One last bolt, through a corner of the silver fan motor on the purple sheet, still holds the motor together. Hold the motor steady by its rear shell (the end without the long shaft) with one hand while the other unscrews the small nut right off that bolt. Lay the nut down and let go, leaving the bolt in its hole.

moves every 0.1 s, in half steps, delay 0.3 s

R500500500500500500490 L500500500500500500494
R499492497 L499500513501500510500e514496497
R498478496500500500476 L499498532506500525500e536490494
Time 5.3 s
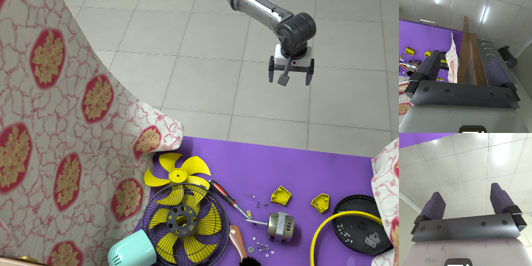C557 R544718434500600500402500520094e504678505 L630704407500600500598500480094e704691392

R497466493 L492496551510500537500e548490494
R498460492500500500467 L482494564513500548500e547504503
R496456491 L467492564514500553500e534532517
R496454491500500500478e496490483 L453488561514502553500
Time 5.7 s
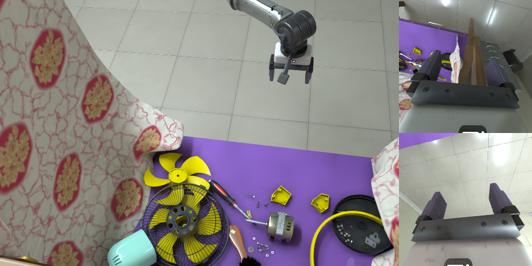C557 R544715433500600500402500520086e504678504 L630704411488599502597512480088e707690392

R495454492e495478481 L441484550514502553500
R494454491e494470482 L433480541514502553500
R495456490e494470482 L432480531514500553500
R497456489e495478485 L430480525514500553500
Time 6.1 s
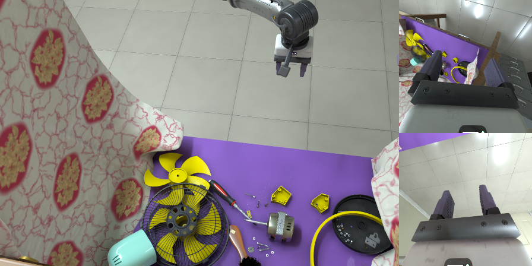C557 R543706431500600500402500520050e503676501 L622702424453587512586549482088e714695394

R496460491e497482486 L436482520513500548500
R497468493e497484489 L449484511509500539500
R498480496e498488492 L468490506506500525500
Re499496497 L487496502
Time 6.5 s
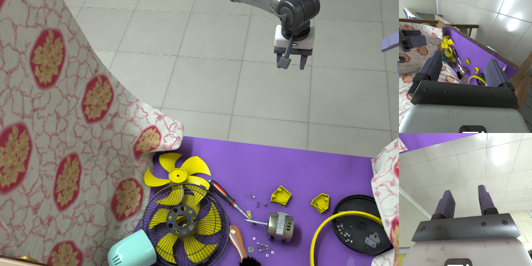C557 R542696429500600500402500520050e502670498 L607698431424561520560579489088e712708403

hold
hold
L500502500
Le491518518
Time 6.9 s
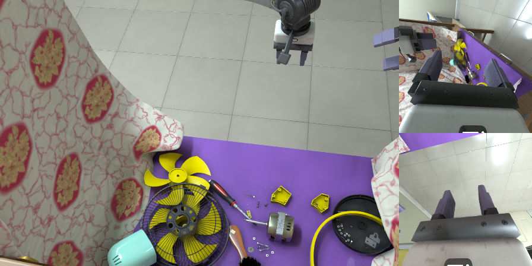C557 R542692429500600500402500520050e502668496 L601696432415549522548587492088e710715408

Le477546545
L499500502e466560566
Le458560575
Le453554579
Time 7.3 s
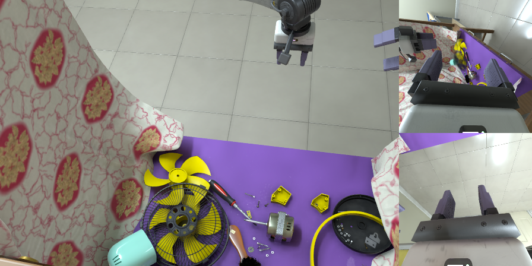C557 R542692428500600500402500520050e502668496 L601696432416549522548587492088e709716410

Le450550582
Le447542582
Le443534585
Le440526585
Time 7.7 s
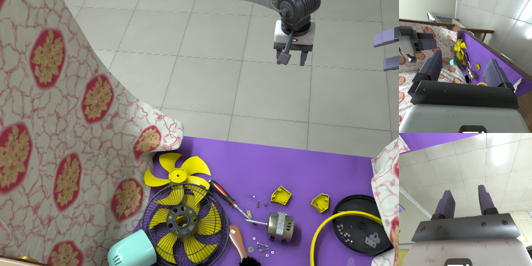C557 R542693429500600500402500520050e502668496 L601696432416549522548587492088e701728425

Le451516568
hold
hold
hold
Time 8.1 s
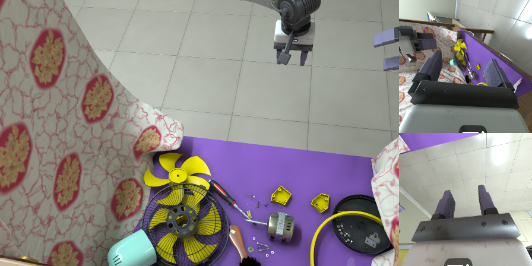C557 R542692429500600500402500520050e502668496 L601696432415549522548587492088e689736443

hold
hold
B500497500
B500491499
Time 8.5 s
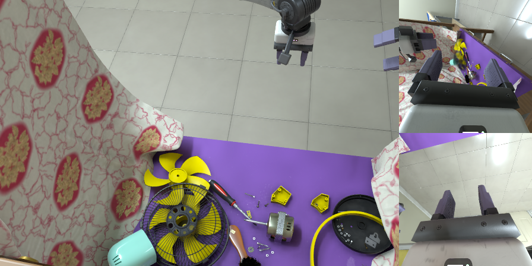C557 R542693428500600500402500520050e502668496 L601696432416549522548587492088e686737447

B500482498
B500472496
B500463495
B500455494
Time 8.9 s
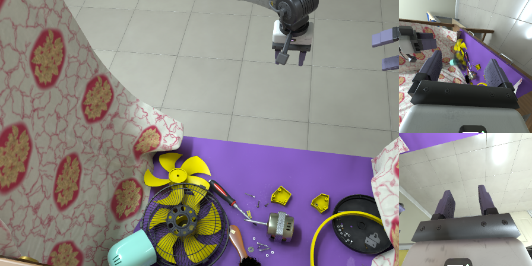C557 R540693429500600500402500520050e500668497 L599696432416549522548587492088e685737447

B501448494
B501442493
B501438492
B502434491
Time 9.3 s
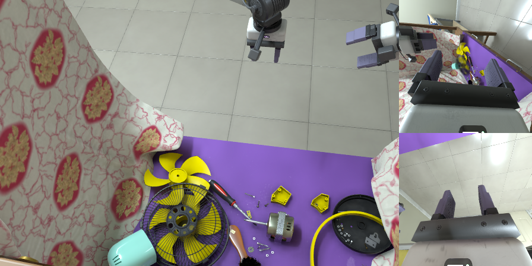C557 R523693434500600500402500522050e486668502 L582696437416549523548587491088e669737450

B502431491
B502429491
B503429491
B504431491
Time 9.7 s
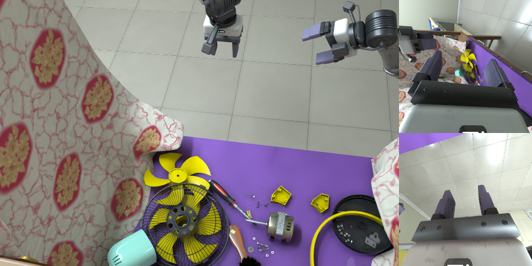C557 R494693442500600500403500524050e460668511 L554696443417549525548587490088e643737454

B504433491
B504437492
B504442493
B504447493
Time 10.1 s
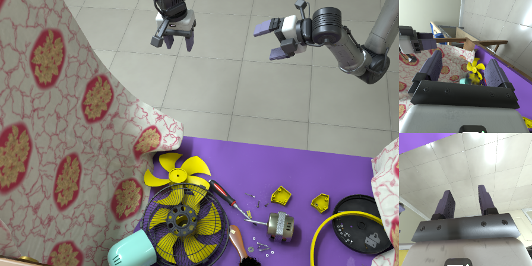C557 R463692452500600500404500527050e431668521 L522696451417549527548587488088e611737459

B504454494
B504462495
B503471496
B502480497
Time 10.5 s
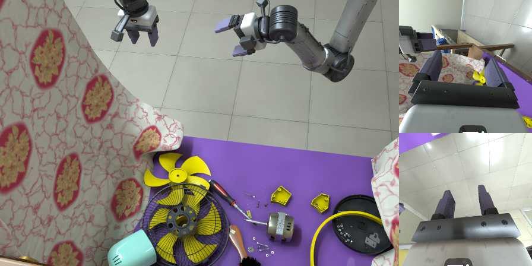C557 R437692459500600500404500529050e406668529 L497696457418549529547587487088e585737464

B501489499
hold
hold
hold
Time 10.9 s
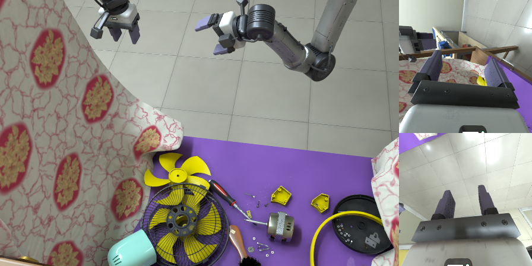C557 R425692463500600500405500530050e393668534 L485696460418549530547587487088e571737466

hold
hold
hold
hold
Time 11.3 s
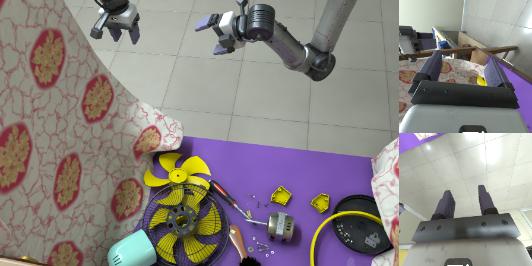C557 R426693462500600500405500530050e392668534 L485696460418549530547587487088e571737466

hold
R500504500 L500504500
R500514500e500514500 L500514500e500514500
R500526500e500526500 L500526500e498526499
R500534500e500538500 L500534500e497536498
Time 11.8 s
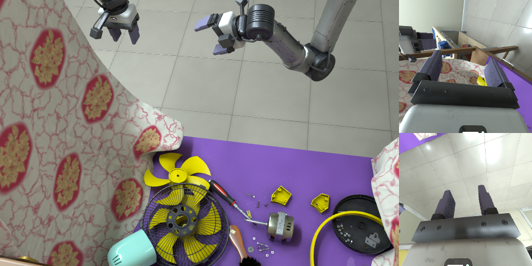C557 R425693463500600500405500530050e392668534 L485696460418549530547587487088e571737466

R500540500e500540500 L500540500e500540500
R500552500e501544503 L500550500e507546504
R500550500e501542503 L500550500e507544504
R500544500e499540502 L500546500e503542502
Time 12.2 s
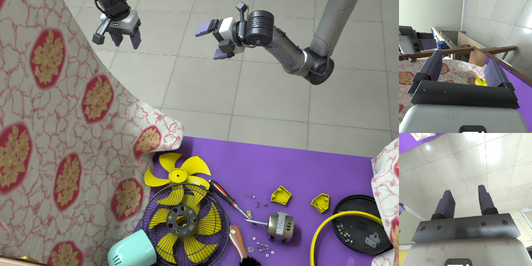C557 R425699462500600500405500530050e392673534 L485702460418549530547587487088e571741466

R500540500e500540500 L500542500e500542500
R500542500e500544500 L500542500e500542500
R500542500e500542500 L502542501e500542500
R500540500e500542500 L500540500e498542499
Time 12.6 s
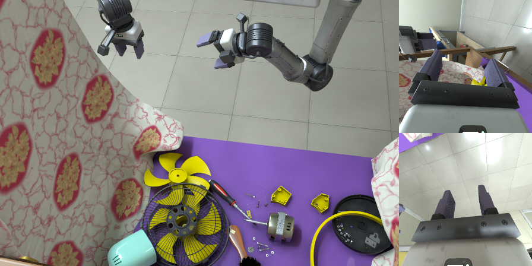C557 R425709463500600500405500530050e392682534 L485713460418549530547587487088e572751467

R500540500e500542500 L500540500e498542499
R500544500e500542500 L500542500e500542500
R500542500e500542500 L500542500e500542500
R502542501e500542500 L500542500e500542500
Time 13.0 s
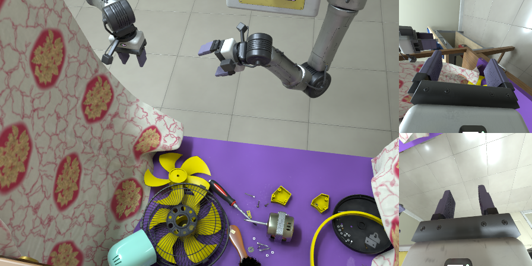C557 R425718463500600500405500530050e392691534 L485722460418549530547587487088e572760467

R500542500e500542500 L500542500e500542500
R500542500e500542500 L500542500e501542498
R500540500e500542500 L500540500e501542498
R500540500e500542500 L500540500e498540499
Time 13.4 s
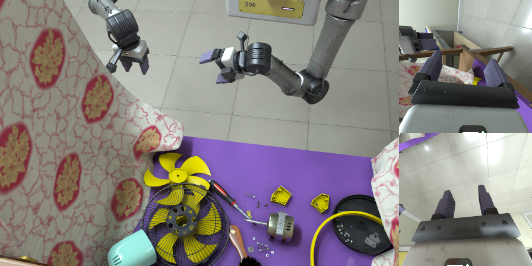C557 R425727463500600500405500530050e392700535 L485731460418549530547587487088e572769467

R500540500e500542500 L500540500e498542499
R500542500e500542500 L500542500e498542499
R500542500e500542500 L500542500e500542500
R500540500e500542500 L500540500e500542500
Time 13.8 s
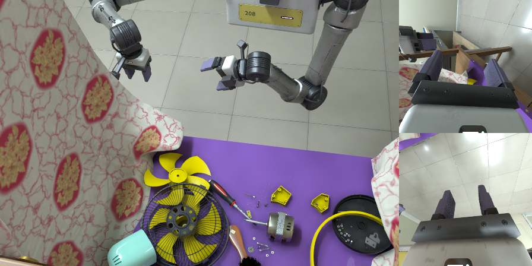C557 R425736463500600500405500530050e392709535 L485740460418549530547587487088e572778467

R500534500e499540497 L500534500e495538497
R500526500e499536497 L500524500e491534495
R500514500e499522497 L500514500e493520496
hold
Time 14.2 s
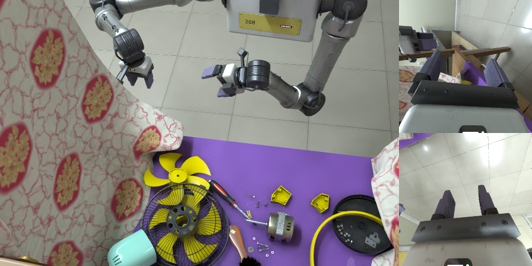C557 R425745463500600500405500530050e392718534 L485748460418549530547587487088e572787467

hold
R500502500
L500502500
hold
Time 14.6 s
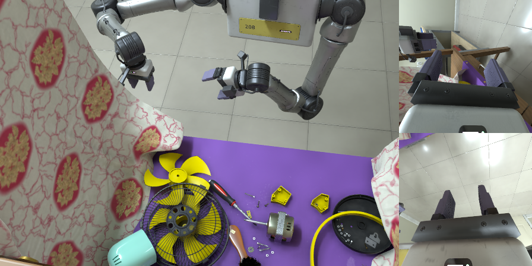C557 R425747463500600500405500530050e392723534 L485751460418549530547587487088e570791466

R513500494 L503500488504496498500
R539498482494500501500e501506463 L512498465510490495500
R568496469492500502500e502506440 L522494441515484491500
R588494460491498504500e504506418 L530492425520480487500
R597496454489498503500e511506401 L532492417523476486500e513484456
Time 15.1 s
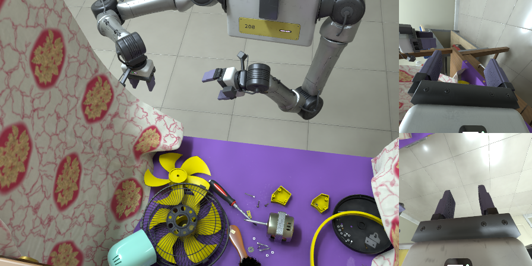C557 R427747462500600500405500530050e392724533 L485751459418549529548587490088e570791466

R598496452489500503500e515496396 L532494414524474484500e527482441
R598496452490500501500e519486392 L532494414523476486500e523480444
R598498452490498501500e525476391 L532496414523476486500e525478445
R594500450489498503500e534470392 L532496417523476486500e532474440
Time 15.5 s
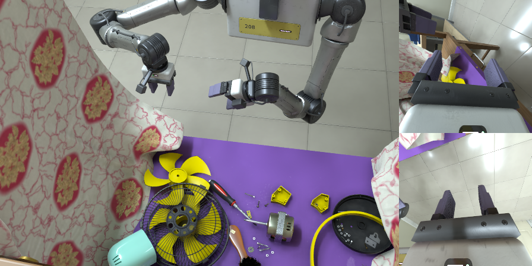C557 R446746453497600492404500529050e393725516 L491749442419553524556582511088e571789460

R594500447489498503500e544478391 L532496417524476484500e530472443
R594502443490500501500e552476393 L532496417524474484500e537468440
R591504441490500501500e560482398 L532496417523474486500e536468445
R589506440489498503500e568496405 L535498416523476486500e537466448
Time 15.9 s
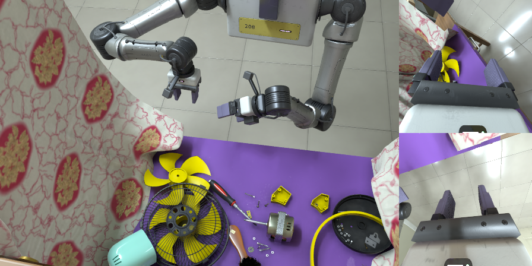C557 R466746443495599484404500528050e399720493 L498748424421558520561571535088e577784447

R590508438489498503500e571492412 L534500418523476486500e539462449
R586510436489498503500e571478419 L534500418524476484500e530464455
R582510431489500503500e573484427 L534500418524476484500e517466461
R579512429489500503500e578498435 L532500417523476486500e529460457
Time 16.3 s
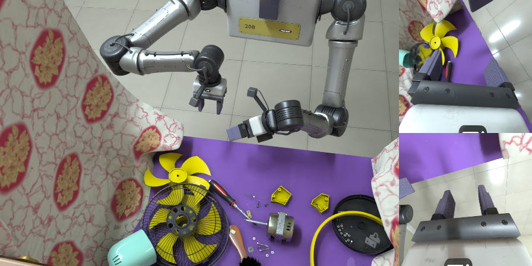C557 R486747430493597477404500528050e412717471 L505747406424563516559556557088e585777435

R577516428489498503500e578506442 L533502419523474486500e533456457
R575518424487498502500e578504449 L537504417523474486500
R573522420489498503500 L536506419523476486500
R566522419489498503500 L533506419521476485500
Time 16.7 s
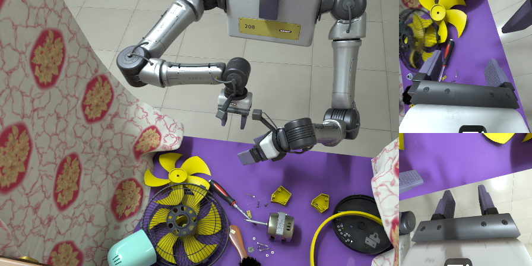C557 R504749416491595470404499527050e428714454 L512747389429568515552538576088e591769425

R563524417489498503500 L534508418522476483500
R559528412487500502500 L536512419524474484500
R556532410487500502500 L538514420523474486500
R548532414490498501500 L537516422519480488500
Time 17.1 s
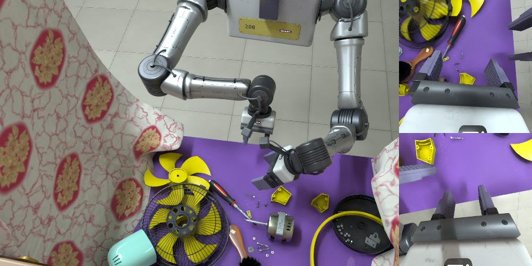C557 R519754399489592462404499526050e445716444 L520748371434574515541519589088e594761418

R538530423492498502500 L536520423510488492500
R526526434492498502500 L533524427
R519520450 L531526434
R510514469496500500500 L524524449
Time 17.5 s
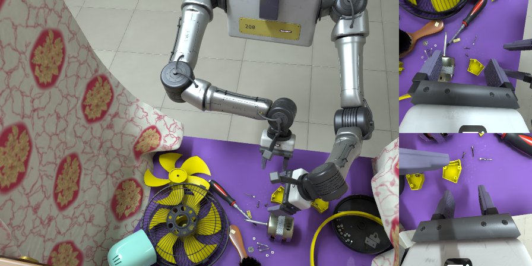C557 R531760380488589456403500526050e462719439 L528752354439577517527500596088e593751412

R503508483 L517520466
R498504492 L511516479
R498502496 L506510487
L501504494500500500500
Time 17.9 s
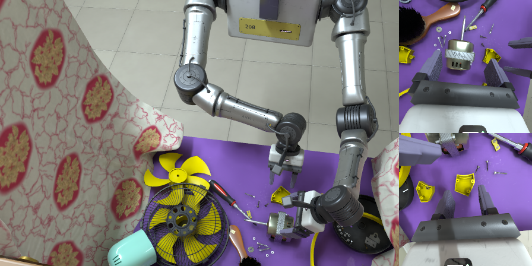C557 R535764371487587452403500526050e471721437 L535756341439578516525500597088e592742408

hold
hold
hold
R495500485 L506516499
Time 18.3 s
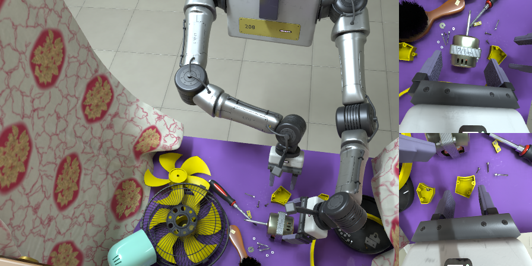C557 R535764370487587452403500526050e472721437 L536758339439578516526500597088e591739407

R492502467 L512534496
R489504453 L513550494
R489504449 L509552496
R486502454 L506548499
R489502465 L501538498
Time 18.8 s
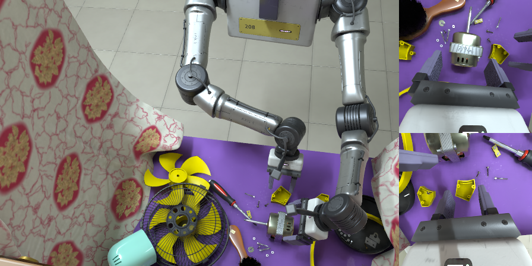C557 R534764367487587452403500526050e473721437 L537762339439578516526500597088e591740407

R494502475 L500526500
R498500485 L500516500
L500508500
hold
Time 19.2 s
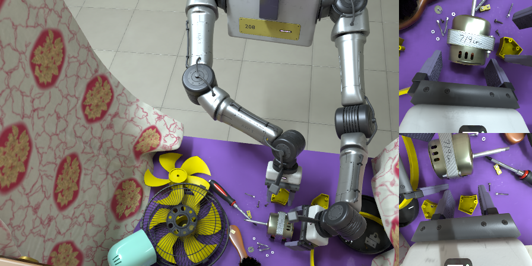C557 R531765357487587452403500526050e479721437 L538772338439578516526500597088e591742408

hold
L500500500500500500460
L500500500500500500460
L500500500500500500460
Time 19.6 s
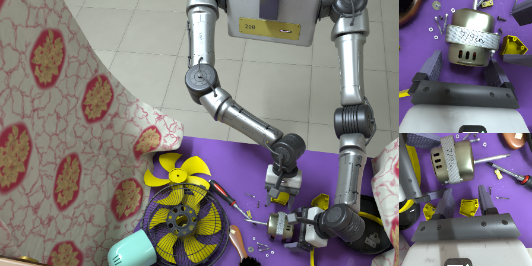C557 R531765356487587452403500525050e480721437 L538774338439578516526500597088e591743408

hold
L500500500
L500500500500500500460
L500500500500500500460
L500500500500500500490
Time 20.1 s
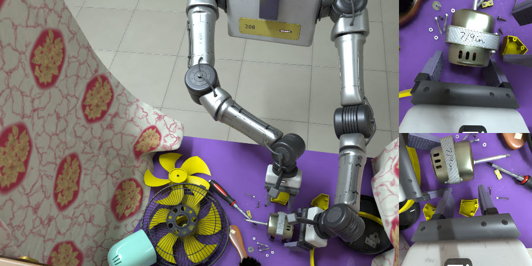C557 R531765356487587452403500526050e480721437 L538774338439578516526500597079e590743408

L500500500500500500490
L500504500500500500490
hold
L500506500
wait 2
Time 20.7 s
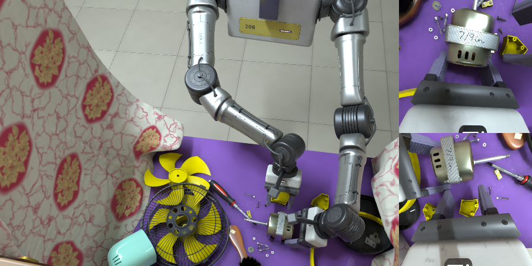C557 R531765356487587452403500526050e480721437 L538774338439577516526500597068e591743408

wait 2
R497514493500502500500
R494522487500504500500
R493512484
R494494482
R496482488
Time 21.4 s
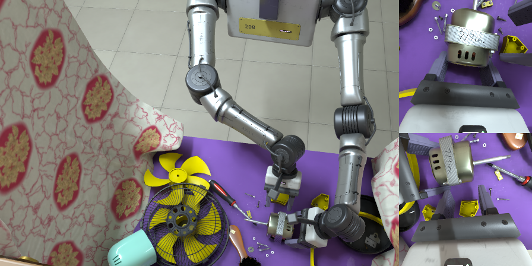C557 R530767355487587452404500527050e481721437 L538774338439577517526500597068e591743408

R500482500
R503486511
R502496515
R503514511
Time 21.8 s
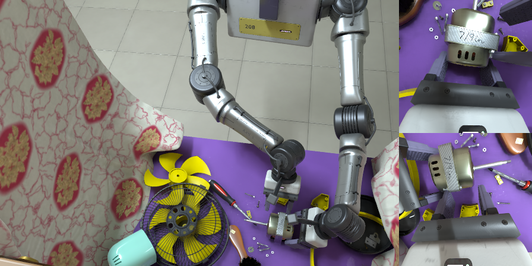C557 R530766352487587453404500527050e483721437 L538774338439577516525499597068e590743408

R499522497
R497512486
R495494485
R496480491
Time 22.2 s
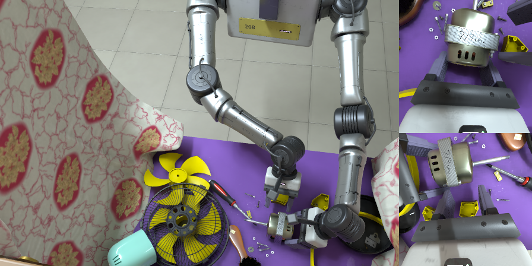C557 R530767354487587452404500527050e481722437 L538774338439577516526500597068e590743408

R499474494
R502478504496502500500e487484499
R504502517
R502516513
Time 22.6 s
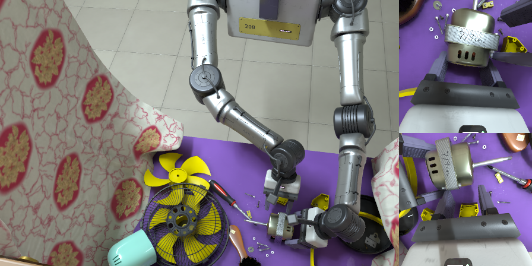C557 R530767353487587453404500527050e483722437 L538774338439577516525499597068e590742408

R498522499
R497510486
R498494485
R496482491
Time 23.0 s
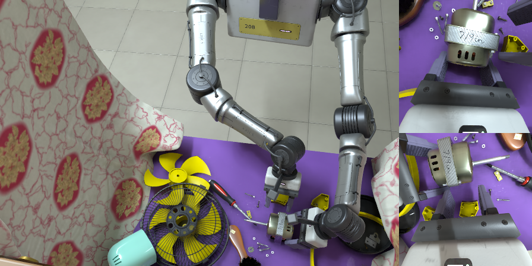C557 R530767354486587452404500528050e481721437 L538774338439577516526500597068e590743408

R499484502
R503488511
R504500517
R502516513
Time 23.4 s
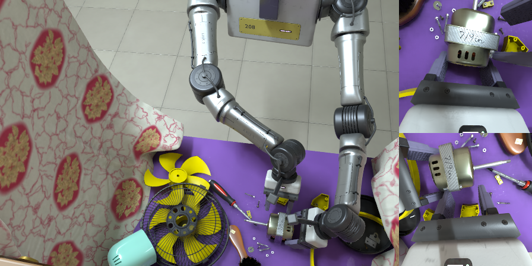C557 R530766352486587452404500527050e483721437 L538774338439577516525500597068e590743408

R498522499
R496510488
R498494485
R496482491
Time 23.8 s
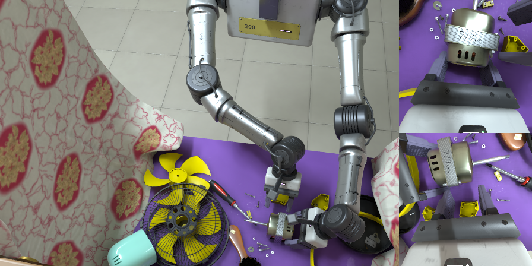C557 R530767354486587452404500528050e481721437 L538774338439577516526500597068e590743408

R500482500
R503488511
R503500518
R502516513
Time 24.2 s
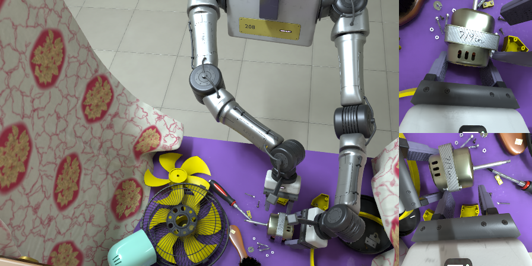C557 R530766352486587452404500527050e483721437 L538774338439577516525500597068e590743408

R498522499
R497510486
R497494486
R496482491
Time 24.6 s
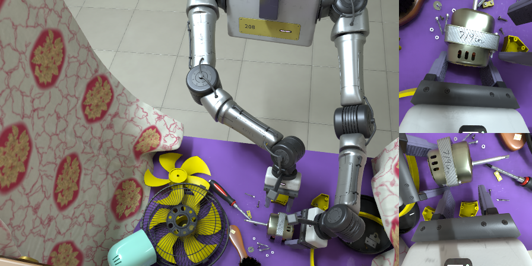C557 R530767354486587452404500528050e481722437 L538774338439577516526500597068e590743408

R500482500e497484498
R503488511
R503500518
R502516513
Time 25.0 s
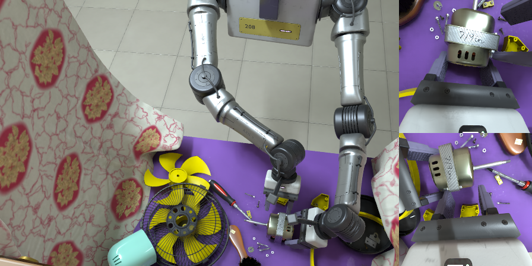C557 R530766352486587452404500527050e483722437 L538774338439577516525500597068e590743408

R500522500
R497512486
R498494485
R496482491
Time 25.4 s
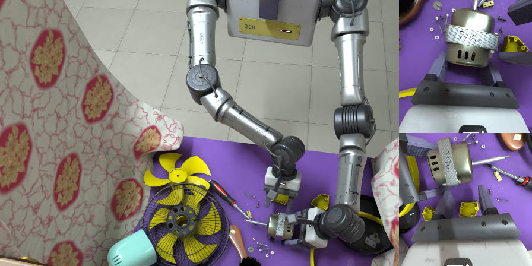C557 R530767354486587452404500528050e481721437 L538774338439577516525500597068e590743408

R499482502
R503488511
R503500518
R503518514
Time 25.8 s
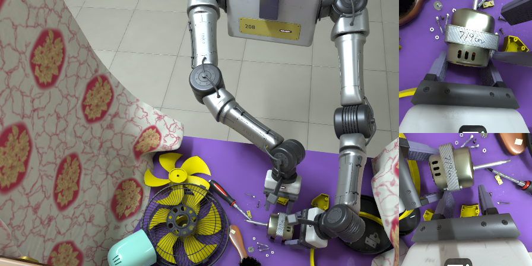C557 R530766352486587452404500527050e483721437 L538774337439577516525500597068e590743408

R498522499
R497510486
R497494486
R496484491
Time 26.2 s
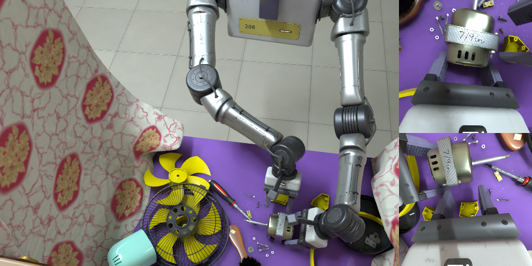C557 R530767354486587452404500528050e481721437 L538774337439577516525500597068e590743408

R499484502
R503488511
R503500518
R502516513e494502499
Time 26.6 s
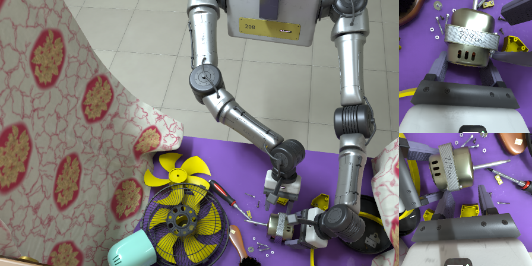C557 R530766352486587452404500527050e483721437 L538774337439577516525500597068e590743408

R499522497
R498510487
R497496486
R495484492
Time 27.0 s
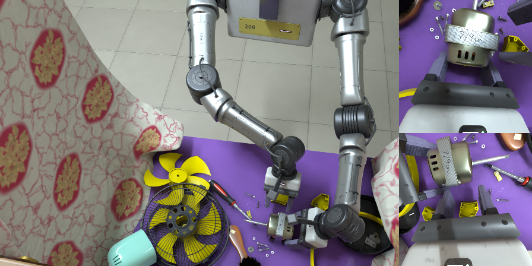C557 R530767354486587452404500528050e481721437 L538774337439577516525500597068e590743408

R501482503
R503488511
R503500518
R502516513
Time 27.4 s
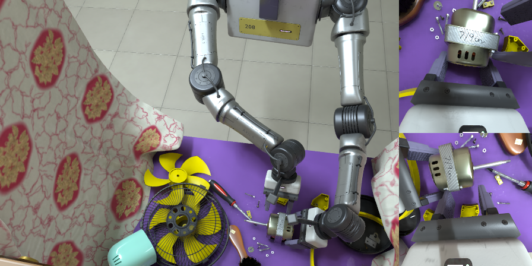C557 R530766352486587452404500527050e483721437 L538774337439577516525500597068e590743408

R498522499
R498512487
R497494486
R496484491
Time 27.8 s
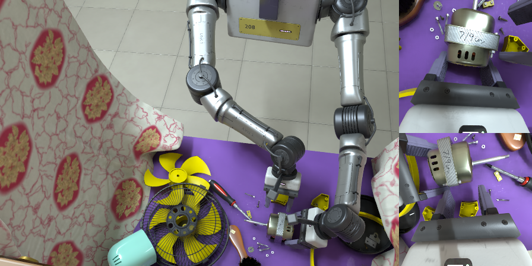C557 R530767354486587452404500528050e481721437 L538774337439577516525500597068e591743408

R499482502
R503488511
R505500519
R506506518
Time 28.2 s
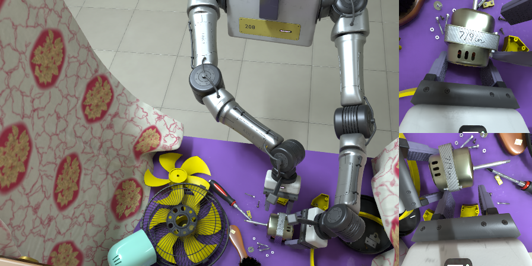C557 R530766352486587452404500527050e483721437 L538774337439577516525500597068e590743408

hold
hold
hold
hold
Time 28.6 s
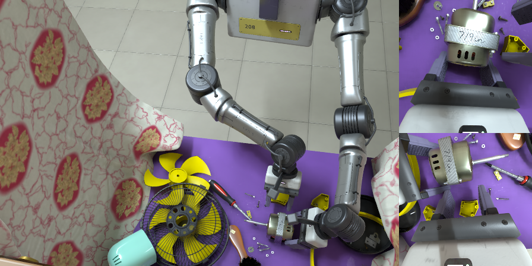C557 R530765355486587452404500528050e481721437 L538774337439577515525501597068e591743408

R501502503
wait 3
R498512496
R495520490
R495512485
R498494485
R499482490
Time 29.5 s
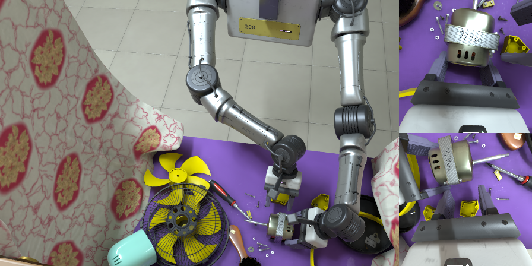C557 R530766354486587452404500528050e481722437 L538774337439577515525501597068e591743408

R499476494498500499500
R501480506
R501500517e481498500
R502518513e489500503
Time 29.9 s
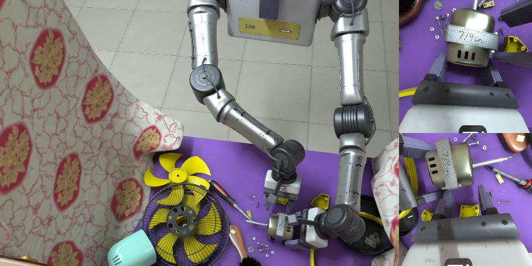C557 R530768353486587453404499527050e484722437 L538774338439577516525499597068e590742408

R499522497e506508501
R497510486e513504501
R497494486
R496482491
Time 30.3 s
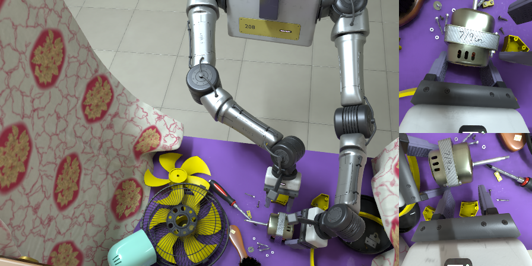C557 R530766354487587452404500527050e481721437 L538774338439577515526501597068e591743408

R499482502
R503488511
R503500518
R503516511
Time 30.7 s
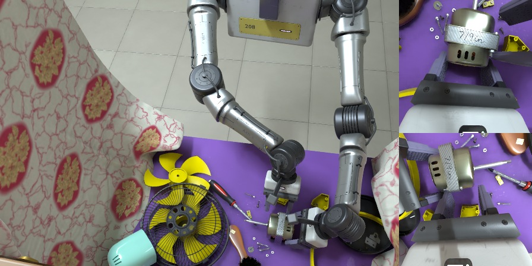C557 R530767352487587453404500527050e483721437 L538774338439577516525500597068e591743408

R498520496
R497510486
R497494486
R496486491
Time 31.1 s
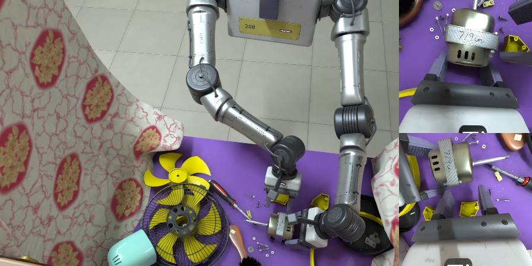C557 R530766354487587452404500527050e481721437 L538774338439577515526501597068e591743408

R499484502
R503488511
R503498518
R502516513
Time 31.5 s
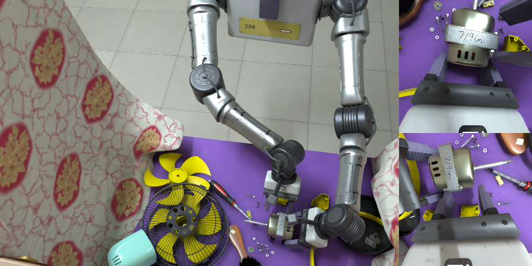C557 R530767352487587453404500527050e484721437 L538774337439577516525500597068e590743408

R499522497
R497510486
R495494485
R496482491
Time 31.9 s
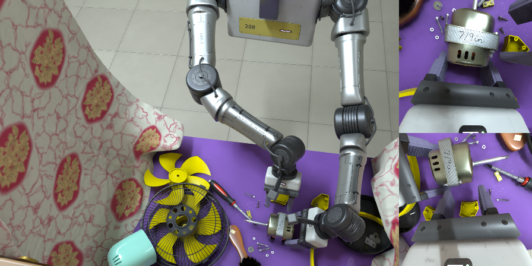C557 R530766354487587452404500527050e481721437 L538774337439577515526501597068e591743408

R501482503
R503486511
R503500518
R502518513
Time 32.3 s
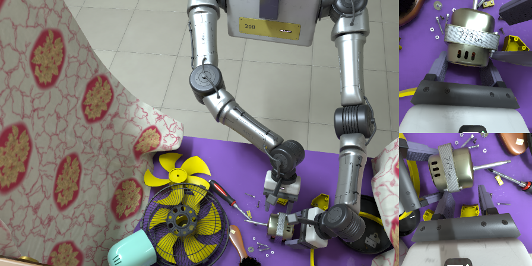C557 R530767352487587453404500527050e484721437 L538774337439577516525500597068e591743408

R499522497
R497510486
R497494486
R496482491e501480498
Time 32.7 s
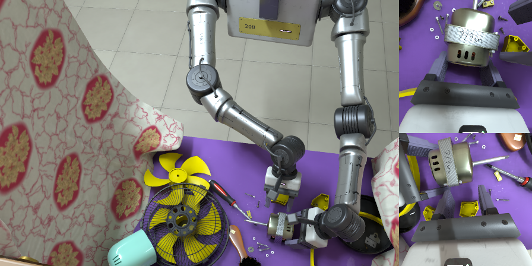C557 R530766354487587452404500527050e481722437 L538774337439577515526501597068e591743408

R499482502e495484497
R503488511e486492501
R503500518
R503516511
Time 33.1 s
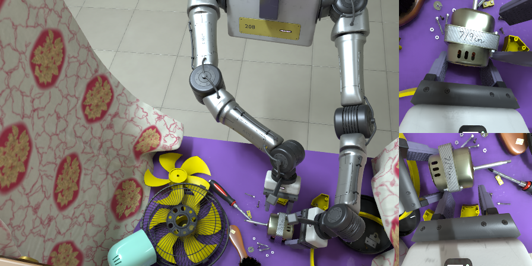C557 R530767352487587452404500527050e483721437 L538774337439577516525501597068e591743408

R499522497
R497510486
R497494486
R495484492
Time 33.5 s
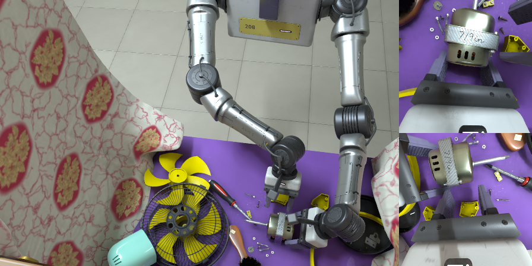C557 R530766354487587452404500527050e481721437 L538774338439577515526501597068e591743408

R499482502
R503488511
R503500518
R502516513
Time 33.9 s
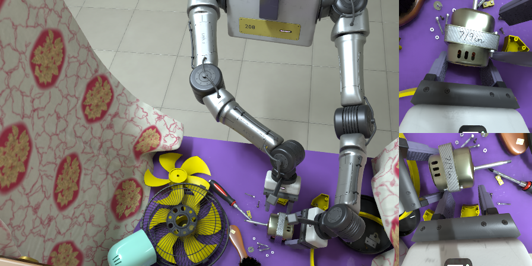C557 R530767352487587452404500527050e483721437 L538774337439577516525501597068e591743408

R499520497
R497510486
R497494486
R496484491
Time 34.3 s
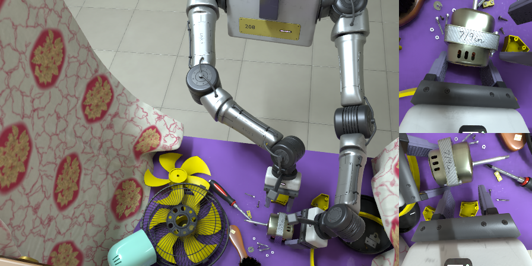C557 R530766354487587452404500527050e481721437 L538774337439577515526501597068e591743408

R499484502
R503486511
R503498518
R502516513
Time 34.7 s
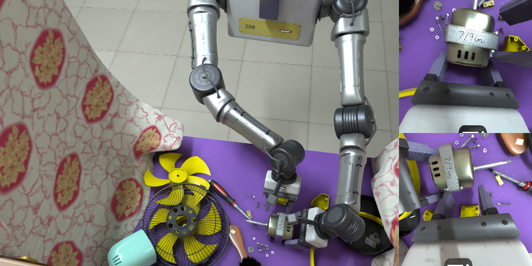C557 R530767352487587453404500527050e484721437 L538774337439577516525500597068e591743408

R498522499
R497510486
R498494485
R497482489
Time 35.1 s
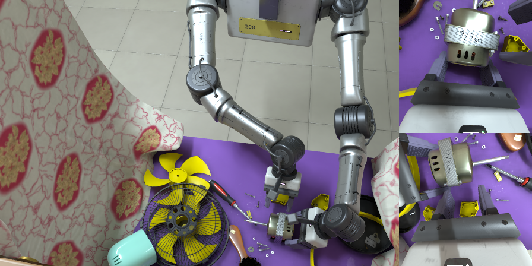C557 R530766354487587452404500527050e481722437 L538774337439577515526501597068e591743408

R500482500
R503488511
R503500518e481496500
R502516513
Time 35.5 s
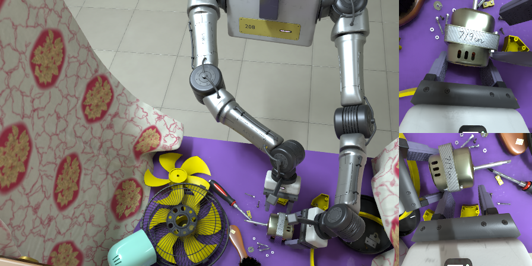C557 R530767352487587453404500527050e484721437 L538774337439577516525500597068e591743408

R499520497
R497510486
R497494486
R495484492
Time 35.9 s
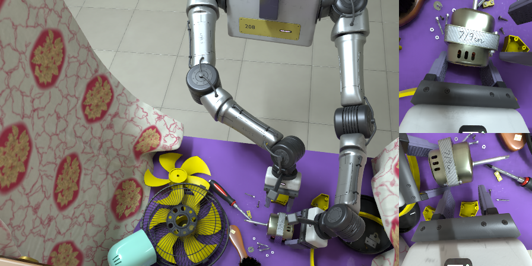C557 R530766354487587452404500527050e481721437 L538774337439577515526501597068e591743408

R499484502
R503488511
R505498519
R504504517
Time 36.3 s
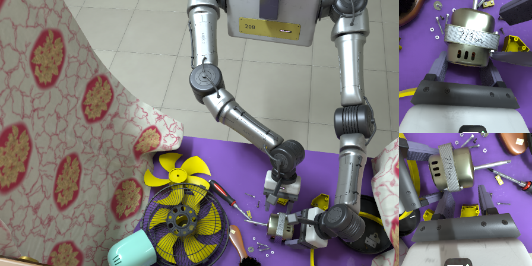C557 R530767352487587453404500527050e483721437 L538774337439577516525501597068e591743408

hold
R499502502
hold
R499502502
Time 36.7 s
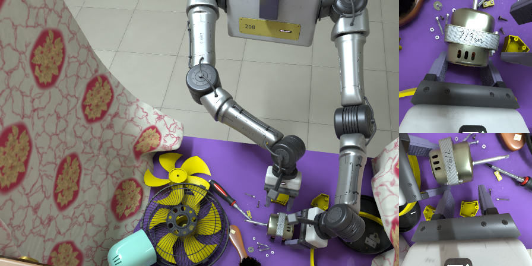C557 R530765355487587452404500527050e481721437 L538774337439577515525501597068e591743408

R499512497
R496520491
R497510486
R498494485
R497482489
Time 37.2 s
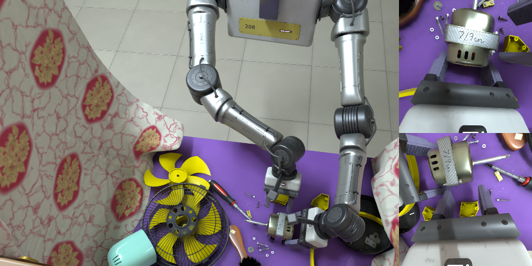C557 R530767354487587452404500527050e481721437 L538774337439577515526501597068e591743408

R499476494
R503488511
R503500518
R502516513
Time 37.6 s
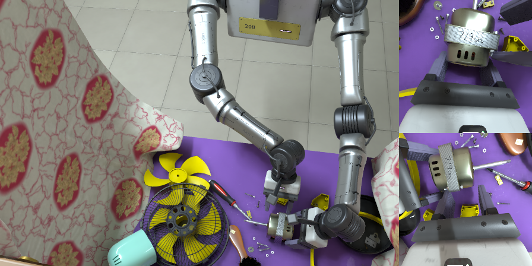C557 R530766352487587453404500527050e484721437 L538774337439577516525500597068e590743408

R499522497
R497510486
R498494485
R496482491
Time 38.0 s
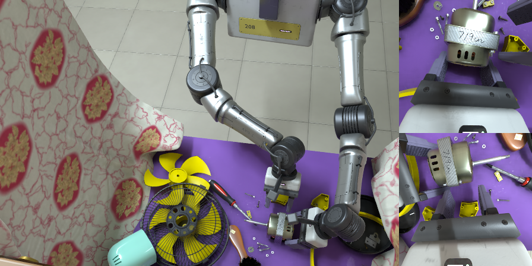C557 R530767354487587452404500527050e481722437 L538774337439577515525501597068e591743408

R499476494e494482499
R503488511e487490499
R503500518e484498499
R503518511
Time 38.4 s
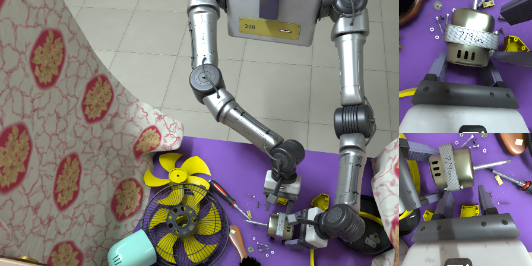C557 R530766352487587453404500527050e484721437 L538774337439577516525500597068e590743408

R499522497
R496510488
R495494485
R498484492
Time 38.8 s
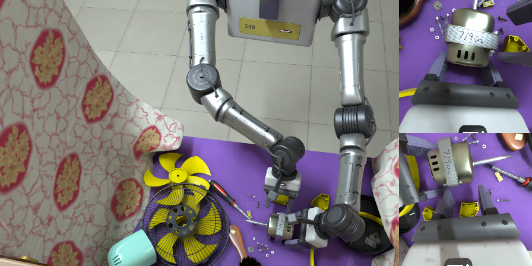C557 R530767354487587452404500527050e481721437 L538774337439577515525501597068e591743408

R501482503
R503488511
R503500518
R502516513
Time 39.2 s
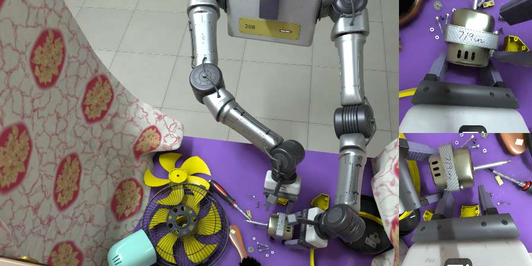C557 R530766352487587453404500527050e484721437 L538774337439577516525500597068e591743408

R499520497
R497510486
R497494486
R495484492
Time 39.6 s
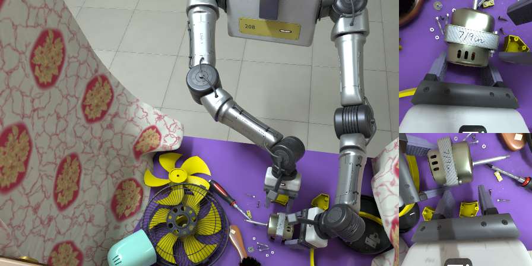C557 R530767354487587452404500527050e481721437 L538774337439577515525501597068e591743408

R499484502
R503488511
R504500517
R503516511
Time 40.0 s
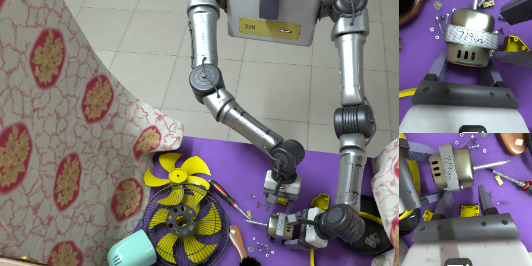C557 R530766352487587453404500527050e483721437 L538774337439577516525500597068e591743408

R498522499
R497510489
R495494485
R497482489
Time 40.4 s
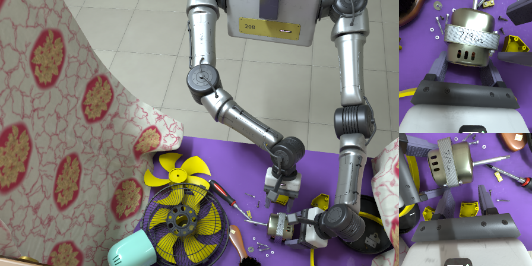C557 R530767354487587452404500527050e481721437 L538774337439577515525501597068e591743408

R499484502
R503488511
R503500518e481496500
R503516514
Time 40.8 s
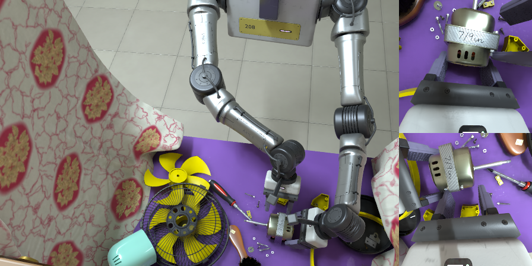C557 R530766352487587453404500527050e484721437 L538774337439577516525500597068e590743408

R498520499
R497510486
R496494483
R496484491
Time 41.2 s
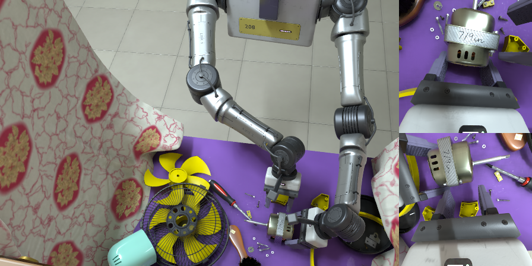C557 R530767354487587452404500527050e481721437 L538774337439577515525501597068e591743408

R499484502
R503488511
R505500519
R502516513
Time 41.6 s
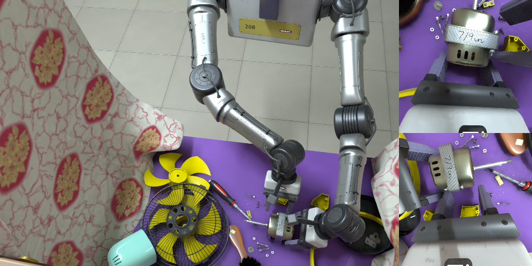C557 R530766352487587453404500527050e484721437 L538774337439577516525500597068e591743408

R498522499
R497510486
R498494485
R496482491
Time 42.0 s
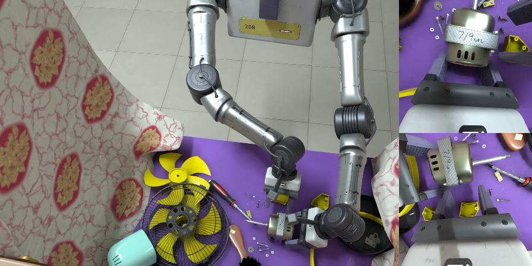C557 R530767354487587452404500527050e481721437 L538774337439577515525501597068e591743408

R499482502
R502488513
R503500518
R503516511
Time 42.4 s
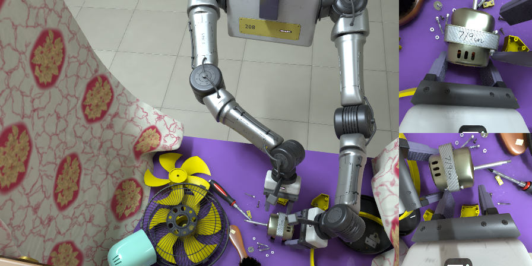C557 R530766352487587453404500527050e484721437 L538774337439577516525500597068e591743408

R499522497
R497512486
R497494486
R496482491e505482496
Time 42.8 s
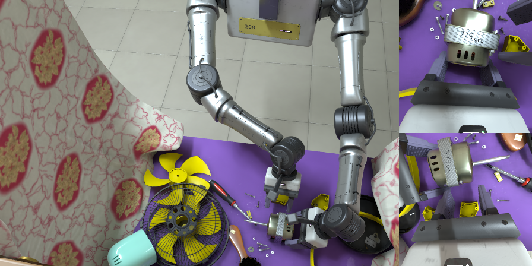C557 R530767354487587452404500527050e481722437 L538774337439577515525501597068e591743408

R499482502
R502488513
R503500518
R503516511
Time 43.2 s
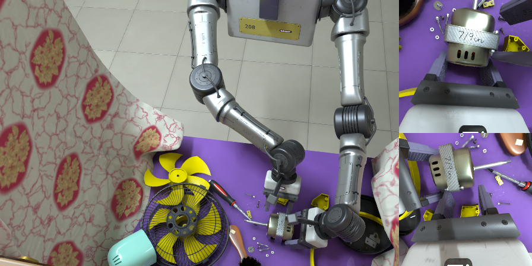C557 R530766352487587453404500527050e484721437 L538774337439577516525500597068e591743408

R499522497
R497510486
R497494486
R496482491
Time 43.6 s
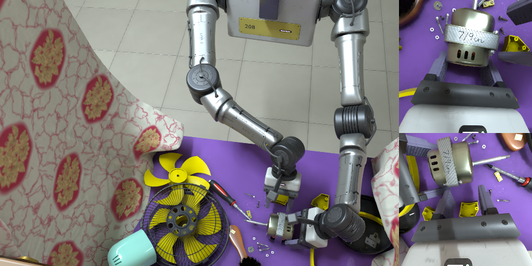C557 R530767354487587452404500527050e481721437 L538774337439577515525501597068e591743408

R499484502
R503488511
R505498519
R504504517
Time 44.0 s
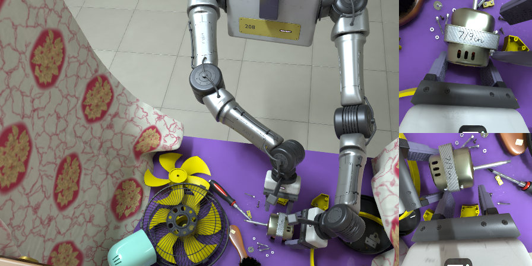C557 R530766352487587453404500527050e483721437 L538774337439577516525500597068e591743408

hold
hold
R499512497
R498520492
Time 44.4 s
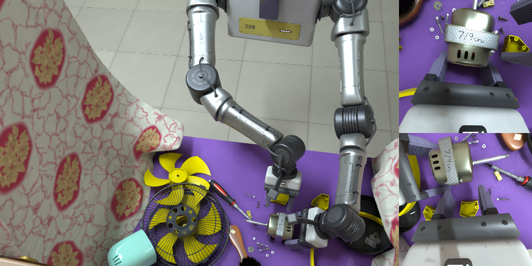C557 R530765355487587452404500527050e481721437 L538774337439577515525501597068e591743408

R495512485
R495494485
R496482491
R499482502
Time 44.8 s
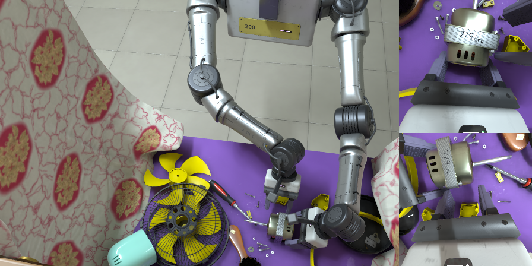C557 R530768353487587452404500527050e482722437 L538774337439577515525501597068e591743408

R503488511498500499500
R504500517
R503516511
R498522499
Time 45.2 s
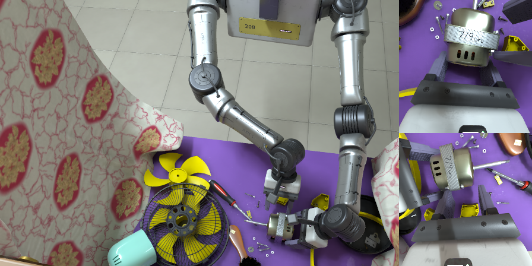C557 R530765352487587452404500527050e483721437 L538774337439577516525500597068e590743408

R496510488
R497494486
R497482489e507484497
R499476494e498480496
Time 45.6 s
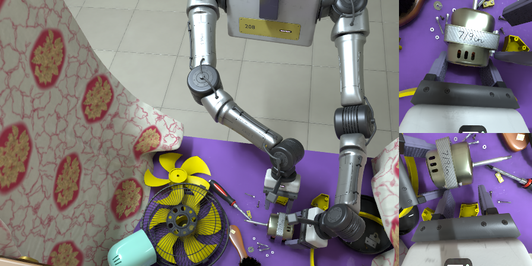C557 R530768353487587452404501527050e482722437 L538774337439577515525501597068e591743408

R502480504
R503496514
R502516513
R498520499
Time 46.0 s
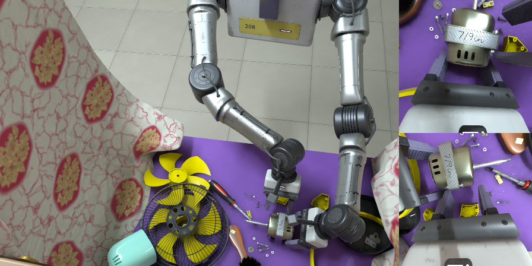C557 R530765352487587452404500527050e483720437 L538774338439577516525500597068e590742408

R495510485
R496496483 L499504502
R496484491
R499482502
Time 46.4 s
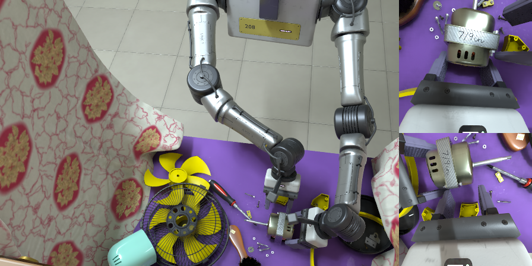C557 R530768353487587452404501527050e482721437 L538774338439577515526501597068e591743408

R502488513
R503498518
R503516511
R499522497
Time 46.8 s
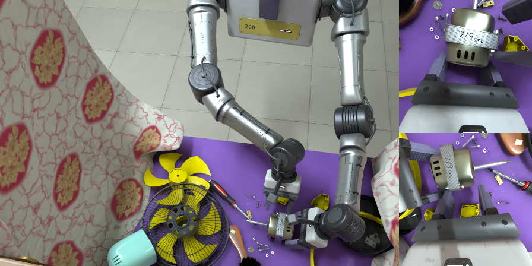C557 R530765352487587452404501527050e483721437 L538774338439577516525500597068e590743408

R497510486
R496494483
R496482491
R499482502
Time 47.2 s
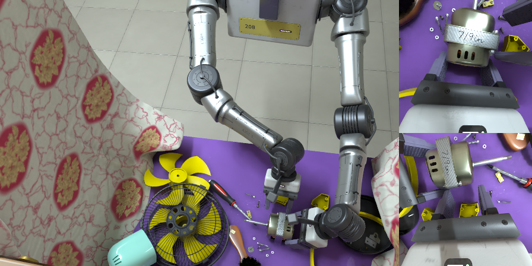C557 R530768353487587452404501527050e482722437 L538774338439577516526501597068e591743408

R503488511
R504502517
R503516511
R498520499
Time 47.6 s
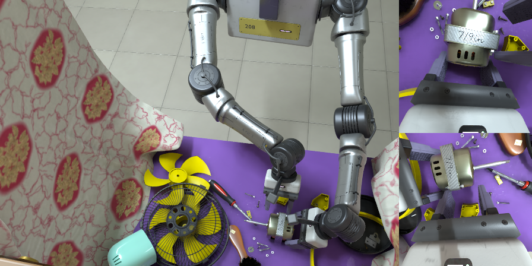C557 R530765352487587452404501527050e483721437 L538774337439577516525500597068e590743408

R496510488
R495494485
R496482491
R498480499e498484496
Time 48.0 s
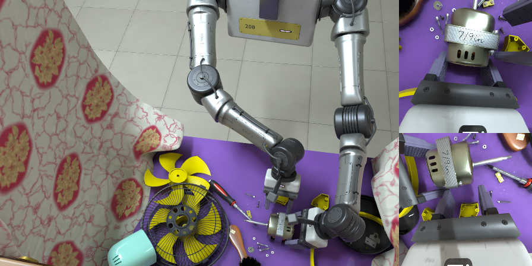C557 R530768353487587452404501527050e482722437 L538774337439577515526501597068e591743408

R503490511e486488501
R503502518
R503516511
R499520497
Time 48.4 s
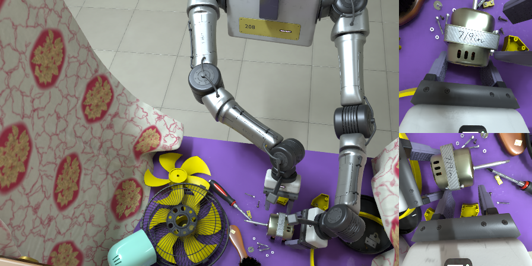C557 R530765352487587452404501527050e483721437 L538774337439577516525500597068e590743408

R497510486
R495494485
R497484493
R499482502
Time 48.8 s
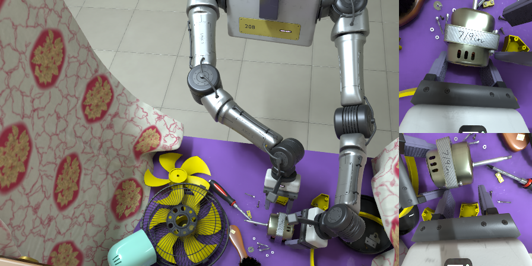C557 R530768353487587452404501527050e482721437 L538774337439577515525501597068e591743408

R503488511
R503500518
R503516511
R499522497
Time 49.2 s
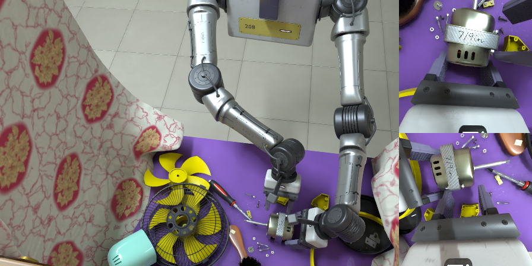C557 R530765352487587452404501527050e483720436 L538774337439577516525500597068e590743408

R497510486
R495494485
R497484493
R501484503
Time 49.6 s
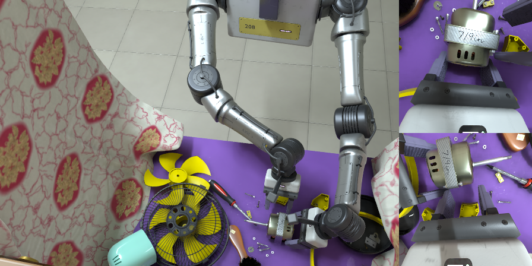C557 R530768353487587452404501527050e482722437 L538774337439577515526501597068e591743408

R502488513
R503500518
R503516511
R499522497
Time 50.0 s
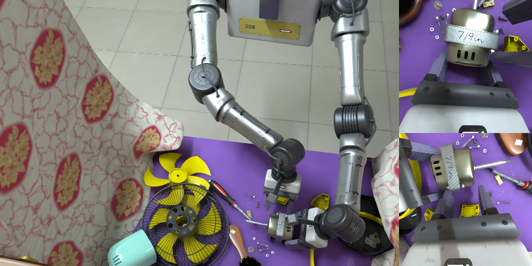C557 R530765352487587452404501527050e483721437 L538774337439577516525501597068e590743408

R497510486
R495494485
R496482491
R500482500
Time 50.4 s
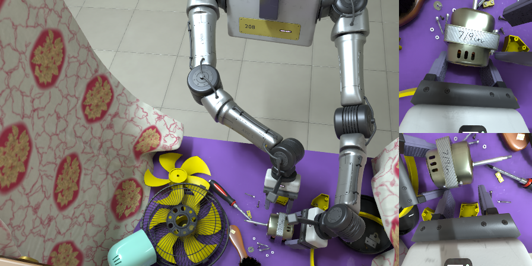C557 R530768353487587452404501527050e482722437 L538774337439577515525501597068e591743408

R503488511e487488499
R503502518
R502516513
R499522497
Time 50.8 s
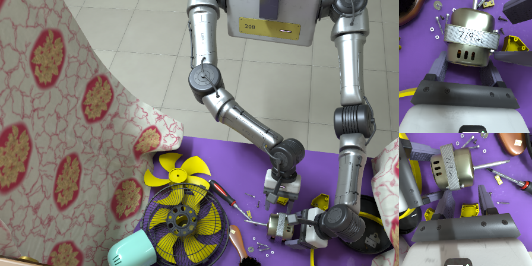C557 R530765352487587452404501527050e483721437 L538774337439577516525500597068e590742408

R497510486
R495494485
R496482491
R500482500
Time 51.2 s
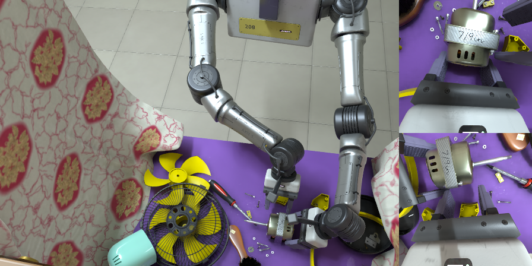C557 R530768353487587452404501527050e482721437 L538774337439577515525501597068e591743408

R503488511
R505498519
R504504517
R502502508
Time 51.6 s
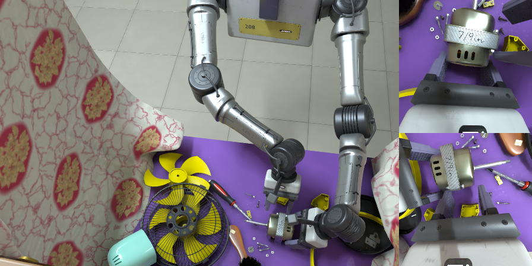C557 R530765352487587452404501527050e483720436 L538774337439577516525500597068e590743408

hold
hold
R498512496
R496520491
R495512485
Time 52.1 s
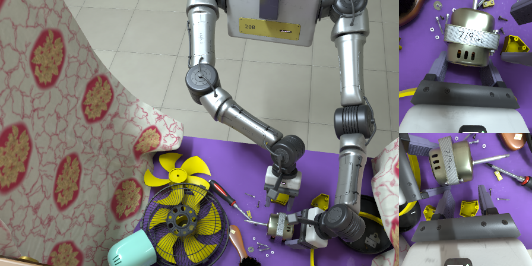C557 R530765355487587452404501527050e481721437 L538774337439577515525501597068e591743408

R496494483
R496482491
R499482502
R503488511
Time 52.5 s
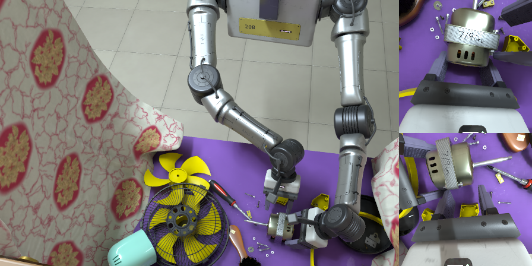C557 R530768353487587452404501527050e482722437 L538774337439577515525501597068e591743408

R504500517
R503516511
R498522499
R496510488
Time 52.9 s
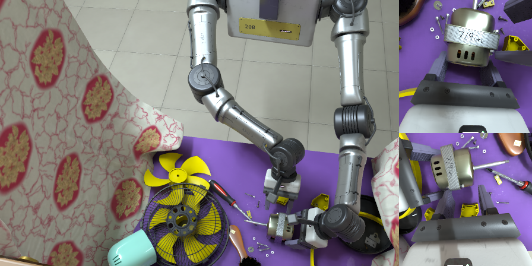C557 R530765352487587452404501527050e482720437 L538774337439577516525501597068e591743408

R497494486
R497482489
R499476494e497480498
R502480504
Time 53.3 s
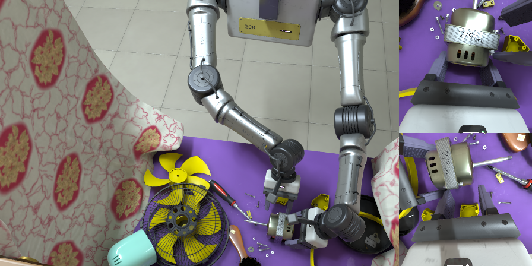C557 R530768353487587452404501527050e482722437 L538774337439577515525501597068e591743408

R504498517
R502518513
R498522499
R495510485
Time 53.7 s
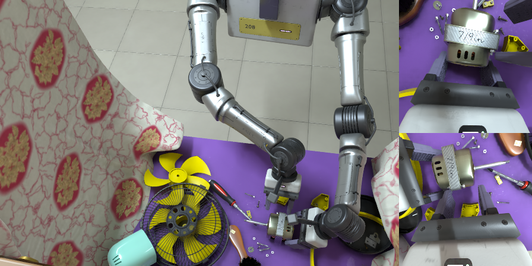C557 R530765352487587452404501527050e482720436 L538774338439577516526500597068e590743408

R496494483
R496482488
R499482502
R502486513
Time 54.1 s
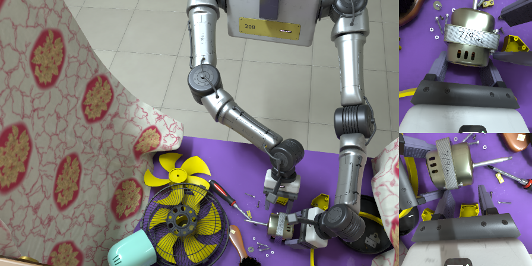C557 R530768353487587452404501527050e482722437 L538774337439577515525501597068e591743408

R504498517
R503516511
R499522497
R496510488
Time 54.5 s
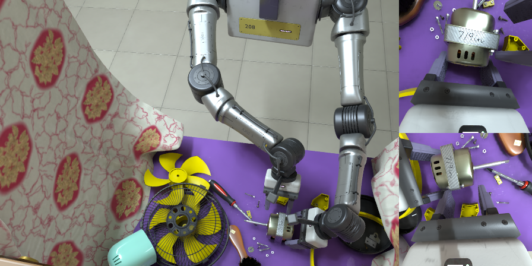C557 R530765353487587452404501527050e482720436 L538774337439577516525501597068e591743408

R497494486
R496484491
R499484502
R503486511
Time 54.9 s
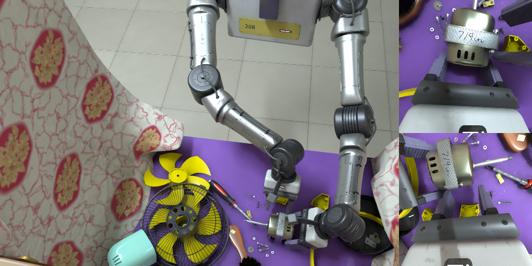C557 R530768353487587452404501527050e482722437 L538774337439577515525501597068e591743408

R504496517
R503514511
R498522499
R496512488
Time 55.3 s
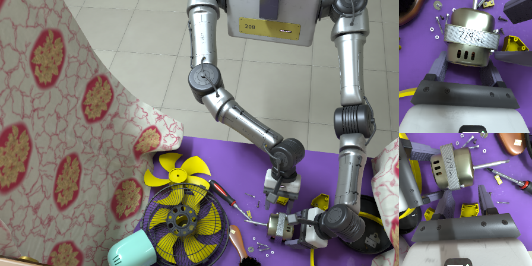C557 R530765353487587452404501527050e482720437 L538774337439577516525500597068e590743408

R496496483
R497482489
R499482502e495484497
R502486513
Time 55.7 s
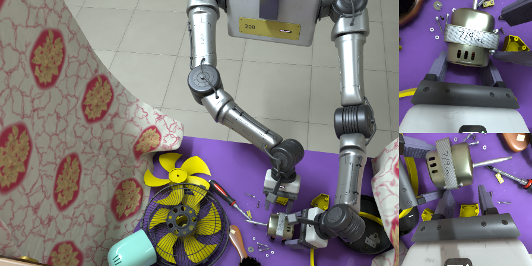C557 R530768353487587452404501527050e482722437 L538774337439577515525501597068e591743408

R503500518
R503516511
R499520497
R497510486
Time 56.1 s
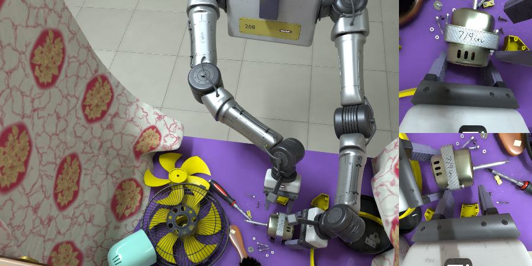C557 R530765353487587452404501527050e482720436 L538774337439577516525501597068e590743408

R497494486
R496484491
R499482502
R503488511
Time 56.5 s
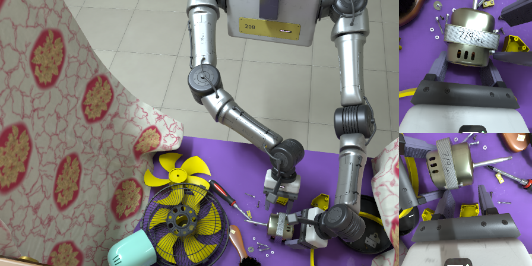C557 R530768353487587452404501527050e482721437 L538774337439577515525501597068e591743408

R504500517
R503516511
R498520499
R496510488
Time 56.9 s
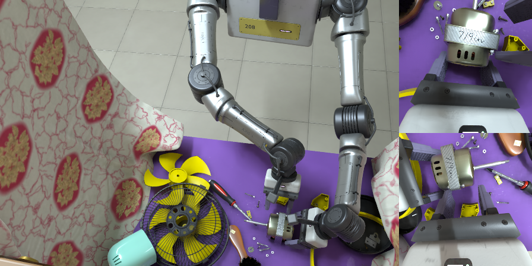C557 R530765353487587452404501527050e482720436 L538774337439577516525501597068e591743408

R495494485
R496484491
R500482500
R503486511
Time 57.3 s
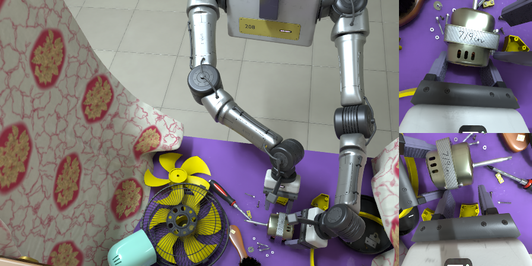C557 R530768353487587452404501527050e482722437 L538774337439577515525501597068e591743408

R503498518
R502516513
R499522497
R497512486
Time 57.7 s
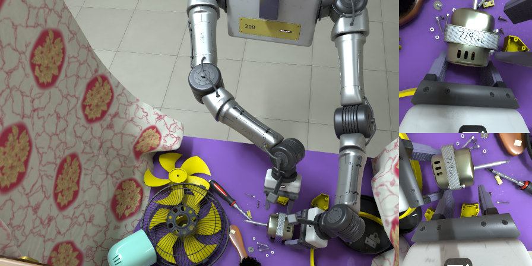C557 R530765353487587452404501527050e482720437 L538774337439577516525501597068e590743408

R498494485
R496482491e504482498
R499482502
R503488511
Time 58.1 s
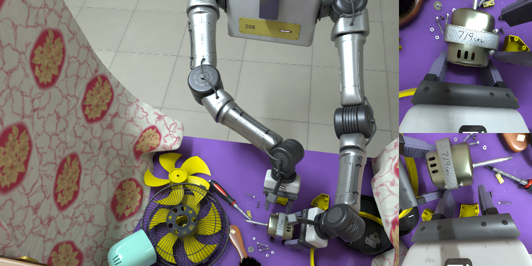C557 R530768353487587452404501527050e483722437 L538774337439577515525501597068e591743408

R503500518
R502516513
R498522496
R497510486
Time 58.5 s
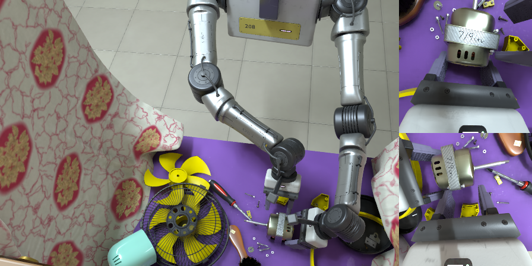C557 R530765352487587452404501527050e482720436 L538774337439577516525501597068e590743408

R497494486
R496484491
R499484502
R503486511
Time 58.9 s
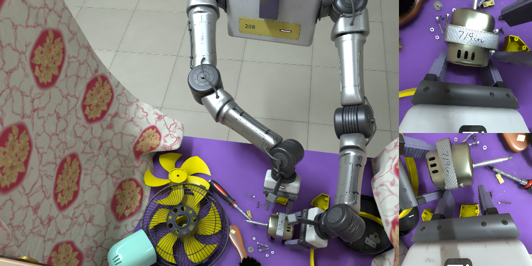C557 R530768353487587452404501527050e482722437 L538774337439577515525501597068e591743408

R505496519
R504504517
hold
hold
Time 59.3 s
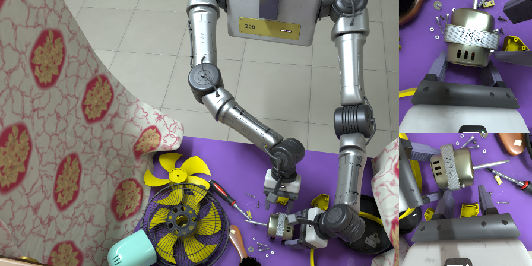C557 R530765353487587452404501527050e482720436 L538774337439577516525501597068e590743408

hold
R476500509
R454502514
R446506511e442496507
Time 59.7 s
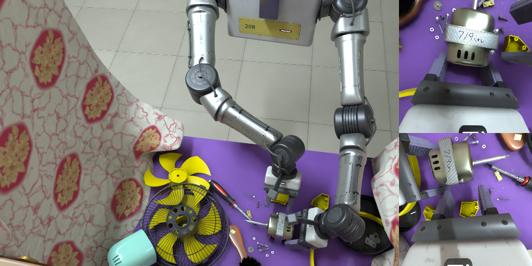C557 R530765354487587452404501527050e481721437 L538774337439577515526501597068e591743408

R457508504e459498505
R475504491
R488502481
R506500483
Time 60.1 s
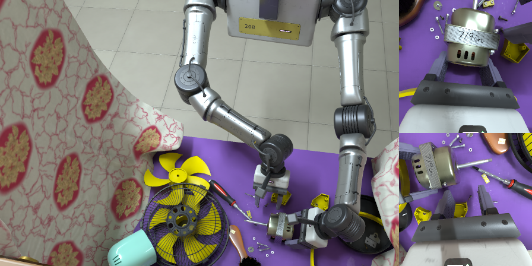C557 R522766356487587452404501527050e472721437 L538774337439577515526501597068e591743408

R515500491
R514500497
hold
R500500507
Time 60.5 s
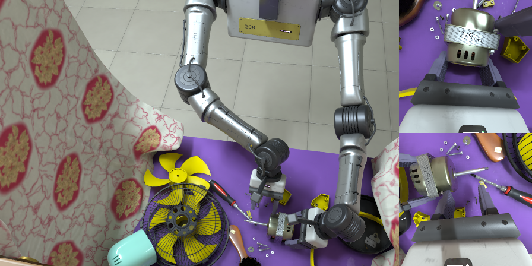C557 R520766353487587452404501527050e472721437 L538774337439577515525501597068e591743408

R499498513
R506496520
R517496522
R536500510
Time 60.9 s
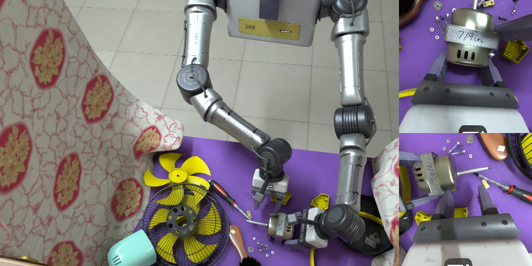C557 R522766354487587452404501527050e474721437 L538774337439577515526501597068e591743408

R547502496
R535502493
R513500498
hold
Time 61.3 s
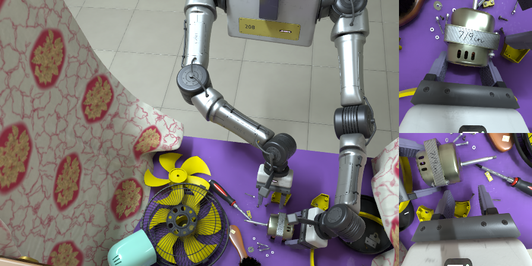C557 R527766356487587452404501527050e474721437 L538774337439577515526501597068e591743408

hold
hold
R502512489
R503518480
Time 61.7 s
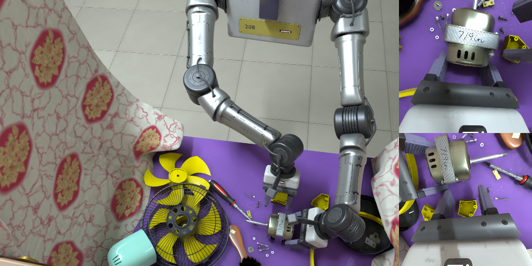C557 R530766356487587452404501527050e479721437 L538774337439577515526501597068e591743408

R501510479
R497494482
R496484491
R499482502
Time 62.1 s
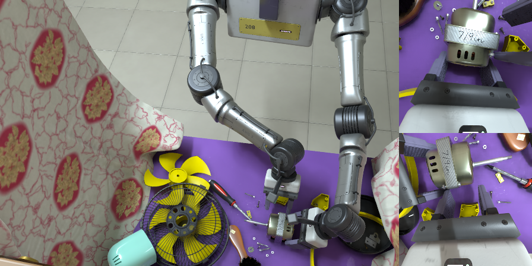C557 R530768353487587452404501527050e482722437 L538774337439577515526501597068e591743408

R500488512
R503498518e482494498
R501514510
R499520497
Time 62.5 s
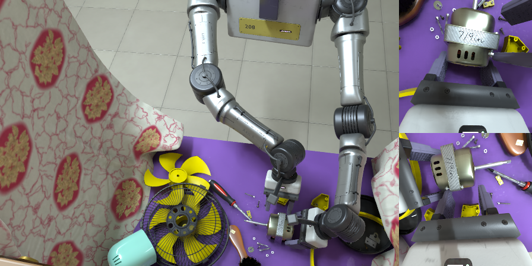C557 R530765352487587452404501527050e484721437 L538774337439577516525500597068e590743408

R497512486
R495494485
R498484492
R499482502
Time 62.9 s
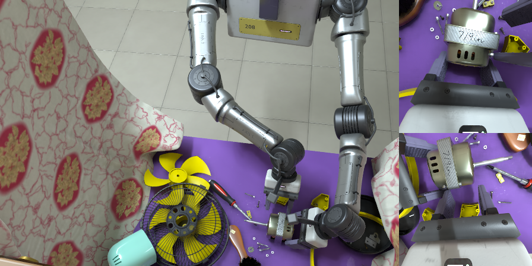C557 R530768353487587452404501527050e482721437 L538774337439577515526501597068e591743408

R503486511
R504496517
R501516510
R498522499
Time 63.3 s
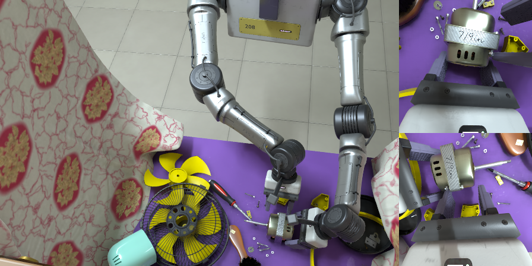C557 R530765352487587452404501527050e484720436 L538774337439577516525500597068e590743408

R496510488
R496494483
R498484492
R499482502
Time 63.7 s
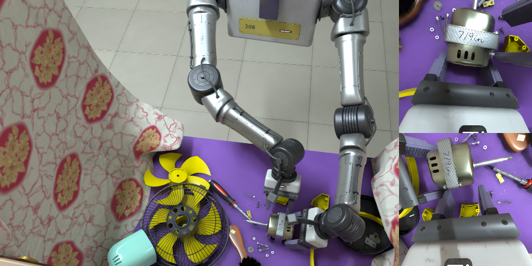C557 R530768353487587452404501527050e482721437 L538774337439577515526501597068e591743408

R503486511
R504498517
R501516510
R498522499
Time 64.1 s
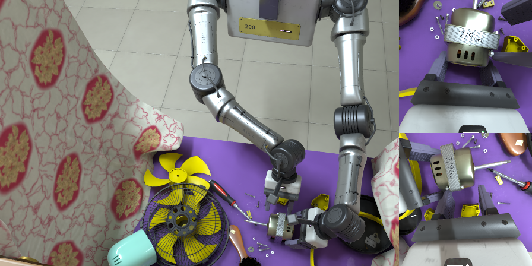C557 R530765352487587452404501527050e484721436 L538774337439577516525500597068e590743408

R497510486
R496494483
R498484492
R499482502
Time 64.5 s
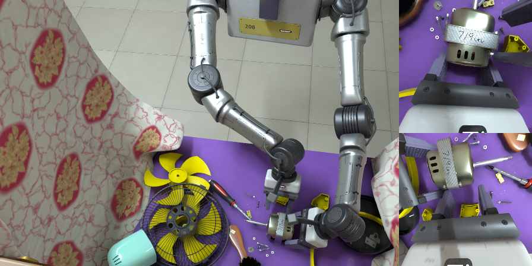C557 R530768353487587452404501527050e482722437 L538774337439577515526501597068e591743408

R502486513e485488498
R503498518
R501516510
R499522497
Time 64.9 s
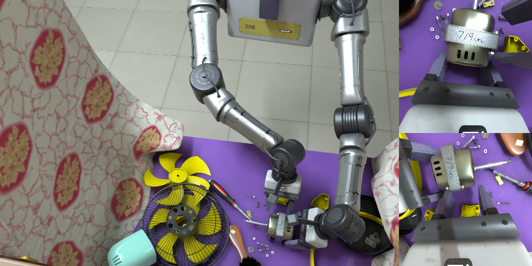C557 R530765352487587452404501527050e484721437 L538774337439577516525500597068e590743408

R497510486
R495494485
R497484493
R499482502
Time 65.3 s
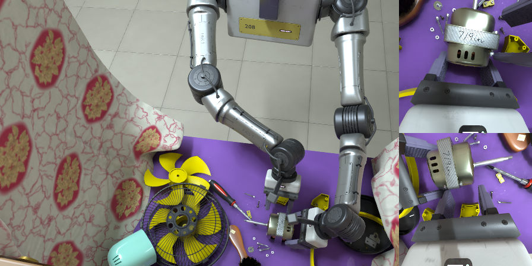C557 R530768353487587452404501527050e482721437 L538774337439577515525501597068e591743408

R503488511
R504498517
R501516510
R499522497
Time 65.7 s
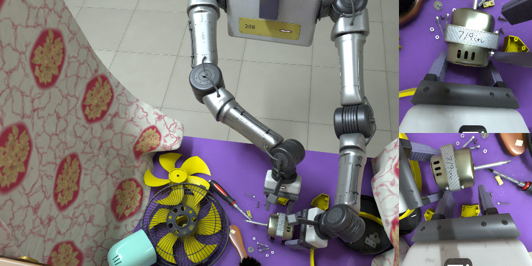C557 R530765352487587452404501527050e483720436 L538774337439577516525500597068e590742408

R498510487
R495494485
R495484492
R499482502
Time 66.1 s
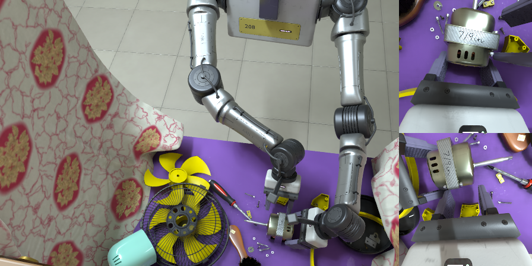C557 R530768353487587452404501527050e482722437 L538774337439577515525501597068e591743408

R501488510
R504498517
R503514511
R498522499
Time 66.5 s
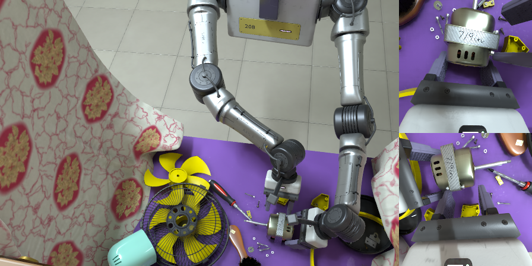C557 R530765352487587452404501527050e484721437 L538774337439577516525500597068e590742408

R496512488
R495494485
R498482492e504482498
R499482502
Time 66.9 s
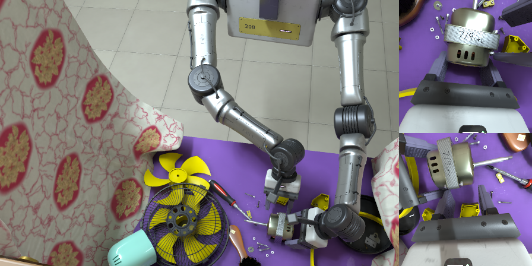C557 R530768353487587452404501527050e482722437 L538774337439577515525501597068e591743408

R503488511
R504498517
R501516510
R499522497
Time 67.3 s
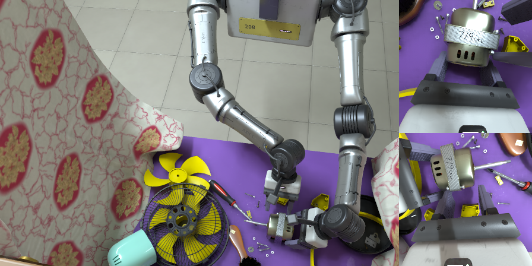C557 R530765352487587452404501527050e483720436 L538774337439577516525500597068e590743408

R498510487
R495494485
R495484492
R499482502
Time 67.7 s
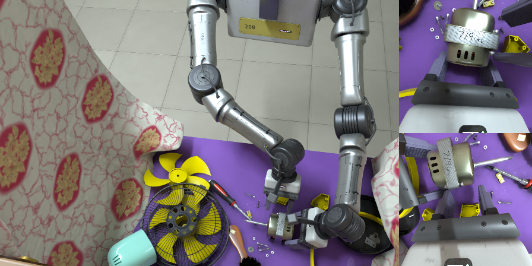C557 R530768353487587452404501527050e482721437 L538774337439577515525501597068e591743408

R501488510
R504498517
R503514511
R498522499
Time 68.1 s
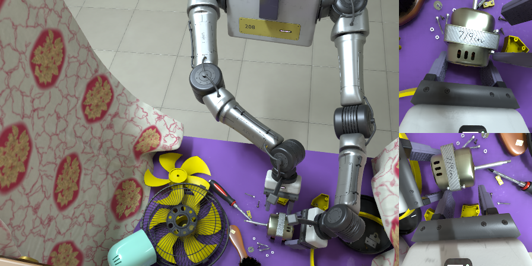C557 R530765352487587452404501527050e484720436 L538774337439577516525500597068e590743408

R496510488
R495494485
R498484492
R499484502
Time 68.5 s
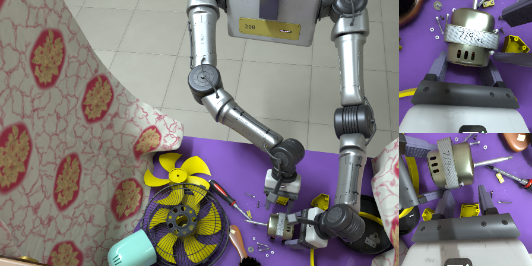C557 R530768353487587452404501527050e482722437 L538774337439577515525501597068e591743408

R503486511
R504496517
R502502515
R502504508
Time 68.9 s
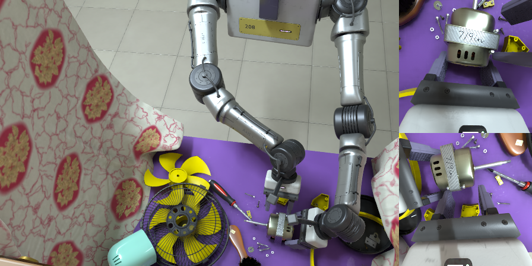C557 R530766352487587452404501527050e483721437 L538774337439577516525500597068e590743408

hold
hold
R476500509e468494502
R453500516e440496506
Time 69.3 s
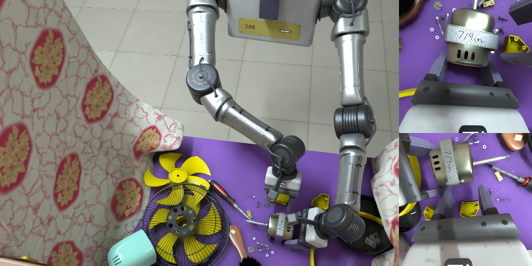C557 R531766354487587452404501527050e481721437 L538774337439577515526501597068e591743408

R445504513e438500509
R456508506
R475506491
R488502481
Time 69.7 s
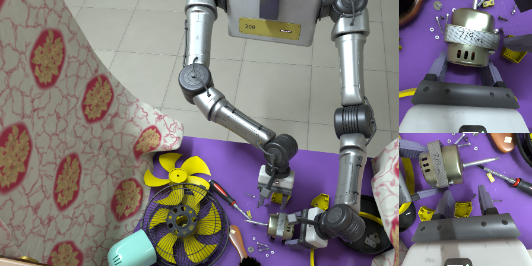C557 R524765356487587452404501527050e475720437 L538774337439577515526501597068e591743408

R505500484
R515500491
R512500496
R507500500
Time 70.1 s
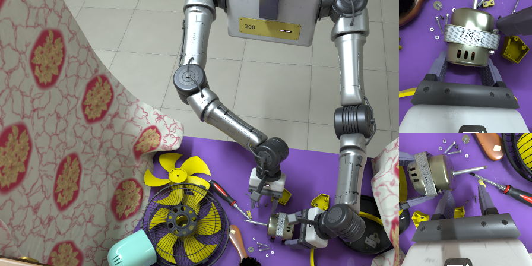C557 R520766354487587452404501527050e471721437 L538774337439577515526501597068e591743408

R499498506
R499498513
R506496520
R517498522
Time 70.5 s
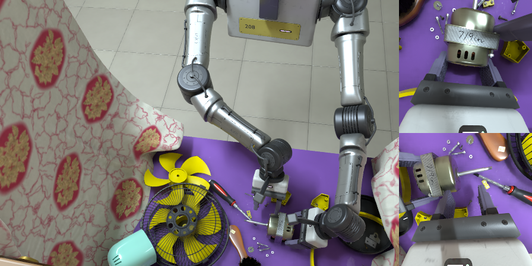C557 R522766353487587452404501527050e474721437 L538774337439577516526501597068e591743408

R536500510
R547502496
R536502494
R513500498
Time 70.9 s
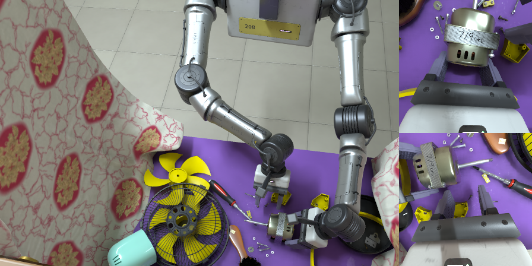C557 R524766357487587452404501527050e472721437 L538774337439577515526501597068e591743408

hold
hold
hold
R504512490
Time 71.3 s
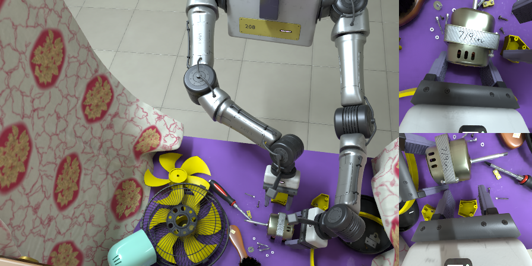C557 R530766356487587452404501527050e479721437 L538774337439577515526501597068e591743408

R505518480
R502510478
R497494482498500499500
R495484492
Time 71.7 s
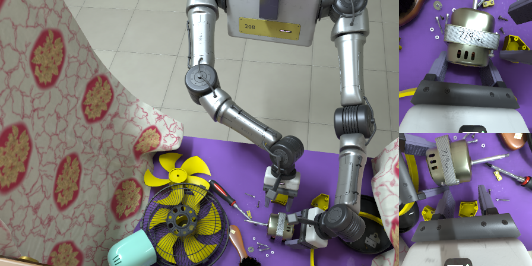C557 R530767354487587452404501527050e480721437 L538774337439577515526501597068e591743408

R499482502
R501488510e487488499
R504498517
R500514512
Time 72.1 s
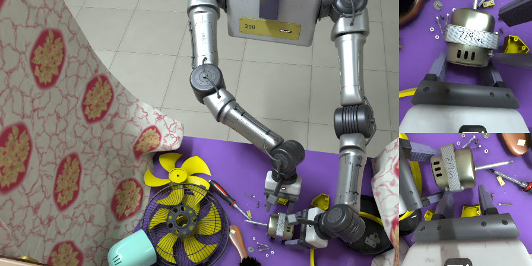C557 R530766352488587452404501527050e484721437 L538774337439577516525500597068e590743408

R498522499
R497512486
R496494483
R498484492
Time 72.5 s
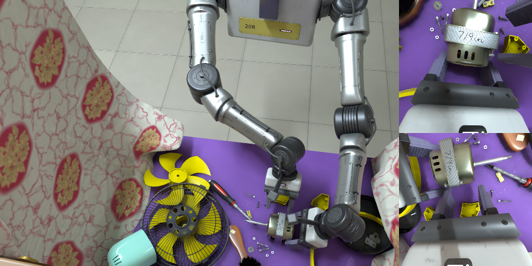C557 R530767353488586451404501527050e481721437 L538774337439577515526501597068e591743408

R499482502
R502486513
R504496517
R501516510
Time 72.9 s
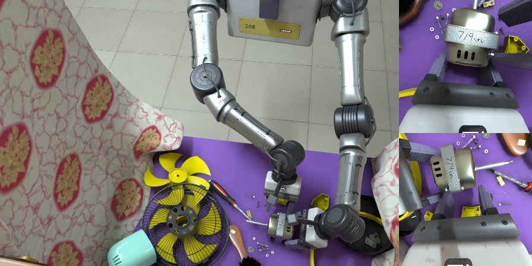C557 R530767351488587452404501527050e484721437 L538774337439577516525500597068e590742408

R499522497
R496510488
R495494485
R496484491
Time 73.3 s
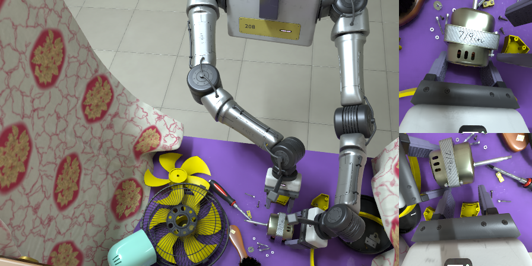C557 R530767353487586451404501527050e482721437 L538774337439577515526501597068e591743408

R501482503
R503486511
R504498517
R501516510
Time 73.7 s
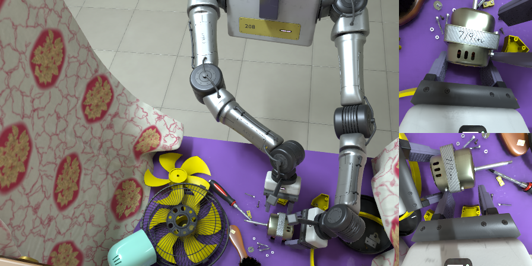C557 R530767351488587452404501527050e484721437 L538774337439577516525500597068e590743408

R499522497
R497510489
R497494486
R496484491
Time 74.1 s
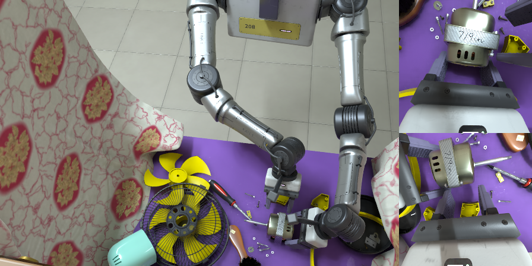C557 R530767353487586451404501527050e482721437 L538774337439577515526501597068e591743408

R499482502
R503486511e484486499
R504498517
R501516510
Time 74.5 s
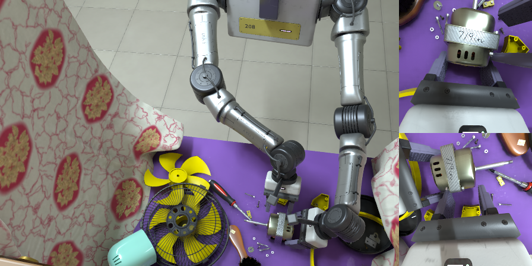C557 R530766352488587452404501527050e484721437 L538774337439577516525500597068e590742408

R498522499
R496510488
R496494483
R498484492
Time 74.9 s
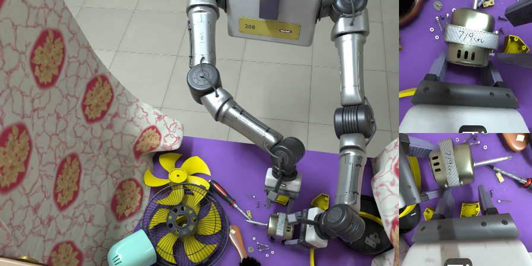C557 R530767353488586451404501527050e482720437 L538774337439577515526501597068e591743408

R499482502
R503486511
R504498517
R501516510
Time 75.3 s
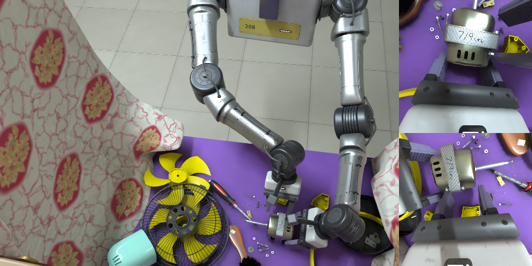C557 R530766352488587452404501527050e484721437 L538774337439577516525500597068e590743408

R498522499
R497510489
R495494485
R496484491
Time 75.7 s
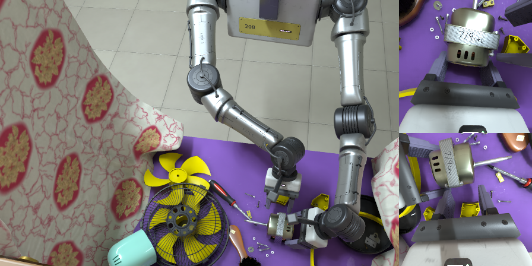C557 R530767353488586451404501527050e482721437 L538774337439577515526501597068e591743408

R499482502
R503486511
R504498517
R501516510
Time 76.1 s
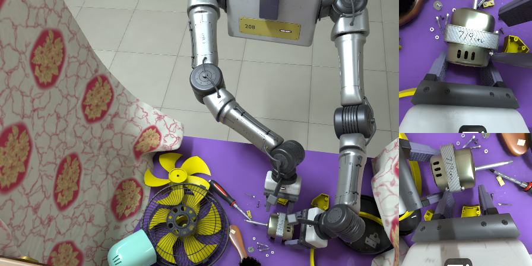C557 R530766352488587452404501527050e484721437 L538774337439577516525500597068e590743408

R499522497
R498510487
R495494485
R495484492
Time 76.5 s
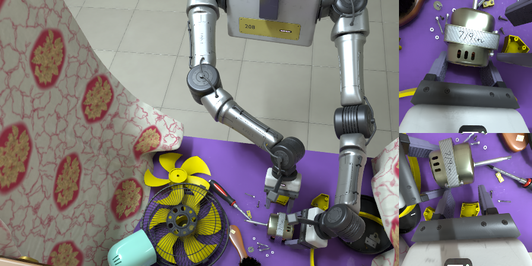C557 R530767353487586451404501527050e482721437 L538774337439577515526501597068e591743408

R499482502
R503488511e487488499
R504498517
R501514510
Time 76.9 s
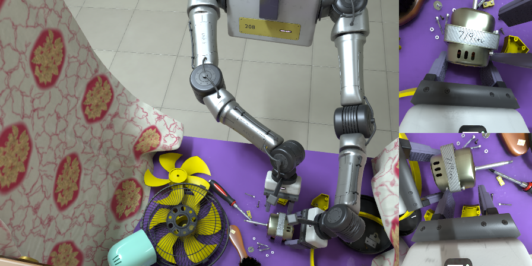C557 R530766352488587452404501527050e484721437 L538774337439577516525500597068e590743408

R498522499
R496510488
R496494483
R498484492
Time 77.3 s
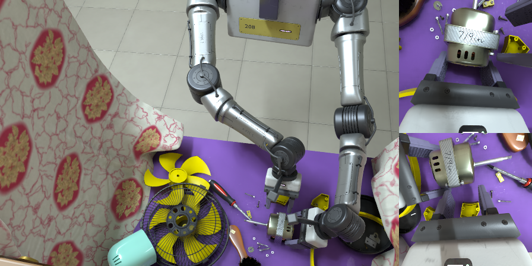C557 R530767353488586451404501527050e482720437 L538774337439577515526501597068e591743408

R499482502
R503486511
R504500517
R503516511
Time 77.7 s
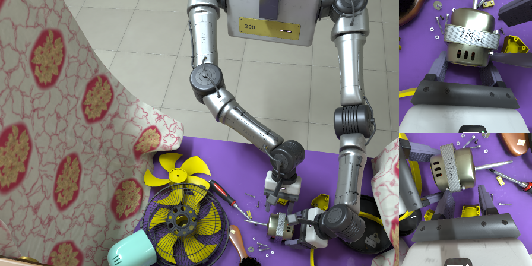C557 R530766352488587452404501527050e484721437 L538774337439577516525500597068e590743408

R498522499
R496510488
R495494485
R498484492
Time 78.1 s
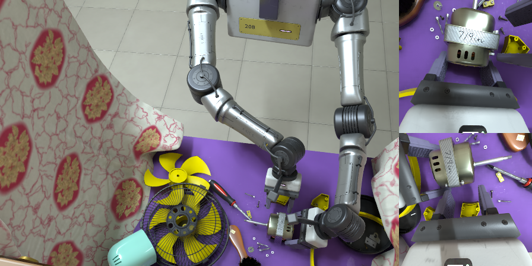C557 R531767353488586451404501527050e482721437 L538774337439577515526501597068e591743408

R499484502
R503486511
R503496518
R502504515
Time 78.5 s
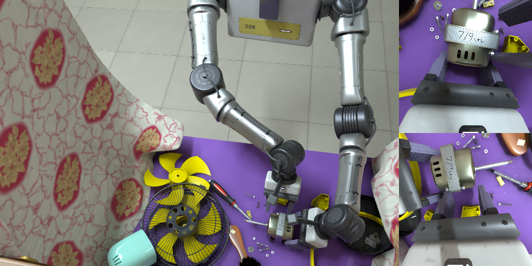C557 R530766352488587452404501527050e484721437 L538774337439577516525500597068e590743408

hold
R502500501
hold
hold
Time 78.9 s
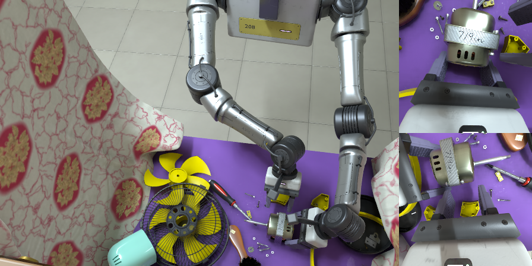C557 R531766354488586451404501527050e481721437 L538774337439577515526501597068e591743408

hold
R497512498
R494520491
R492512486
R495494485
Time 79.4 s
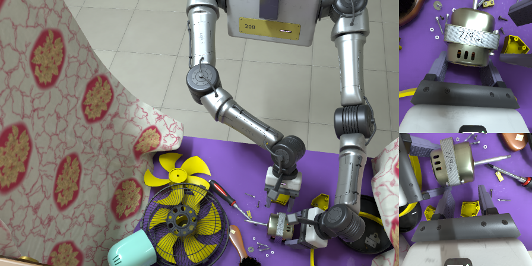C557 R531766354488586451404501527050e481721437 L538774337439577515526501597068e591743408

R498484492
R499482502
R501488510e484486499
R502500515e484494499
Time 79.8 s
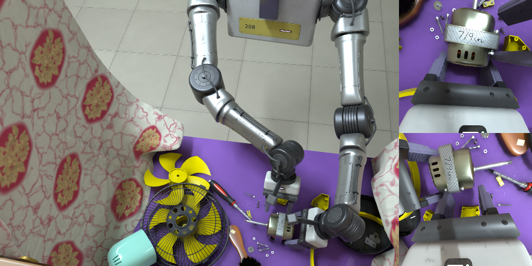C557 R530767351488587452404501527050e483722437 L538774337439577516525501597068e591743408

R503514511
R500522500
R497510486
R496494483
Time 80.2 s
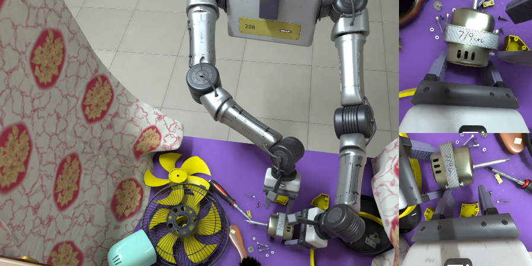C557 R530766353488586451404501527050e481720436 L538774337439577516526501597068e591743408

R496484491
R499482502
R500486512
R504498517
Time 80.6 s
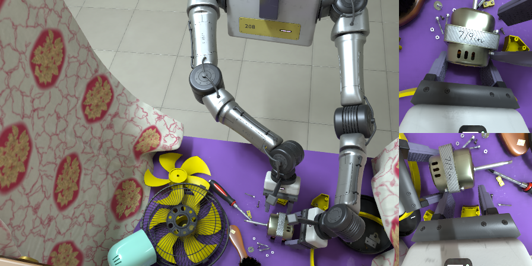C557 R530767351488587452404501527050e483721437 L538774337439577515525501597068e591743408

R503516511
R499522497
R496510488
R495494485
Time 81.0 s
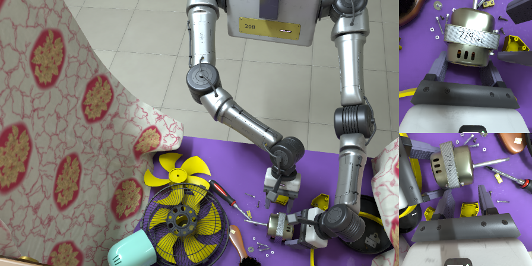C557 R530766354488586451404501527050e481720437 L538774337439577515525501597068e591743408

R498484492
R499482502
R503488511
R504498517
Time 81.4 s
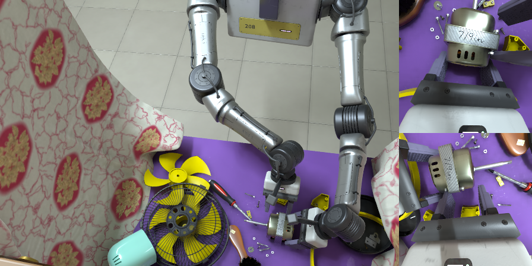C557 R530767351488587452404501527050e483721437 L538774337439577516525501597068e591743408

R503514511
R499522497
R497512486
R495494485
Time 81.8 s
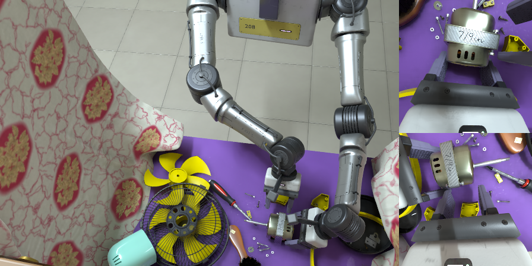C557 R530766354488586451404501527050e481721437 L538774337439577515525501597068e591743408

R495482492
R497482501
R501488510e487488499
R504498517
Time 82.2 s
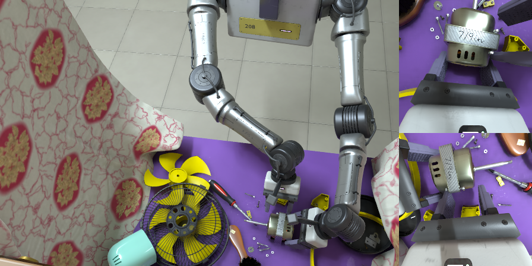C557 R530767351488587452404501527050e483721437 L538774337439577516525501597068e591743408

R503514511
R498522499
R496510488
R496494483
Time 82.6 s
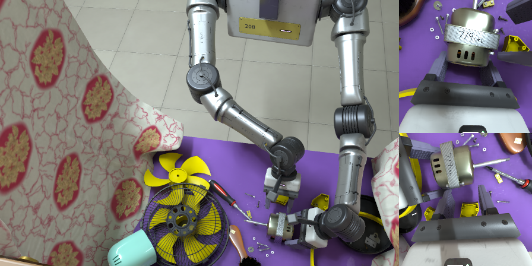C557 R530766354488586451404501527050e481720436 L538774337439577516526501597068e591743408

R496484491
R499482502
R501488510
R504498517
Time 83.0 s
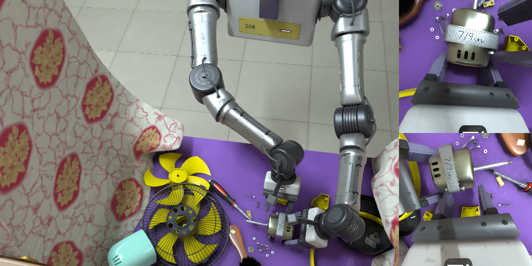C557 R530767351488587452404501527050e483721437 L538774337439577516525501597068e591743408

R503516511
R499522497
R496510488
R495494485
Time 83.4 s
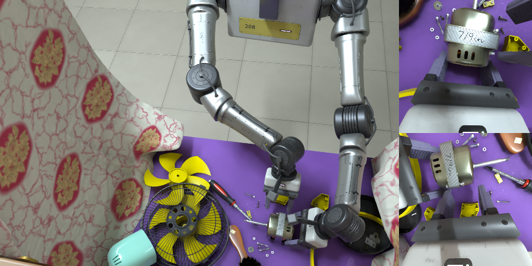C557 R530766354488586451404501527050e481720437 L538774337439577515525501597068e591743408

R498484492
R499482502
R503486511
R504496517
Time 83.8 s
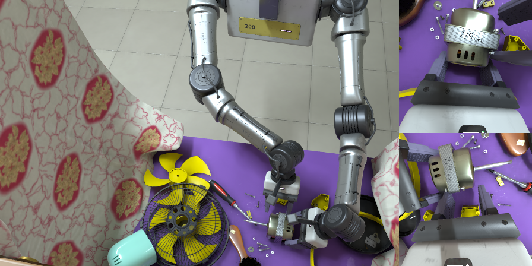C557 R530767351488587452404501527050e483721437 L538774337439577515525501597068e591743408

R501514510
R499522497
R497512486
R495496485
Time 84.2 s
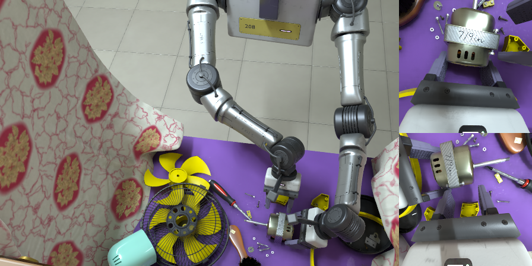C557 R530766354488586451404501527050e481721437 L538774337439577516526501597068e591743408

R497484493
R499482502e495484497
R503488511
R504498517
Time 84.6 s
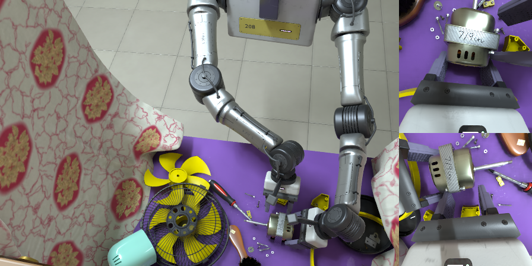C557 R530767351488587452404501527050e483722437 L538774337439577515525501597068e591743408

R503514511
R499520497
R497510486
R495494485
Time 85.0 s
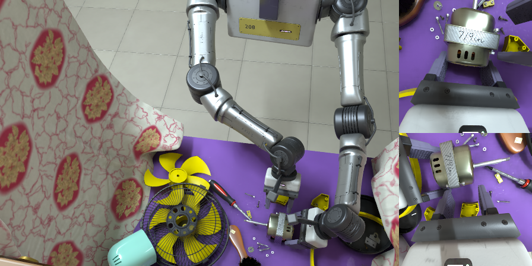C557 R530766354488586451404501527050e481720436 L538774337439577515526501597068e591743408

R497484493
R497482501
R501486510
R504498517
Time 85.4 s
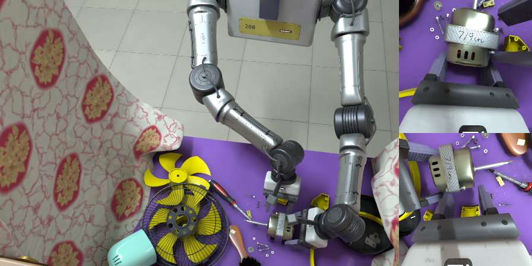C557 R530767351488587452404501527050e483721437 L538774337439577516525501597068e591743408

R503516511
R499522497
R496510488
R495494485
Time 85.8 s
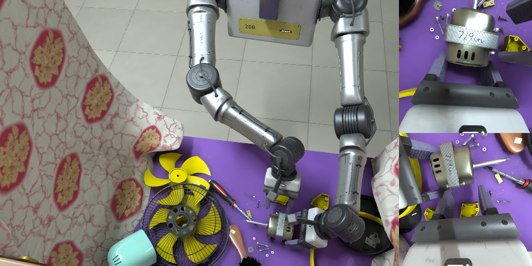C557 R530766354488586451404501527050e481720437 L538774337439577516526501597068e591743408

R498484492
R497482501
R503488511
R503494518
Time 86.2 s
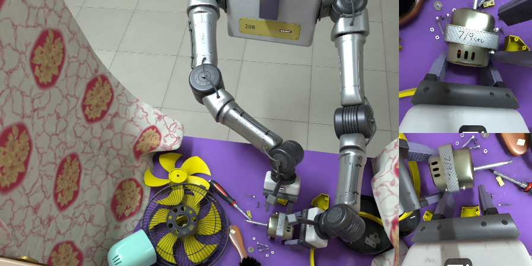C557 R530767351488587452404501527050e483721437 L538774337439577515525501597068e591743408

R504502517
hold
hold
hold
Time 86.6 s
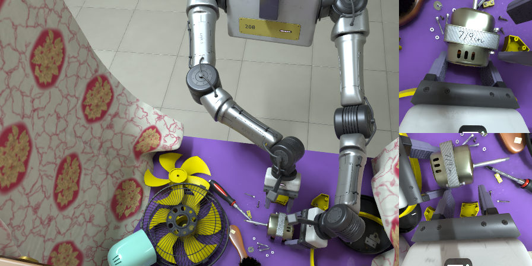C557 R530765354488586451404501527050e481721437 L538774337439577515526501597068e591743408

R476500509e468494502
R452502517e441496504
R444504515e439500507
R456508506
R475506491
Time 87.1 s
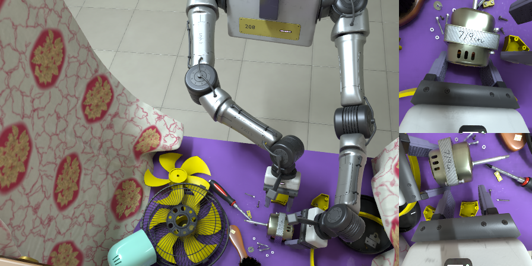C557 R529766355488586451404502527050e478721437 L538774337439577515526501597068e591743408

R488502481
R506500483
R518500490
R517500496
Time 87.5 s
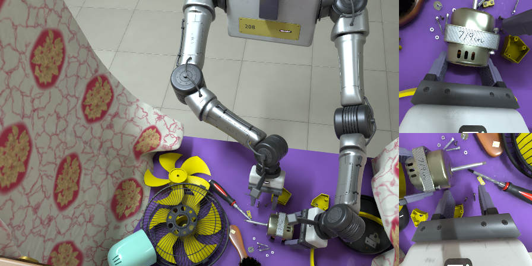C557 R519767356488586451404501527050e469721438 L538774337439577515526501597068e591743408

R507500500
R500498507
R500496512
R506496520
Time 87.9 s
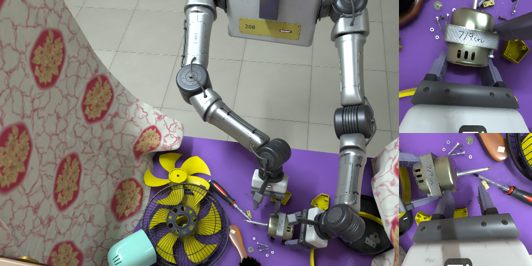C557 R521766353488586451404501527050e474721437 L538774337439577515525501597068e591743408

R517498522
R536500510
R547502496
R536502494
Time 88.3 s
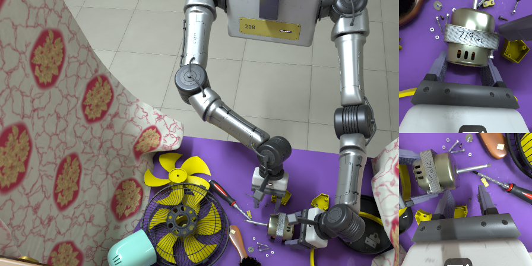C557 R522766355488586451404501527050e472721437 L538774337439577515526501597068e591743408

hold
hold
hold
hold
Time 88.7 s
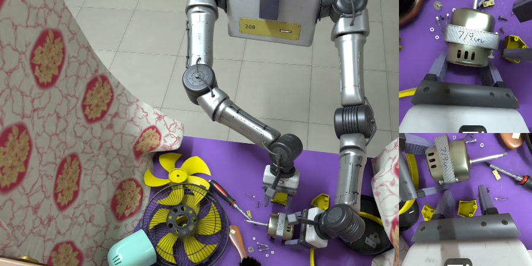C557 R530766356488586451404501527050e479721437 L538774337439577515526501597068e591743408

R505512489
R508518479
R506510478501500498500
R500494481
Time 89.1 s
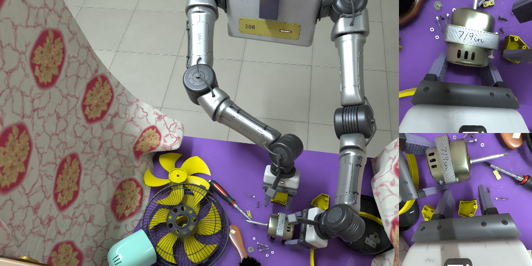C557 R530766356488586451404501527050e479721437 L538774337439577515526501597068e591743408

R496484491
R497482501
R501488510e488488497
R504498517
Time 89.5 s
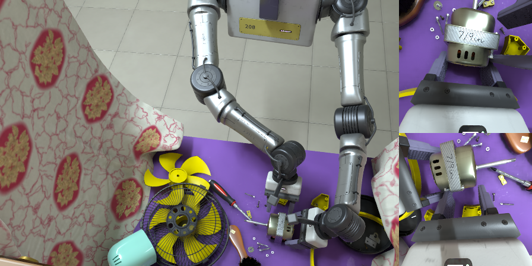C557 R531767351488587452404502527050e485722437 L538774337439577515525501597068e591743408

R503514511
R498522499
R496510488
R495494485
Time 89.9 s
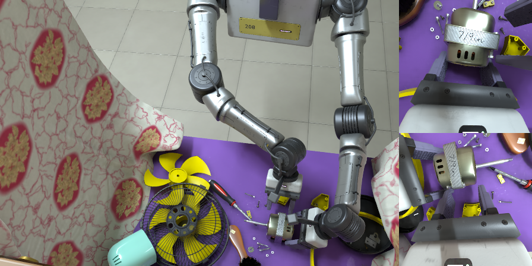C557 R531765353488587452404502527050e483720436 L538774337439577515525501597068e591743408

R496484491
R499482502
R503488511
R504498517
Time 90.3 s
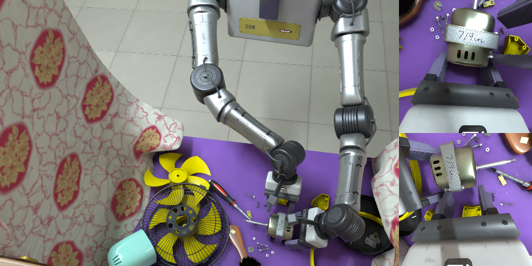C557 R531767351488587452404502527050e484721437 L538774337439577515525501597068e591743408

R503516511
R498522499
R496510488
R495494485
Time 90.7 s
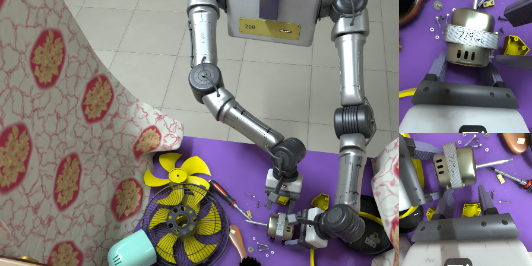C557 R531765353488587452404502527050e483720436 L538774337439577516525501597068e591743408

R496484491
R500482500
R503488511
R504498517
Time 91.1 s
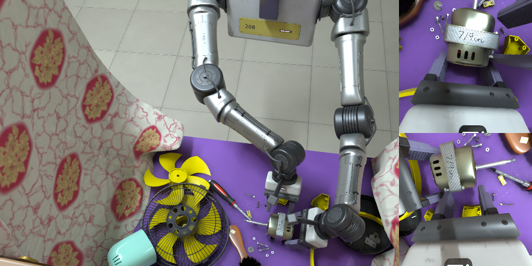C557 R531767351488587452404502527050e484721437 L538774337439577515525501597068e591743408

R501514510
R499520497
R498510487
R497494486
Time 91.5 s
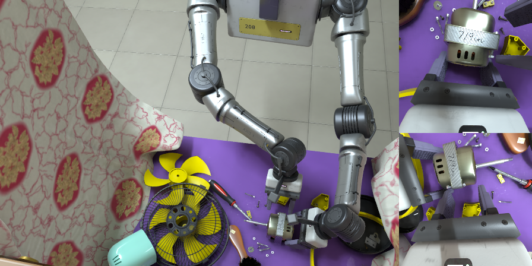C557 R531765353488587452404502527050e483721437 L538774337439577516525501597068e591743408

R495484492
R497482501
R503488511e487488499
R504498517
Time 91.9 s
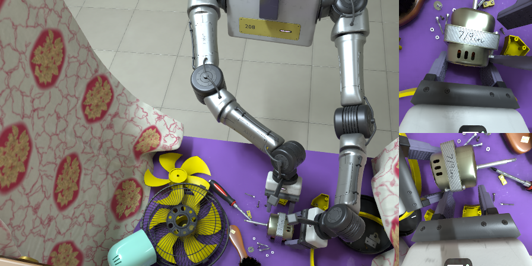C557 R531767351488587452404502527050e484721437 L538774337439577515525501597068e591743408

R503514511
R498522499
R497510486
R496494483
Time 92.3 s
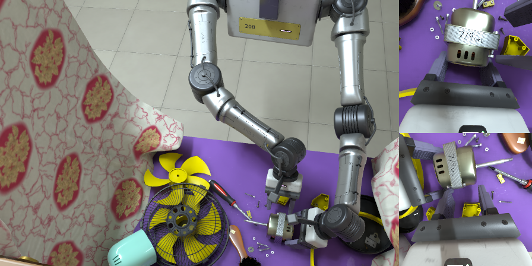C557 R531765353488587452404502527050e482720436 L538774337439577516525501597068e591743408

R498484492
R497482501
R502486513
R503498518
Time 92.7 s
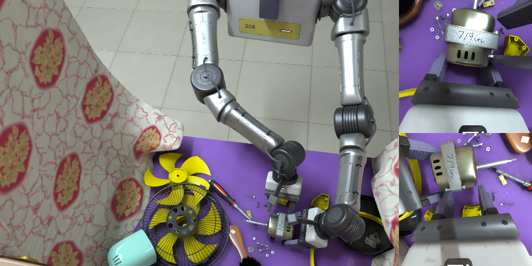C557 R531767351488587452404502527050e485721437 L538774337439577515525501597068e590743408

R503514511
R499522497
R497510486
R495496485
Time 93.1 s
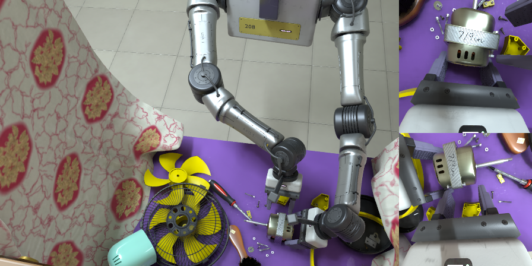C557 R531765353488587452404502527050e482720437 L538774337439577515525501597068e591743408

R498484492
R499482502
R503488511
R504498517
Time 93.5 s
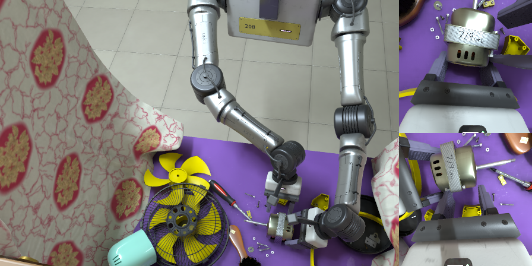C557 R531767351488587452404502527050e484721437 L538774337439577515525501597068e591743408

R503514511
R499522497
R497512486
R495494485
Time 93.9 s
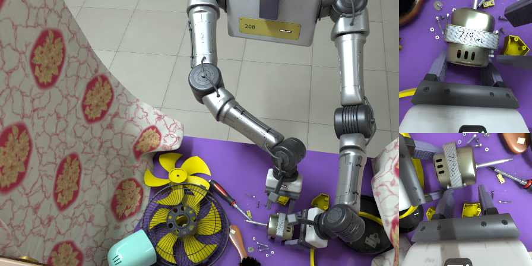C557 R531765353488587452404502527050e483721437 L538774337439577515525501597068e591743408

R497482493
R499482502e495484497
R503488511
R504498517
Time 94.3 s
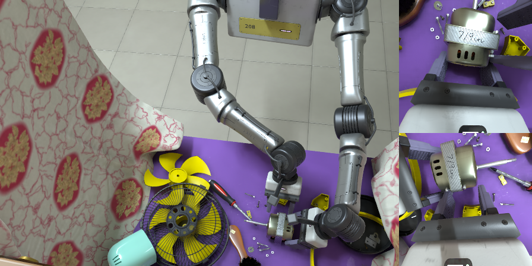C557 R531767351488587452404502527050e484721437 L538774337439577515525501597068e590743408

R503514511
R498522499
R497510486
R496494483
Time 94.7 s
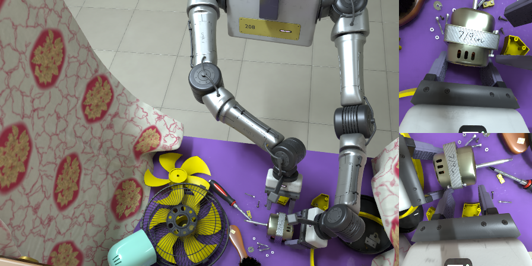C557 R531765353488587452404502527050e482720436 L538774337439577516526501597068e591743408

R498484492
R497482501
R500488512
R503496518
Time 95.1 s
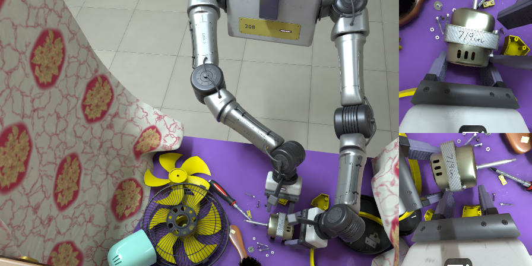C557 R531767351488587452404502527050e484721437 L538774337439577515525501597068e590743408

R504504517
hold
hold
hold
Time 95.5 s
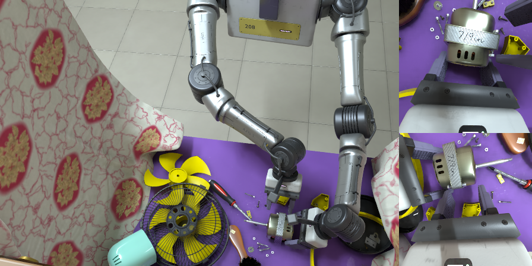C557 R531765353488587452404502527050e482720437 L538774337439577515525501597068e591743408

R498510496
R494520491
R494512487
R495494485
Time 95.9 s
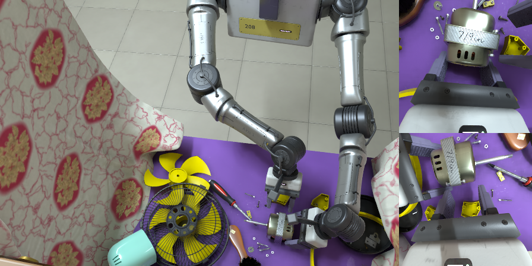C557 R531766354488587452404502527050e482721437 L538774337439577515526501597068e591743408

R496484491
R497482501
R500488512
R503498518e481498500
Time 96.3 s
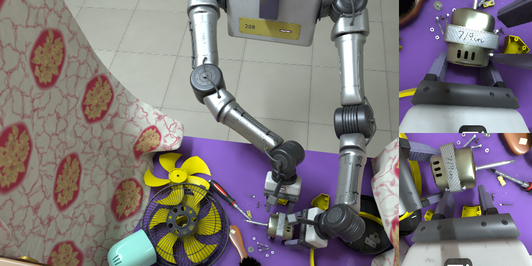C557 R530767351488587452404502527050e484721437 L538774337439577515525501597068e591743408

R501514510e493502500
R499520497
R497510486
R497494486
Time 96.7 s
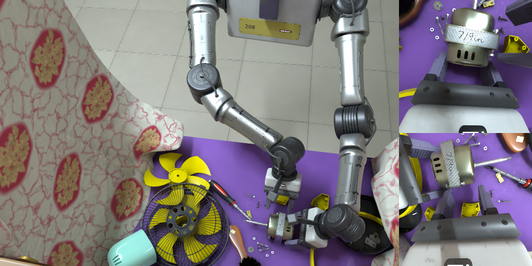C557 R531766354488587452404502527050e482720437 L538774337439577515525501597068e591743408

R498484492
R497484501
R501488510
R504498517
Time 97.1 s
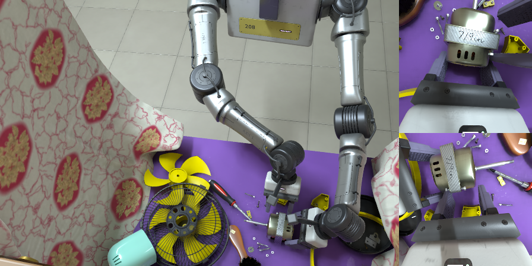C557 R530767351488587452404502527050e484721437 L538774337439577515525501597068e590743408

R503514511
R498522499
R496510488
R495494485
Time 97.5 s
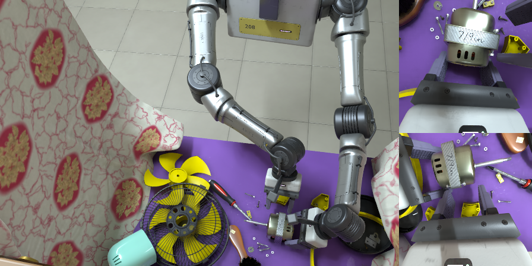C557 R531766353488587452404502527050e482720436 L538774337439577515525501597068e591743408

R498484492
R500484500
R503488511
R504498517498500499500
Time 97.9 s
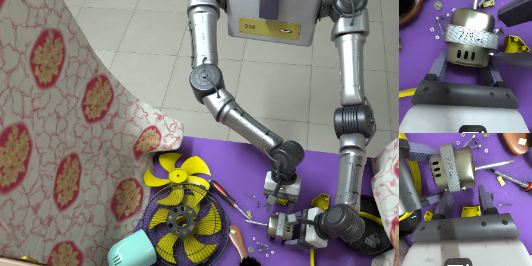C557 R530767351488587452404502527050e484721437 L538774337439577515525501597068e591743408

R501512510
R498522499
R497512489
R495496485
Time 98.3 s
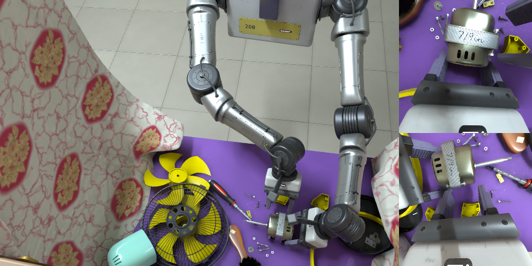C557 R531766353489587452404502527050e482721437 L538774337439577515525501597068e591743408

R498482492
R498480499
R503488511e487488499
R503498518
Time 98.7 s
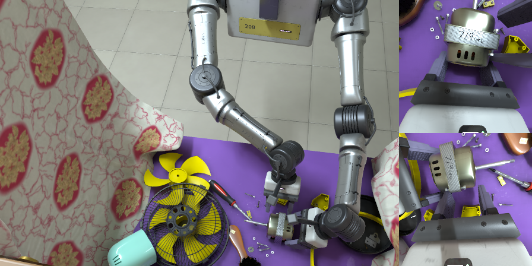C557 R530767351489587452404502527050e483722437 L538774337439577515525501597068e590743408

R502504515
hold
hold
hold
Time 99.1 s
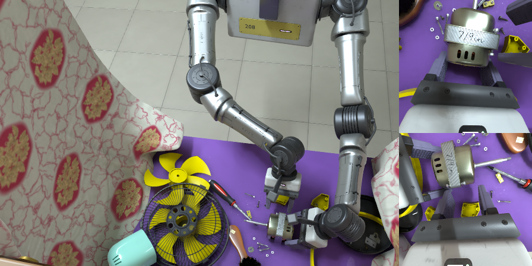C557 R531765354489587451404502527050e481720436 L538774337439577515525501597068e591743408

R498512496
R495520492
R494510487
R495494485
R498484492
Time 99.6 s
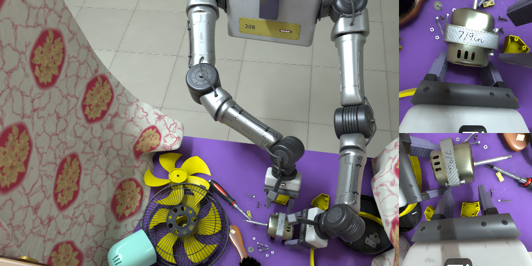C557 R530766353489587451404502527050e481721437 L538774337439577515526501597068e591743408

R499482502
R503488511
R504500517
R503516511
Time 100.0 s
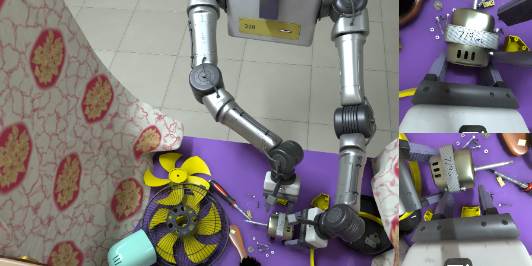C557 R530767351489587452404502526050e483721437 L538774337439577516525501597068e590743408

R498520499
R497510486
R496494483
R498484492
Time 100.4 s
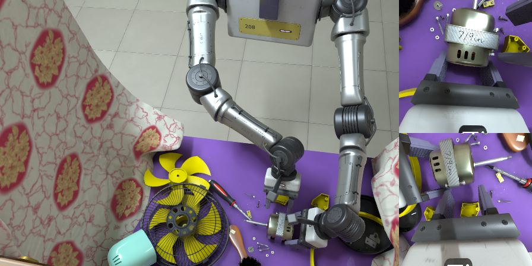C557 R530767353489587451404502527050e481721437 L538774337439577515525501597068e591743408

R497482501
R500488512
R503498518
R501512510
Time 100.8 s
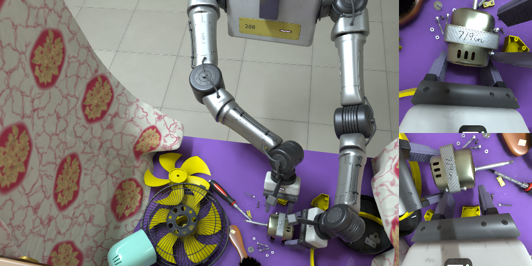C557 R530767351489587452404502526050e483721437 L538774337439577516525500597068e590743408

R499520497
R497510486
R497496486
R498484492
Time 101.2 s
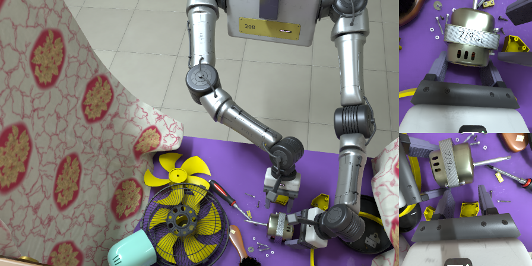C557 R530766353489587451404502527050e481721437 L538774337439577515525501597068e591743408

R498482499e497484498
R503488511e487488499
R504496517
R501514510
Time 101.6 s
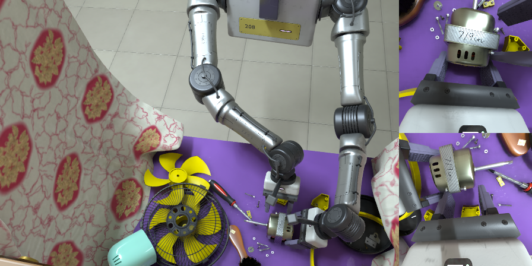C557 R530767351489587452404502527050e483721437 L538774337439577516525500597068e590743408

R499522497
R497510489
R497494486
R496484491
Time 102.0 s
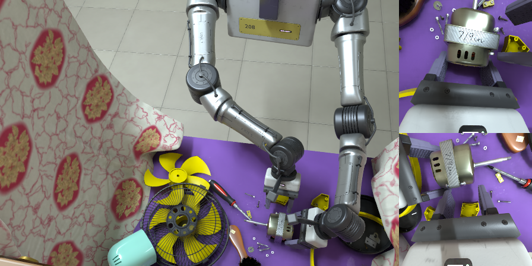C557 R530767353489587451404502527050e481721437 L538774337439577515526501597068e591743408

R498482499
R501486510
R503496518
R504504517
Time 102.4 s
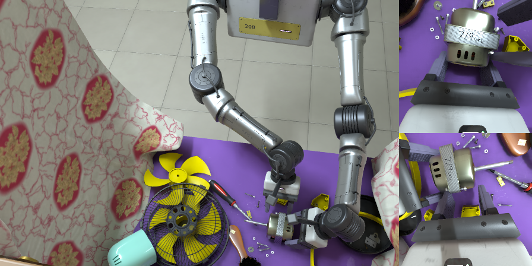C557 R530767351489587452404502526050e483721437 L538774337439577516525500597068e590743408

R502504508
hold
hold
hold
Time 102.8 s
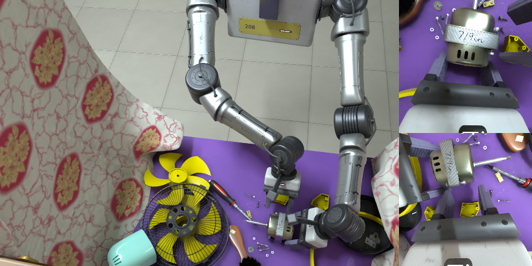C557 R530766354489587451404502527050e480720437 L538774337439577515526501597068e591743408

R475500510
R451500519
R444504515e439500507
R456508506e459498505
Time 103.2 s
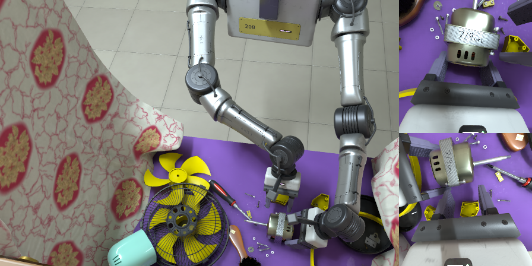C557 R530766354489587451404502527050e480720437 L538774337439577515526501597068e591743408

R475506491
R490502482
R506500483
R518500490
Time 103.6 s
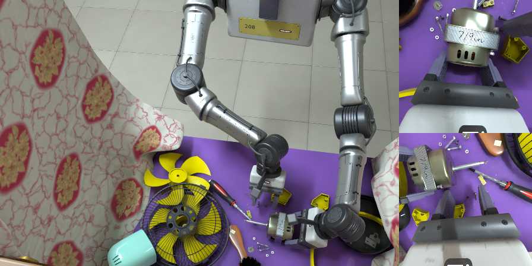C557 R520767356488587451404502527050e469721438 L538774337439577515526501597068e591743408

R518500497
hold
R501500506
R500498512
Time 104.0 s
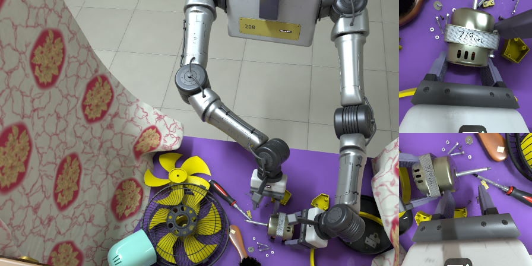C557 R521766353489587452404502527050e473721437 L538774337439577515526501597068e591743408

R506496520
R516496524
R533500511
R545502495
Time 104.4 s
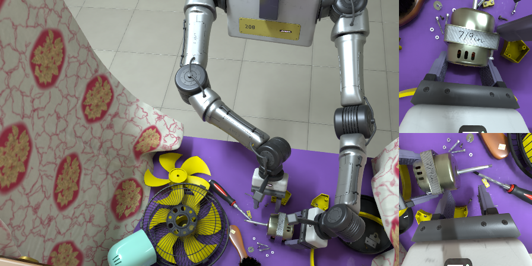C557 R522766354489587451404502527050e472721437 L538774337439577515526501597068e591743408

R536502491
hold
hold
hold
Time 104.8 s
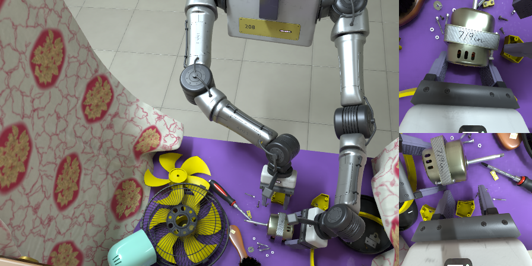C557 R529766356489587452404502527050e476721437 L538774337439577515526501597068e591743408

R501500503
hold
R502500501499498502462
R503496499492486509500
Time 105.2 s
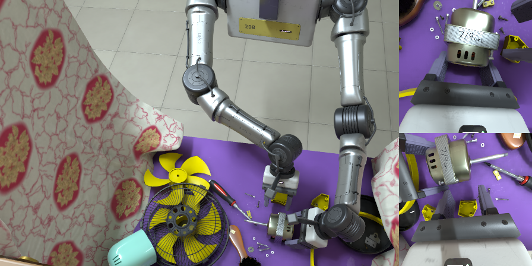C557 R530766355489587451404502527050e478721437 L538774337439577515526501597068e591743408

R507492500485474517500e487486499
R508488498479464522500
R510484499476458528500
R513484498475454529500
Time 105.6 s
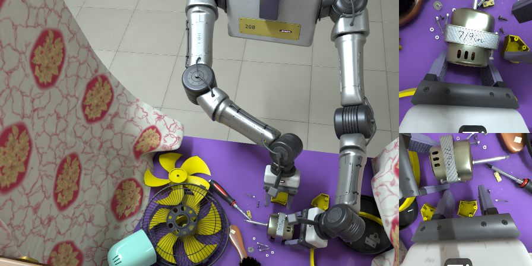C557 R530765355488584447402499520050e478721437 L538774337439577515526501597068e591743408

R513484498475454529500
R513486498475454529500
R514486499475456529500e481478500
R517484499474456531500
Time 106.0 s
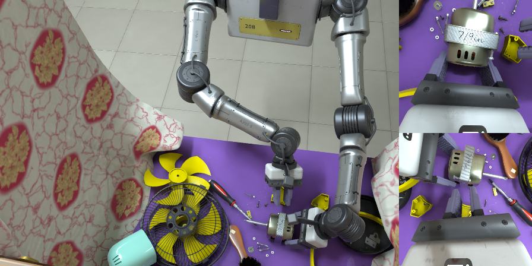C557 R533762355492571430402480491015e473717437 L538774337439577515526501597068e591743408

R519486500475454529500
R519488500475454529500
R517492499475454529500
R519496495475454529500e490488501
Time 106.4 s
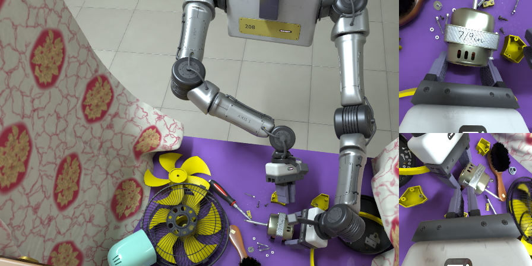C557 R536759354503556417417455466012e469713437 L538774337439577515526501597068e591743408

R518502494475454529500e493492500
R512508491475456529500e492500502
R507510493475456529500e489506503
R507512493475454529500e485514505
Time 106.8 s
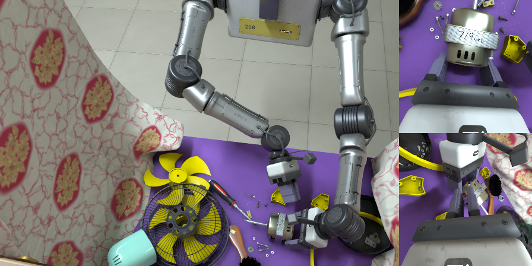C557 R540757353522542412444432453012e466711437 L538774337439577515526501597068e591743408

R504512493476456528500e489518503
R501514491484472518500
R499512490
R500510493500498500500
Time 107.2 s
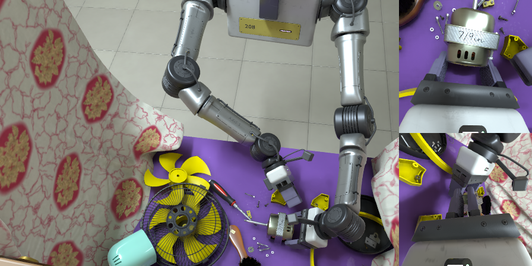C557 R542759351543533416477414454012e464712438 L538774337439577515526501597068e591743408

R500508493
R496508488500500500500
R494508487
R493506489
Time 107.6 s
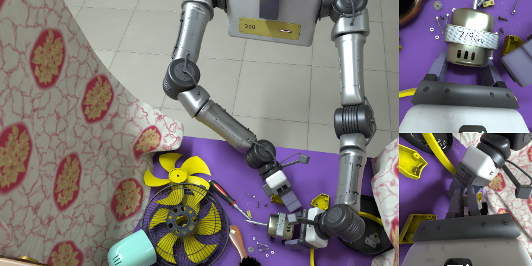C557 R542761349549532419486411457012e464715438 L538774337439577515526501597068e591743408

R492504490500500500488
hold
hold
hold
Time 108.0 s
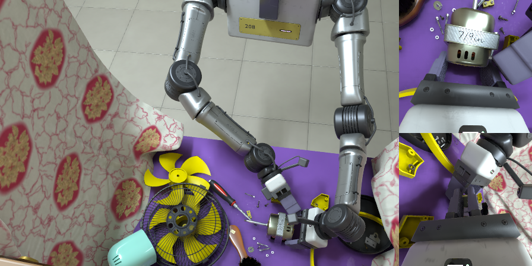C557 R541762347549531419486411457013e465717438 L538774337439577515526501597068e591743408

hold
hold
hold
R502502501503502499500
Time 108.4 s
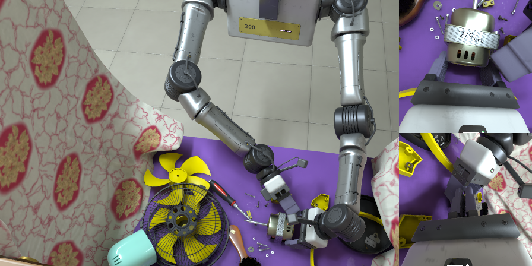C557 R541762347549531419486411457006e465717438 L538774337439577516526501597068e590743408

R505500503511502497500
R508498502541498487500e540410485
R506498501572498479500
R502494497585498477500
R503492495582498478500e598452497
R502492497565500482500e563510497
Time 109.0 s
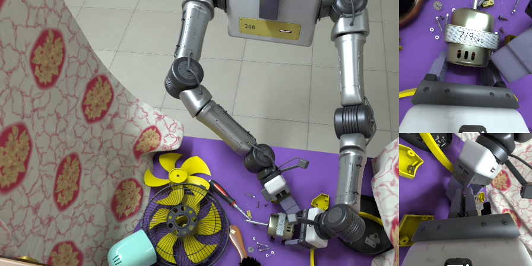C557 R541762347551539423483417446006e468709437 L538774337439577515526501597068e591743408

R502496501539500491500e528520501
hold
hold
R499504502
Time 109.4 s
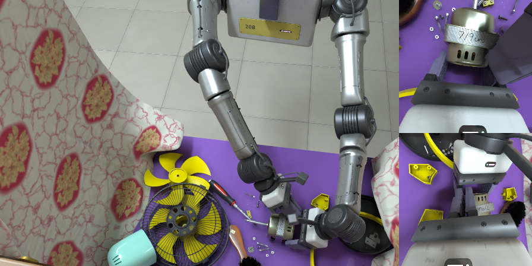C557 R541761346560566454474462411006e486696436 L538774337439577516526501597068e591743408

R497508501500500500510
R497508501500500500506
hold
hold
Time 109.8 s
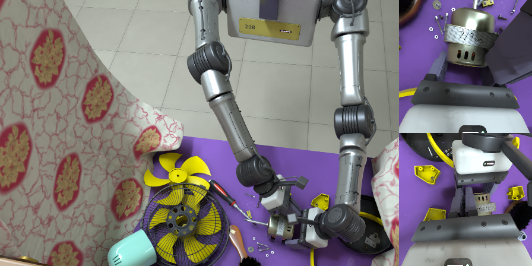C557 R541761346561568458474467409006e487698436 L538774338439578516526501597068e591743408

R498506499
R496504495500502500500
R495506497494502501500e488508497
R497510498469502509500e462498500
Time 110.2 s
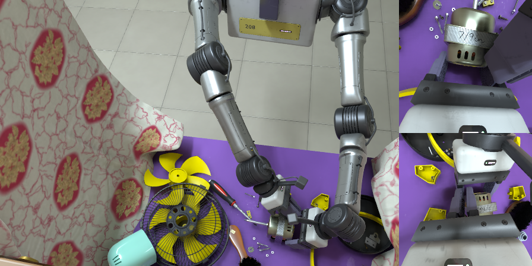C557 R541761346561568459474467409012e486698436 L538774338439577516526501597068e591743408

R497512501440502517500e442498502
R498514503421502522500
R496512502409502526500
R497506501420504523500
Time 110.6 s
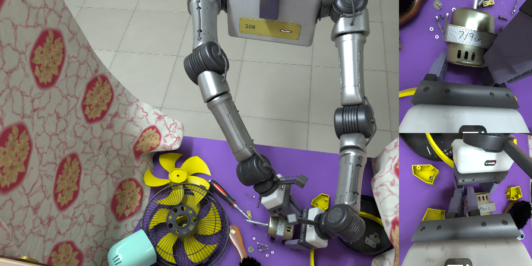C557 R541761346559565452475459413012e483697436 L538774337439578516526501597068e590743408

R496502500457504513500
R497502498486502503488
hold
hold
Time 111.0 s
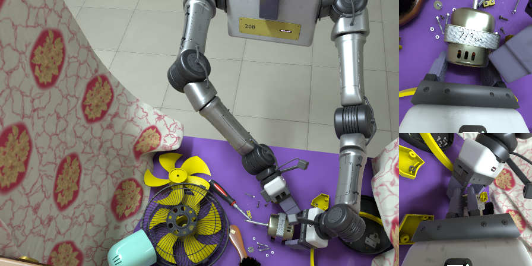C557 R541762347550535421485414452012e470706436 L538774337438577515525501597068e591743408

hold
hold
hold
R500500500502500501500
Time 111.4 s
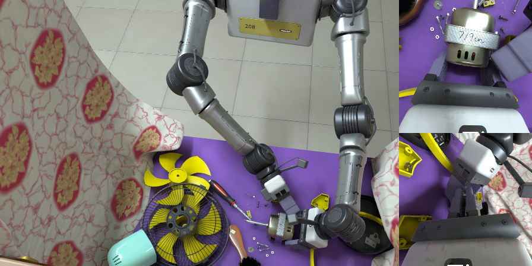C557 R541763347549531419485411457007e469709437 L538774337439578515525501597068e591743408

R503500502503500499500
R505498503522500495500
R505496503560498483500
R503494499586498475500
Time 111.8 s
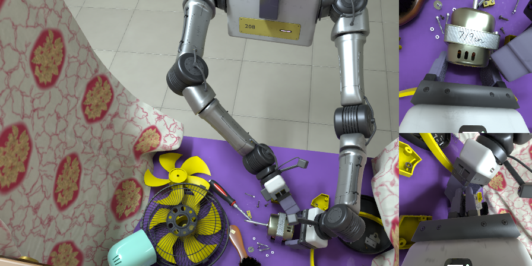C557 R541763347549532419486411457006e469708437 L538774337439578515525501597068e591743408

R502492497586498475500e571452499
R503492495576498479500e560508497
R503494499551500487500e534524498
hold
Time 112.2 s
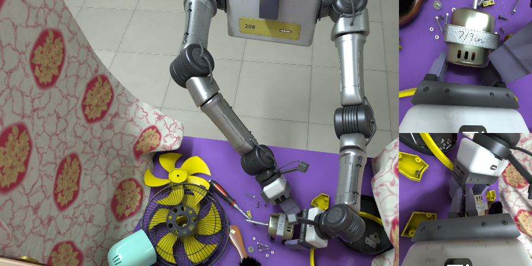C557 R541762346554553435478434428006e476697436 L538774337439578516526501597068e591743408

hold
hold
R500504500
R498508499501498498510
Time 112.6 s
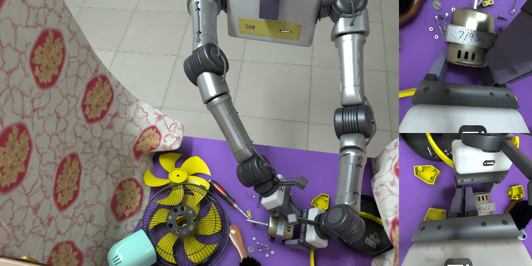C557 R541761346560568458473467409006e484699436 L538774338439577516526500597068e591743408

R498508499500498500506
R498506499500500500500
R498506499
R497508498494502501500e488508500
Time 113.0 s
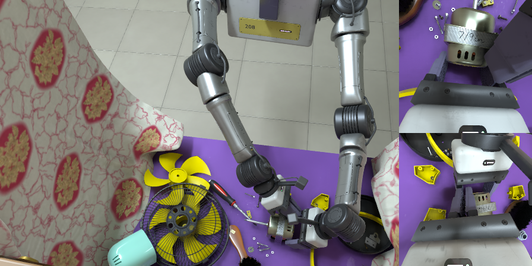C557 R541761346561568458474467409006e484700435 L538774338439577516526501597068e591743408

R497510501469502509500e468496499
R496512502440502517500
R496512502420502523500
R496510502409502526500
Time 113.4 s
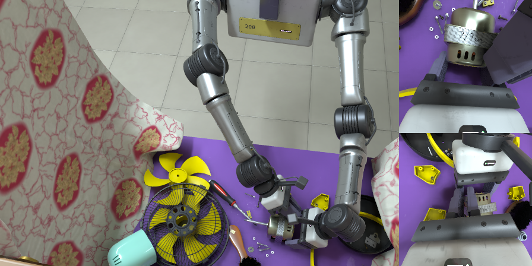C557 R541761346561567457474466410012e483700435 L538774338439577516526501597068e591743408

R497506501421502522500e465558500
R497502501458502512500
R498500496486502503488e492520502
hold
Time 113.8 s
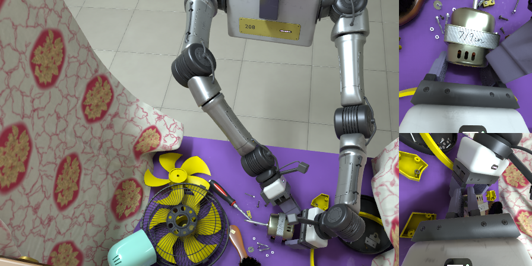C557 R541763346551544426482422441013e474700436 L538774337439578515525501597068e591743408

hold
hold
hold
hold
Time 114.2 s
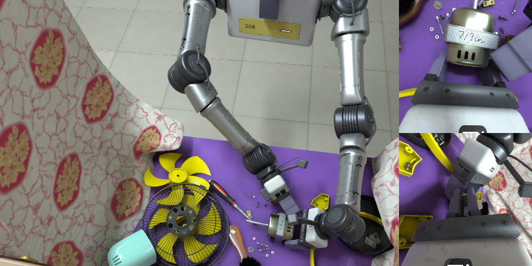C557 R541763347549532419486411456010e471706436 L538774337439577516526501597068e590743408

R500502500
R504500505503500499500
R506498506522500495500
R505498503559498485500
R503496499585496477500
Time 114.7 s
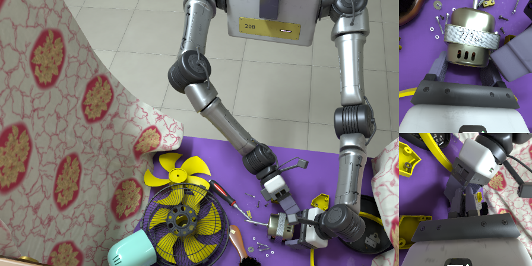C557 R541762347549532418485411457006e471705436 L538774337439578515526501597068e591743408

R502492497586496475500
R500490496577498477500e551512496
R499492497549500485500e528528496
R497498501519500495500e508518498
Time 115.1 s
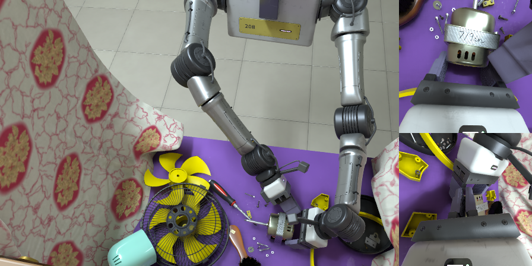C557 R541762346554553435479434428006e476698436 L538774338439578515526501597068e591743408

hold
hold
hold
R499502502
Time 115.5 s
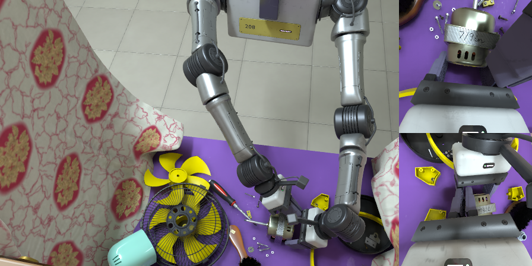C557 R541760346561567458474467409006e484700435 L538774338439578516526501597068e591743408

R498500503502500501500
R498492511506502509500
R498484522511504516500e508456502
R494482536517504522500e505442508
R485486547520504524500e508434510
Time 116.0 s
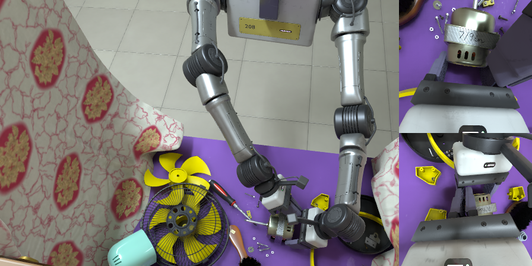C557 R541760346561568459474468409006e483700435 L538774338439578516526501597068e591743408

R476494551523504528500e512438512
R471504550523506528500e512450512
R471516550523506528500e511466509
R471522548523504528500e513480506
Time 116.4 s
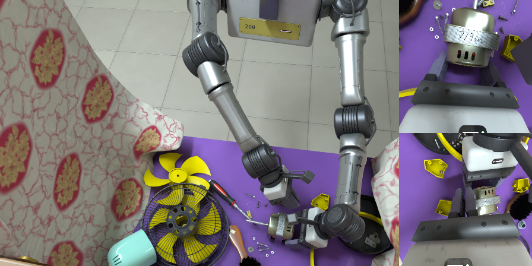C557 R540757353549580465475474407006e485688437 L538774338439578516526501597068e591743408

R470528545523504528500e515492502
R472532542523504528500e513502501
R476538539523506528500e517514496
R478542536523506528500e520526494
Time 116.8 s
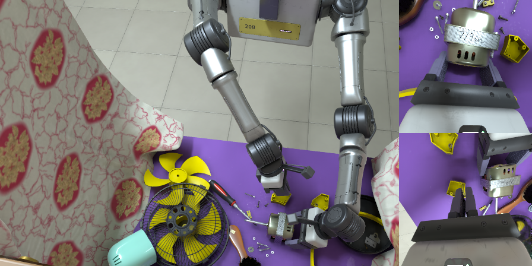C557 R534759363530593478476485404006e487680439 L538774338439578516526501597068e591743408

R483546532520504524500e516534493
R486546527515502521500e510538492
R490542520509502512500e498534492
R495538516e487526494
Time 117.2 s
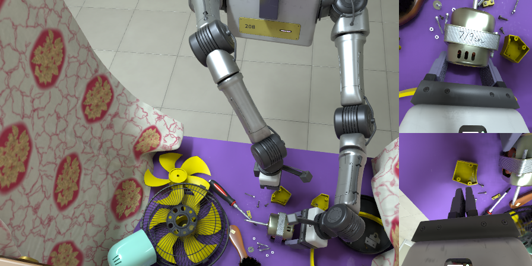C557 R528767371510599493474495404006e490682438 L538774338439578516526501597068e591743408

R498530511e486520496
R500524507e490518496
R500516504e489514498
R500510504e489510498
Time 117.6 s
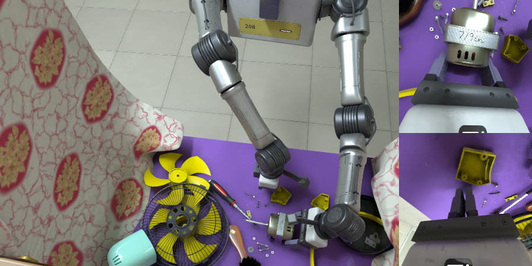C557 R526776376500600500473500404006e490689437 L538774338439578516526501597068e591743408

hold
hold
R499500502500500500500 L499502502500500500500
hold
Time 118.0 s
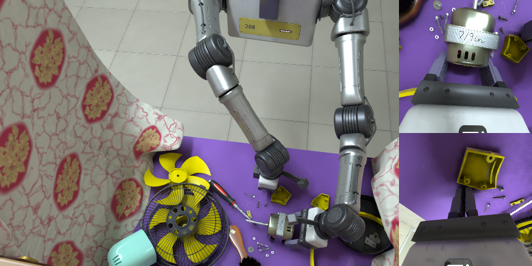C557 R526779376500600500473500404006e488692436 L538774338439578516526501597068e591743408

hold
L499500502
L500500500500500500500
hold
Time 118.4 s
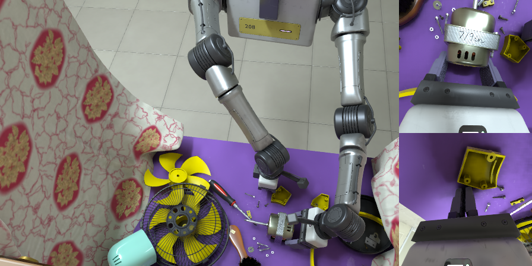C557 R526779377499600500473500404006e488692436 L538774338439578515526501597068e591743408

hold
hold
hold
R500500500500500500512 L500500500500500500520
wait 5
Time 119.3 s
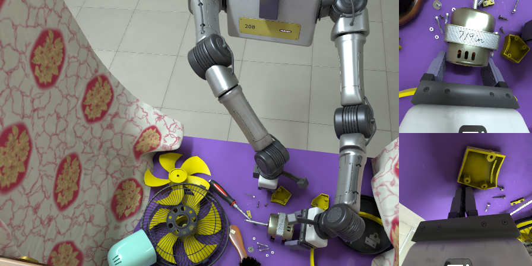C557 R526779377499600500473500404006e488692436 L538774338439578515526501597077e591743408

R499490502 L499486502502500501500
R500470504e476488501 L501462503503500499500
R496446510e457476504 L501438503
R489430514e448464508 L499422502
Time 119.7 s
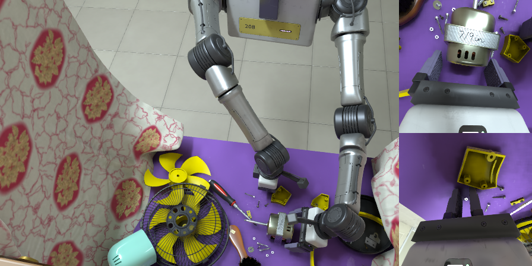C557 R526779377499600500473500404018e488692436 L538774338439578515526501597088e591743408

R482420522e448450512 L500414504
R479422530 L502412508
R481432531 L504424509
R483448527 L502440508
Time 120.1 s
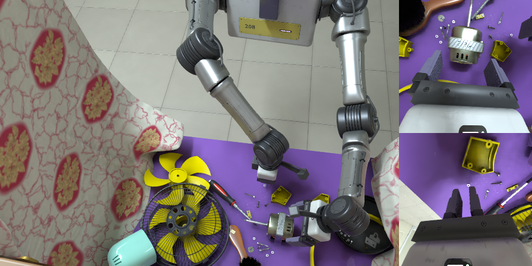C557 R525767379500600500473499404018e481687437 L538760338439578516526500597088e592740407

R488466519 L501462506
L500482504
R499498502
hold
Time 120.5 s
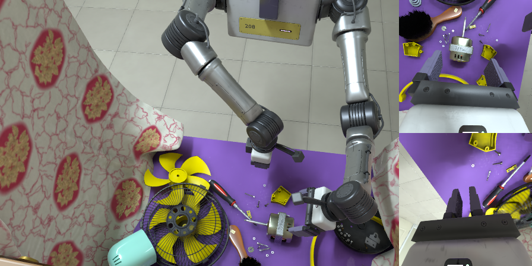C557 R521753385500600499473499404018e472675441 L539745340439578516526500597088e593736406

hold
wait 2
R498500499
hold
R499500497
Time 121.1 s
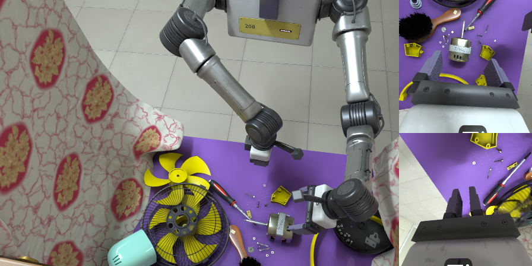C557 R520753386500600500473500404018e471673442 L539744340439578516526500597088e593735405

hold
R500500500
hold
hold
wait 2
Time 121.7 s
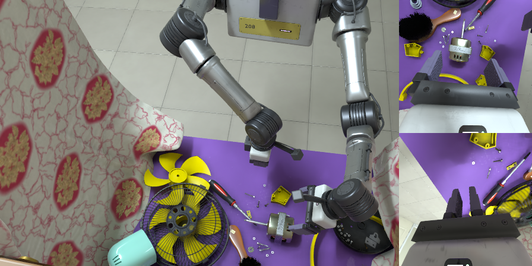C557 R520753385500600500473500404018e471673442 L539744340439578516526500597088e593735405

hold
hold
hold
hold
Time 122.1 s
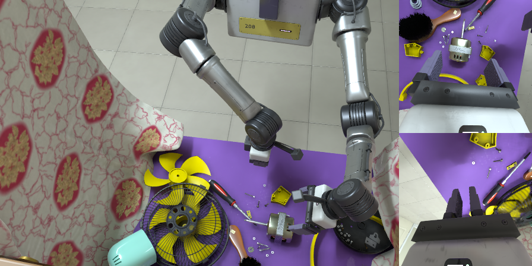C557 R520753385500600500473500404018e471673442 L539744340439578516526500597088e593735405

hold
hold
hold
hold
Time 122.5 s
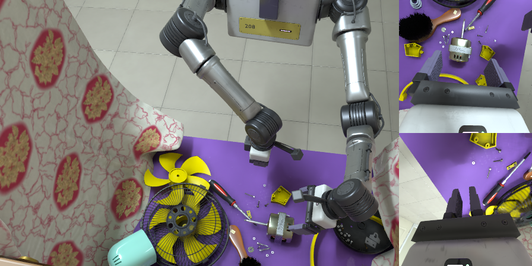C557 R520753385500600500473500404018e471673442 L539744340439578516526500597088e593735405

done
